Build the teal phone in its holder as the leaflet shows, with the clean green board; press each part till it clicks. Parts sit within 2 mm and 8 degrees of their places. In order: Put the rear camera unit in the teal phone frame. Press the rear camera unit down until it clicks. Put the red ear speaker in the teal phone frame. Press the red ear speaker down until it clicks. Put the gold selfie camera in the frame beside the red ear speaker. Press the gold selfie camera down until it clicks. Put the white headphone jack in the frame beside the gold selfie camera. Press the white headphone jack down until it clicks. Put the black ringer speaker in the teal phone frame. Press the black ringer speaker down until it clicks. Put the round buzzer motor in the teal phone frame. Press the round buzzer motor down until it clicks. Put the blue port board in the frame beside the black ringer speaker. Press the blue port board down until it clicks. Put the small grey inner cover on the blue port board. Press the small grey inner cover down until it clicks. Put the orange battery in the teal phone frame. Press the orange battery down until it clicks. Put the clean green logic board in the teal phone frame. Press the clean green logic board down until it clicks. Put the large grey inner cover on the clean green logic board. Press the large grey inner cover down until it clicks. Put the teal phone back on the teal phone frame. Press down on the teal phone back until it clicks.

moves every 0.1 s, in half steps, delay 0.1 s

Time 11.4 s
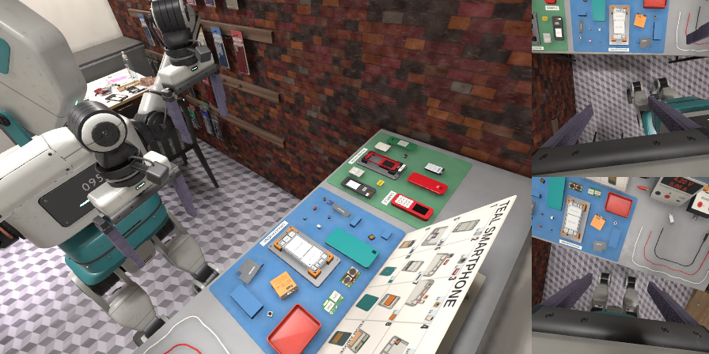C543 R433616335500600500441500419128e377562285 L446599410500600500442500419128e430553480

hold
B505500495
B518500484
B534499470
B545498461
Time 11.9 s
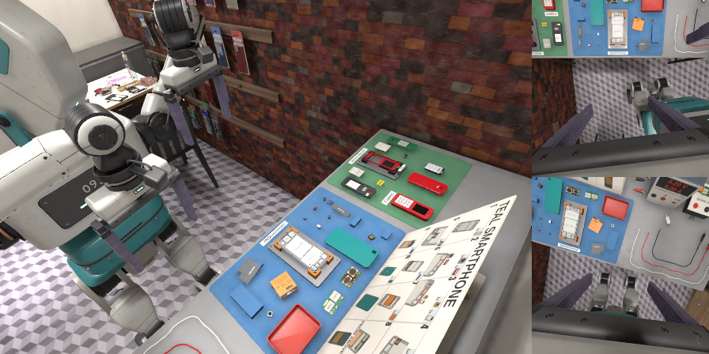C543 R436615327501600500438500422128e378562280 L452599401500600499438500422128e440553472

B547498459
R498500499 L500500498 B540499465
B525500477
B509500492
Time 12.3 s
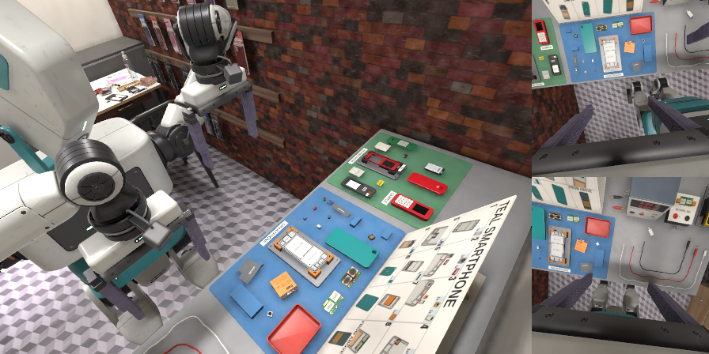C543 R443616308500600500430500428128e380562269 L467600380500600500430500428128e459553454

R498498507 L496498508
R499498504
hold
hold
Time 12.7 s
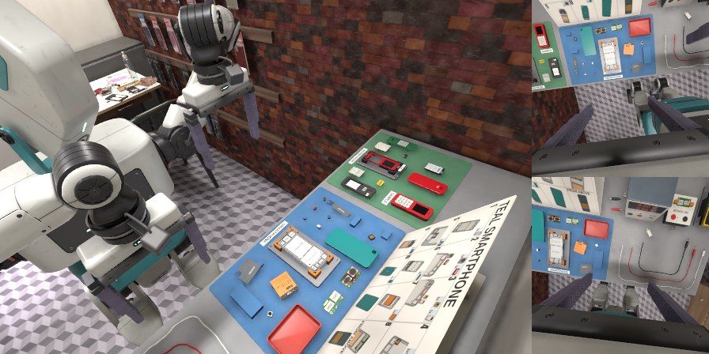C543 R443616308500600500430500429128e381562267 L467599380500600500430500429128e462553452

hold
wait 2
L503500501
L508502504498496501500
L515502506496494501500e502512512
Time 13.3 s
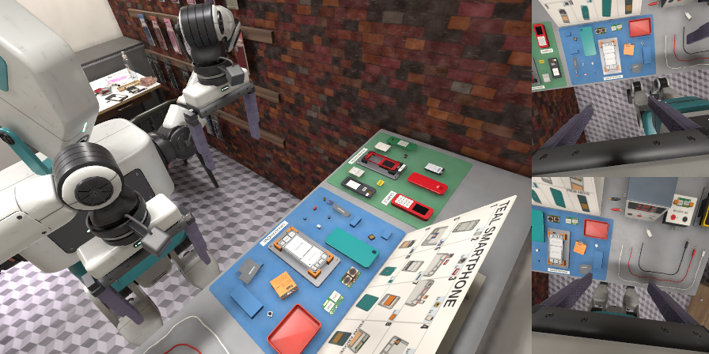C543 R443616308500600500430500429128e381562267 L467600380500600500430500428128e463554452

L520504510494492502500e500518519
L525506513492490502500e500526525
L530510515490488501500e503532528
L535514518489486504500e506538530
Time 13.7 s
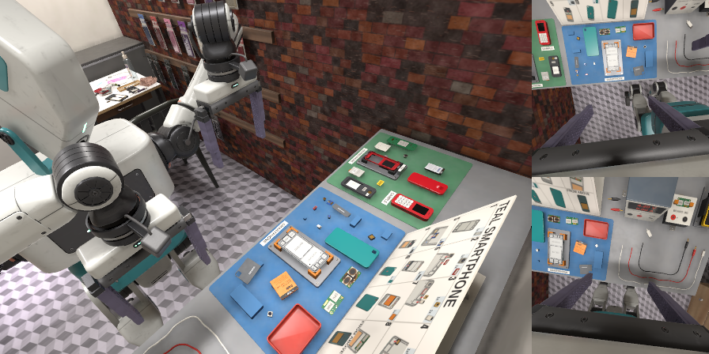C543 R443616308500600500430500429128e381562267 L471600382498600495435495425128e463558456

L538518519489484506500e507546529
L542524518489484506500e511550526
L541530516487486506500e512556525
L540536514488488508500e516560522
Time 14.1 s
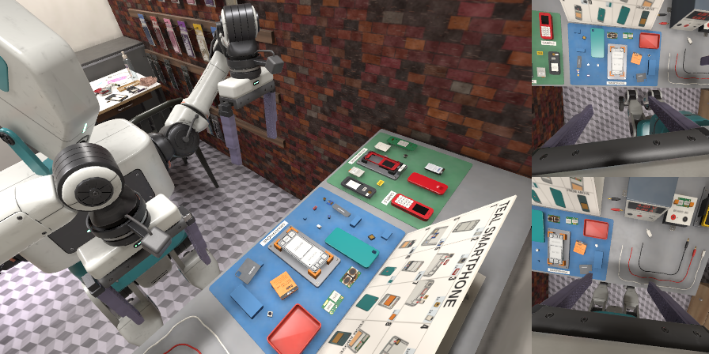C543 R443616308500600500430500429128e381562267 L481605386495599484445484418128e466571464

L539544508490490508500e521562514
L538550500492492509500
L534554493492494509500e531564498
L529556486494496508500e534566493
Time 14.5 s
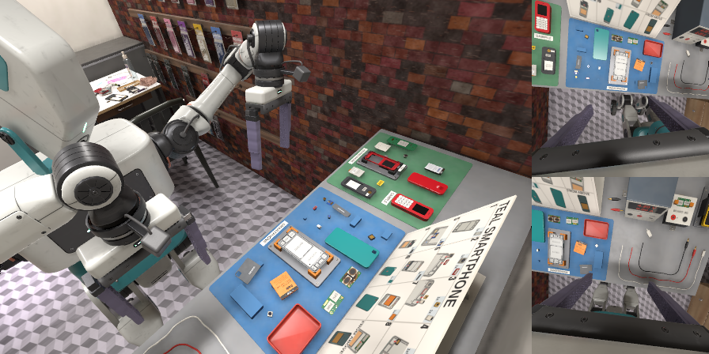C543 R443616308500600500430500429128e381562267 L489614388490597477452475416128e470582466

L524558477496500508500e537560484
L521560468498504507500e541556476
L517558461502506506500e544552467
L513554456503508503500e545544458
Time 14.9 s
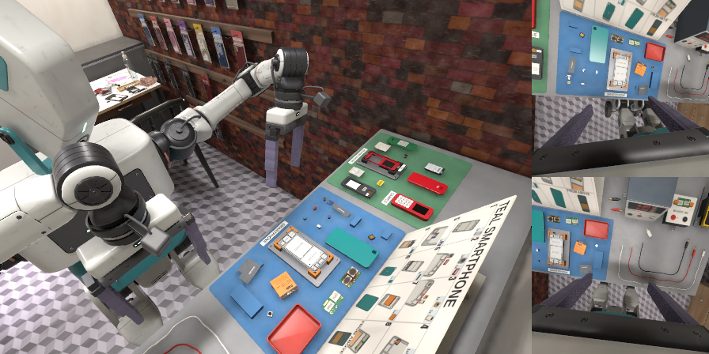C543 R443616308500600500430500429128e381562267 L494627383483595473454468417128e478596463

Re498498501 L508550453506510500500e542536455
L505546452507512496500e543526450
L506542448508516493500e543516444
L505538450510514492500e539508445
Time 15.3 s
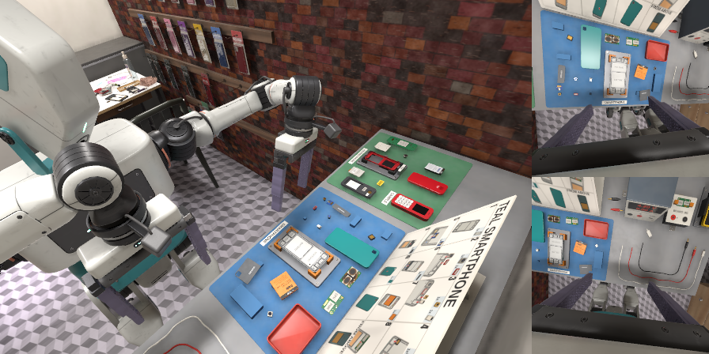C543 R443616308500600500430500429128e381561267 L496639371481596479447472420128e490605449

Re498500501 L505532456511512490500e530498450
L505526463511514488500e529494453
L506520467510514486500e524490457
Re498498501 L507516470510510486500e519486460
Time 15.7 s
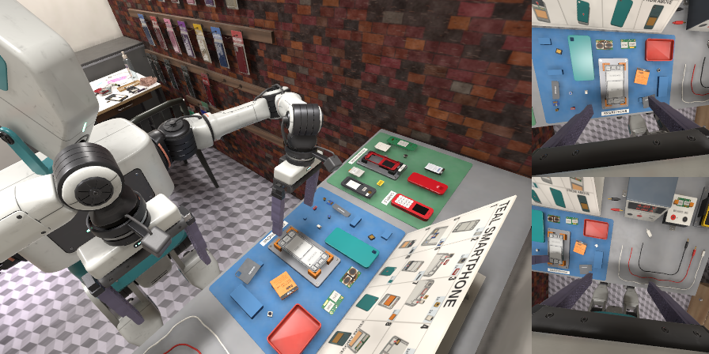C543 R443616308500600500430500429128e380561268 L498646362487599490436484425128e496604438

Re502506499 L507512477508508487500e515484463
L506510481509508489500e512488471
L508508485507508489500e508484474
L506504487506506492500e506488481
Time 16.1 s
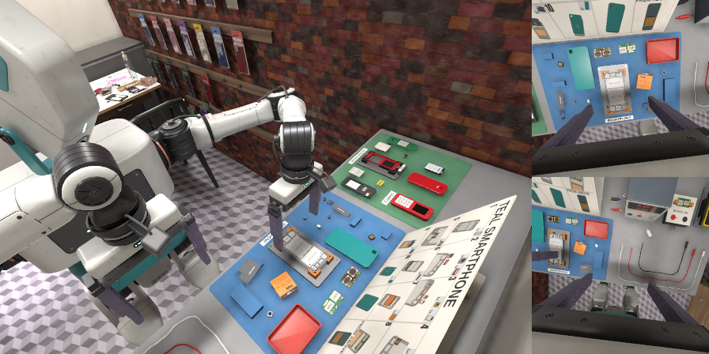C543 R443616308500600500430500429128e381562267 L499648357495600497431494428128e499601432

L504502492504504494500e504494488
L503502497
L501500497499500498500
hold
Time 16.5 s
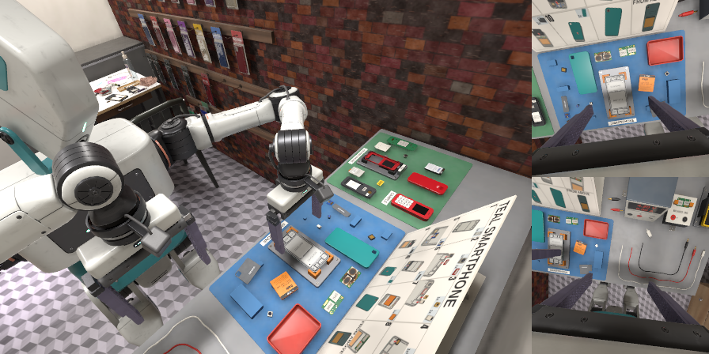C543 R443616308500600500430500429128e381562267 L500649355500600500429500430128e500599428

L500500500
hold
L499500498500500500460
R494500494 L488500483500492500460
R487500485 L476502464500482500460
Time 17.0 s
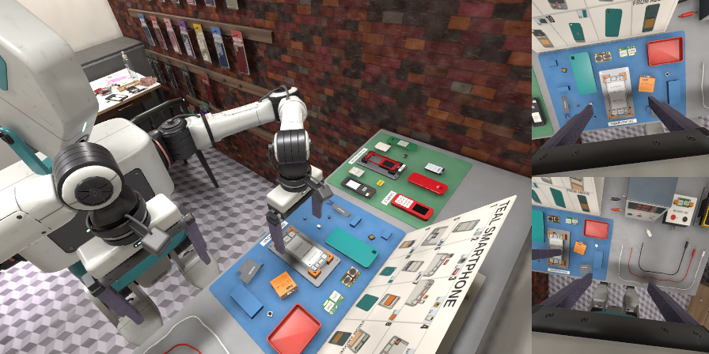C543 R443616308500600500430500429128e380562267 L500649355500600500429500429128e500599427

R478500478 L464526442500472500500
R474500473 L455554426500464500460
R472500471 L449562420500460500460e511512418
R472500471 L449552420500460500460e506510416
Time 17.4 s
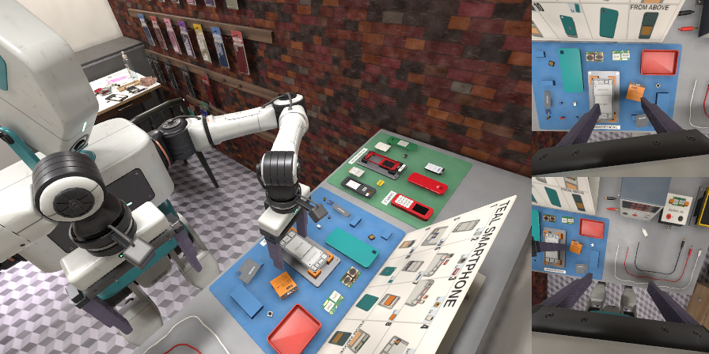C543 R438616304501600500430500429128e376562264 L493655343500600500444500417086e502601416

R472500471 L449546420498462501460e502514415
R472500471 L449544422498462501477e496516417
R475500476 L457536432498466501500
R481500481 L468528447498474501500
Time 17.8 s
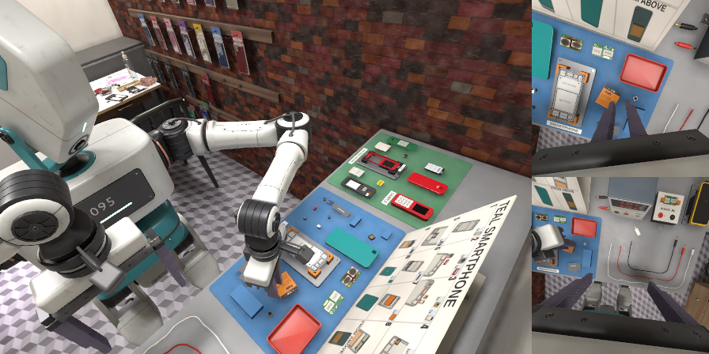C543 R431616296501600500430500429128e367564258 L480667324500600501474501403023e502604393

R491500490 L482516470498486501500
R497500497
L500500500
hold
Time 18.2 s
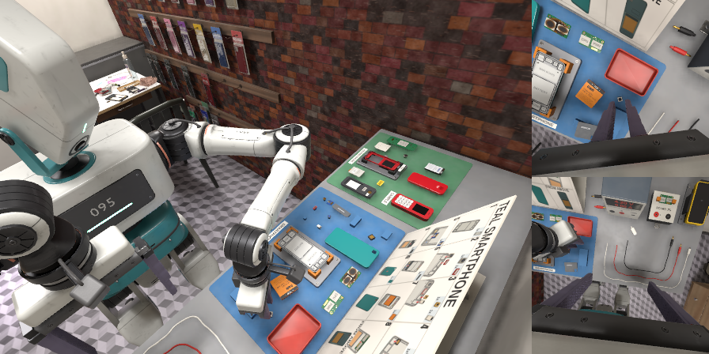C543 R430616295501600500430500429128e366565257 L477670318500600500484500401023e501606389

L500502500500500500500
L500518500
L500538500
L500540500
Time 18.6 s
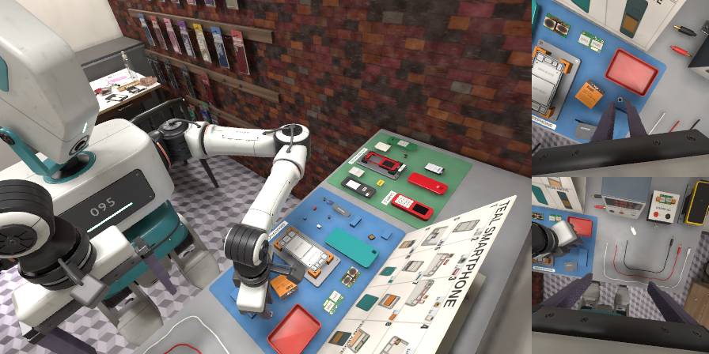C543 R429616295500600500430500429128e366565257 L477673318500600500484500401023e501608389

L500528500
L500514500
hold
hold
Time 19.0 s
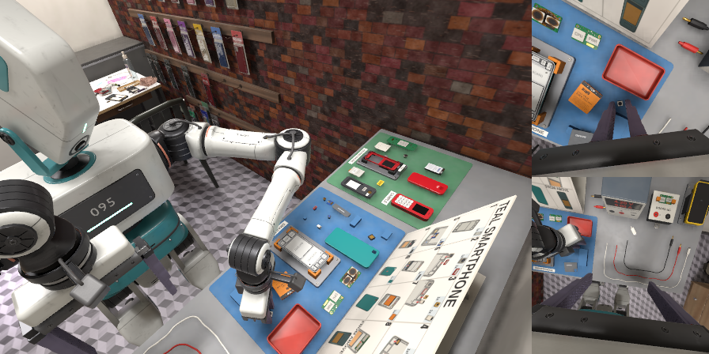C543 R429616295500600500430500429128e366565257 L477678318500600500484500401023e501609389

L500500500500500500485
hold
hold
hold
hold
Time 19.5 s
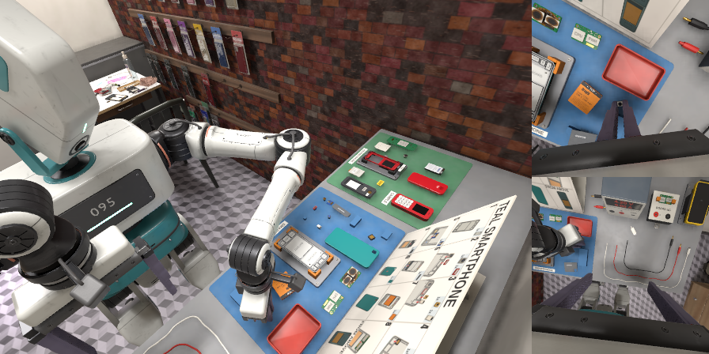C543 R430616295500600500430500429128e366565257 L477678318500600500484500401011e501609389

hold
L500488500
L503476503500496500500
L521464518500484500500
L542460537500470500500
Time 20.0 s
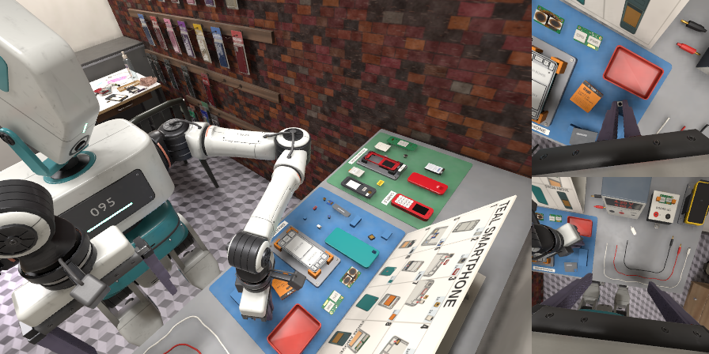C543 R429616294500600500430500429128e366565257 L477675319500600500486500401011e502607391

L564468553500456500500
L576482566500446500500
L582492570500442500500
L582498570500440500500
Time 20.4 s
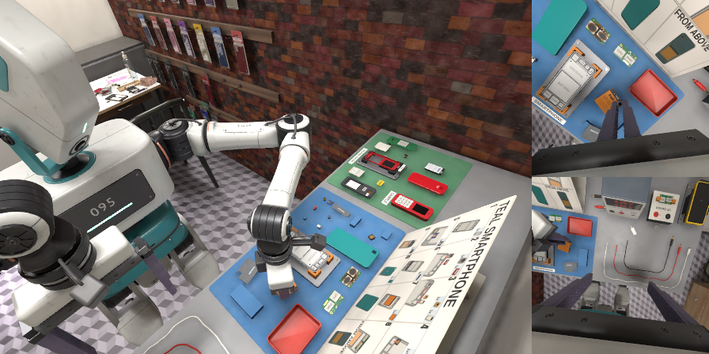C543 R429616295500600500430500429128e366565257 L490669329500600500516500401011e503606403

L582500570500440500500
L579500569502444499500e491492564
L565502557502454499500
L547502541500464500500
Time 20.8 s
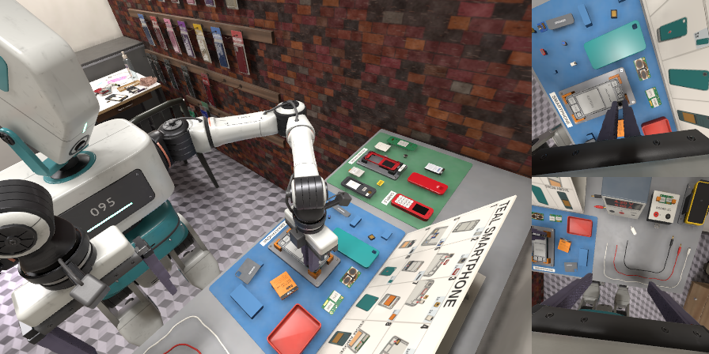C543 R430616295500600500430500429128e366565257 L508668345500600500558500418011e502605420

L526500521500480500500
L508500506
hold
hold
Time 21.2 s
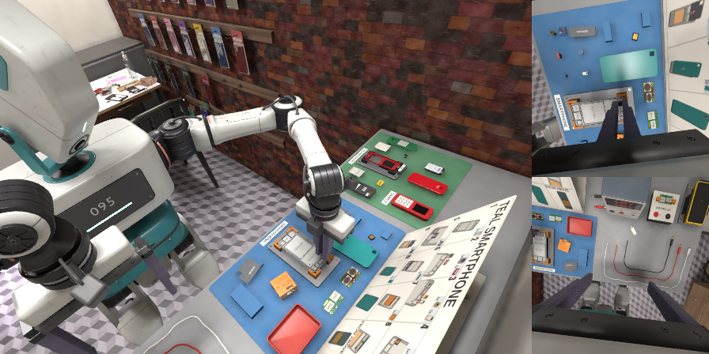C543 R429616294500600500430500429128e366565257 L514669351499600500571500430011e501605425

hold
hold
L500506500
L500514500
L500514500
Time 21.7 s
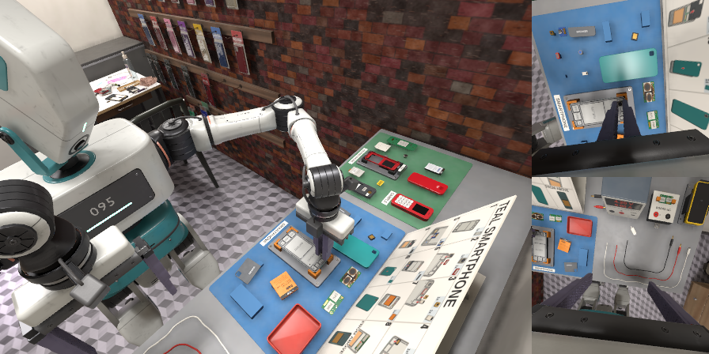C543 R429616295500600500430500429128e366565257 L514669351500600500571500429011e501605425

L500508500501500497506
L500504500
hold
hold
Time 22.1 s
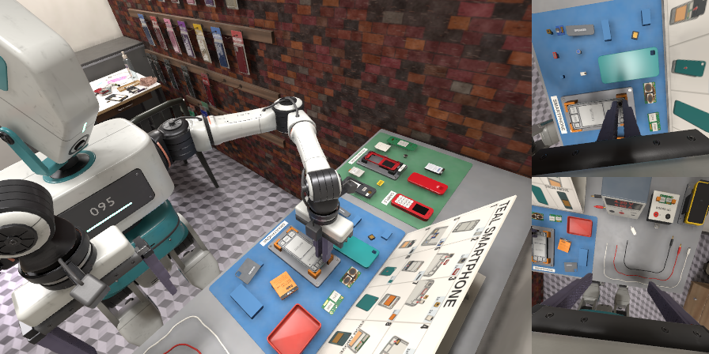C543 R429616295500600500430500429128e366565257 L514671351501600500571500429011e501606424

hold
hold
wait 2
L500488500
L500478500500500500483
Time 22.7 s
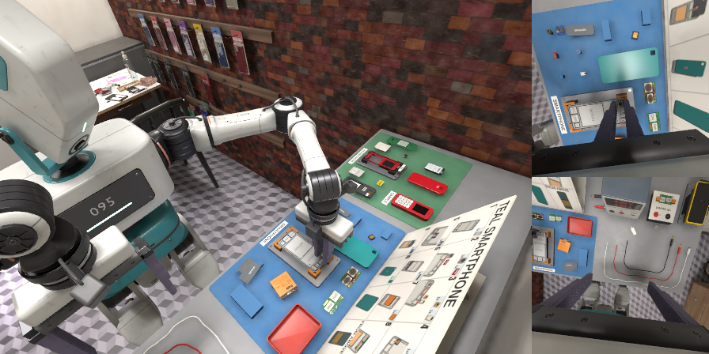C543 R429616295500600500430500429128e366565257 L514671351501600500571500429017e501605424

L499484498
hold
L500500500
hold
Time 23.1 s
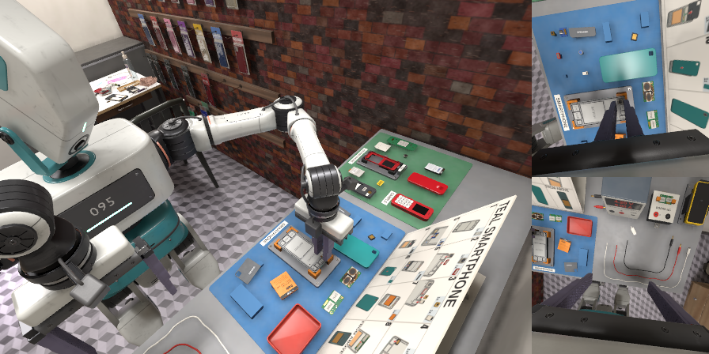C543 R430616295500600500430500429128e366565257 L514668350501600500571500429002e501605424

hold
hold
L503506503
L506514506
L506516504
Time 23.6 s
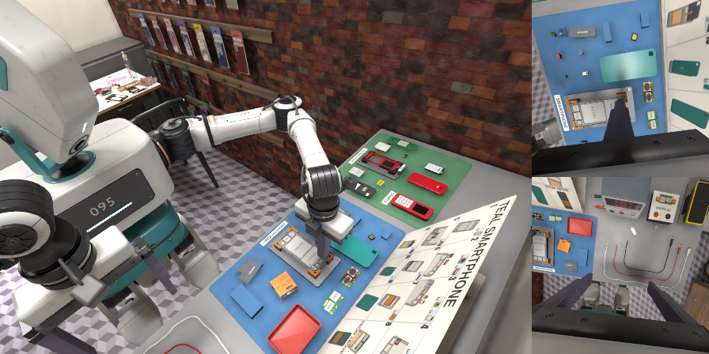C543 R429616295500600500430500429128e366565257 L515669351501600500571500429000e501605425

L503516501
L500514500
L500518500
L500518500501500502500
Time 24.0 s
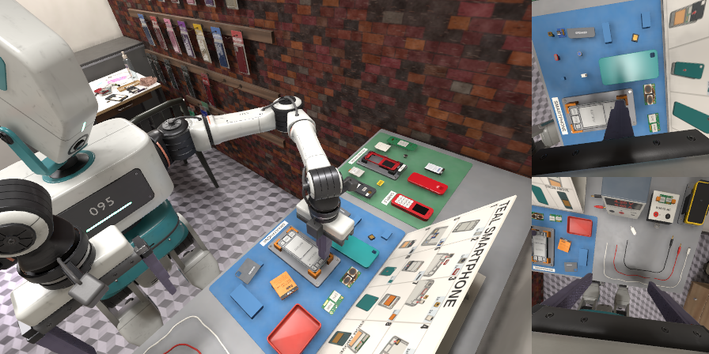C543 R429616295501600500430500429128e366564257 L515671351501600500571499429000e501606425

hold
hold
L500498500
L499482504500502500518
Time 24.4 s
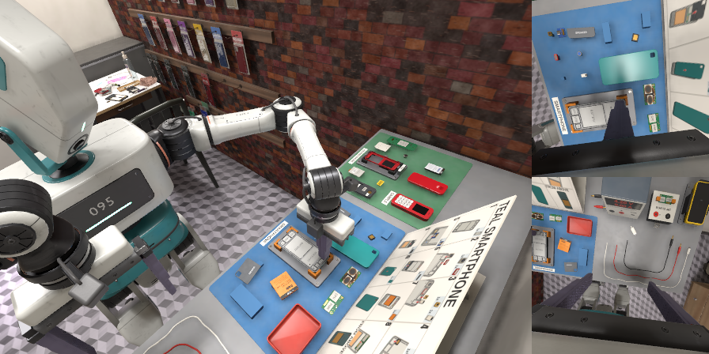C543 R429616295501600500430500429128e366565257 L515671351501600500571500429000e501606425

L500478525
L498488551500500500500
L500500576
L501506592
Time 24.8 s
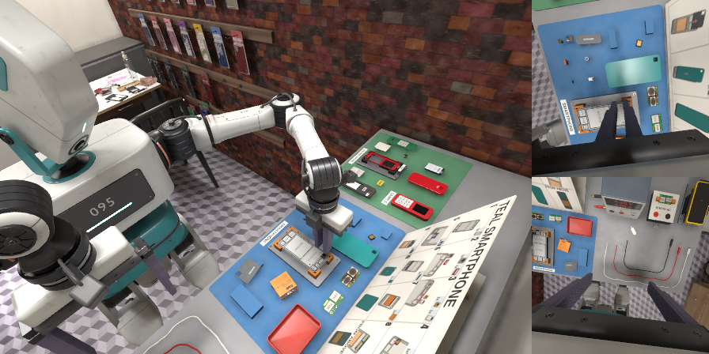C543 R429616294500600500430500429128e366565257 L515668357501600500570500429018e499605430

L499504599
L497500600
L498500597
L498502595501498502500
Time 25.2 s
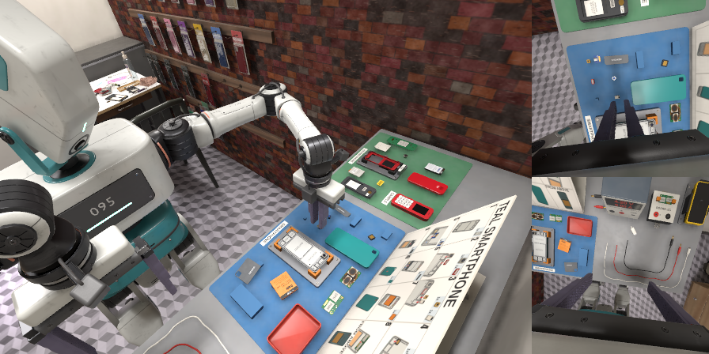C543 R429616295500600500430500429128e366565257 L515668381501600500570499429018e486604454

L499506580
L500510559
L499508530
hold
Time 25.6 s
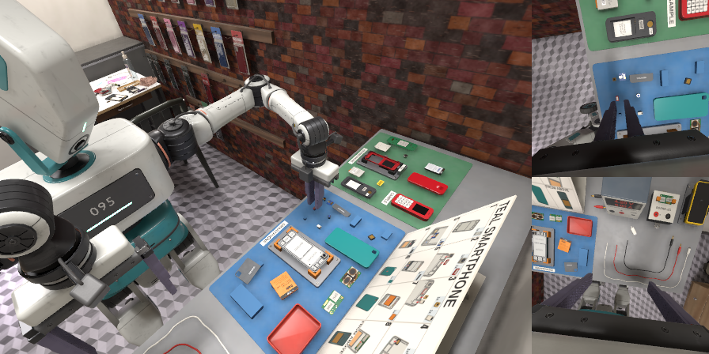C543 R429616295500600500430500429128e366565257 L514670397500600500571500430018e478603463

hold
L500500500
L501502502
L500516500500502500500
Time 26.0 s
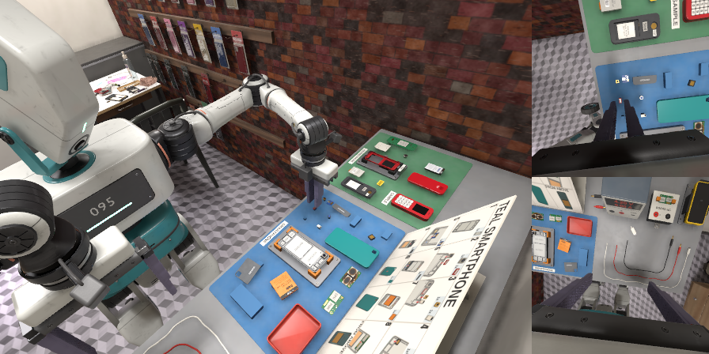C543 R429616295500600500430500429128e366565257 L514670397500600500571500429018e478603463

L500532500500504500500
L500530500
L500522500
L500512500
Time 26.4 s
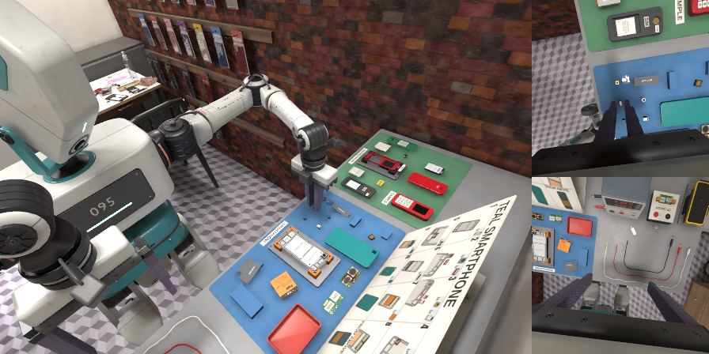C543 R430616295500600500430500429128e366565257 L514675397500600500570500428018e478603463

hold
hold
L499500498500500500482
hold
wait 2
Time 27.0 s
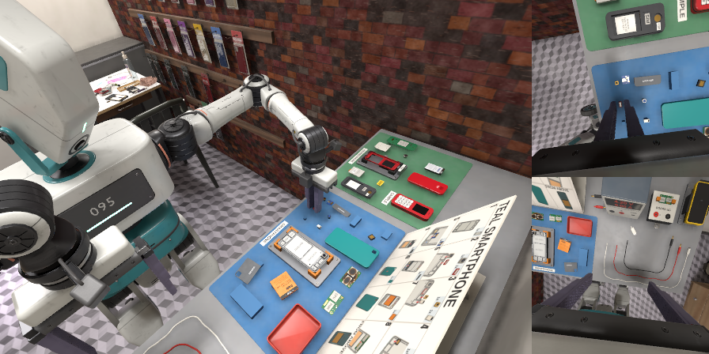C543 R430616295500600500430500429128e366565257 L514676397500600500570500428018e478603462

hold
hold
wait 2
L500488500
L501476496
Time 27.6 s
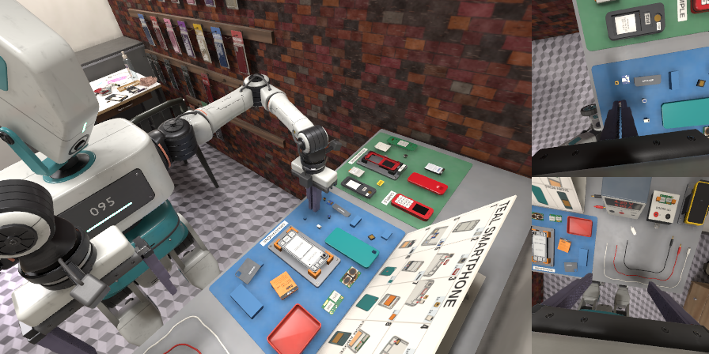C543 R429616295500600500430500429128e366565257 L514676397500600500570500428006e478603462

L500470473
L498468444
L496476417
L495486401
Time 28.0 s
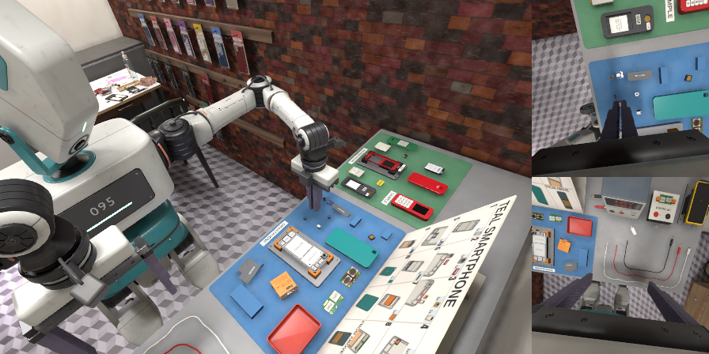C543 R429616295500600500430500429128e366565257 L514670388500600500570500428006e485604455

Re500502500 L495494394e557502416
L496498390
L496500390499498498500
L494502397
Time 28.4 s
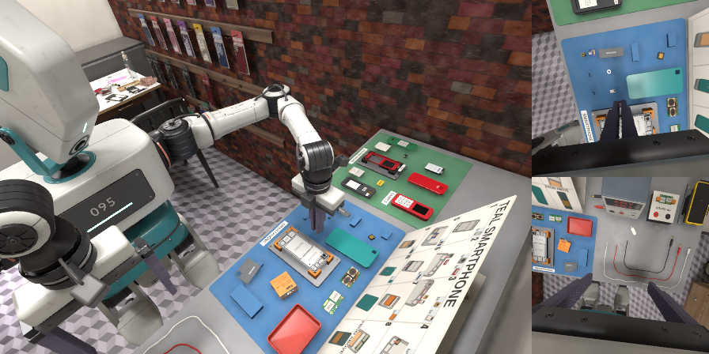C543 R429616295500600500430500429128e366565257 L513668365500600501570501428006e498604434

L495502415
L498502435
L499502465
hold
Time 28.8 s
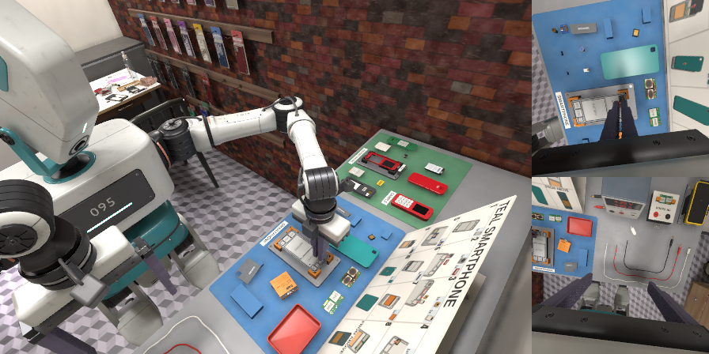C543 R430616294500600500430500429128e366565257 L512669349500600501570501429006e501605422

hold
hold
hold
hold
L500508500
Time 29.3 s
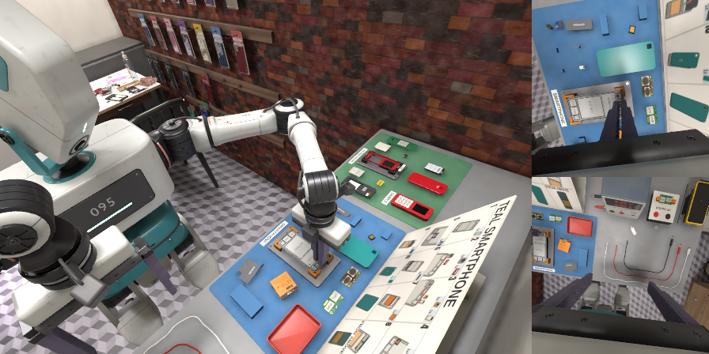C543 R429616295500600500430500429128e366565257 L512669347500600500570500429006e501605421

L500516500
L500514500
L500510500498500501510
L500504500498500501506
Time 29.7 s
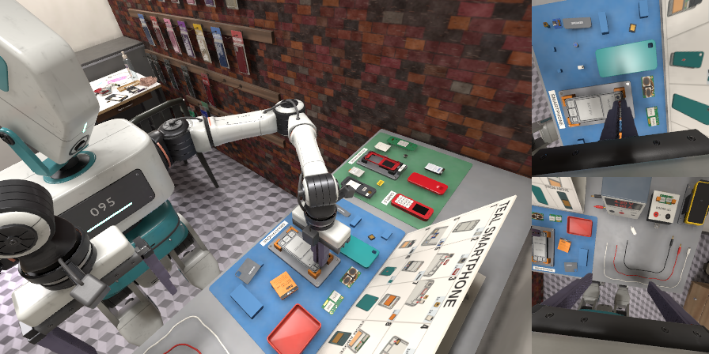C543 R430616295500600500430500429128e366565257 L512671347500600500570500429006e501606422

L500500500500500500500
L500500500
hold
hold
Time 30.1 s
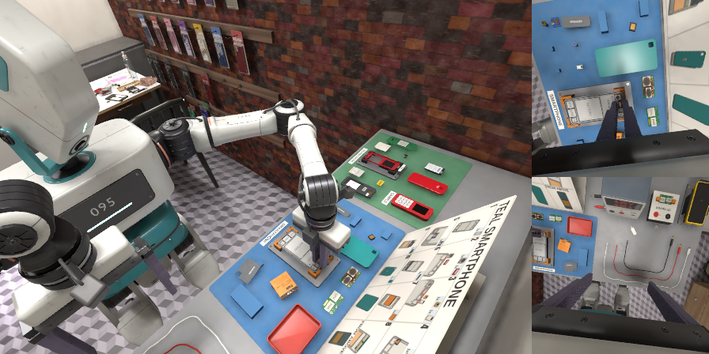C543 R429616295500600500430500429128e366565257 L512672347500600500570500429012e501606422

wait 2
L500488500
L500480500500500500488
L498484501
hold
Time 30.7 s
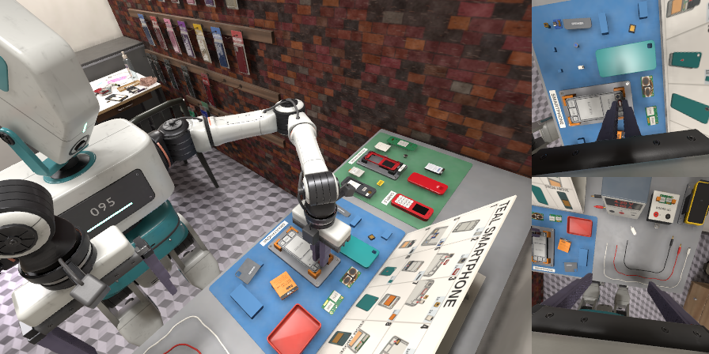C543 R429616295500600500430500429128e366565257 L512669347500600500570500429012e501605422

hold
L502502499
L502508499
L501514502
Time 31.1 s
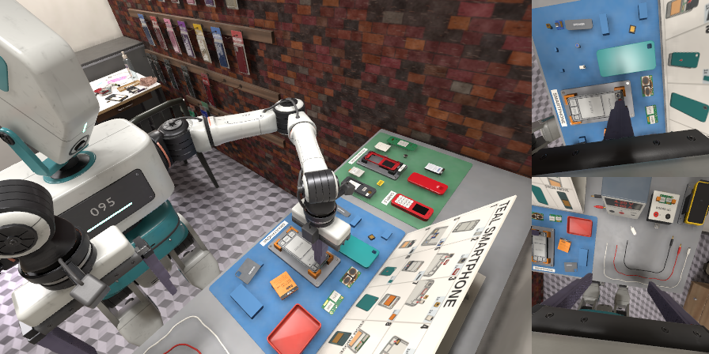C543 R429616295500600500430500429128e366565257 L512669347500600500570500429000e501605422

L501516502
L500516500
L500512500
L500516500
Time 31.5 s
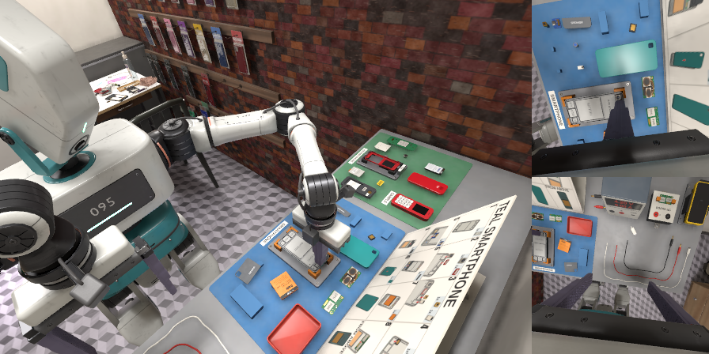C543 R429616295501600500430500429128e366565257 L512671347500600500570500429000e501606422

L500518500
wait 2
L500498500
L501480504501500502519
L504478526
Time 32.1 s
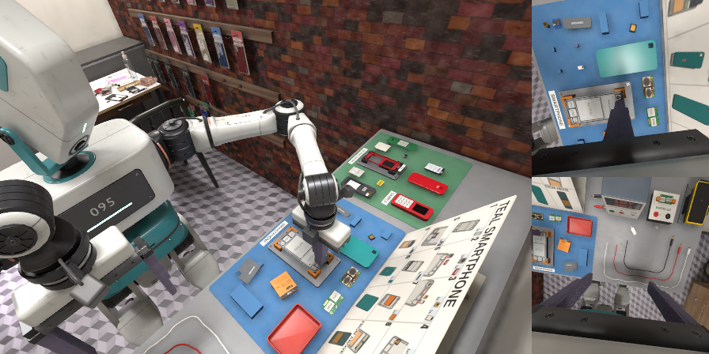C543 R430616294500600500430500429128e366565257 L512670348500600500570500429000e501606422

L509490552
L515498577
L518500595
L518500601
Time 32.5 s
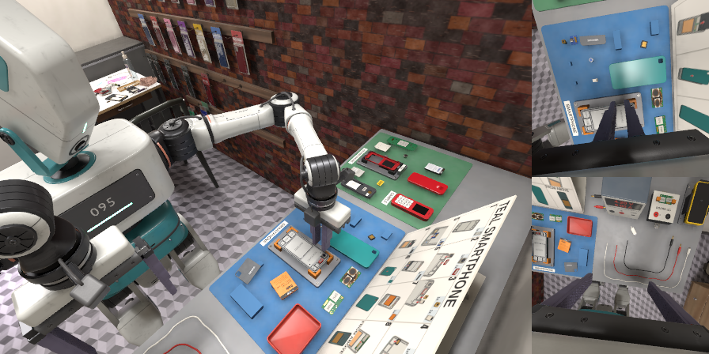C543 R430616294500600500430500429128e366565257 L515668361500600500570500429019e499605431

L518500601
L518500601
L518500601
L520500601
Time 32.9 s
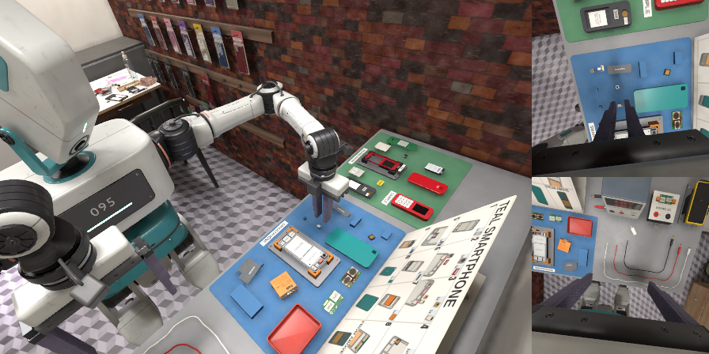C543 R430616295500600500430500429128e366565257 L519668383500600500570500429019e489604450

L519502597
L516506581
L512510561
L507508534
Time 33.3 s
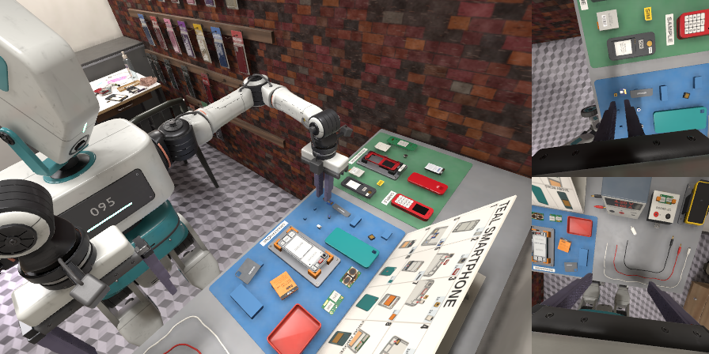C543 R429616295500600500430500429128e366565257 L522669403500600500570500429019e478603462

hold
hold
hold
L500516500
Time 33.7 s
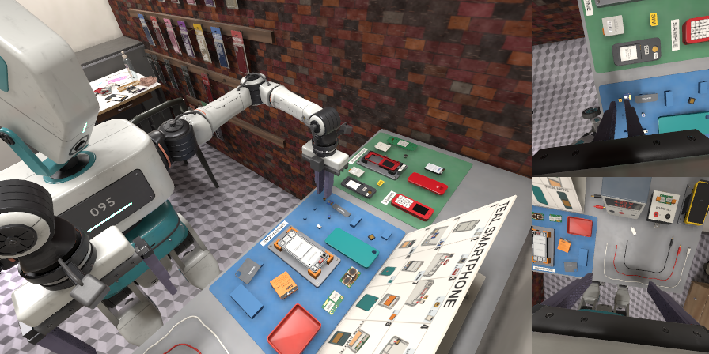C543 R429616294500600500430500429128e366565257 L523670406500600500570500429019e476602464

L500532500
L499532498
L499522498
L500510500
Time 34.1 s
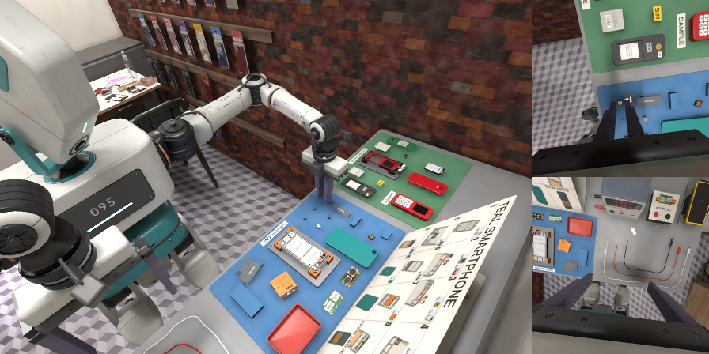C543 R430616295500600500430500429128e366565257 L523675405500600500570500429019e476602464

hold
hold
L500500500500500500488
hold
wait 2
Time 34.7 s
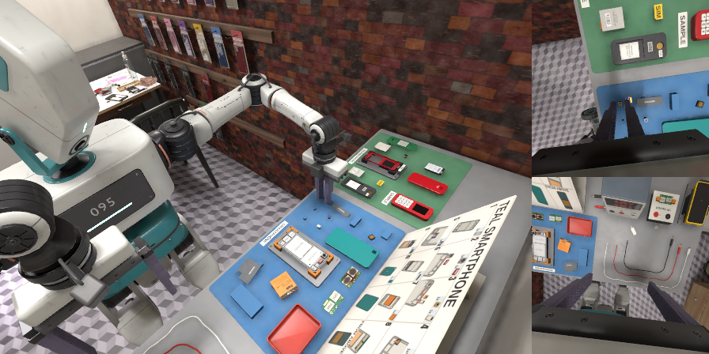C543 R429616295500600500430500429128e366565257 L523676406500600500570500429019e476602464

hold
hold
L500500500500500500497
L500500500500500500505
hold
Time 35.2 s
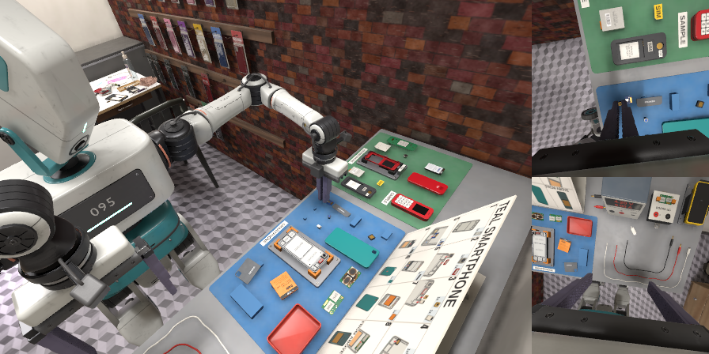C543 R429616295500600500430500429128e366565257 L523676405500600500570500429007e477602464

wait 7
L500488500
L499476496
L493470473
L486470444
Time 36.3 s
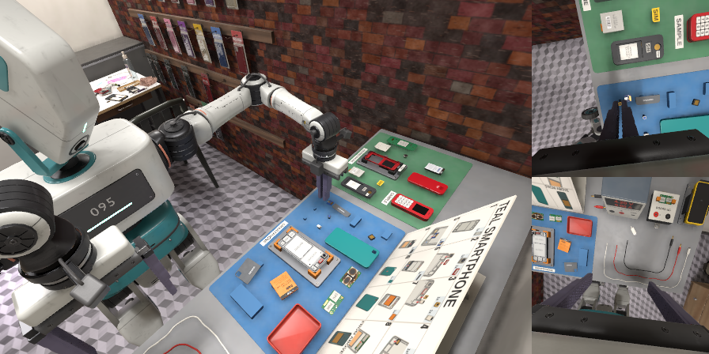C543 R429616295500600500430500429128e366565257 L523673405500600500570500429007e476602464

L482476418
L478486400
Re500500500 L476494394e554504434
L475500392
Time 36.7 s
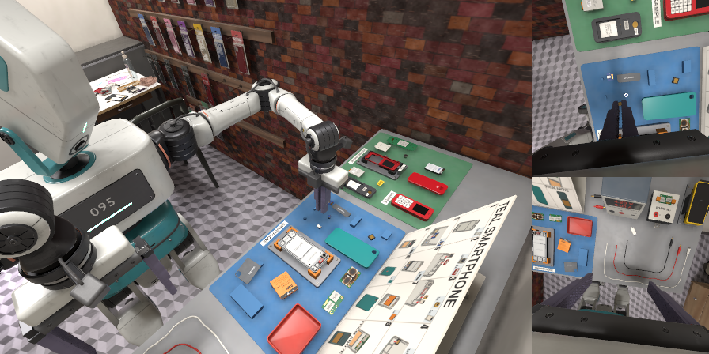C543 R429616295500600500430500429128e366565257 L518668385500600501570501429007e485604455

L477500392
L476502394
L476500394
L475500397
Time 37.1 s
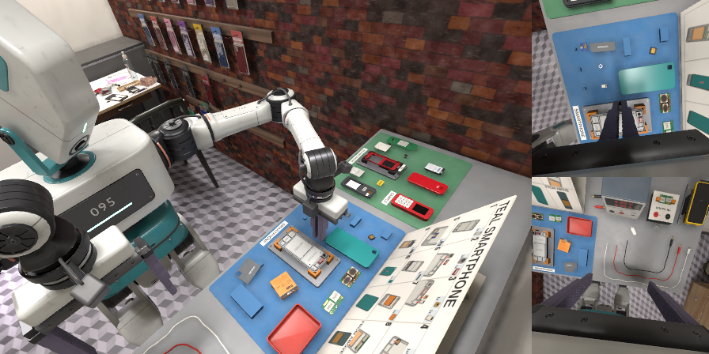C543 R430616295500600500430500429128e366565257 L513668362500600501570501429007e496605437

L480500414
L486500437
L493500466497500499500
hold
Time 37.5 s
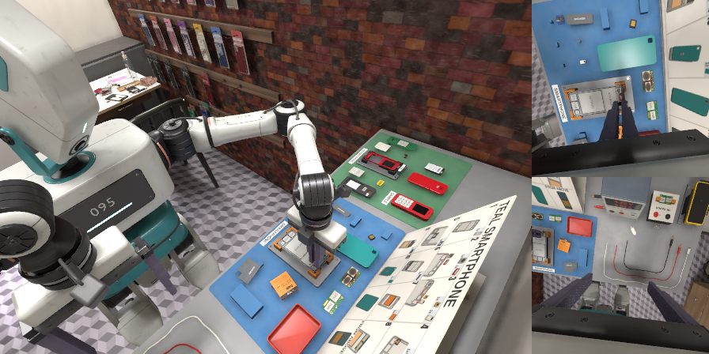C543 R429616294500600500430500429128e366565257 L509668344500600500570500429007e502605419

hold
hold
hold
hold
L500508500
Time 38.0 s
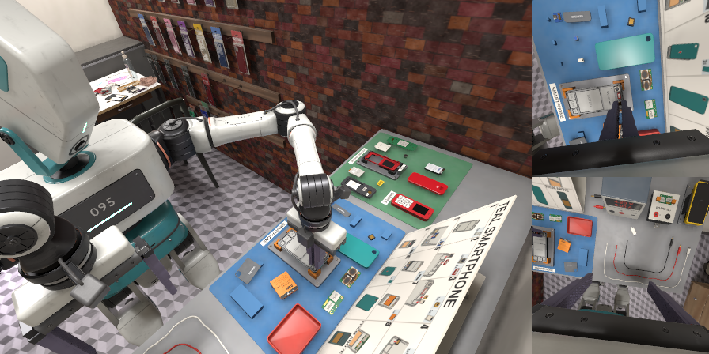C543 R429616295500600500430500429128e366565257 L509668344500600500570500429007e502606419

L500514500
L500514500e500498500
L500510500500500500510
L500504500500500500506
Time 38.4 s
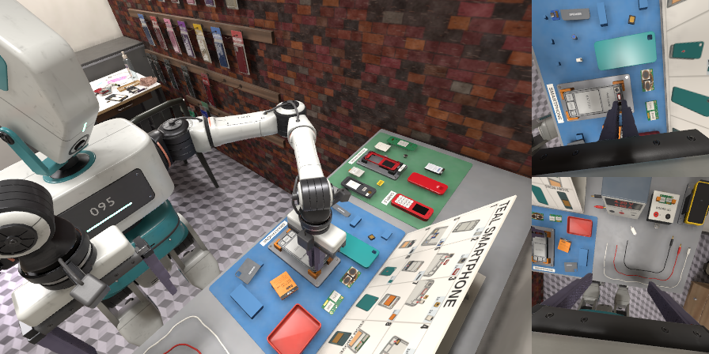C543 R429616295500600500430500429128e366564257 L509671344500600500570500429007e502606419

hold
hold
hold
hold
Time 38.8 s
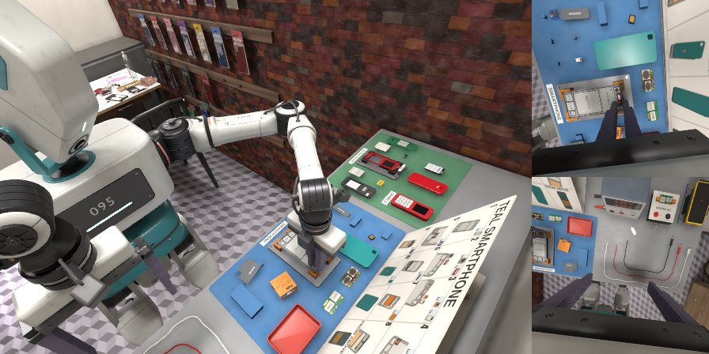C543 R429616295500600500430500429128e366565257 L509671344500600500570500429013e502606419

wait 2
L500490500
L500484500500500500487
L500488500
hold
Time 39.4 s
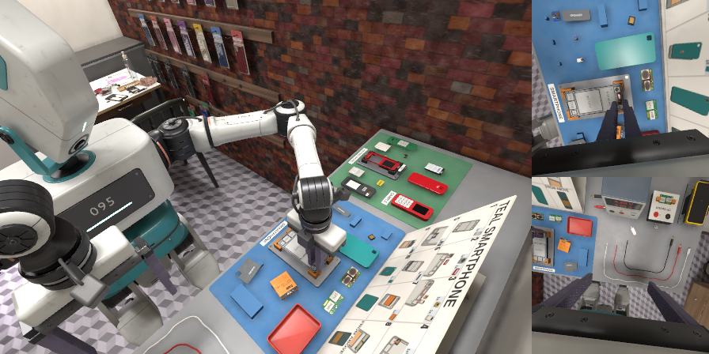C543 R429616295500600500430500429128e366565257 L509669344500600500570500429013e502605419

hold
hold
L499506498
L497514497
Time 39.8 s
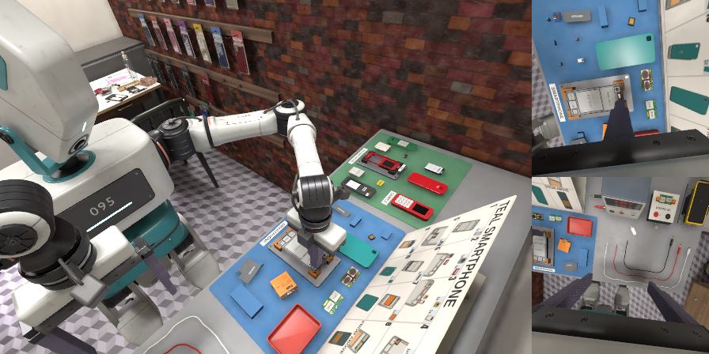C543 R429616295500600500430500429128e366565257 L509669344500600500570500429000e502605419

L497516499
L498516501
L500514500
L500516500
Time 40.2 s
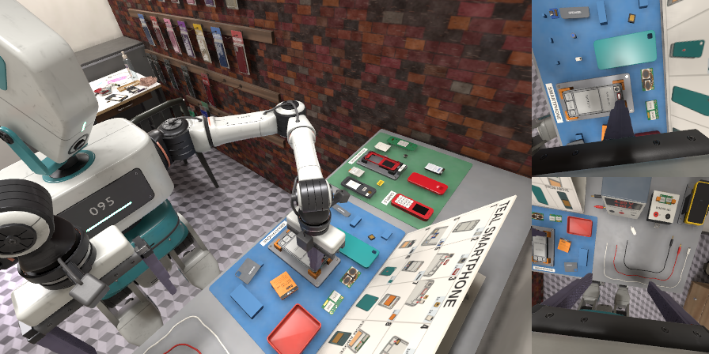C543 R429616295501600500430500429128e366564257 L509671344501600500570499429000e502606419

L500518500
hold
hold
hold
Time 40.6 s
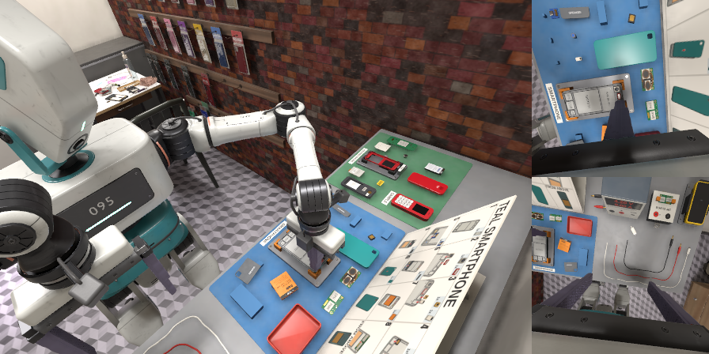C543 R429616295501600500430500429128e366565257 L509671344501600500570499429000e502606419

hold
L500498500
L499482504501500502524
L504478526
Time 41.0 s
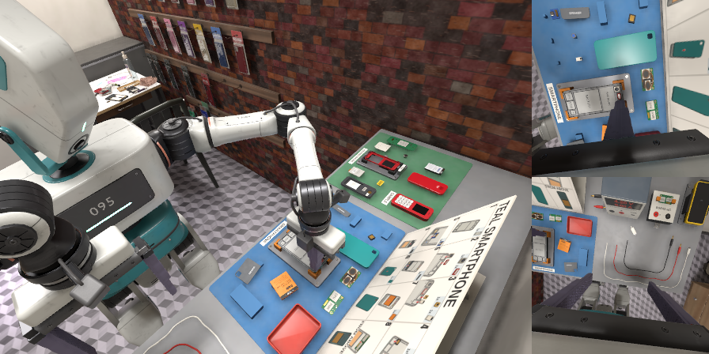C543 R430616294500600500430500429128e366565257 L509671344500600501570500429000e502606419

L510488551
L517498577
L520502592
L520500599
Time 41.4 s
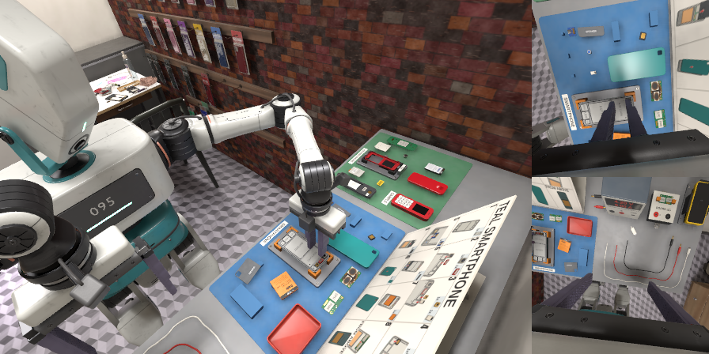C543 R430616294500600500430500429128e366565257 L511668357500600500570500429024e500605429

L519500597
L515506579
L510510558
L506508532
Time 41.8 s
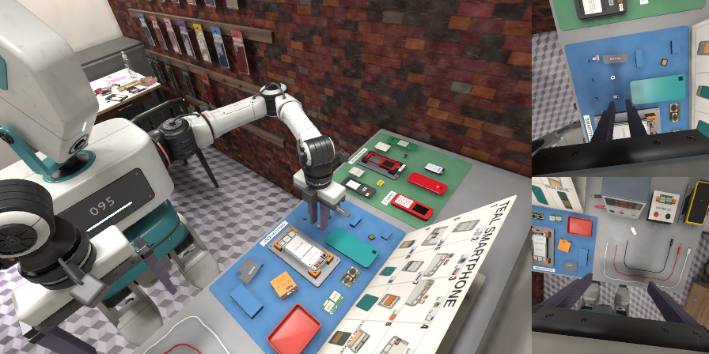C543 R429616295500600500430500429128e366565257 L515669376500600500570500429024e492604446

hold
hold
L500500500
L500502500
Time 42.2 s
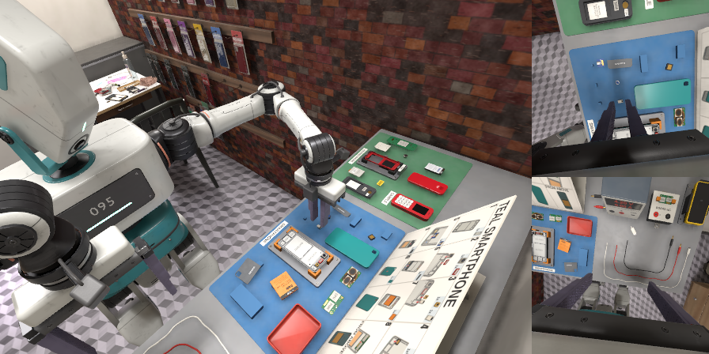C543 R429616294500600500430500429128e366565257 L516670379500600500570500429024e490604449

L500516500
L500530500
L500530500
L500522500
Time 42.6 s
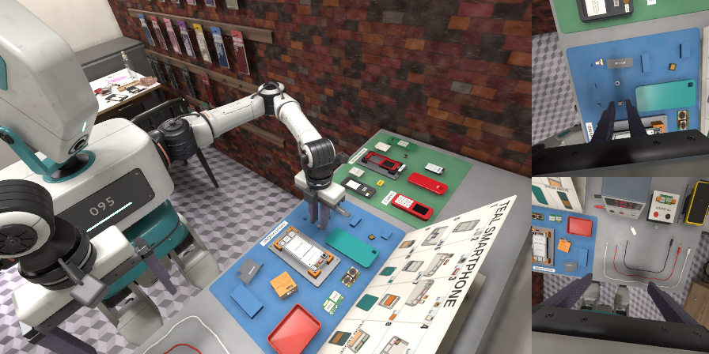C543 R430616295500600500430500429128e366565257 L516675379500600501570500429024e490605449

L500512500
hold
hold
L500500500500498500485
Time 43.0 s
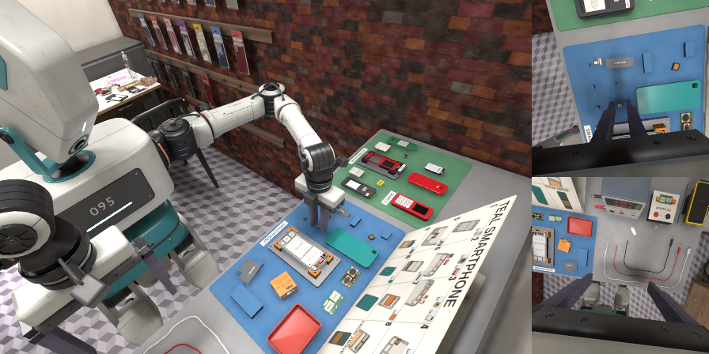C543 R430616295500600500430500429128e366565257 L516676379500600500570500429024e490605449

hold
hold
hold
hold
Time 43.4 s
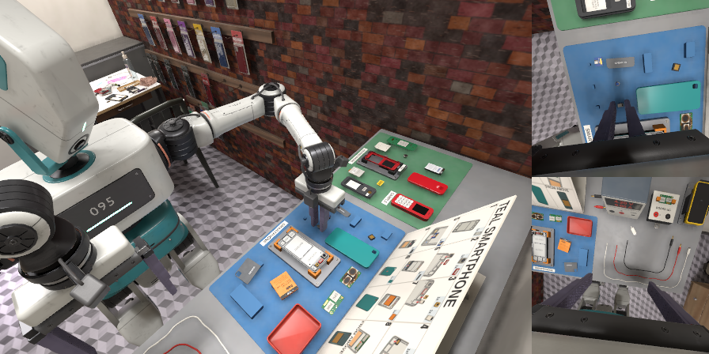C543 R429616295500600500430500429128e366565257 L516676379500600500571500430012e490605449

hold
hold
L500500500500500500497
L500500500500500500497
L500500500500500500497
L500500500500500500497
L500500500500500500497
L500500500500500500505
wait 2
L500488500
L499476496
L494470475
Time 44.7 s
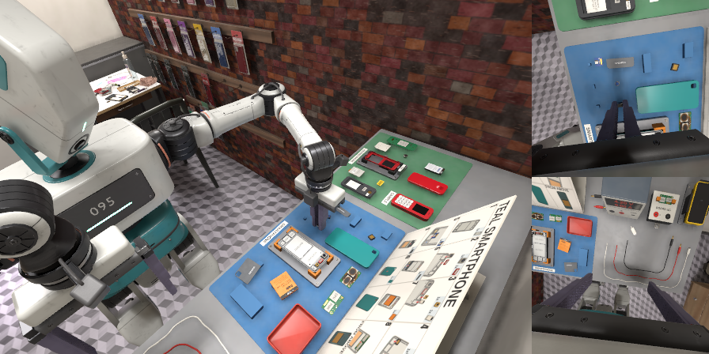C543 R430616295500600500430500429128e366565257 L516675379500600500571500430012e490605449

L488470445
L483476421e536496438
L480486406e540494424
L477494398499502498500
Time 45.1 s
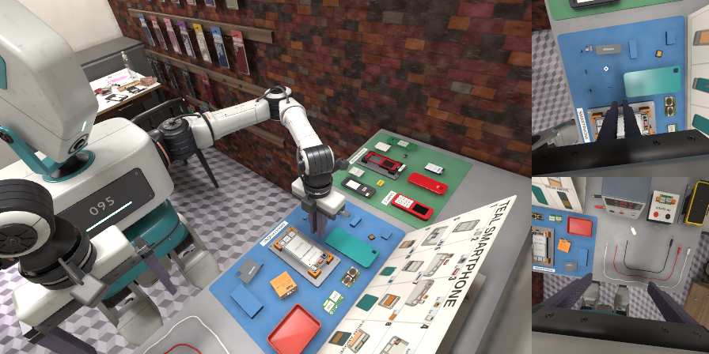C543 R430616295500600500430500429128e366564257 L513669365500600501571501430012e495605441

L477498402
L480500420
L487502441498500501500
L493502466
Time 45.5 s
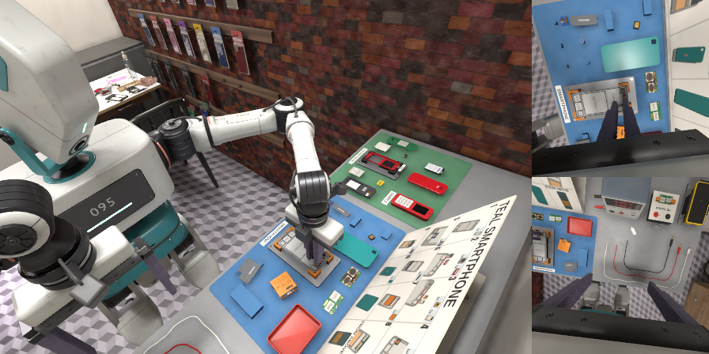C543 R429616294500600500430500429128e366565257 L508668346500600501570500429012e501605422

hold
hold
hold
hold
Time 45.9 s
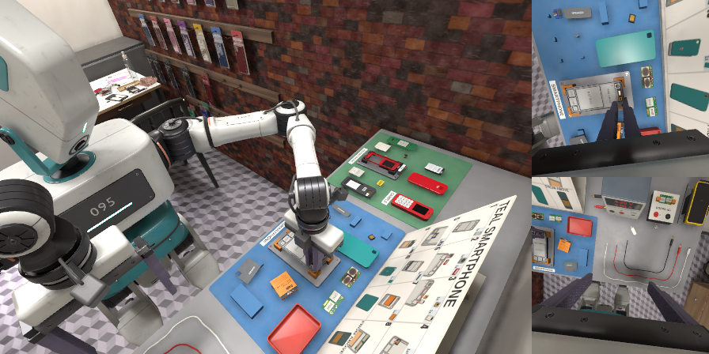C543 R429616295500600500430500429128e366565257 L507669343500600500571500429012e502605418

L500506500
L500514500
L500514500
L500508500500500500510
L500504500500500500506
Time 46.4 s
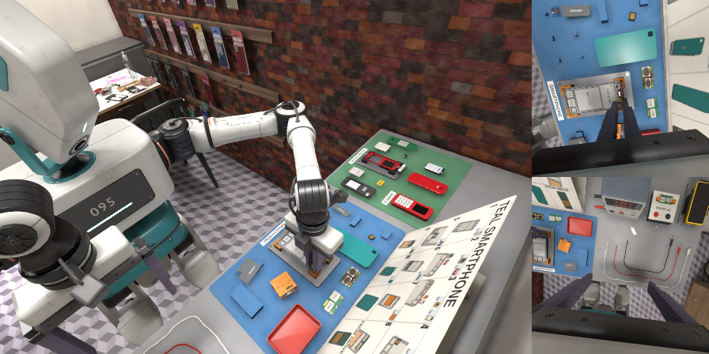C543 R430616295500600500430500429128e366565257 L508671343500600500571500429012e502606418

hold
hold
hold
hold
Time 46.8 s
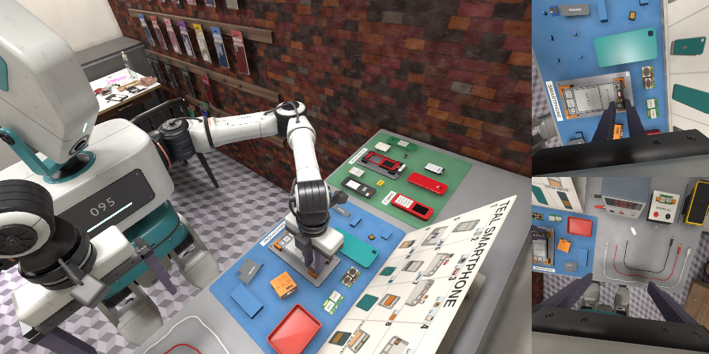C543 R429616295500600500430500429128e366565257 L508671343500600500571500429019e502606418

hold
hold
L500490500
L500484500500500500482
L500488500
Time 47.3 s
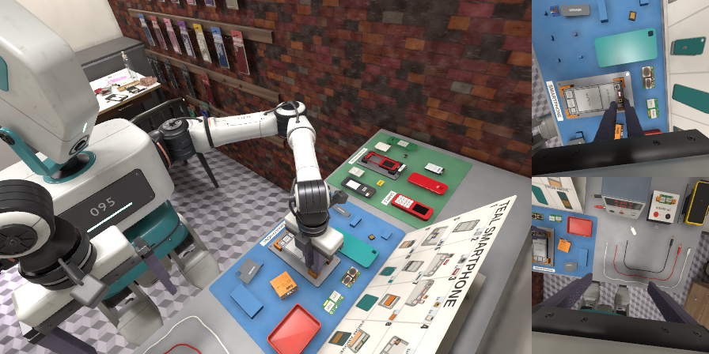C543 R430616295500600500430500429128e366565257 L508671343500600500571500429018e502606418

hold
L500498500
L499500498
L496506495
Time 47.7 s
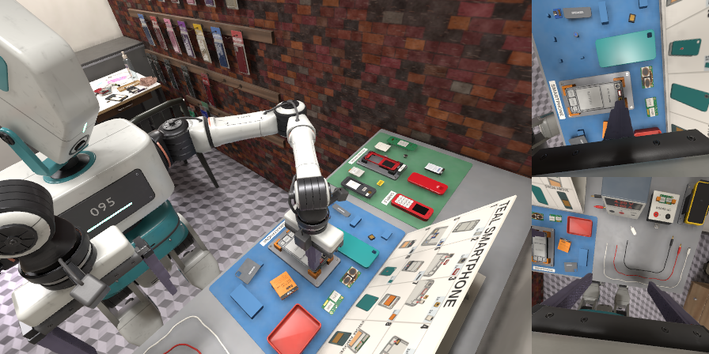C543 R430616295500600500430500429128e366565257 L507669343500600500571500429000e502605418

L494514494
L494516496
L497516499
L498514501
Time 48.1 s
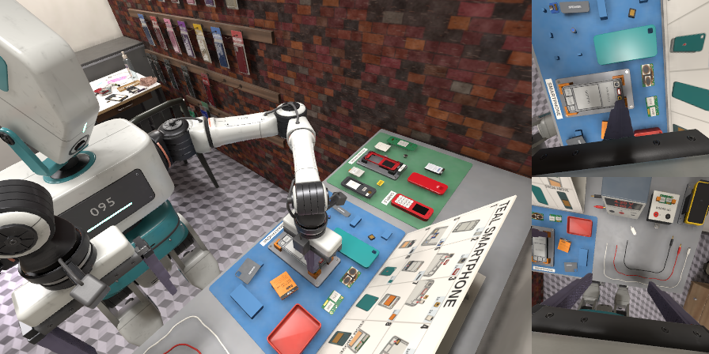C543 R429616295500600500430500429128e366565257 L507671342500600500571500429000e502606417

L498516501
L498518501
hold
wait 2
L498498501
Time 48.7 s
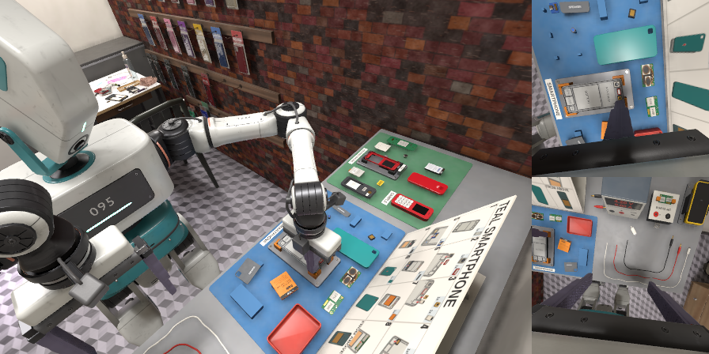C543 R429616295501600500430500429128e366565257 L507671342501600500571499429000e502606417

L503482501501502502526
L525478513498506501500
L549488528498510501500
L575498543500516500500
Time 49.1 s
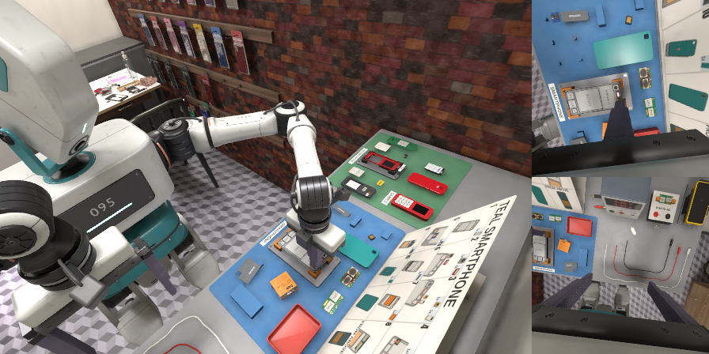C543 R429616295500600500430500429128e366565257 L512668345500600500567500426013e502605420

L590502550500520500500
L595500553500522500500
L598500554502522499500e497492516
L598500554502522499500
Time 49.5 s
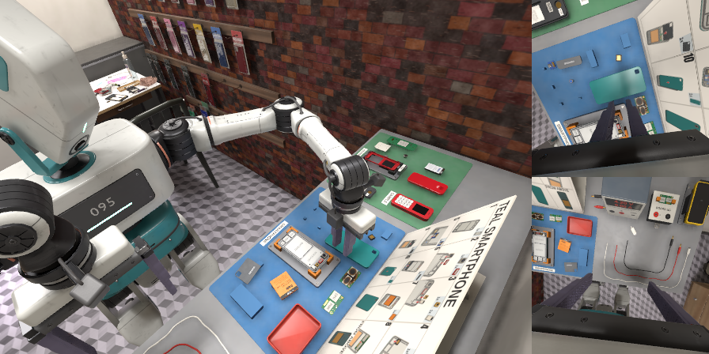C543 R429616295500600500430500429128e366565257 L533668357499600500555500416026e501605425

L595500553499520498500
L579506543499518498500
L559510531501514497500
L530508515
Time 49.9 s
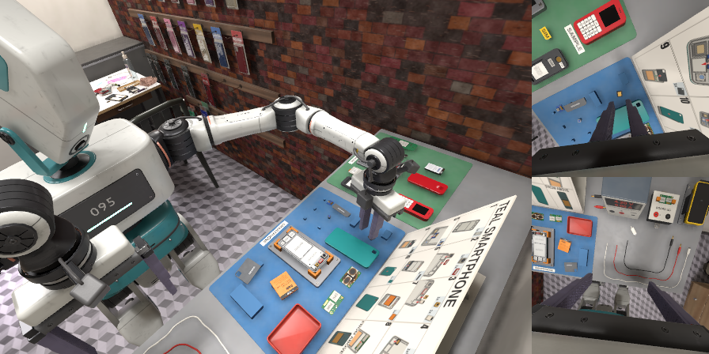C543 R430616295500600500430500429128e366565257 L549669366499600500544500410026e501605424

hold
hold
hold
L502524499
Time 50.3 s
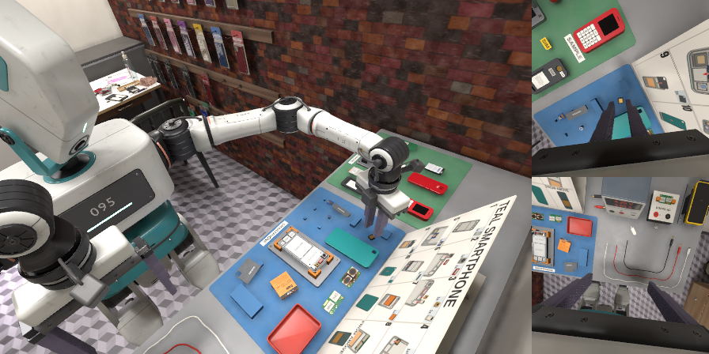C543 R429616295500600500430500429128e366565257 L551670367500600500543500410026e501605423

L502544499
L499542498
L499524498
L500512500
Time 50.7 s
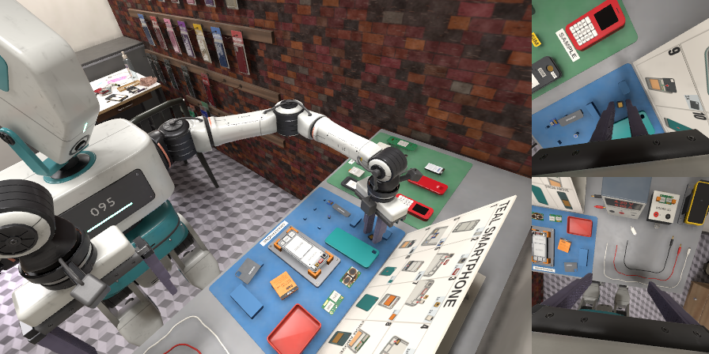C543 R430616295500600500430500429128e366565257 L551678367500600500543500410026e501607423

hold
hold
L500498500500500500484
hold
hold
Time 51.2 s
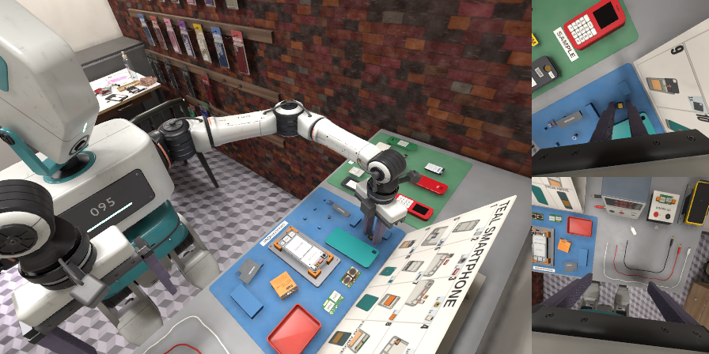C543 R429616295500600500430500429128e366565257 L551678367500600500543500410026e501608423

hold
hold
hold
hold
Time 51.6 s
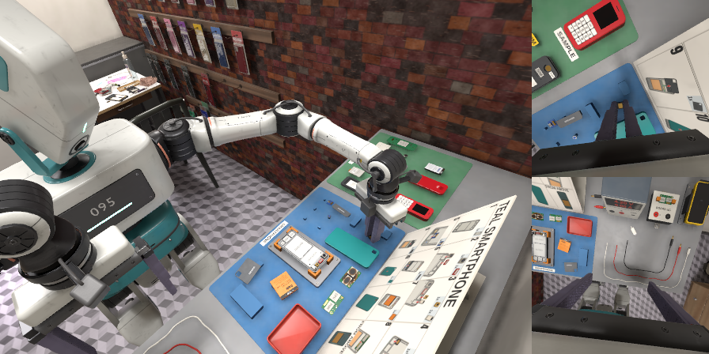C543 R429616295500600500430500429128e366565257 L551678367500600500543500410014e501608423

L500500500500500500496
L500500500500500500505
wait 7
L500488500
L494476500
L467464502500494500500
L438460503500488500500
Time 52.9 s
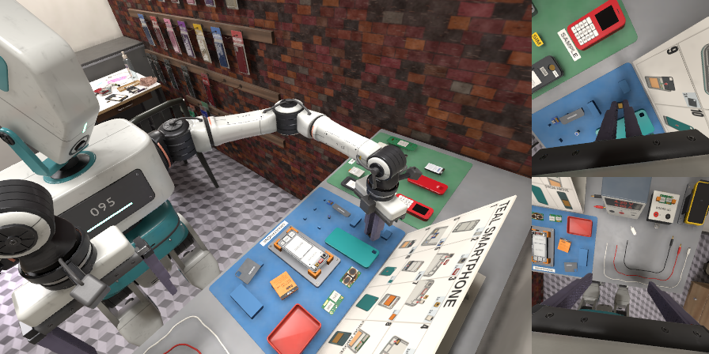C543 R430616294500600500430500429128e366565257 L550675367500600500543500410014e501607424

L408466507500484500500
L387480508499480503500
L377492509499478503500
L377500509501478504500
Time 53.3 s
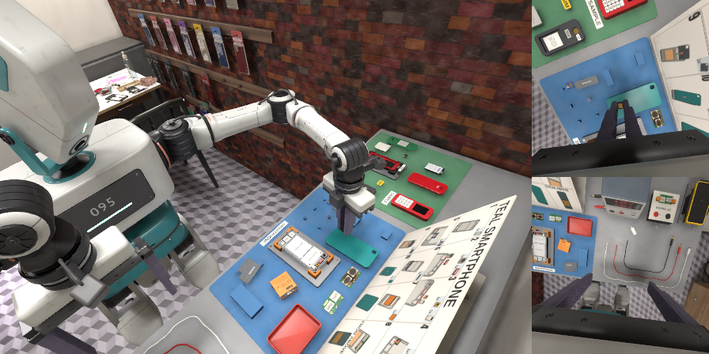C543 R429616295500600500430500429128e366565257 L529668369502600500555499416014e497605435

L376502507501480504500
L379502508499480504500
L399502508499482503500
L426502505501486502500
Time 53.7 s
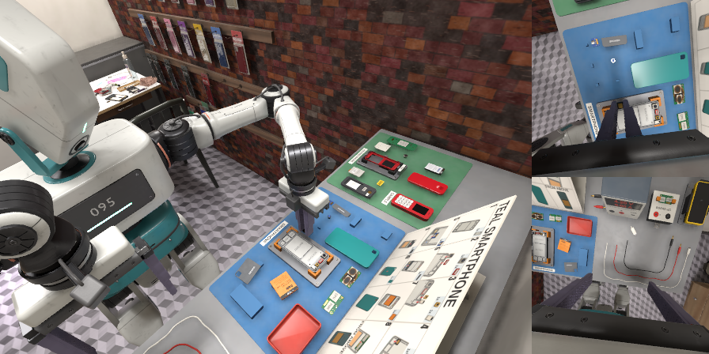C543 R429616295500600500430500429128e366565257 L500668371502600500568499427014e492605445

L458502501
hold
L497500499499500503500
L500500500
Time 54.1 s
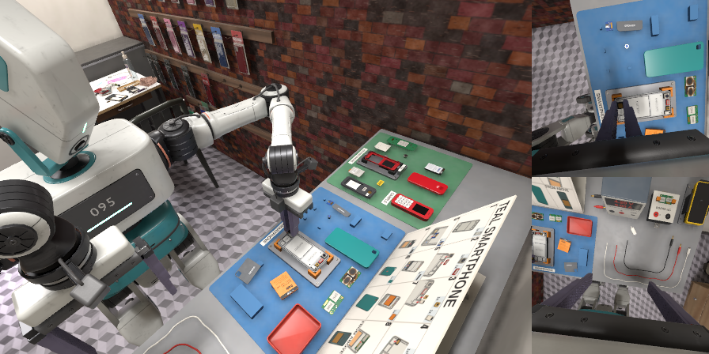C543 R430616295500600500430500429128e366565257 L495668371500600500570500429014e492605446

hold
L500502500
L500510500
L500516500
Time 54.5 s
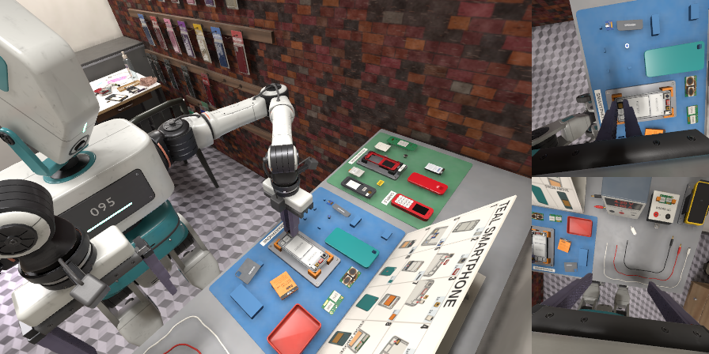C543 R429616295500600500430500429128e366565257 L495669371500600500570500429014e492605446

L500514500
L500510500500500500510
L500504500500500500506
hold
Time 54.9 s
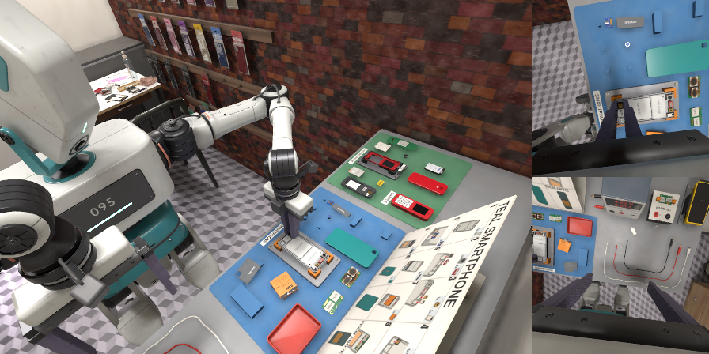C543 R429616295500600500430500429128e366565257 L495672371500600500570500429014e492605446

hold
hold
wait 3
L500490500
L500482500500500500480
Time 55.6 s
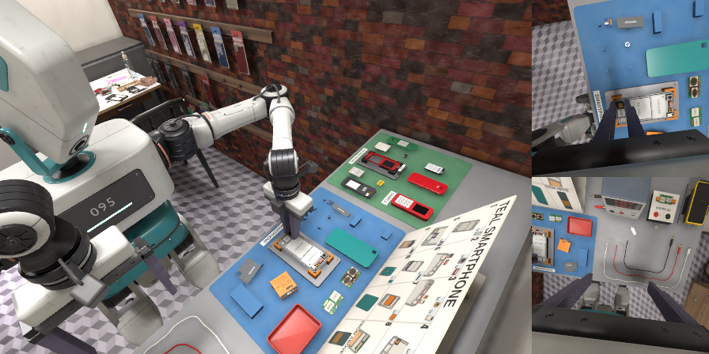C543 R430616295500600500430500429128e366565257 L495671371500600500570500429020e492605446

L500486500
hold
hold
hold
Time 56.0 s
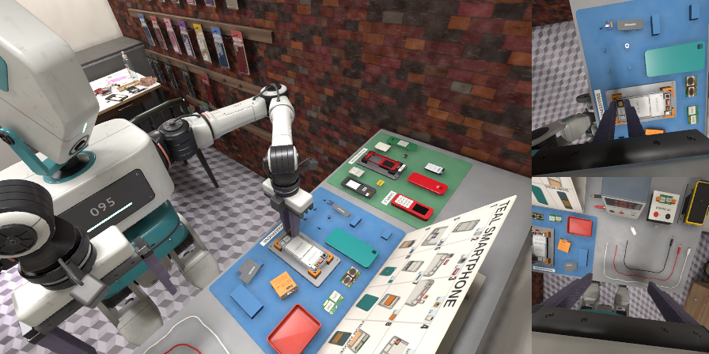C543 R429616295500600500430500429128e366565257 L495669371500600500570500429012e492605446

hold
hold
L500506500
L500514500
L500516500e502496499
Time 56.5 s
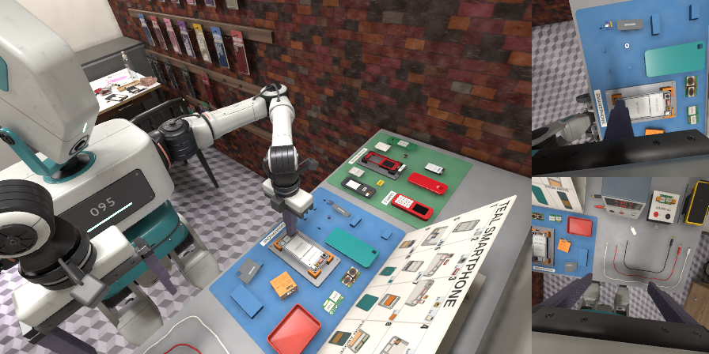C543 R429616295500600500430500429128e366565257 L495670371500600500570500429000e492605446

L500514500
L500514500
L500516500
L500518500
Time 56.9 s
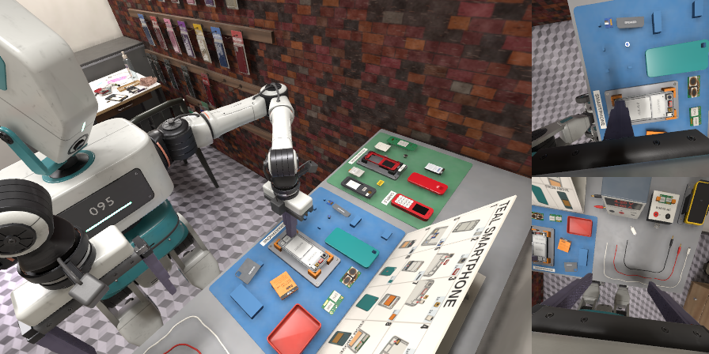C543 R429616295501600500430500429128e366565257 L495671371500600500570499429000e492604446

hold
hold
L500498500
L505480503501498502521
L523478512500488500500
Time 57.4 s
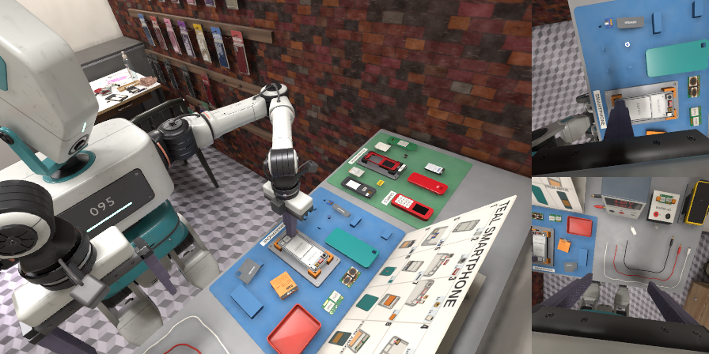C543 R430616294500600500430500429128e366565257 L495670371500600500571500429000e492604446

L542490526500478500500
L565498538500468500500
L579500543500460500500
L585500548499456498500
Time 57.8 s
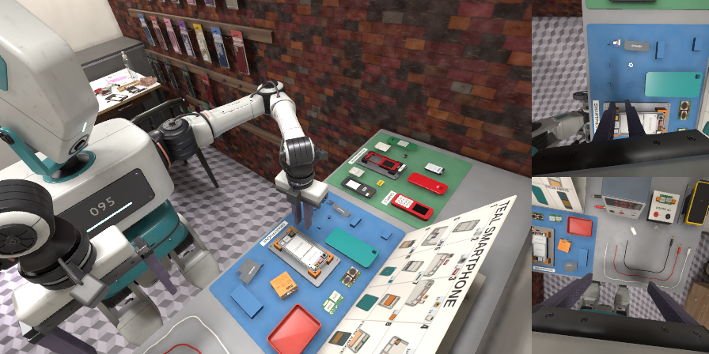C543 R430616295500600500430500429128e366565257 L506668377499600500583500444021e489604449

L581502547501458497500
L567506539502466499500
L552510529500474500500
L528508516499486498500
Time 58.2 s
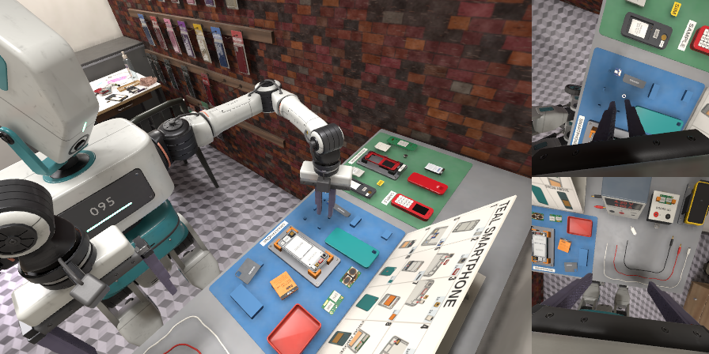C543 R430616295500600500430500429128e366565257 L522669386499600500595501470021e487604452

hold
hold
hold
L500516500
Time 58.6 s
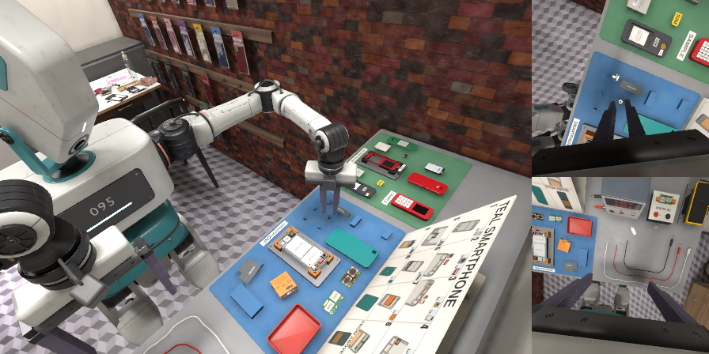C543 R429616294500600500430500429128e366565257 L524670388500600500597500474021e487604453

L499532498
L499532498
L500522500
L500512500
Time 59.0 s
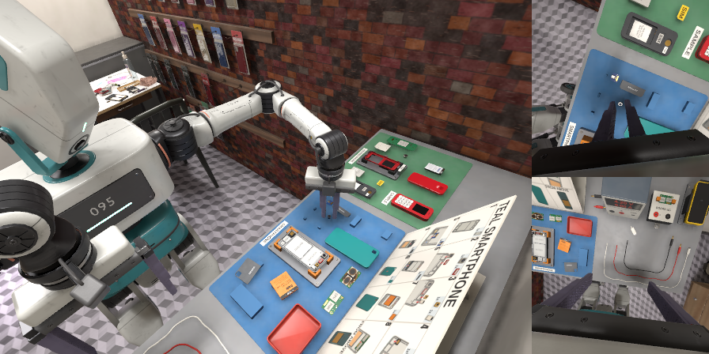C543 R430616295500600500430500429128e366565257 L524676388500600500597500474021e487605453

hold
L500500500
L500498500500500500486
hold
L500500500
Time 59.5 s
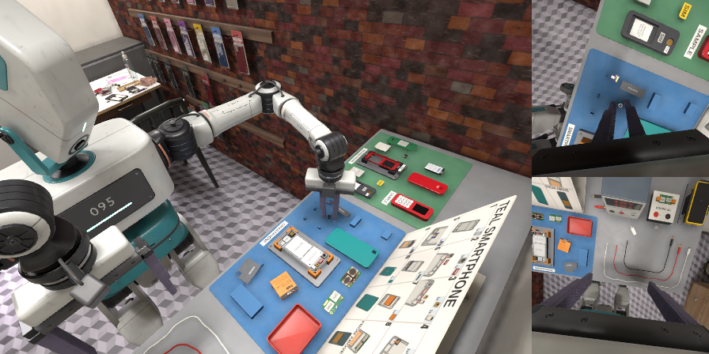C543 R429616295500600500430500429128e366565257 L524676388500600500597500474021e487605453

hold
hold
hold
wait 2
L500488500
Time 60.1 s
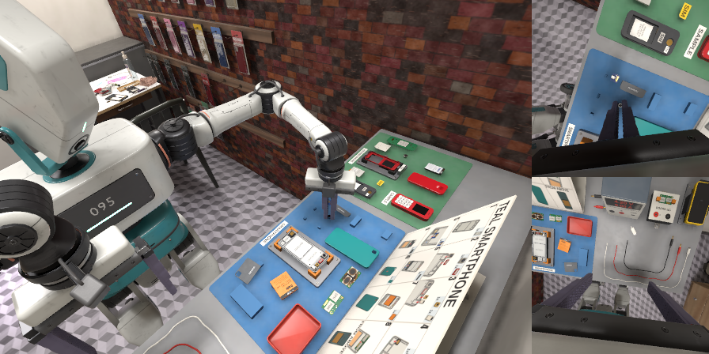C543 R429616295500600500430500429128e366565257 L524676388500600500596500474009e487605453

L495476497
L473470481
L446470465
R500500500 L422476448
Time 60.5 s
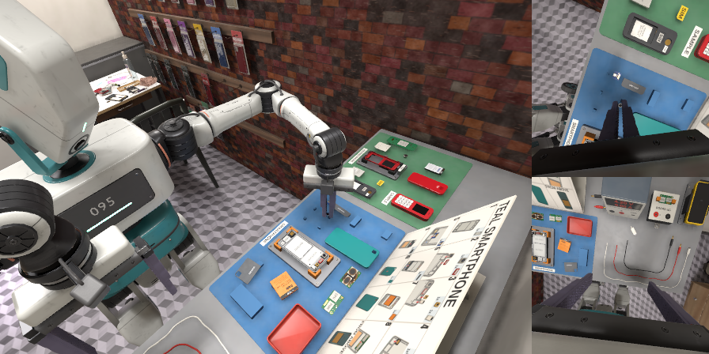C543 R430616295500600500430500429128e366565257 L522672386500600500597500474009e487604453

L404486437
Re500502500 L396494433e526496462
L399498434
L414500444
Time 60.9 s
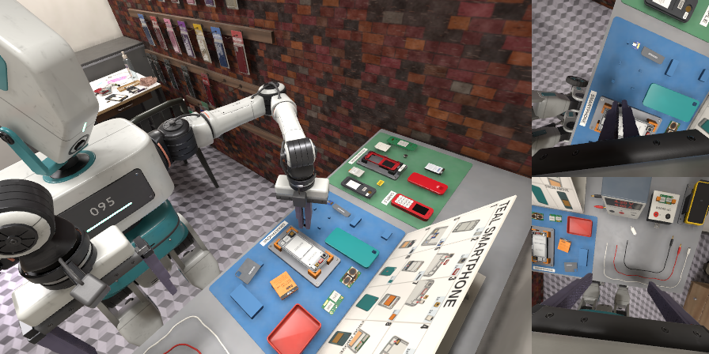C543 R430616295500600500430500429128e366565257 L502669373501600500596499474009e491604447

L436504460
L465502478
hold
hold
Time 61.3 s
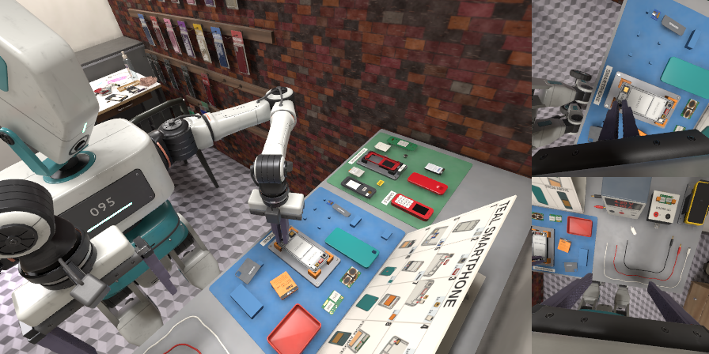C543 R430616295500600500430500429128e366565257 L488669364501600500597499474009e496604438

hold
hold
L500508500
L500516500
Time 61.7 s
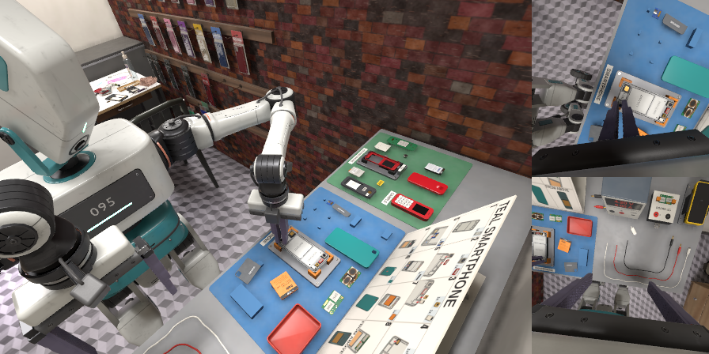C543 R430616295500600500430500429128e366565257 L488669364500600500597500474009e496605438

L500516500
L500510500500500500506
L502504499
hold
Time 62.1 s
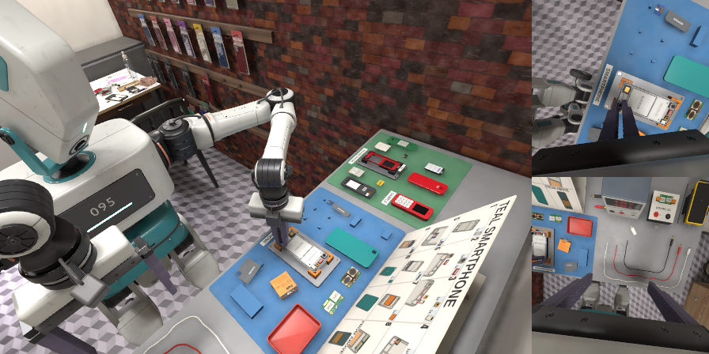C543 R430616295500600500430500429128e366565257 L488672364500600500597500474009e496605438

hold
hold
hold
L500490500
L500480500500500500486
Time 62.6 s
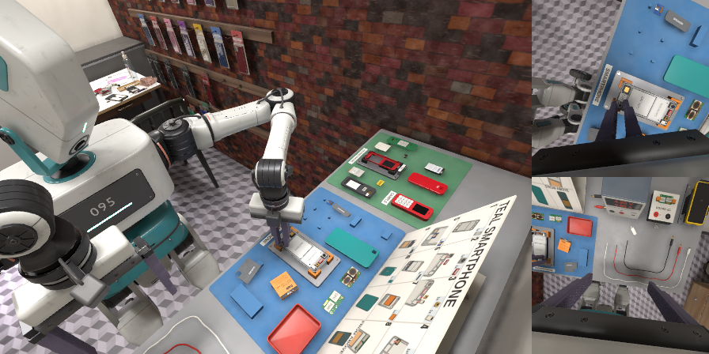C543 R430616295500600500430500429128e366565257 L488672364500600500597500474015e496605438

L500484500
hold
hold
hold
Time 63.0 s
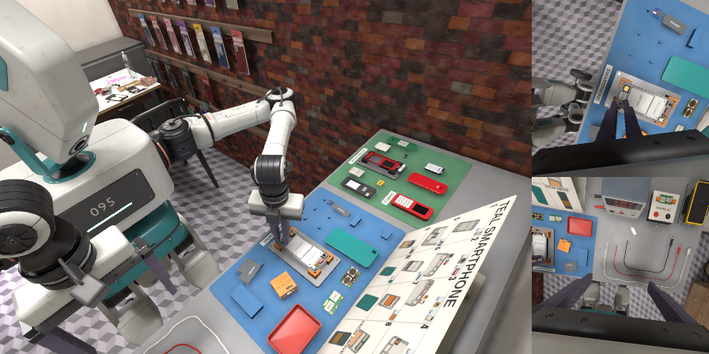C543 R430616295500600500430500429128e366565257 L488669364500600500597500474015e496605438

hold
L498502501
L500508500
L500514500
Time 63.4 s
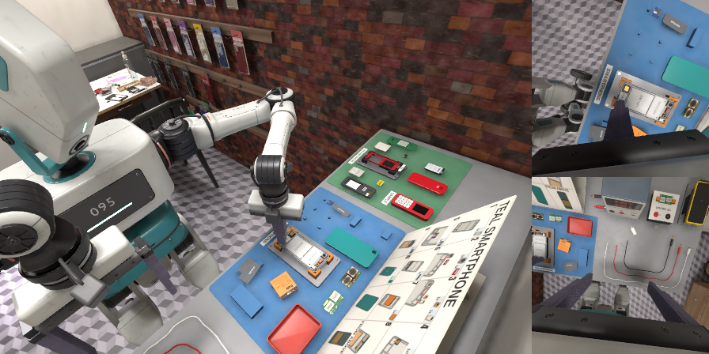C543 R430616295500600500430500429128e366565257 L488669364500600500596500474000e496605438

L500516500
L500514500
L500514500
L500516500
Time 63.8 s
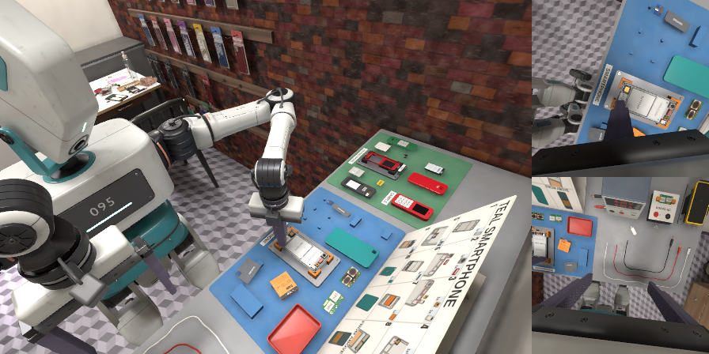C543 R429616295501600500430500429128e366565257 L488671364501600500597499474000e496605438

L500518500
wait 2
L500498500
L504482505501498502530
L522478522500484500500
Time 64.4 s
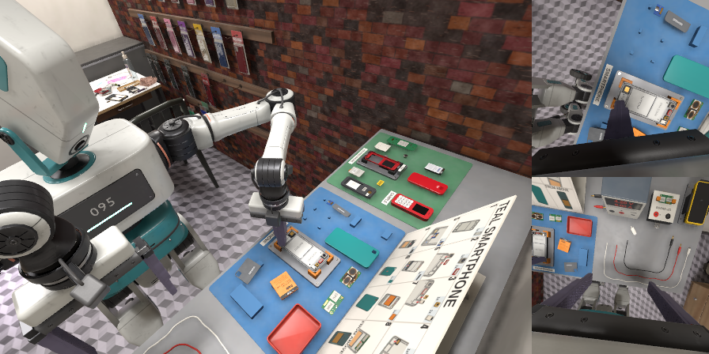C543 R430616294500600500430500429128e366565257 L488671364500600500597500474000e496605438

L544488545500466500500
L565498565500450500500
L580500579500438500500
L587500585499434498500
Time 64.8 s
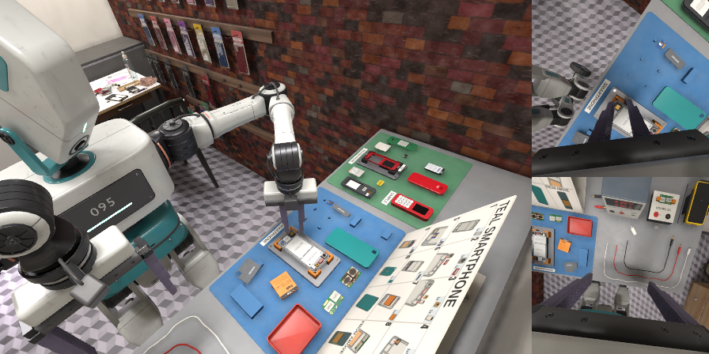C543 R430616295500600500430500429128e366565257 L499668375500600500600500503030e491604447

L587500585499434498500
L585500586500434500500
L582500585502436499500
L569506570502446499500
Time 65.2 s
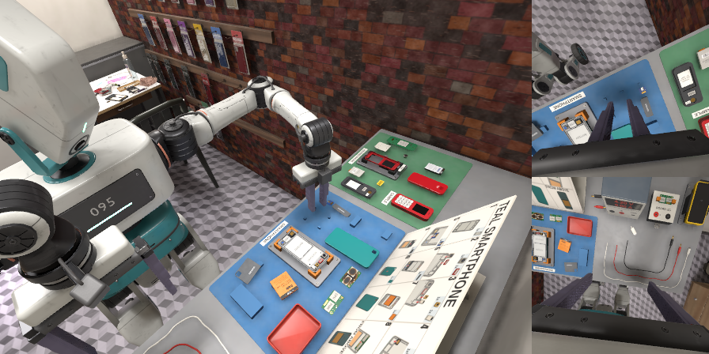C543 R430616295500600500430500429128e366565257 L520668396499600499582501557030e481603460

L550510551501460497500
L528508527501480497500
hold
hold
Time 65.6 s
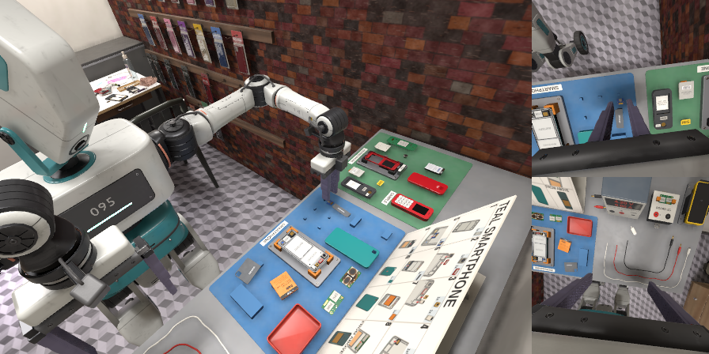C543 R430616295500600500430500429128e366565257 L527670404500600500570500572030e479603461

hold
L500500500500500500500
hold
L499514498
L499536498
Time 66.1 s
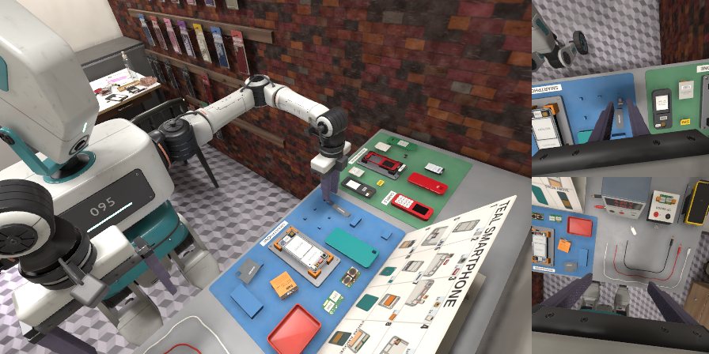C543 R430616295500600500430500429128e366565257 L527670404500600500570500572030e479603461

L500544500
L500534500500498500500
L500518500
L500506500
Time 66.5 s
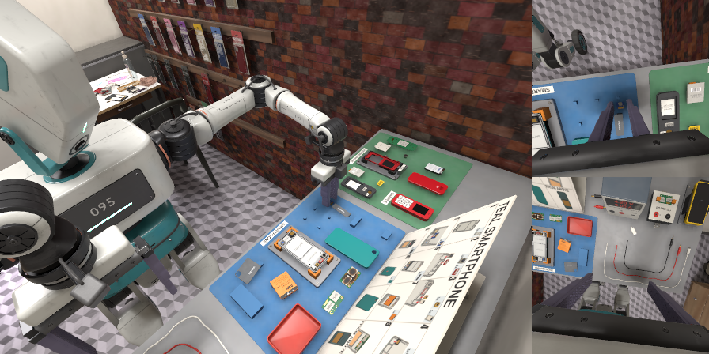C543 R430616295500600500430500429128e366565257 L527678403500600500569500572030e480603461

hold
L500500500
L500500500500500500484
hold
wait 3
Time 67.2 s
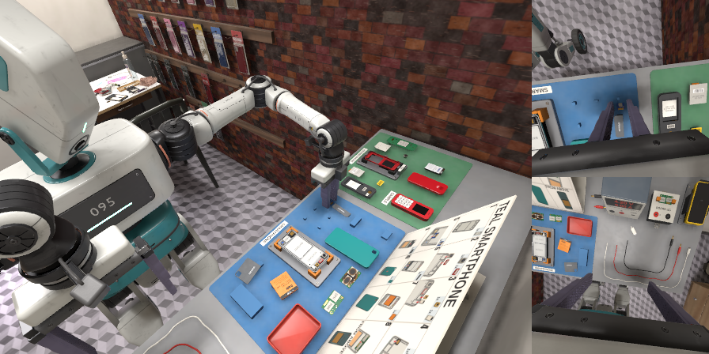C543 R430616295500600500430500429128e366565257 L527678403500600500569500572030e480603461

hold
hold
L502500499500500500495
hold
L500500500
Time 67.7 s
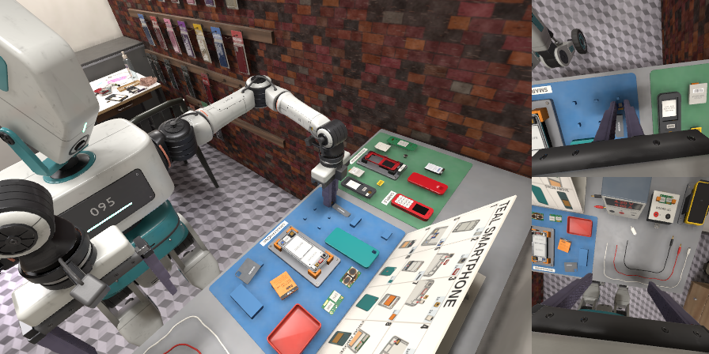C543 R430616295500600500430500429128e366565257 L527678403500600500569500572018e480603461

hold
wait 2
L500488500
L497476497
L479464480
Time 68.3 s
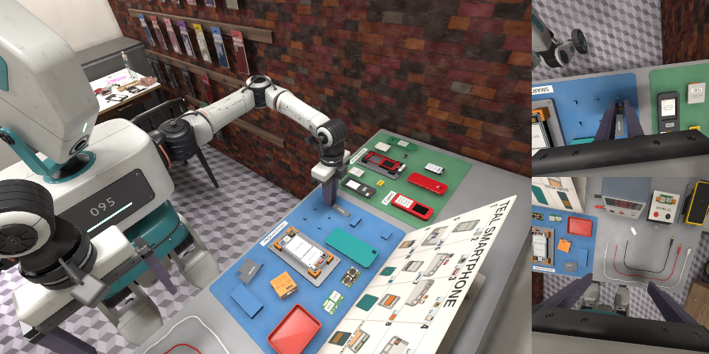C543 R430616295500600500430500429128e366565257 L527677403500600500569500572018e480603461

L457458459500502500500
L438466440
L426480427
L420492423
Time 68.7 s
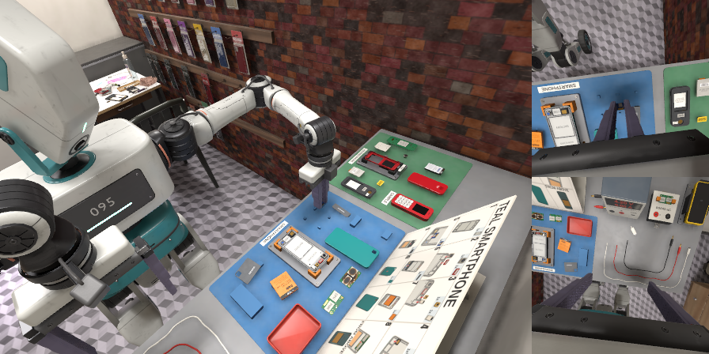C543 R429616295500600500430500429128e366565257 L517669393501600500570499572018e481603460

L420498421501502502500
Re500500500 L420500423e538502454
L423500424e538498448
L437502436498502501500e533500453
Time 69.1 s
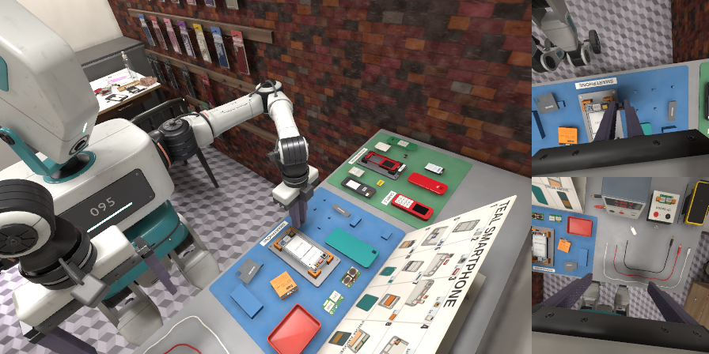C543 R430616295500600500430500429128e366565257 L499668376501600501571499571018e488604451

L452506455e524504463
L475504475e515500480
hold
L500500500
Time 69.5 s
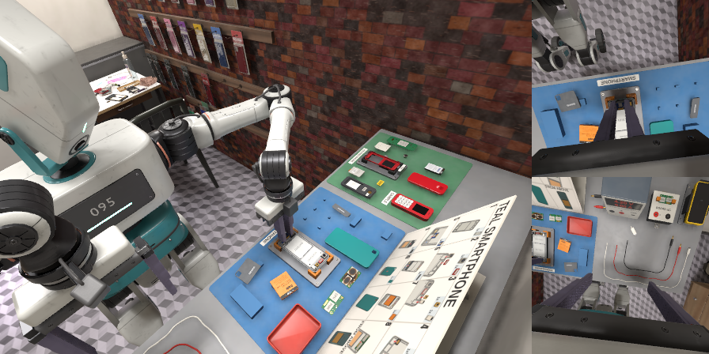C543 R430616295500600500430500429128e366565257 L490669367500600500571500570018e494604442

L501500502
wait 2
L500504500
L500510500
L500512500
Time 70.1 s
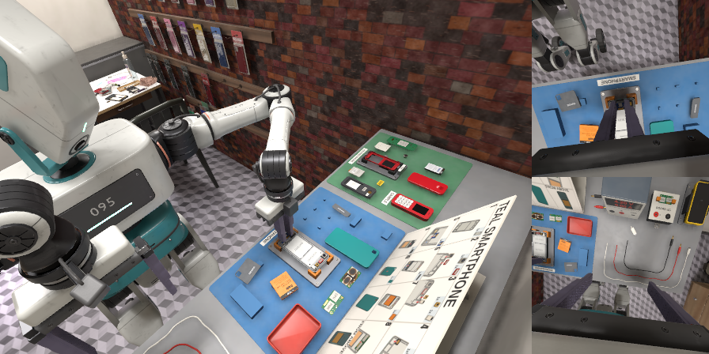C543 R430616295500600500430500429128e366565257 L491670368500600500571500570018e494604442

L500508500500500500510
L500504500500500500506
hold
hold
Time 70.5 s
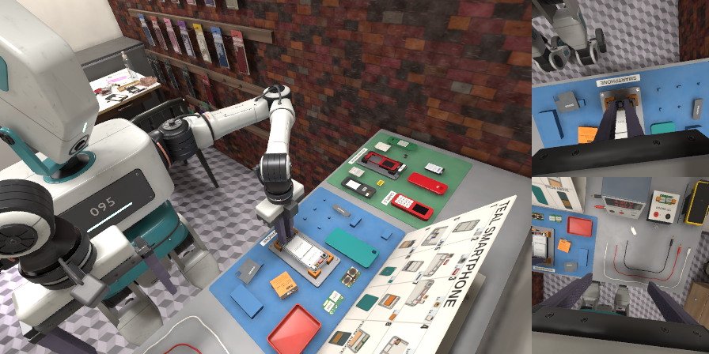C543 R430616295500600500430500429128e366565257 L491671368500600500571500570018e494604442

hold
hold
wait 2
L500492500
L500484500500500500476
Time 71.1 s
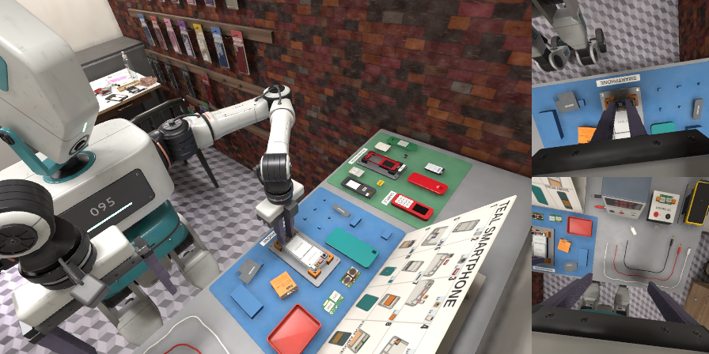C543 R430616295500600500430500429128e366565257 L491671368500600500571500570024e494604442

L500488500
hold
L500498500
hold
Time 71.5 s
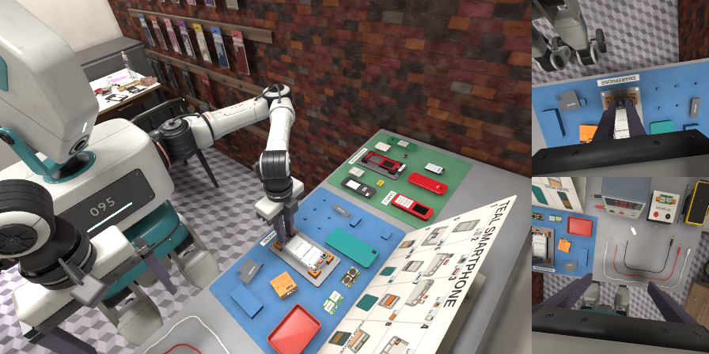C543 R430616295500600500430500429128e366565257 L491669368500600500571500570000e494604442

L500500500
L500502500
L500508500
L500514500
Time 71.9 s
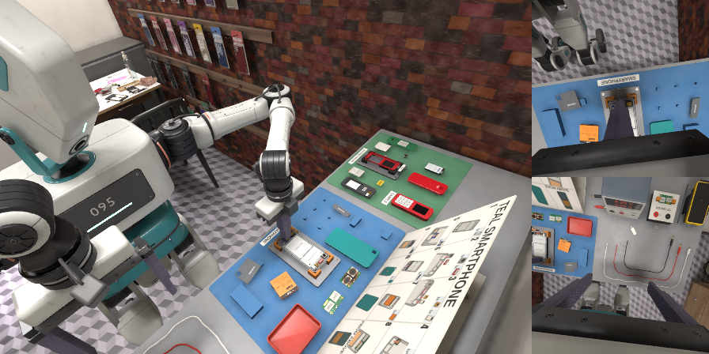C543 R430616295500600500430500429128e366565257 L491670368500600500571500570000e494604442

L500516500
L500514500
L500514500
L500516500
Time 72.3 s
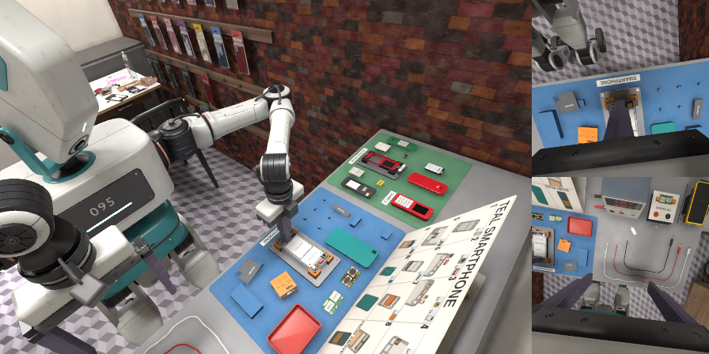C543 R429616295501600500430500429128e366565257 L491671368500600500571500570000e494605442

L500518500
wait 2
L500498500
L503482503500500500531
L525478513500500500500
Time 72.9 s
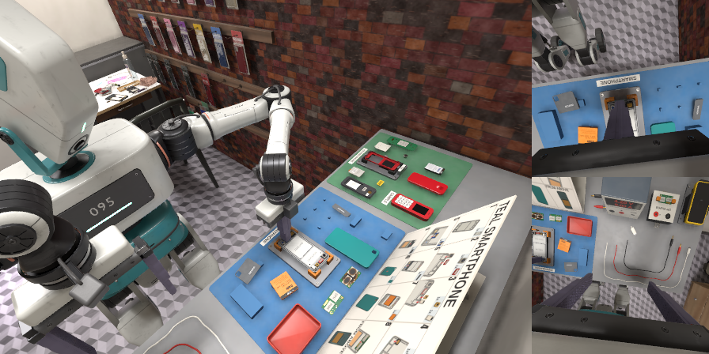C543 R430616294500600500430500429128e366565257 L491671368500600501571500570000e494604443

L551488527503502501500
L576498538
L591502548504502501500
L598500550507504502500
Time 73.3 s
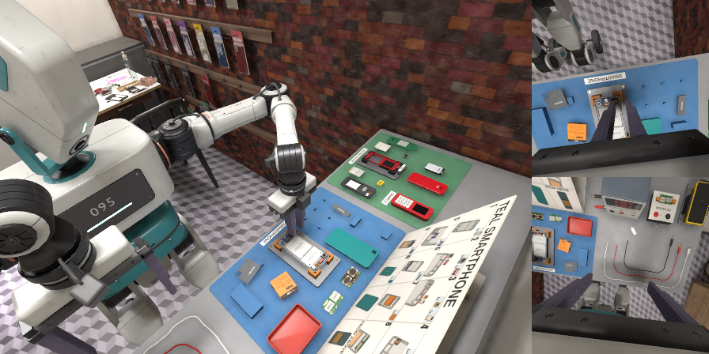C543 R430616295500600500430500429128e366565257 L501668373499600502572499570031e491604446

L598500550507504502500
L598500550504504501500
L596500549504504499500
L581504541504504499500
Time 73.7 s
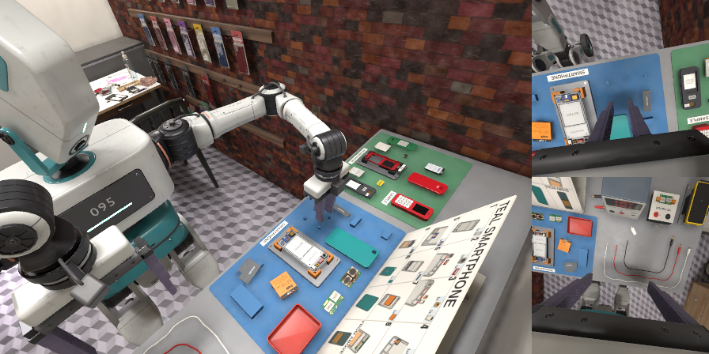C543 R430616295500600500430500429128e366565257 L523668384497600506574498568031e491604448

L560508529504502499500
L532506515
hold
hold
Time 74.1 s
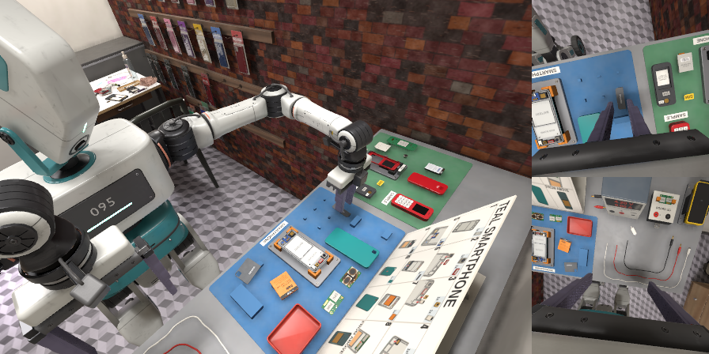C543 R430616295500600500430500429128e366565257 L536670391497600508575497566031e492605445

hold
L501524502
L499544504
L499540504
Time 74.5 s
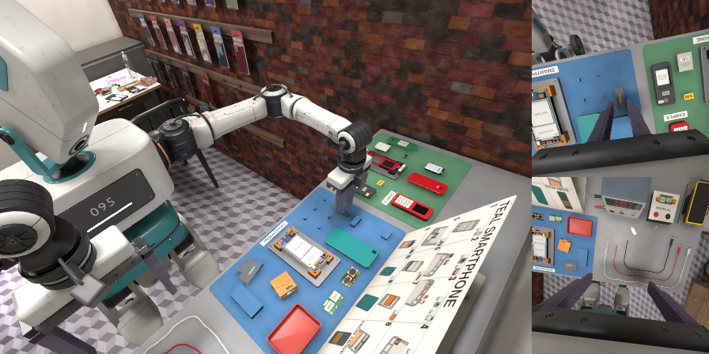C543 R429616295500600500430500429128e366565257 L536671391498600508575497566031e492605446

L500524500
L500512500
hold
hold
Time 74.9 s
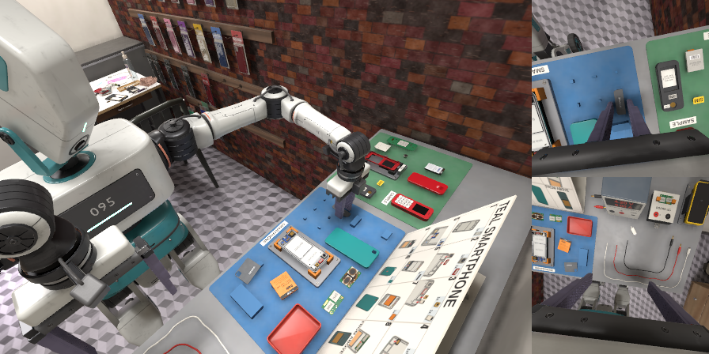C543 R430616295500600500430500429128e366565257 L536678392498600508575496566031e492606446

L499498498500500500484
hold
L500500500
hold
hold
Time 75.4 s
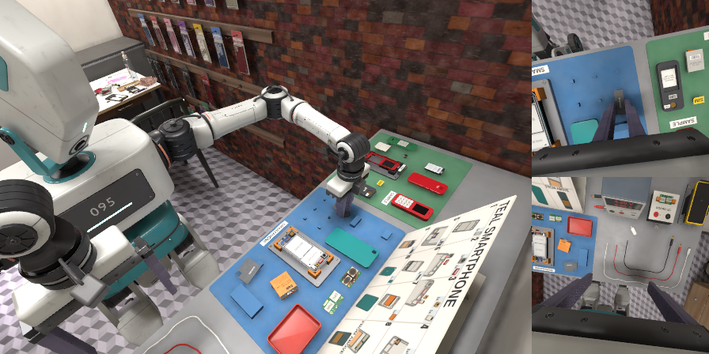C543 R430616295500600500430500429128e366565257 L536678392498600508575496566019e492606446

hold
L500500500500500500495
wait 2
L500488500
L497476499500504500500
L482466491499518503500
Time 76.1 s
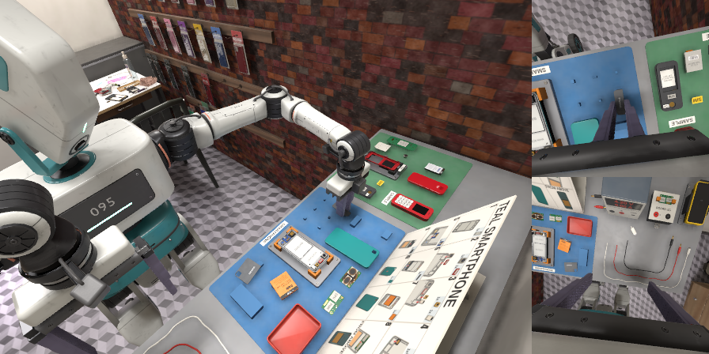C543 R430616295500600500430500429128e366565257 L536676392498600508575496566019e492606446

L466462480499532503500
L451470472499548503500
Re500500500 L438482465497558505500e497490505
L433492463496562506500
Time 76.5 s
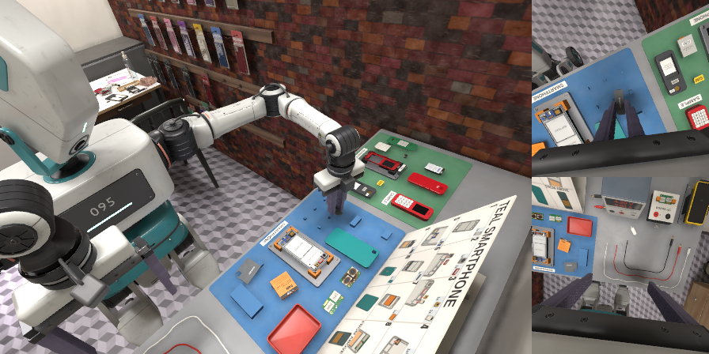C543 R430616295500600500430500429128e366565257 L525669386498600507593499536019e491604447

L433498463496564506500
L433502463496564506500
L433500461496562506500
L433500463497562505500
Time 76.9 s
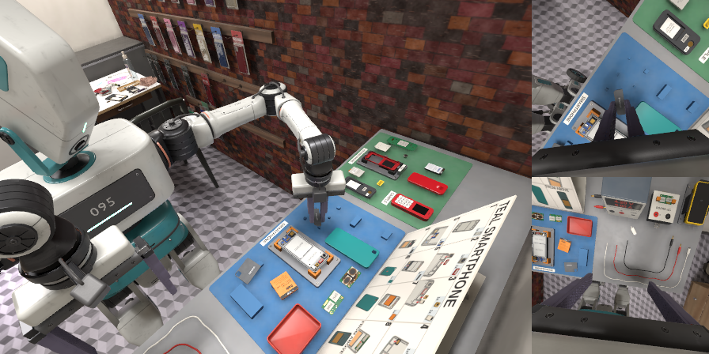C543 R430616295500600500430500429128e366565257 L510668377498600505599502488019e491604446

L434502465497564503500
L433500463497564503500
L436500464497560503500
L448500469497550503500
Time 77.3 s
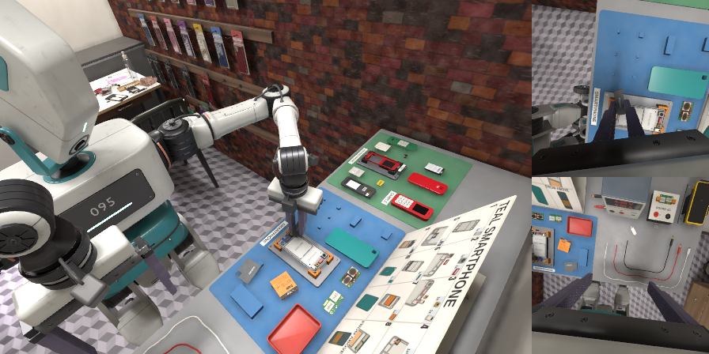C543 R430616295500600500430500429128e366565257 L496668369499600504582503442019e494605442

L461502477497538503500
L479502488499520503500
hold
L500500500
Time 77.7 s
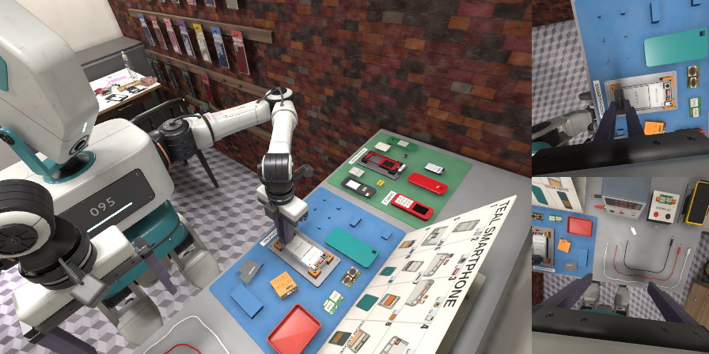C543 R430616295500600500430500429128e366565257 L490669366498600503570504429019e495605439

hold
hold
L500508500
L500516500500502500500
L500516500
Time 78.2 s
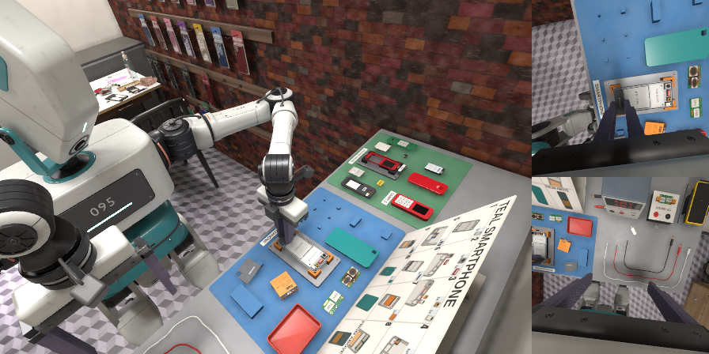C543 R430616295500600500430500429128e366565257 L490670366498600503570504429019e495606439

L500510500500500500510
L500504500500500500505
hold
hold
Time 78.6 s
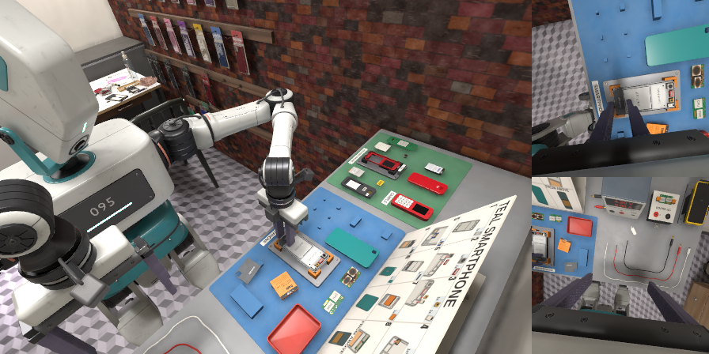C543 R430616295500600500430500429128e366565257 L490672366498600503570504428024e495606439

hold
hold
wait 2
Re500500500 L500488500e499490503
L501478502497500499476
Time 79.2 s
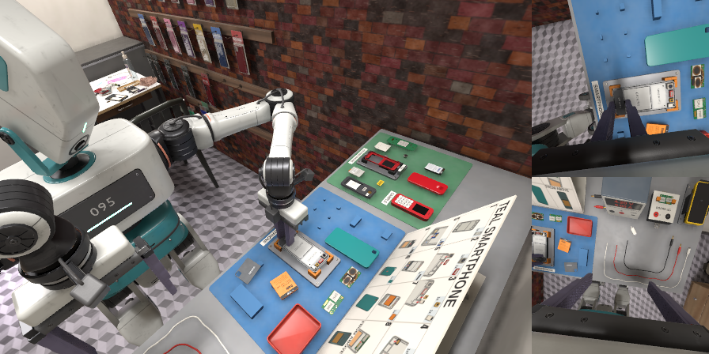C543 R430616295500600500430500429128e366565257 L490671366498600503570504428024e495606439

L506486504497500497500
L509500508496500495500
L506504506
L501504504
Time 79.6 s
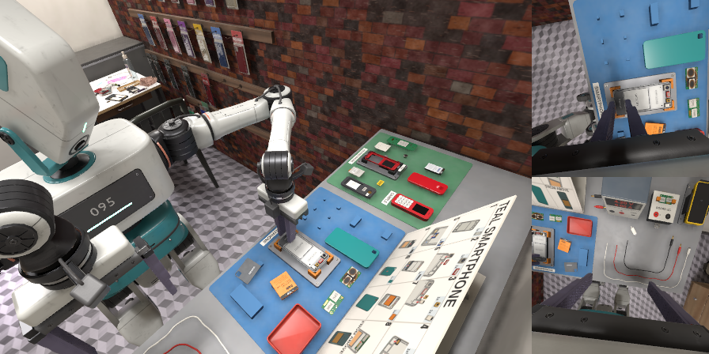C543 R430616295500600500430500429128e366565257 L491669367500600500570500428016e494604442

L500514500
L500524500
L500522500
L500524500
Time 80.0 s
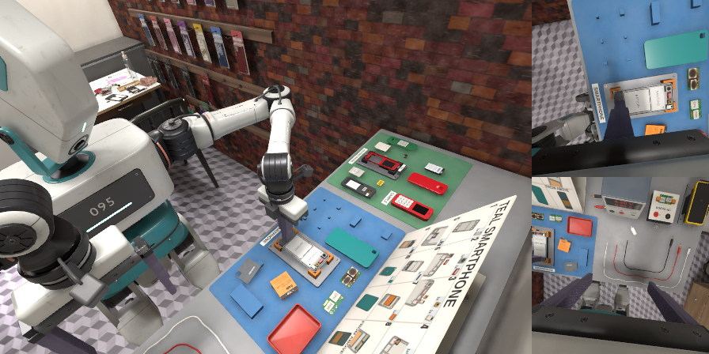C543 R429616295501600500430500429128e366565257 L492671367501600500570499428000e494605442

L501526502
hold
hold
L501502502
L500482500501502502540
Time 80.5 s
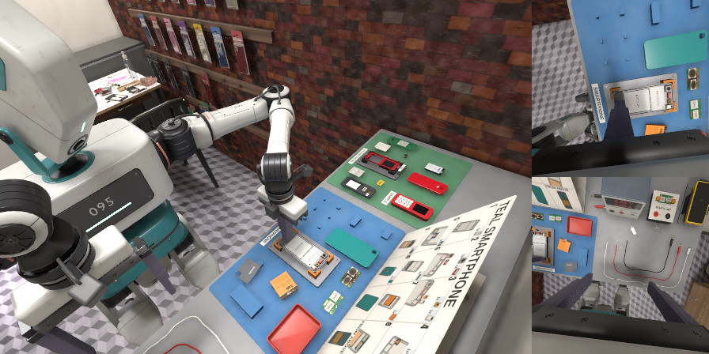C543 R429616295500600500430500429128e366565257 L492671367500600500570500428000e494605442

L499478490500516500540
L495488478500534500540
L496500468500550500540
L496502461500560500533
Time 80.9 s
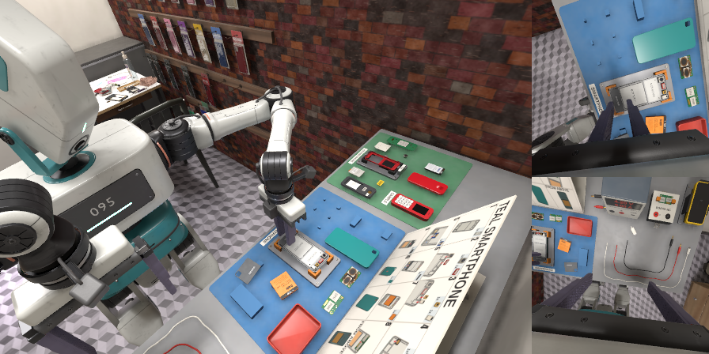C543 R429616295500600500430500429128e366565257 L491668364500600500556500417041e495605440

L495502459500564500500
L495500459500564500500e517494456
L495500458500564500500
L495500458500564500500
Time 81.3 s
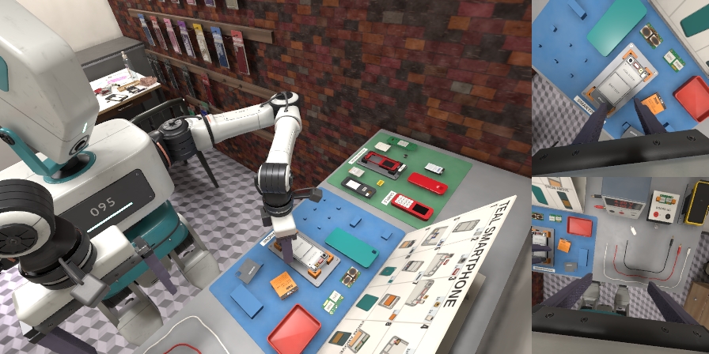C543 R430616295500600500430500429128e366565257 L490668354500600501504501400063e500604428

L495500459500566500500
L495500459498566501500
L495500459498564501500
L495500459499564498500
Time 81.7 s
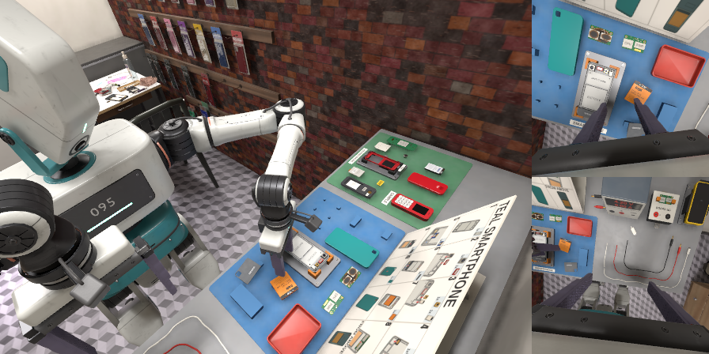C543 R430616295500600500430500429128e366565257 L489668345500600500455500411063e502605419

L493500460499566498500
L493502460500562500500
L496506468500552500500e503494463
L498510475500540500500e501500479
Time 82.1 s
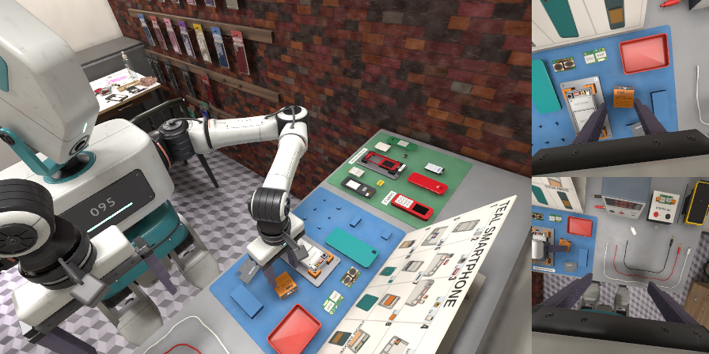C543 R430616295500600500430500429128e366565257 L487669337500600501420501440063e503605410

L499506485498520501500e500500487
L499504496500506500500e501500496
Re498498501
hold
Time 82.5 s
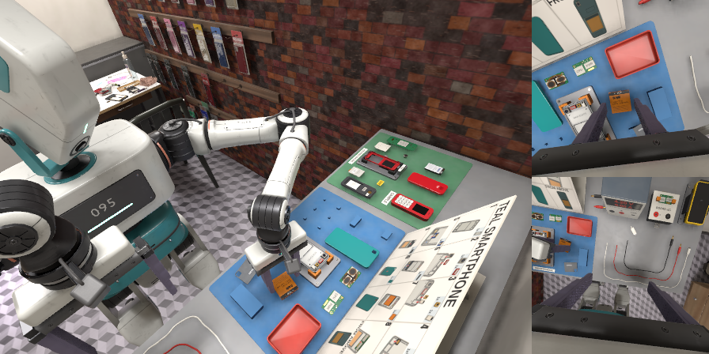C543 R429616295500600500430500429128e366565257 L487670335500600501415501448063e503605408

hold
hold
hold
L500516500
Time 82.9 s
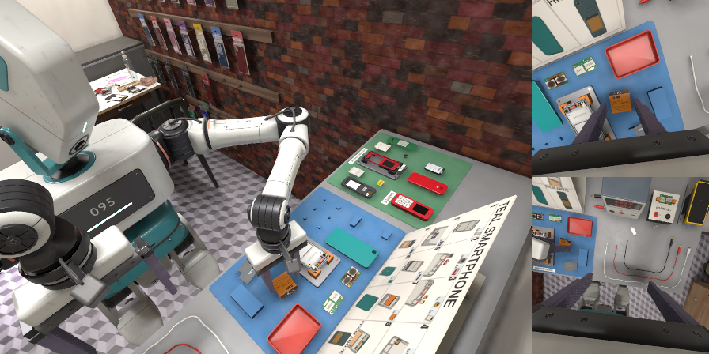C543 R430616295500600500430500429128e366564257 L487670335500600501415500448063e503605408

L500530500
L500530500
L500522500
L500512500
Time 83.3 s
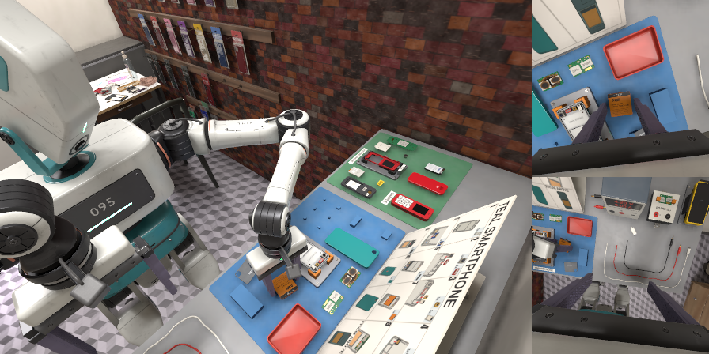C543 R430616295500600500430500429128e366564257 L487675335500600501415500448063e503607408

L500504500
hold
L500500500498500501484
hold
L500500500500500500500
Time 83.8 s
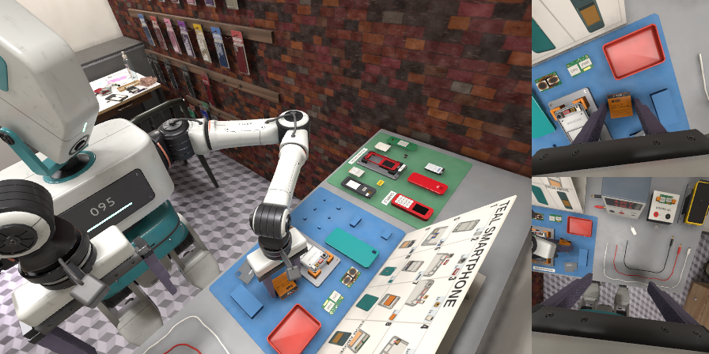C543 R430616295500600500430500429128e366564257 L487676335500600500415500448063e503607408

hold
hold
hold
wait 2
L500488500
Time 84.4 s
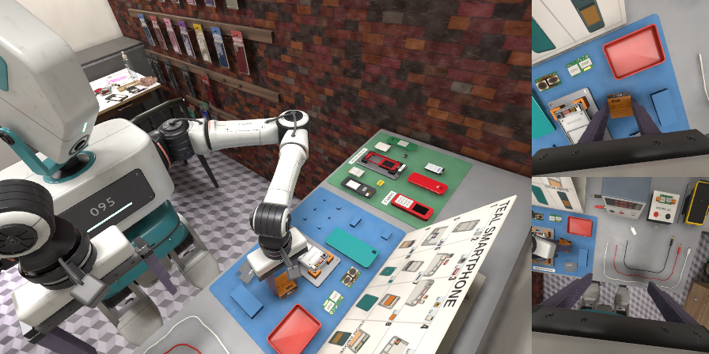C543 R430616295500600500430500429128e366564257 L487676335500600500415500448051e503607408

L502476506500498500500
L513470527500492500500
L526470555500486500500
L537476581500480500500
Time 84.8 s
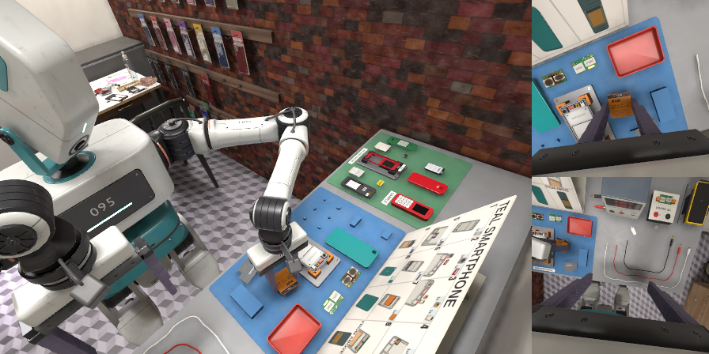C543 R429616294500600500430500429128e366564257 L488672337500600500416500446051e503606411

L544484595500476500500
L539494586501478502500
L527500565503484501500
L515502533502490499500
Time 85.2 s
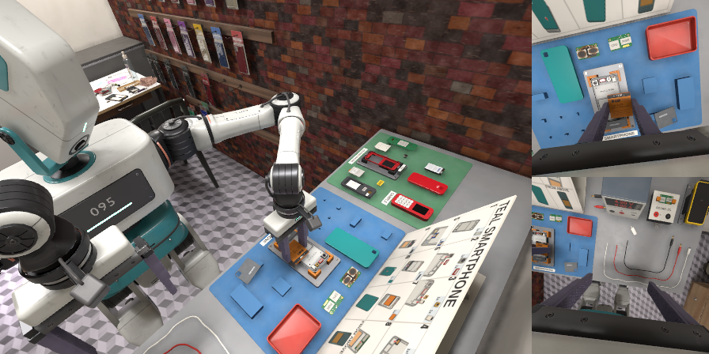C543 R430616295500600500430500429128e366565257 L497668356500600499426499433051e499605432

hold
hold
L500500500
L500502500
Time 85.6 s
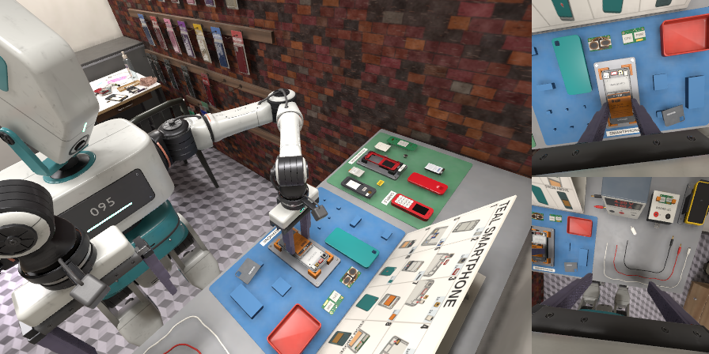C543 R430616295500600500430500429128e366564257 L499669360500600500429500429051e497605435

L500508500
L500516500
L500514500
L500510500500502500510
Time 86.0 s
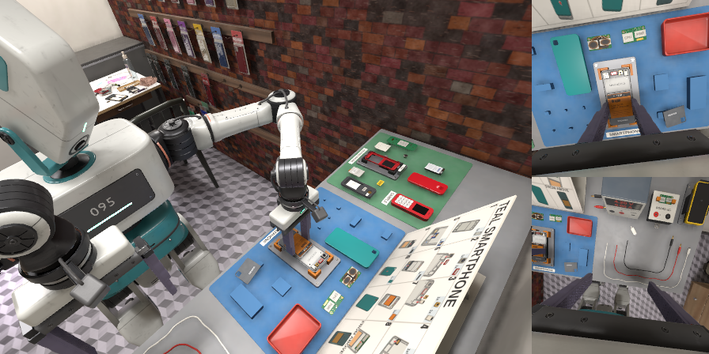C543 R430616295500600500430500429128e366564257 L499671360500600500429500429051e497605435

L500504500500502500506
hold
hold
hold
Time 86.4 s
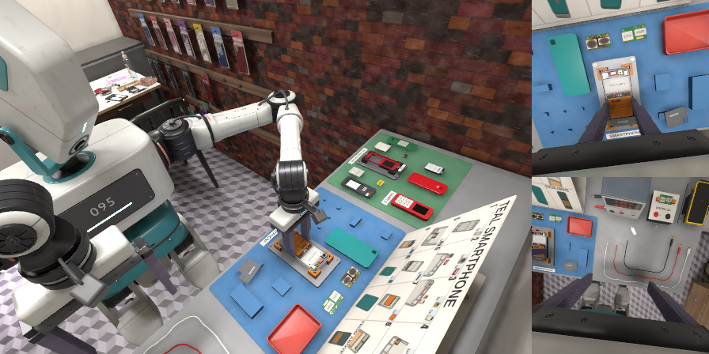C543 R430616295500600500430500429128e366564257 L499672360500600500429500430057e497605435

hold
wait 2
L500488500
L500478500500500500465
L500484500
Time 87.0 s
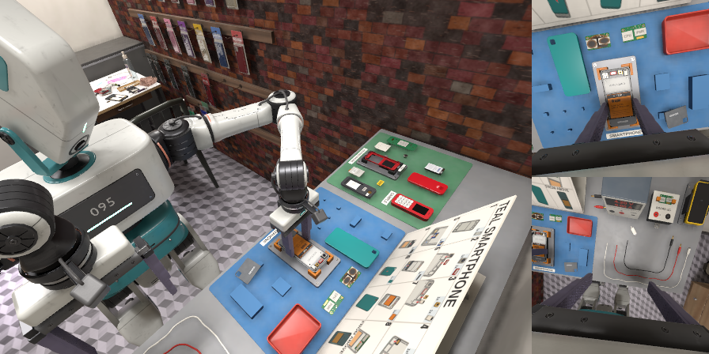C543 R430616295500600500430500429128e366564257 L499670360500600500429500430057e497605435

hold
L500500500
hold
hold
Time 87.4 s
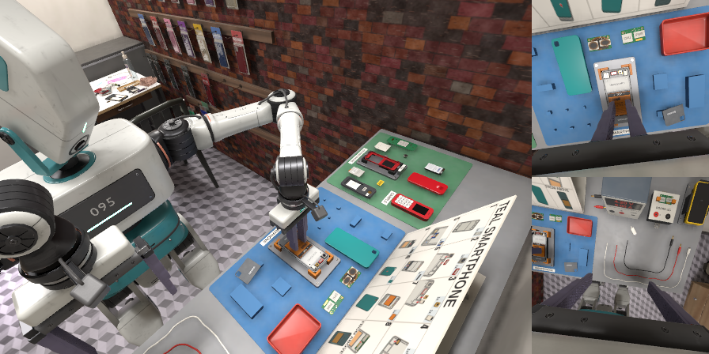C543 R430616295500600500430500429128e366564257 L499669360500600500429500430022e497605435

L500502500
L500508500
L500514500
L500516500
L500518500
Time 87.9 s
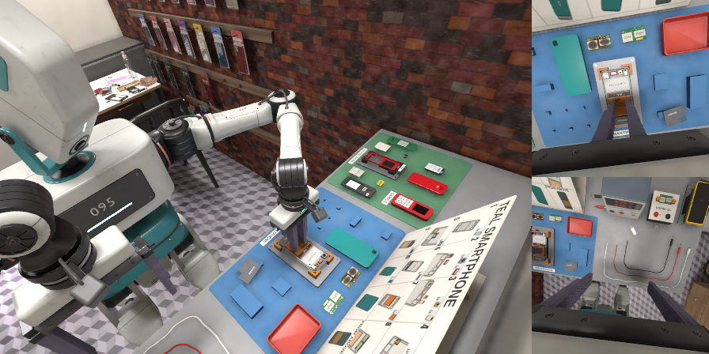C543 R430616295500600500430500429128e366564257 L499671360500600500429500430022e497605435

L500522500
L500526500
L500526500
hold
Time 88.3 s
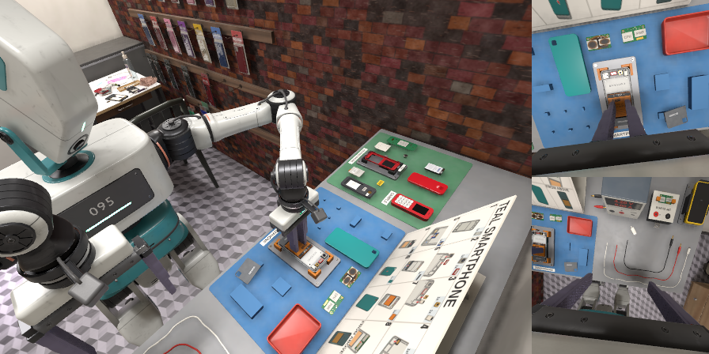C543 R429616295501600500430500429128e366564257 L499671360500600500429500430022e497605435

hold
L500502500
L501482496500498500540
L512478473499498498540
L526486445500498500540
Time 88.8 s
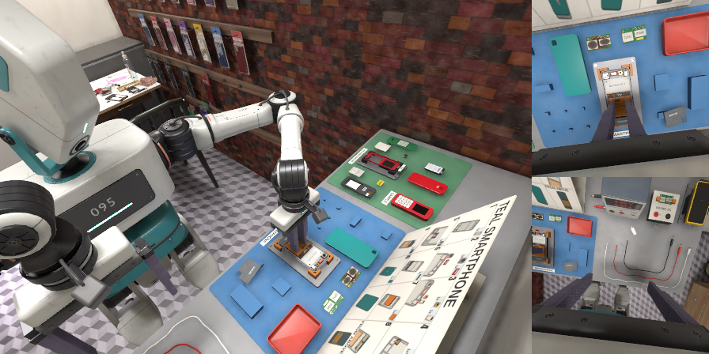C543 R430616294500600500430500429128e366565257 L499670360500600500429500430022e497605435

L538498418500496500540e525496420
L545504401500496500522e523494402
L550502395499496498500
L549500398499496498500
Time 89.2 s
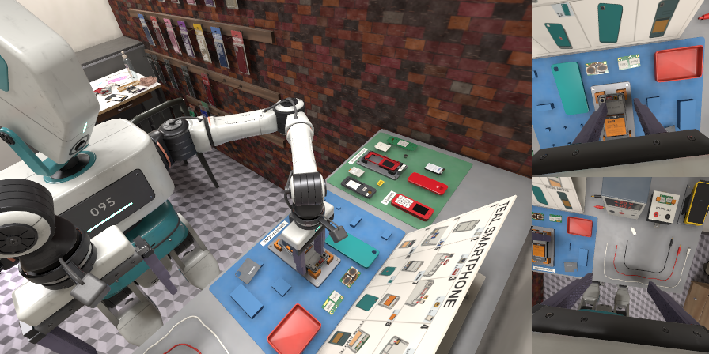C543 R430616295500600500430500429128e366564257 L507668343499600501431500428062e502605418

L539506414497496499500
L529510436
L519508467
L507502489
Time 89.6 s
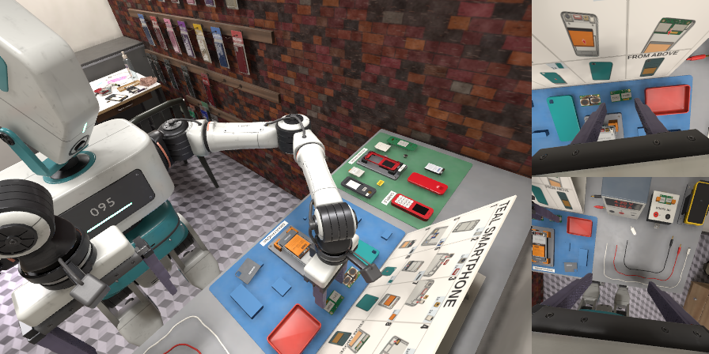C543 R430616295500600500430500429128e366564257 L515670325499600500433500426065e503605398

hold
hold
L500524500
L500546500
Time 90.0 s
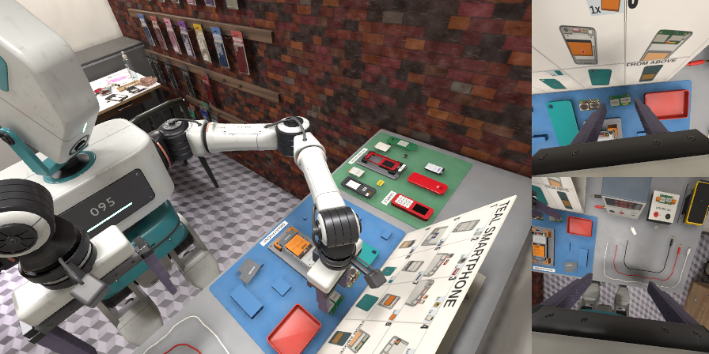C543 R430616295500600500430500429128e366564257 L516670323500600500433500426065e503605397

L501542502
L500526500
L500512500
hold
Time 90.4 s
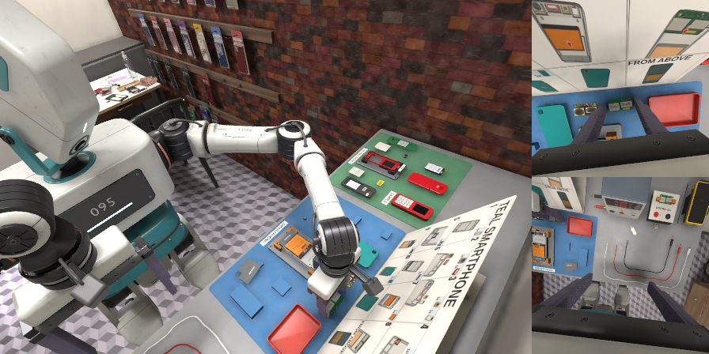C543 R430616295500600500430500429128e366565257 L516678323500600500433500426065e502609397

hold
L500500500500500500485
hold
hold
hold
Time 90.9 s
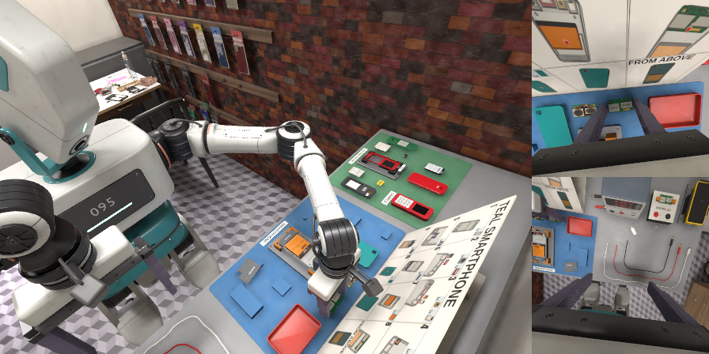C543 R430616295500600500430500429128e366565257 L516678323500600500433500426055e502609397

hold
L500500500500500500495
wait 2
L494470521
L485444545500502500500
L479450566500504500500
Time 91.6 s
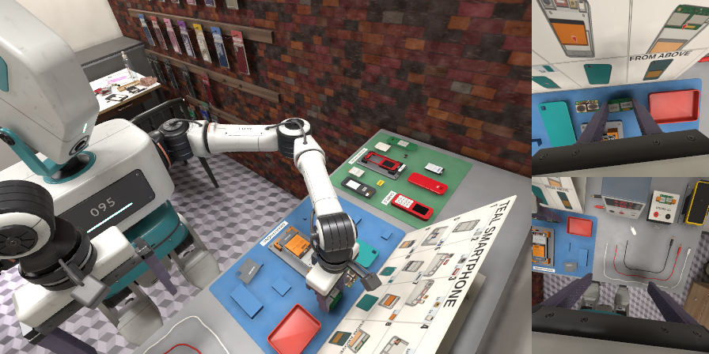C543 R430616295500600500430500429128e366565257 L515672328501600499432500427054e503607403

L476472575
L474488580503504501500
L474496580
L478502568501504502500
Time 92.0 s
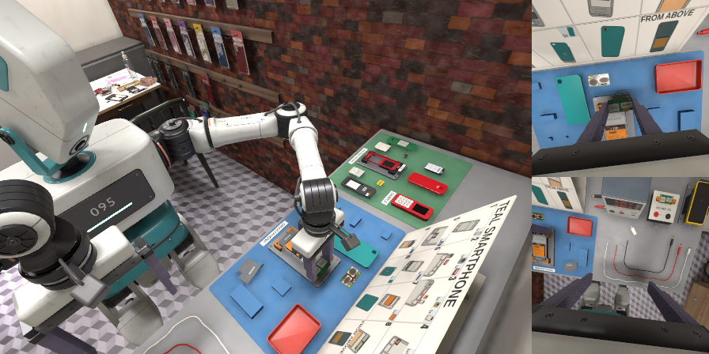C543 R430616295500600500430500429128e366565257 L509668345501600500430500428054e502605420

L485504549
L492504526
hold
hold
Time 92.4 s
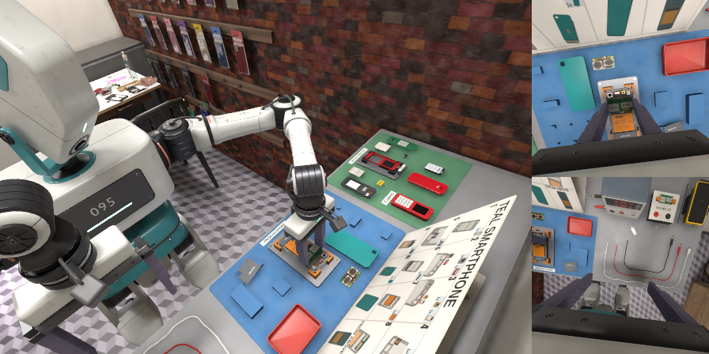C543 R430616295500600500430500429128e366565257 L507669352500600500429500429054e500605427

hold
L500508500
L502516499
L502514499
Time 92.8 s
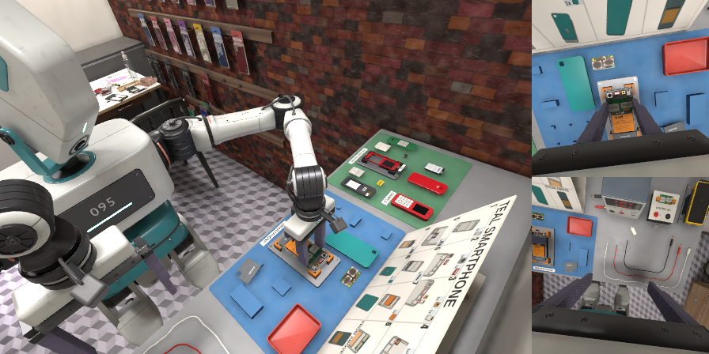C543 R430616295500600500430500429128e366565257 L507671352500600500429500429054e500606427

L500510500500500500510
L498506501500500500506
hold
hold
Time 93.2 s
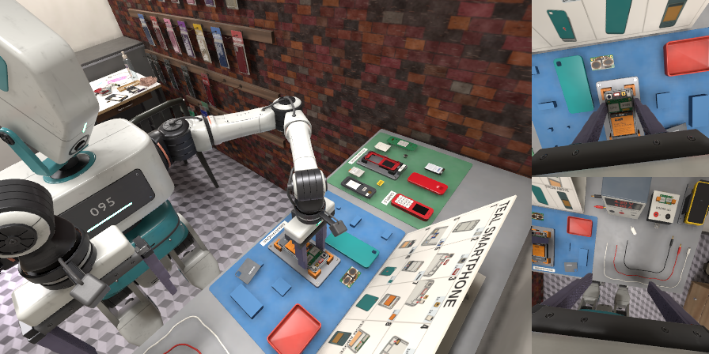C543 R429616295500600500430500429128e366564257 L507672352500600500429500429064e500606427

hold
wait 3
L500490500
L500480500500500500465
L500482500
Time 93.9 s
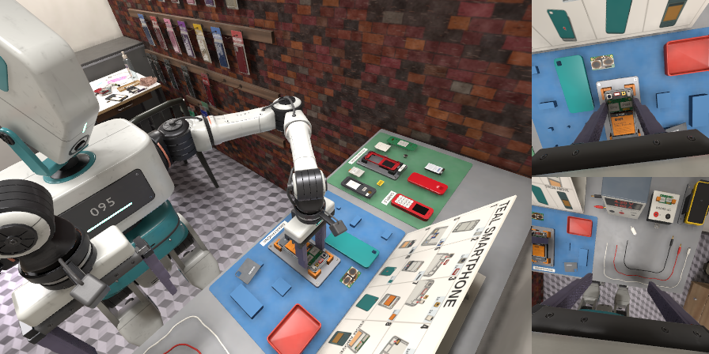C543 R430616295500600500430500429128e366565257 L507671352500600500429500429060e500606427

hold
hold
hold
hold
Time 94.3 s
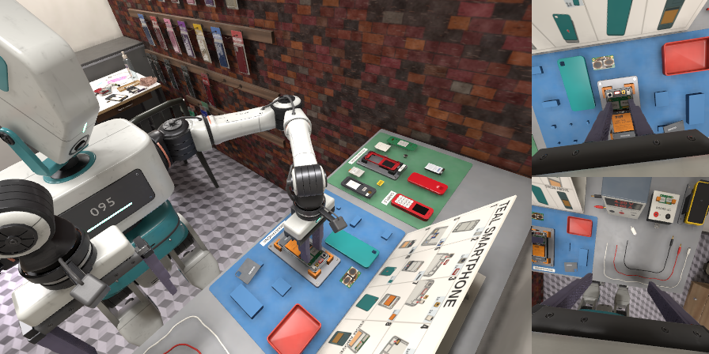C543 R430616295500600500430500429128e366565257 L507669352500600500429500429025e500606427

hold
L500506500
L500514500
L500518500
L500518500e501500496
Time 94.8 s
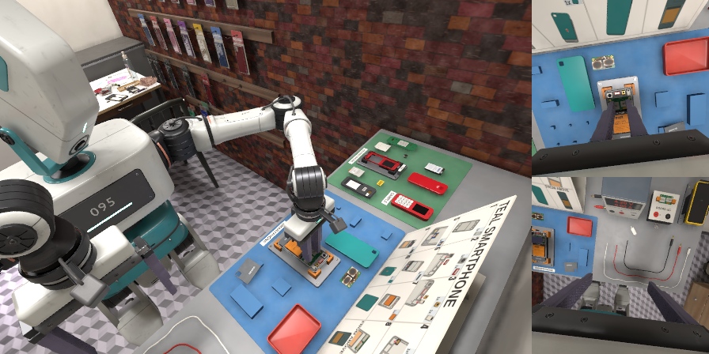C543 R430616295500600500430500429128e366564257 L507671352500600500429500429025e500606427

L500520500e501498496
L500524500
L500526500
hold
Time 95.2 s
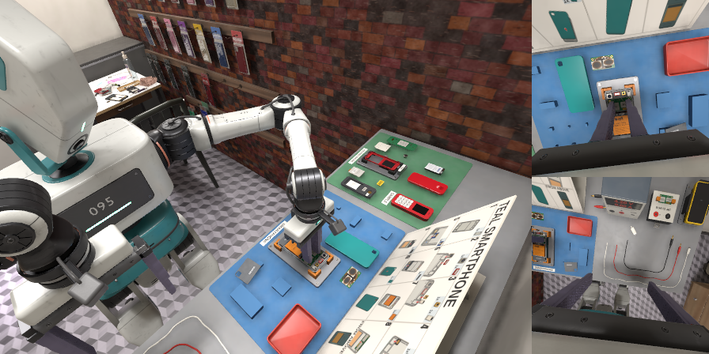C543 R429616295501600500430500429128e366564257 L507671352501600499429500429025e500605427

hold
L500502500
L496482499503500501540
L474478498502498499540
L448486494501496497540
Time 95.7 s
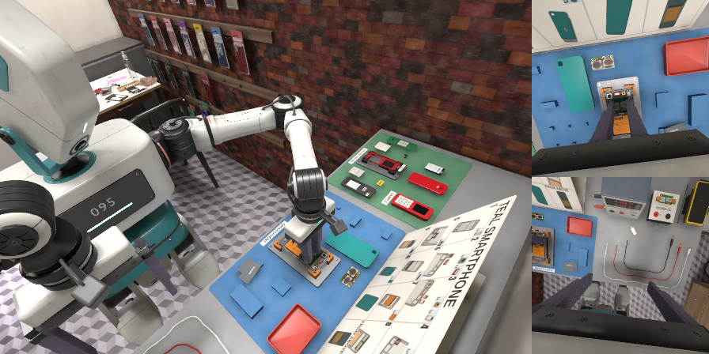C543 R430616294500600500430500429128e366565257 L506669352500600501429501429025e500605426

L425498491503494497540
L410502489507492496524
L402500490508492498500
L400500491506492498500
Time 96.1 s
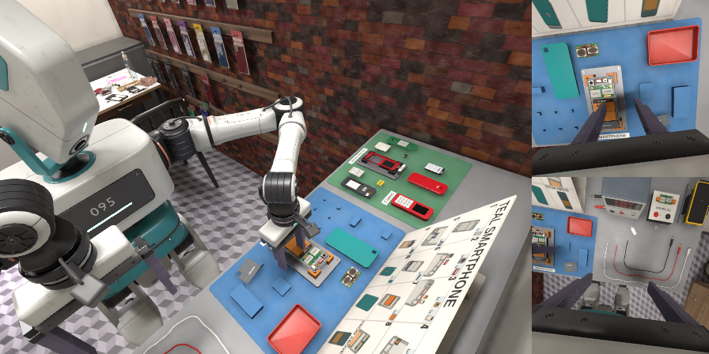C543 R430616295500600500430500429128e366564257 L488669350503600504433505426071e502605419

L402500490505492496500e509494436
L405502491506492498500e505490427
L420504493506492498500e503496432
L441508494504494499500e500506448
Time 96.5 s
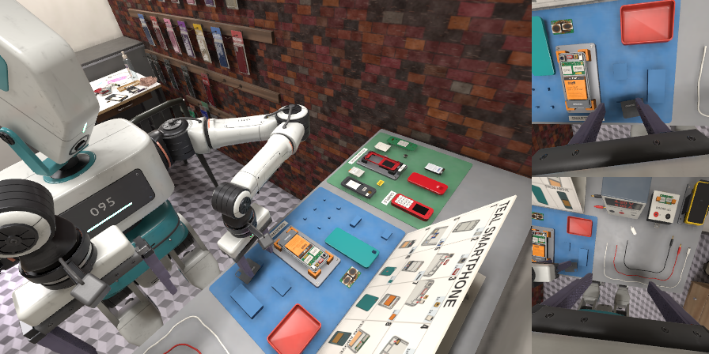C543 R429616295500600500430500429128e366565257 L467669348506599509438510422071e503604404

L469506495
L491502499
hold
hold
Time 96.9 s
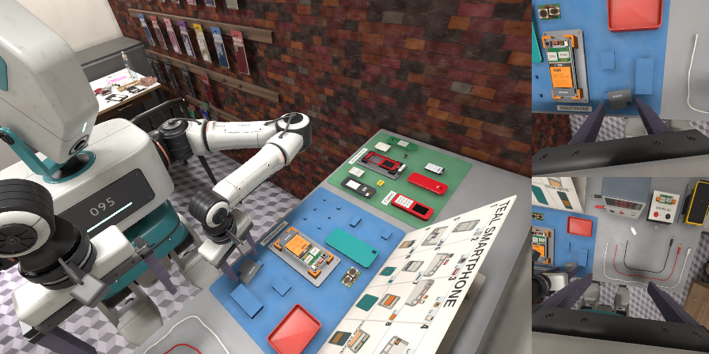C543 R430616295500600500430500429128e366564257 L461670347506599510439512421071e503605400

L501520502
L499540504
L499538504
L501524502
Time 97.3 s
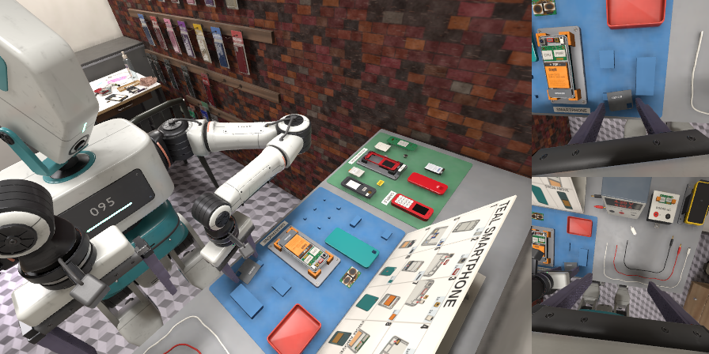C543 R430616295500600500430500429128e366564257 L461675348506599510439512421071e503608401

hold
hold
L500500500500500500485
hold
hold
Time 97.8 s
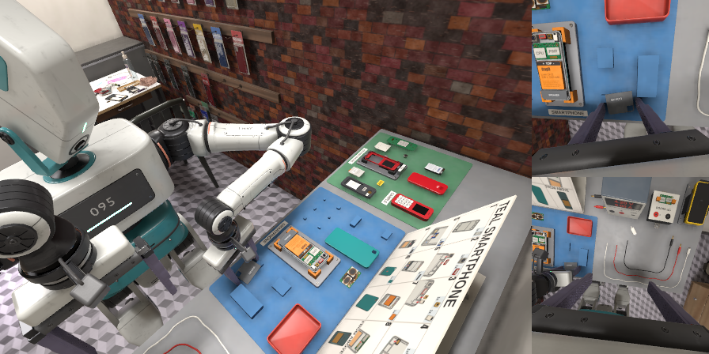C543 R430616295500600500430500429128e366564257 L462677348506599510439512421071e503609401

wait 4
L500500500500500500495
hold
hold
L511476501497482499500
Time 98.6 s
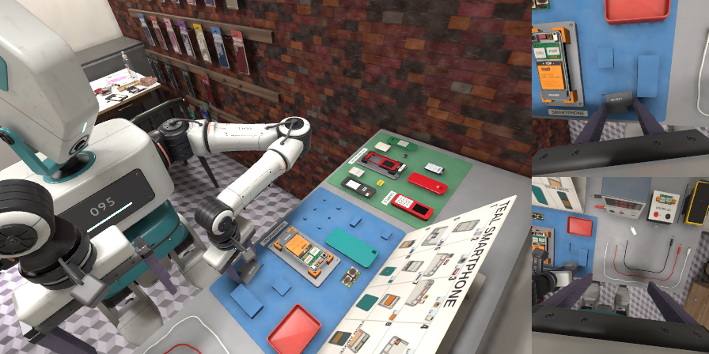C543 R430616295500600500430500429128e366564257 L462677348506599510439512421059e503609401

L521454501497462497500
L530458501497446497500
L536474501495436497500
L538488500494432496500
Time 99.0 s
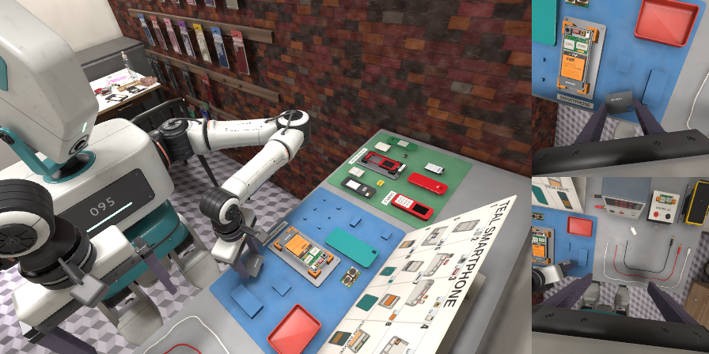C543 R429616295500600500430500429128e366564257 L467669348505599509468510406059e503605405

L540496502494432496500
L540500502494432496500e499492528
L538502500494430496500
L538500500496430495500
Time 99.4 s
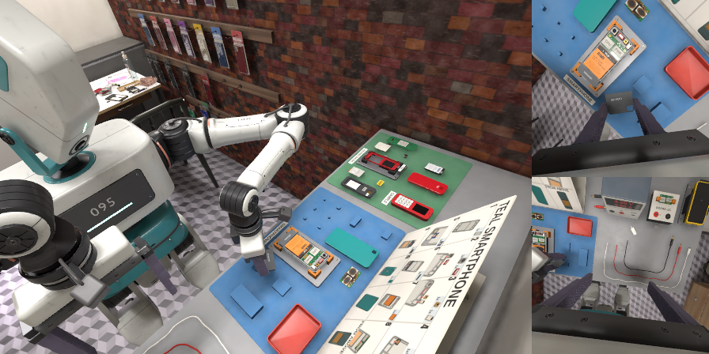C543 R430616295500600500430500429128e366565257 L476669348503600507527506404059e503604413

L540500500496430495500
L539500502494432496500
L539500502495432497500
L538500500495430497500
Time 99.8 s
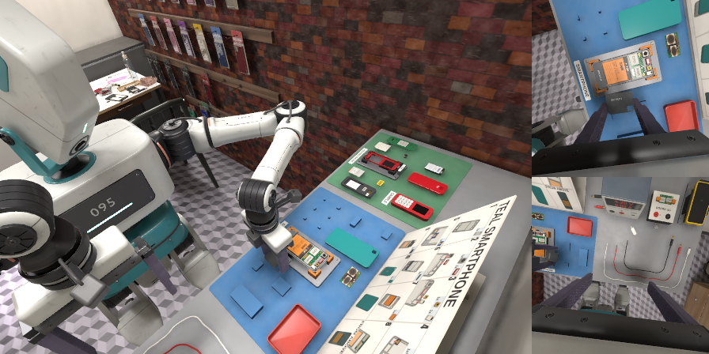C543 R430616295500600500430500429128e366565257 L485668349503600505572502431059e502605418

L538500500495430497500
L538500500495432497500
L539500502497432497500e498496513
L539500502497430499500e498494513
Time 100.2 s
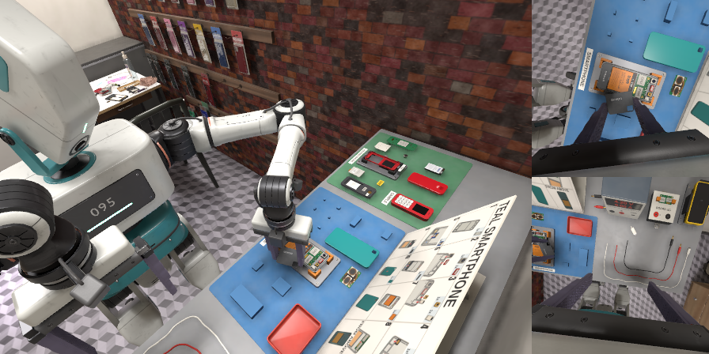C543 R430616295500600500430500429128e366565257 L493668349502600503596499471059e502605420

L540500500496430499500e497498511
L540500500496430499500e498500507
L539500502497430499500
L539500502497430499500
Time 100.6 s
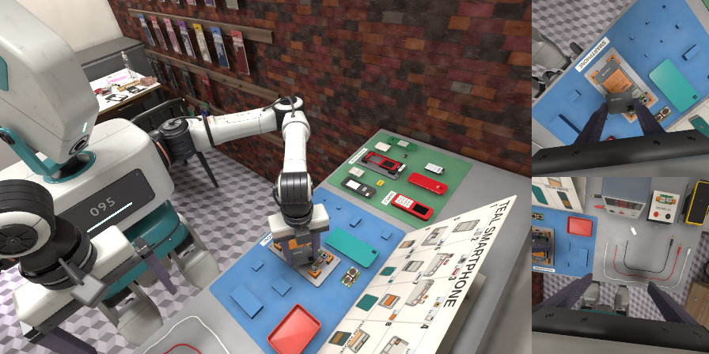C543 R430616295500600500430500429128e366564257 L502668349501600502595499532059e501605423

L536500501497434499500
L532500500498444501500
L523502501498458501500
L513502500497478499500
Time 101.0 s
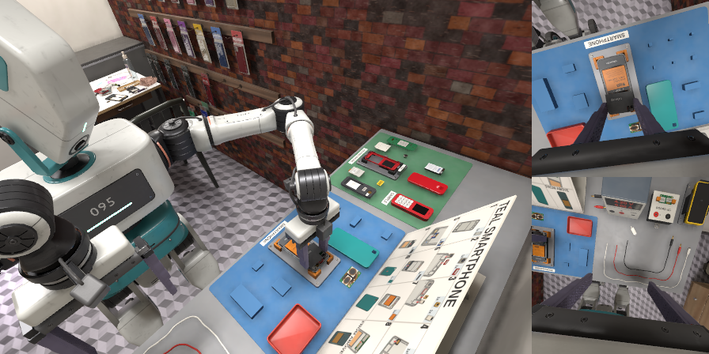C543 R430616295500600500430500429128e366564257 L509669349500600500573500568059e501605424

L504500499499494498500
hold
hold
L498508501
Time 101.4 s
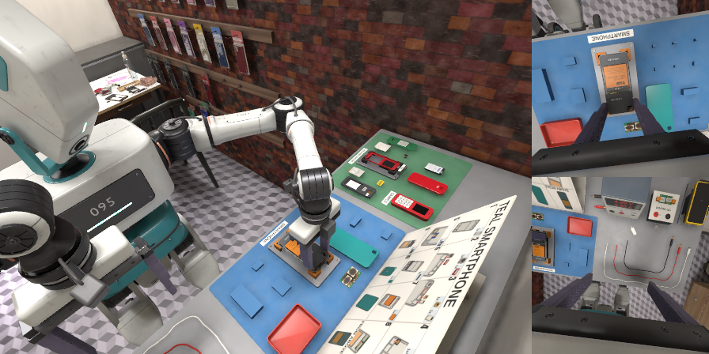C543 R430616295500600500430500429128e366564257 L510669349501600500571500570059e501605424

L498516501501500502500
L501516502
L500510500500500500510
L500504500500500500506
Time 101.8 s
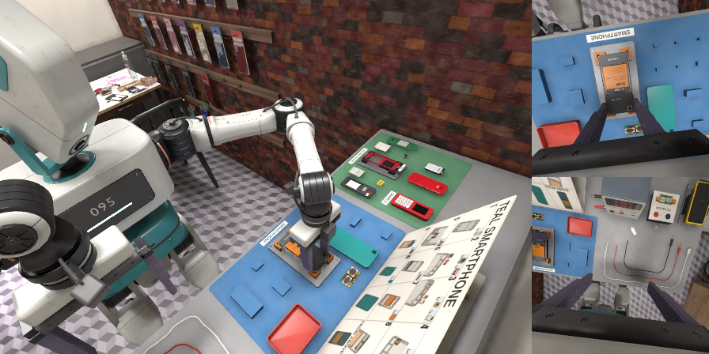C543 R430616295500600500430500429128e366564257 L510671349500600500571500570059e501606424

hold
hold
hold
hold
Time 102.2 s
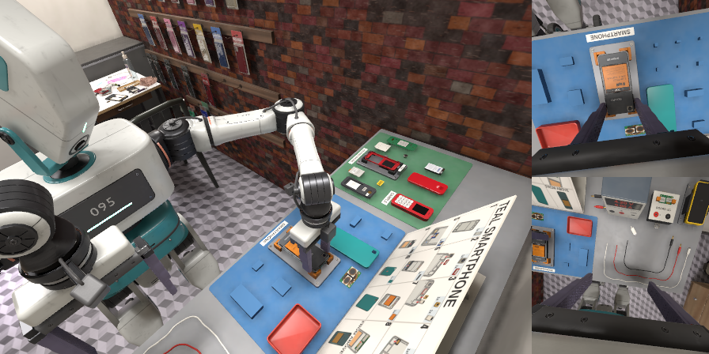C543 R430616295500600500430500429128e366564257 L510672349500600500571500570065e501606424

L500500500
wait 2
L500488500
L500478500500500500465
L500484500
hold
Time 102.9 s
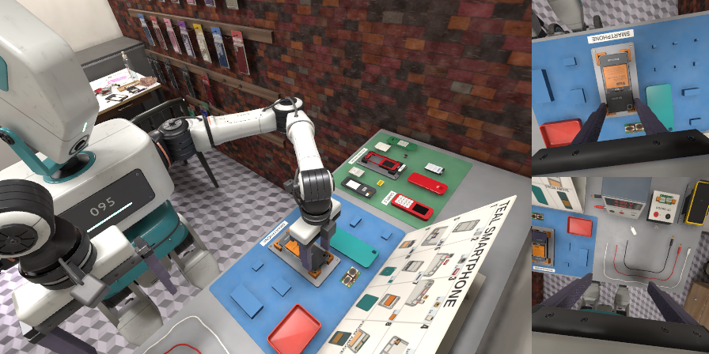C543 R429616295500600500430500429128e366564257 L510669349500600500571500570065e501605424

L500500500
hold
hold
hold
L496506506
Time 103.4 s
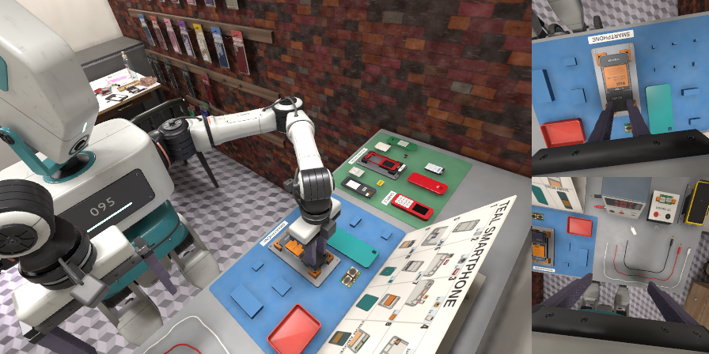C543 R430616295500600500430500429128e366564257 L510669349500600500571500570030e501605424

L490514509
L492518509
L497518503
L499522503
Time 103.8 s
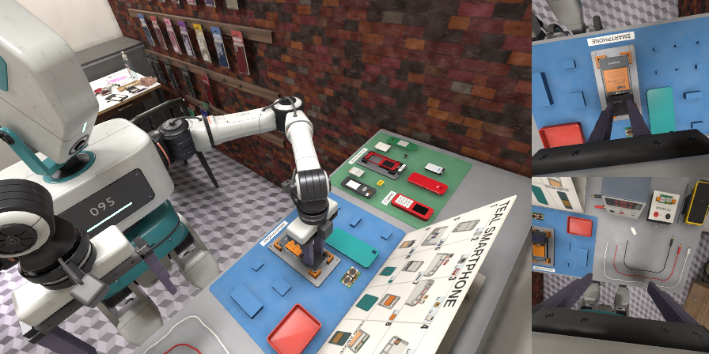C543 R429616295501600500430500429128e366564257 L508671351500600500571500570030e500606425

L499526503
L498526501
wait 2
L499502503
L503482503501500502540
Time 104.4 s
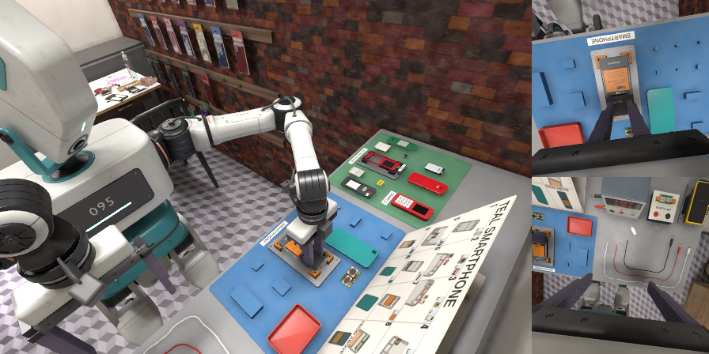C543 R429616295501600500430500429128e366565257 L508671351500600500571500570030e500606425

L528478510499500498540
L557486521497500497540e495490518
L586500531495500497534e494492521
L602504536494500496500
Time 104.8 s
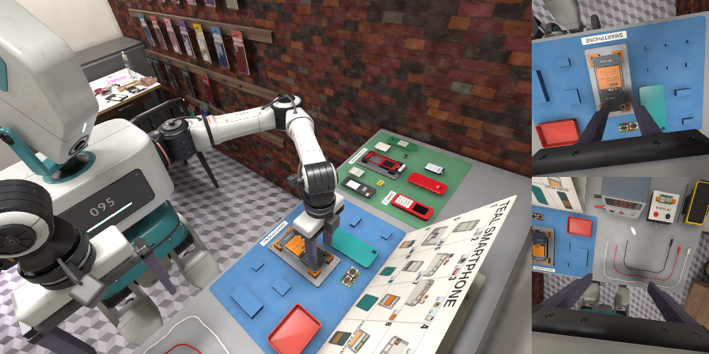C543 R429616295500600500430500429128e366564257 L515668353501600499571500570065e500605427

L590508532496500495500
L567510524496500495500
L536506513
hold
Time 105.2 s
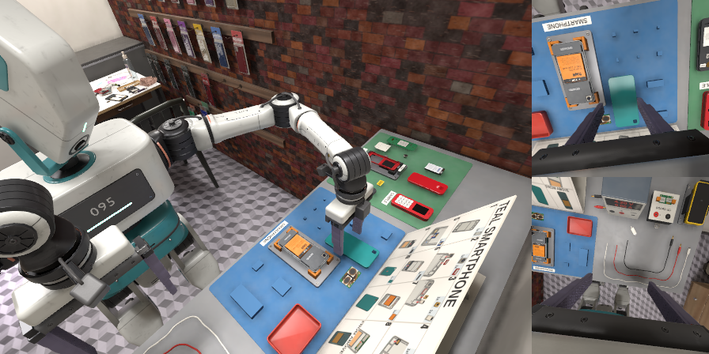C543 R430616295500600500430500429128e366564257 L535670360503600496571501570077e499605431

hold
hold
hold
hold
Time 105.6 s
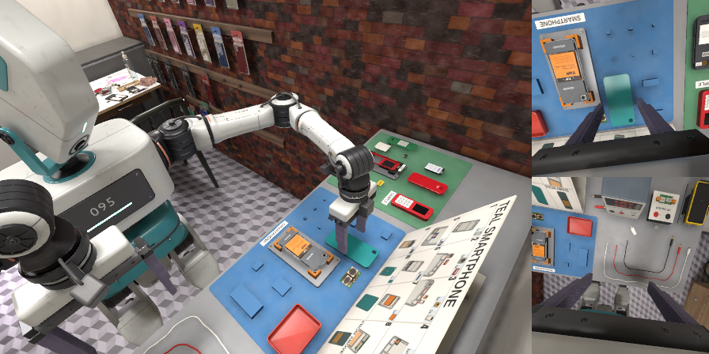C543 R430616295500600500430500429128e366564257 L535670360504600495571500570077e499605431

L499520498500498500496
L501540497
L501538497
L499524498
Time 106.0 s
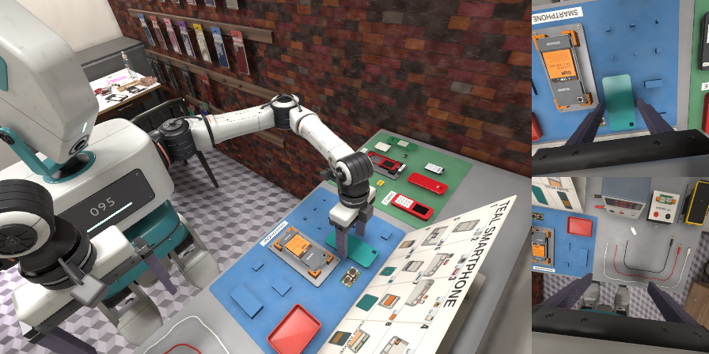C543 R430616295500600500430500429128e366564257 L535676360504600496570500571073e499607430

L500510500
hold
hold
L500500500500500500488
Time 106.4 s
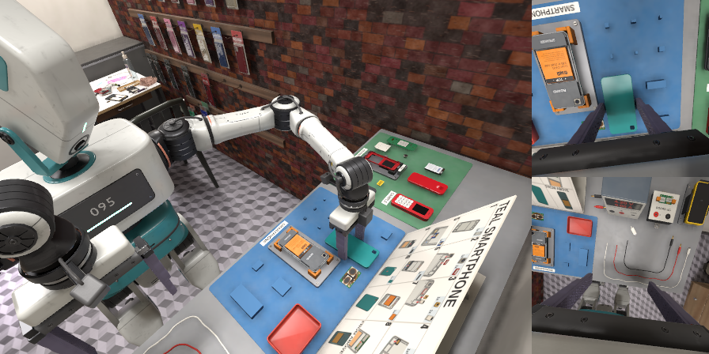C543 R430616295500600500430500429128e366564257 L535677360504600496570500571073e499607430

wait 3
L500500500500500500495
hold
hold
L500488500
L496476499
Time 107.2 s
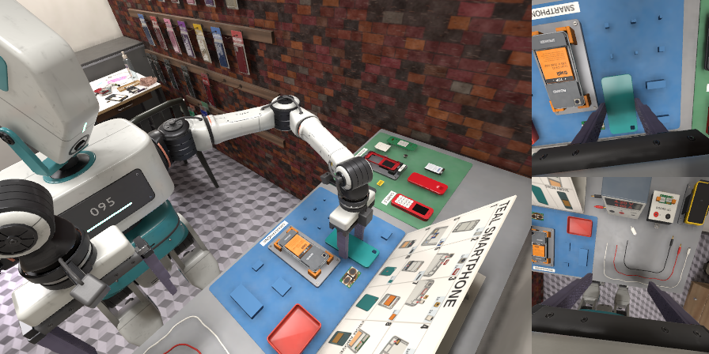C543 R430616295500600500430500429128e366564257 L535676360504600496570500571065e499607430

L474468498503500501500
L451464497
L427472494503502503500
L410484494
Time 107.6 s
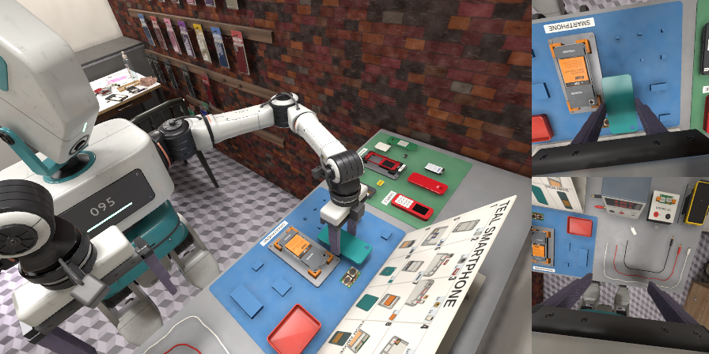C543 R429616295500600500430500429128e366564257 L525669359503600497571500571065e498605432

L405492493504500505500
L407498492504500505500
L420502494504500505500e503492497
L442502498e501492496
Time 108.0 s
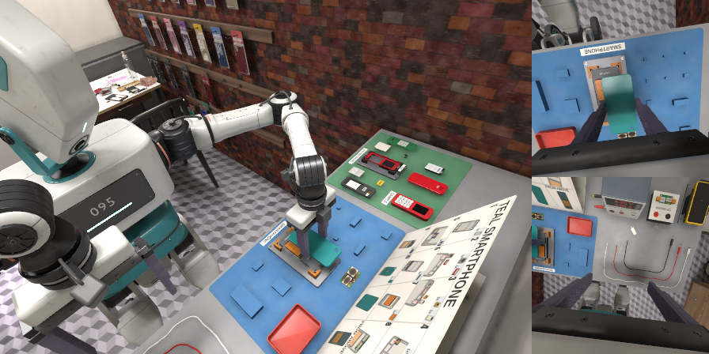C543 R430616295500600500430500429128e366564257 L507669358501600499571500570065e498605433

L470500497
hold
hold
hold
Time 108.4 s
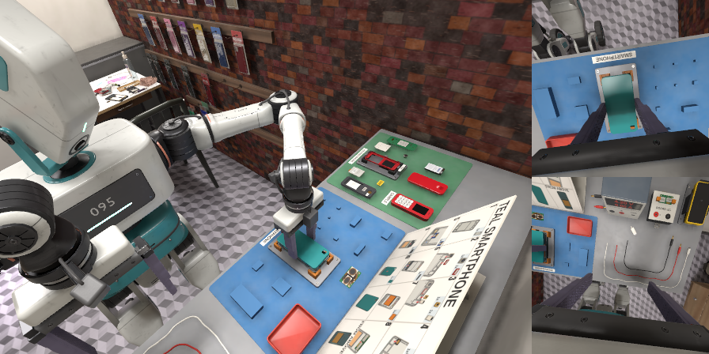C543 R430616295500600500430500429128e366564257 L501669358500600500571500571065e498604433

L500508500
L500516500
L500516500
L500510500500500500510
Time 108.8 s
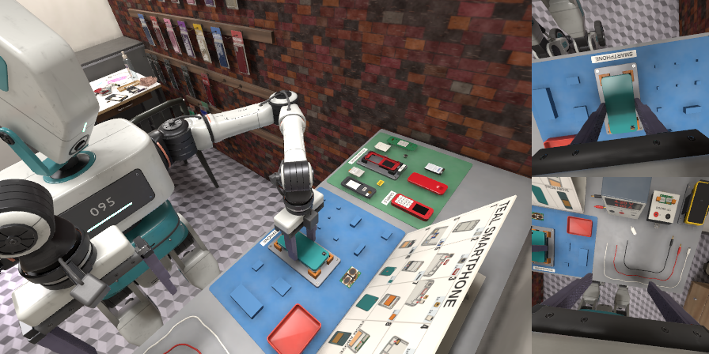C543 R430616295500600500430500429128e366564257 L501671358500600500571500571065e498605433

L500504500500500500506
hold
hold
hold
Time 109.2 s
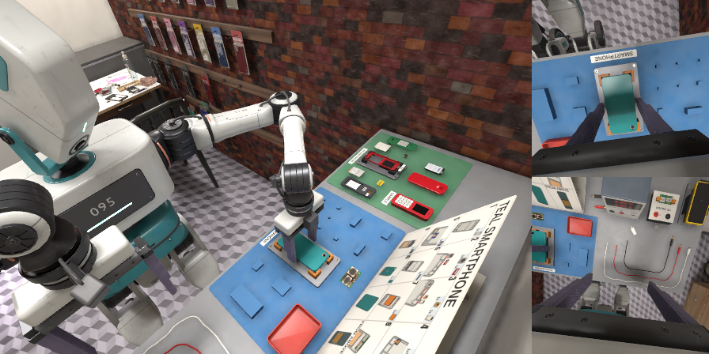C543 R430616295500600500430500429128e366564257 L501672358500600500571500571072e498605433

hold
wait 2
L500488500
L500478500500500500460
L500484500500500500460
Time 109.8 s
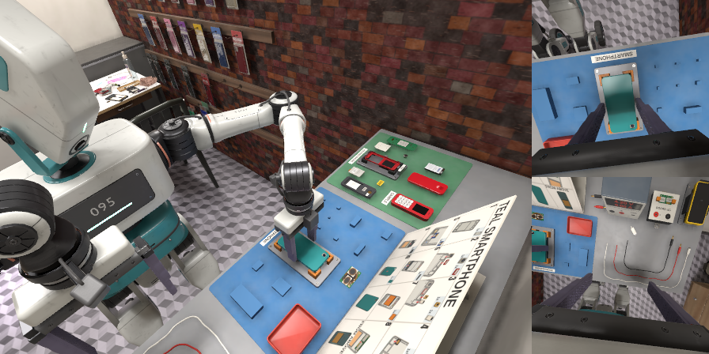C543 R430616295500600500430500429128e366564257 L501669358500600500571500571071e498605433

L500494500500500500460
L500498500500500500465
hold
hold
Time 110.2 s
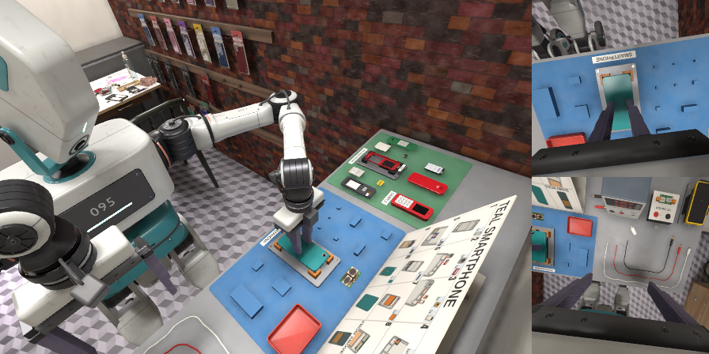C543 R430616295500600500430500429128e366564257 L501668358500600500571500571030e498604433

L500502500
L500508500
L500514500
L500518500
L500520500
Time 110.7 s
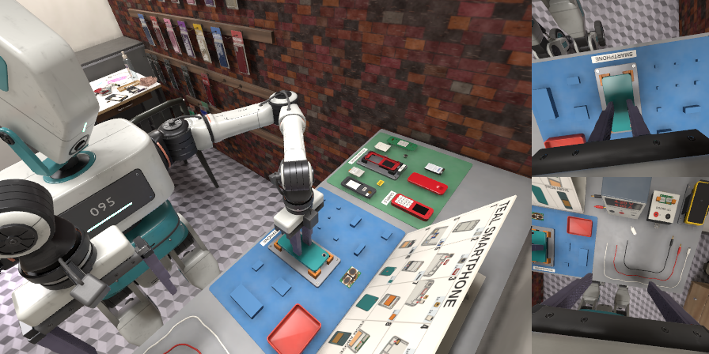C543 R430616295500600500430500429128e366564257 L501670358500600500571500571030e498605433

L500524500
L500530500
L501538502
L501544502
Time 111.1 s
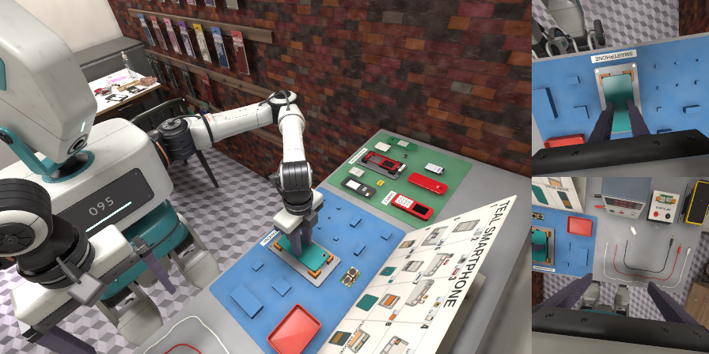C543 R429616295501600500430500429128e366564257 L501670358501600499571500571030e498605433

hold
hold
L500508500
L500474500501500502540
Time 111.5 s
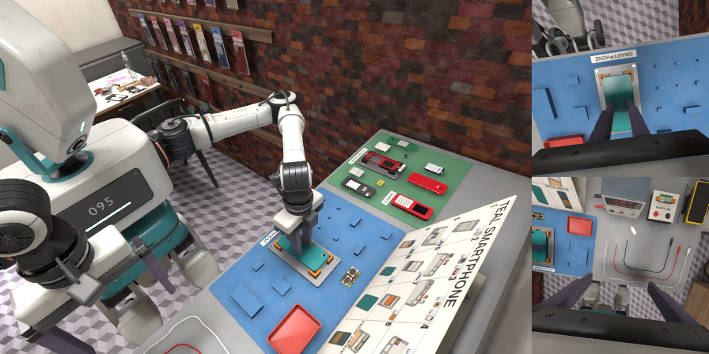C543 R429616295501600500430500429128e366565257 L501671358500600500571500571030e498605433

L496434506500500500540
L487406511500500500540
L487406513500500500540
L491420511500500500540
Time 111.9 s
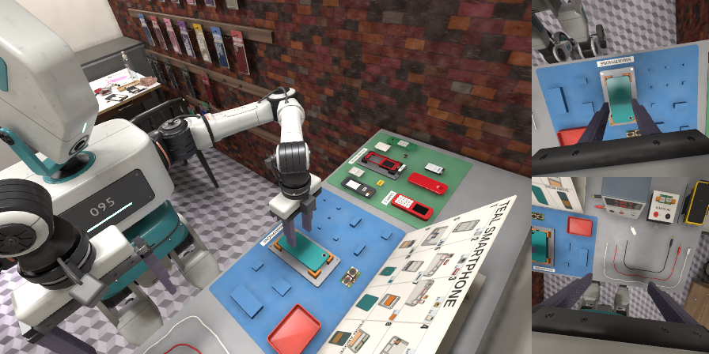C543 R429616295500600500430500429128e366564257 L500653359500600500571500571070e498601433

L494452506500500500530
L498484501
L500500500
hold
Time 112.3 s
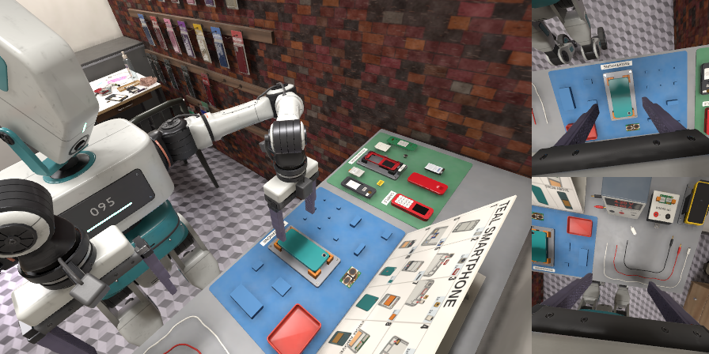C543 R430616295500600500430500429128e366564257 L499647360500600500571500571100e498600433

hold
hold
hold
hold
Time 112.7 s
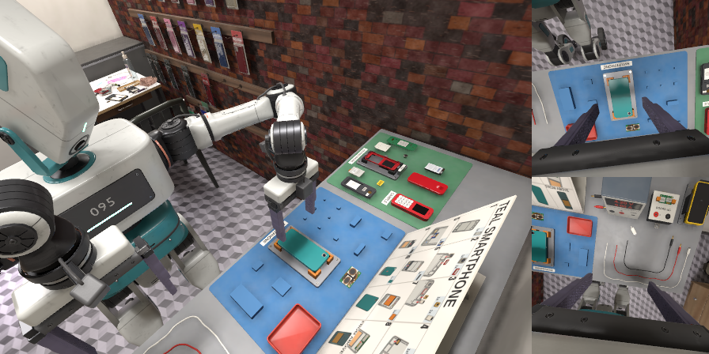C543 R430616295500600500430500429128e366564257 L499647360500600500571500571100e498600433

hold
hold
hold
hold
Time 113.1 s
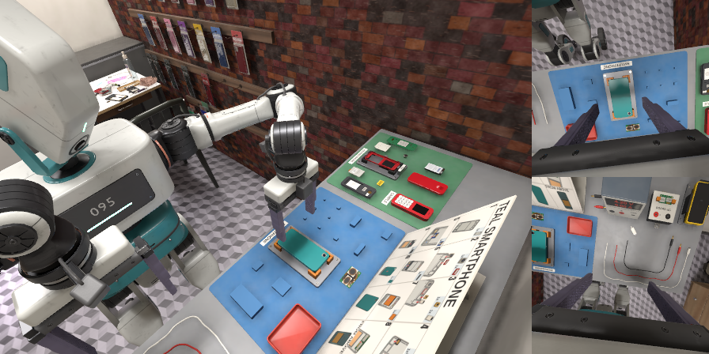C543 R430616295500600500430500429128e366564257 L499647360500600500571500571100e498600433

done
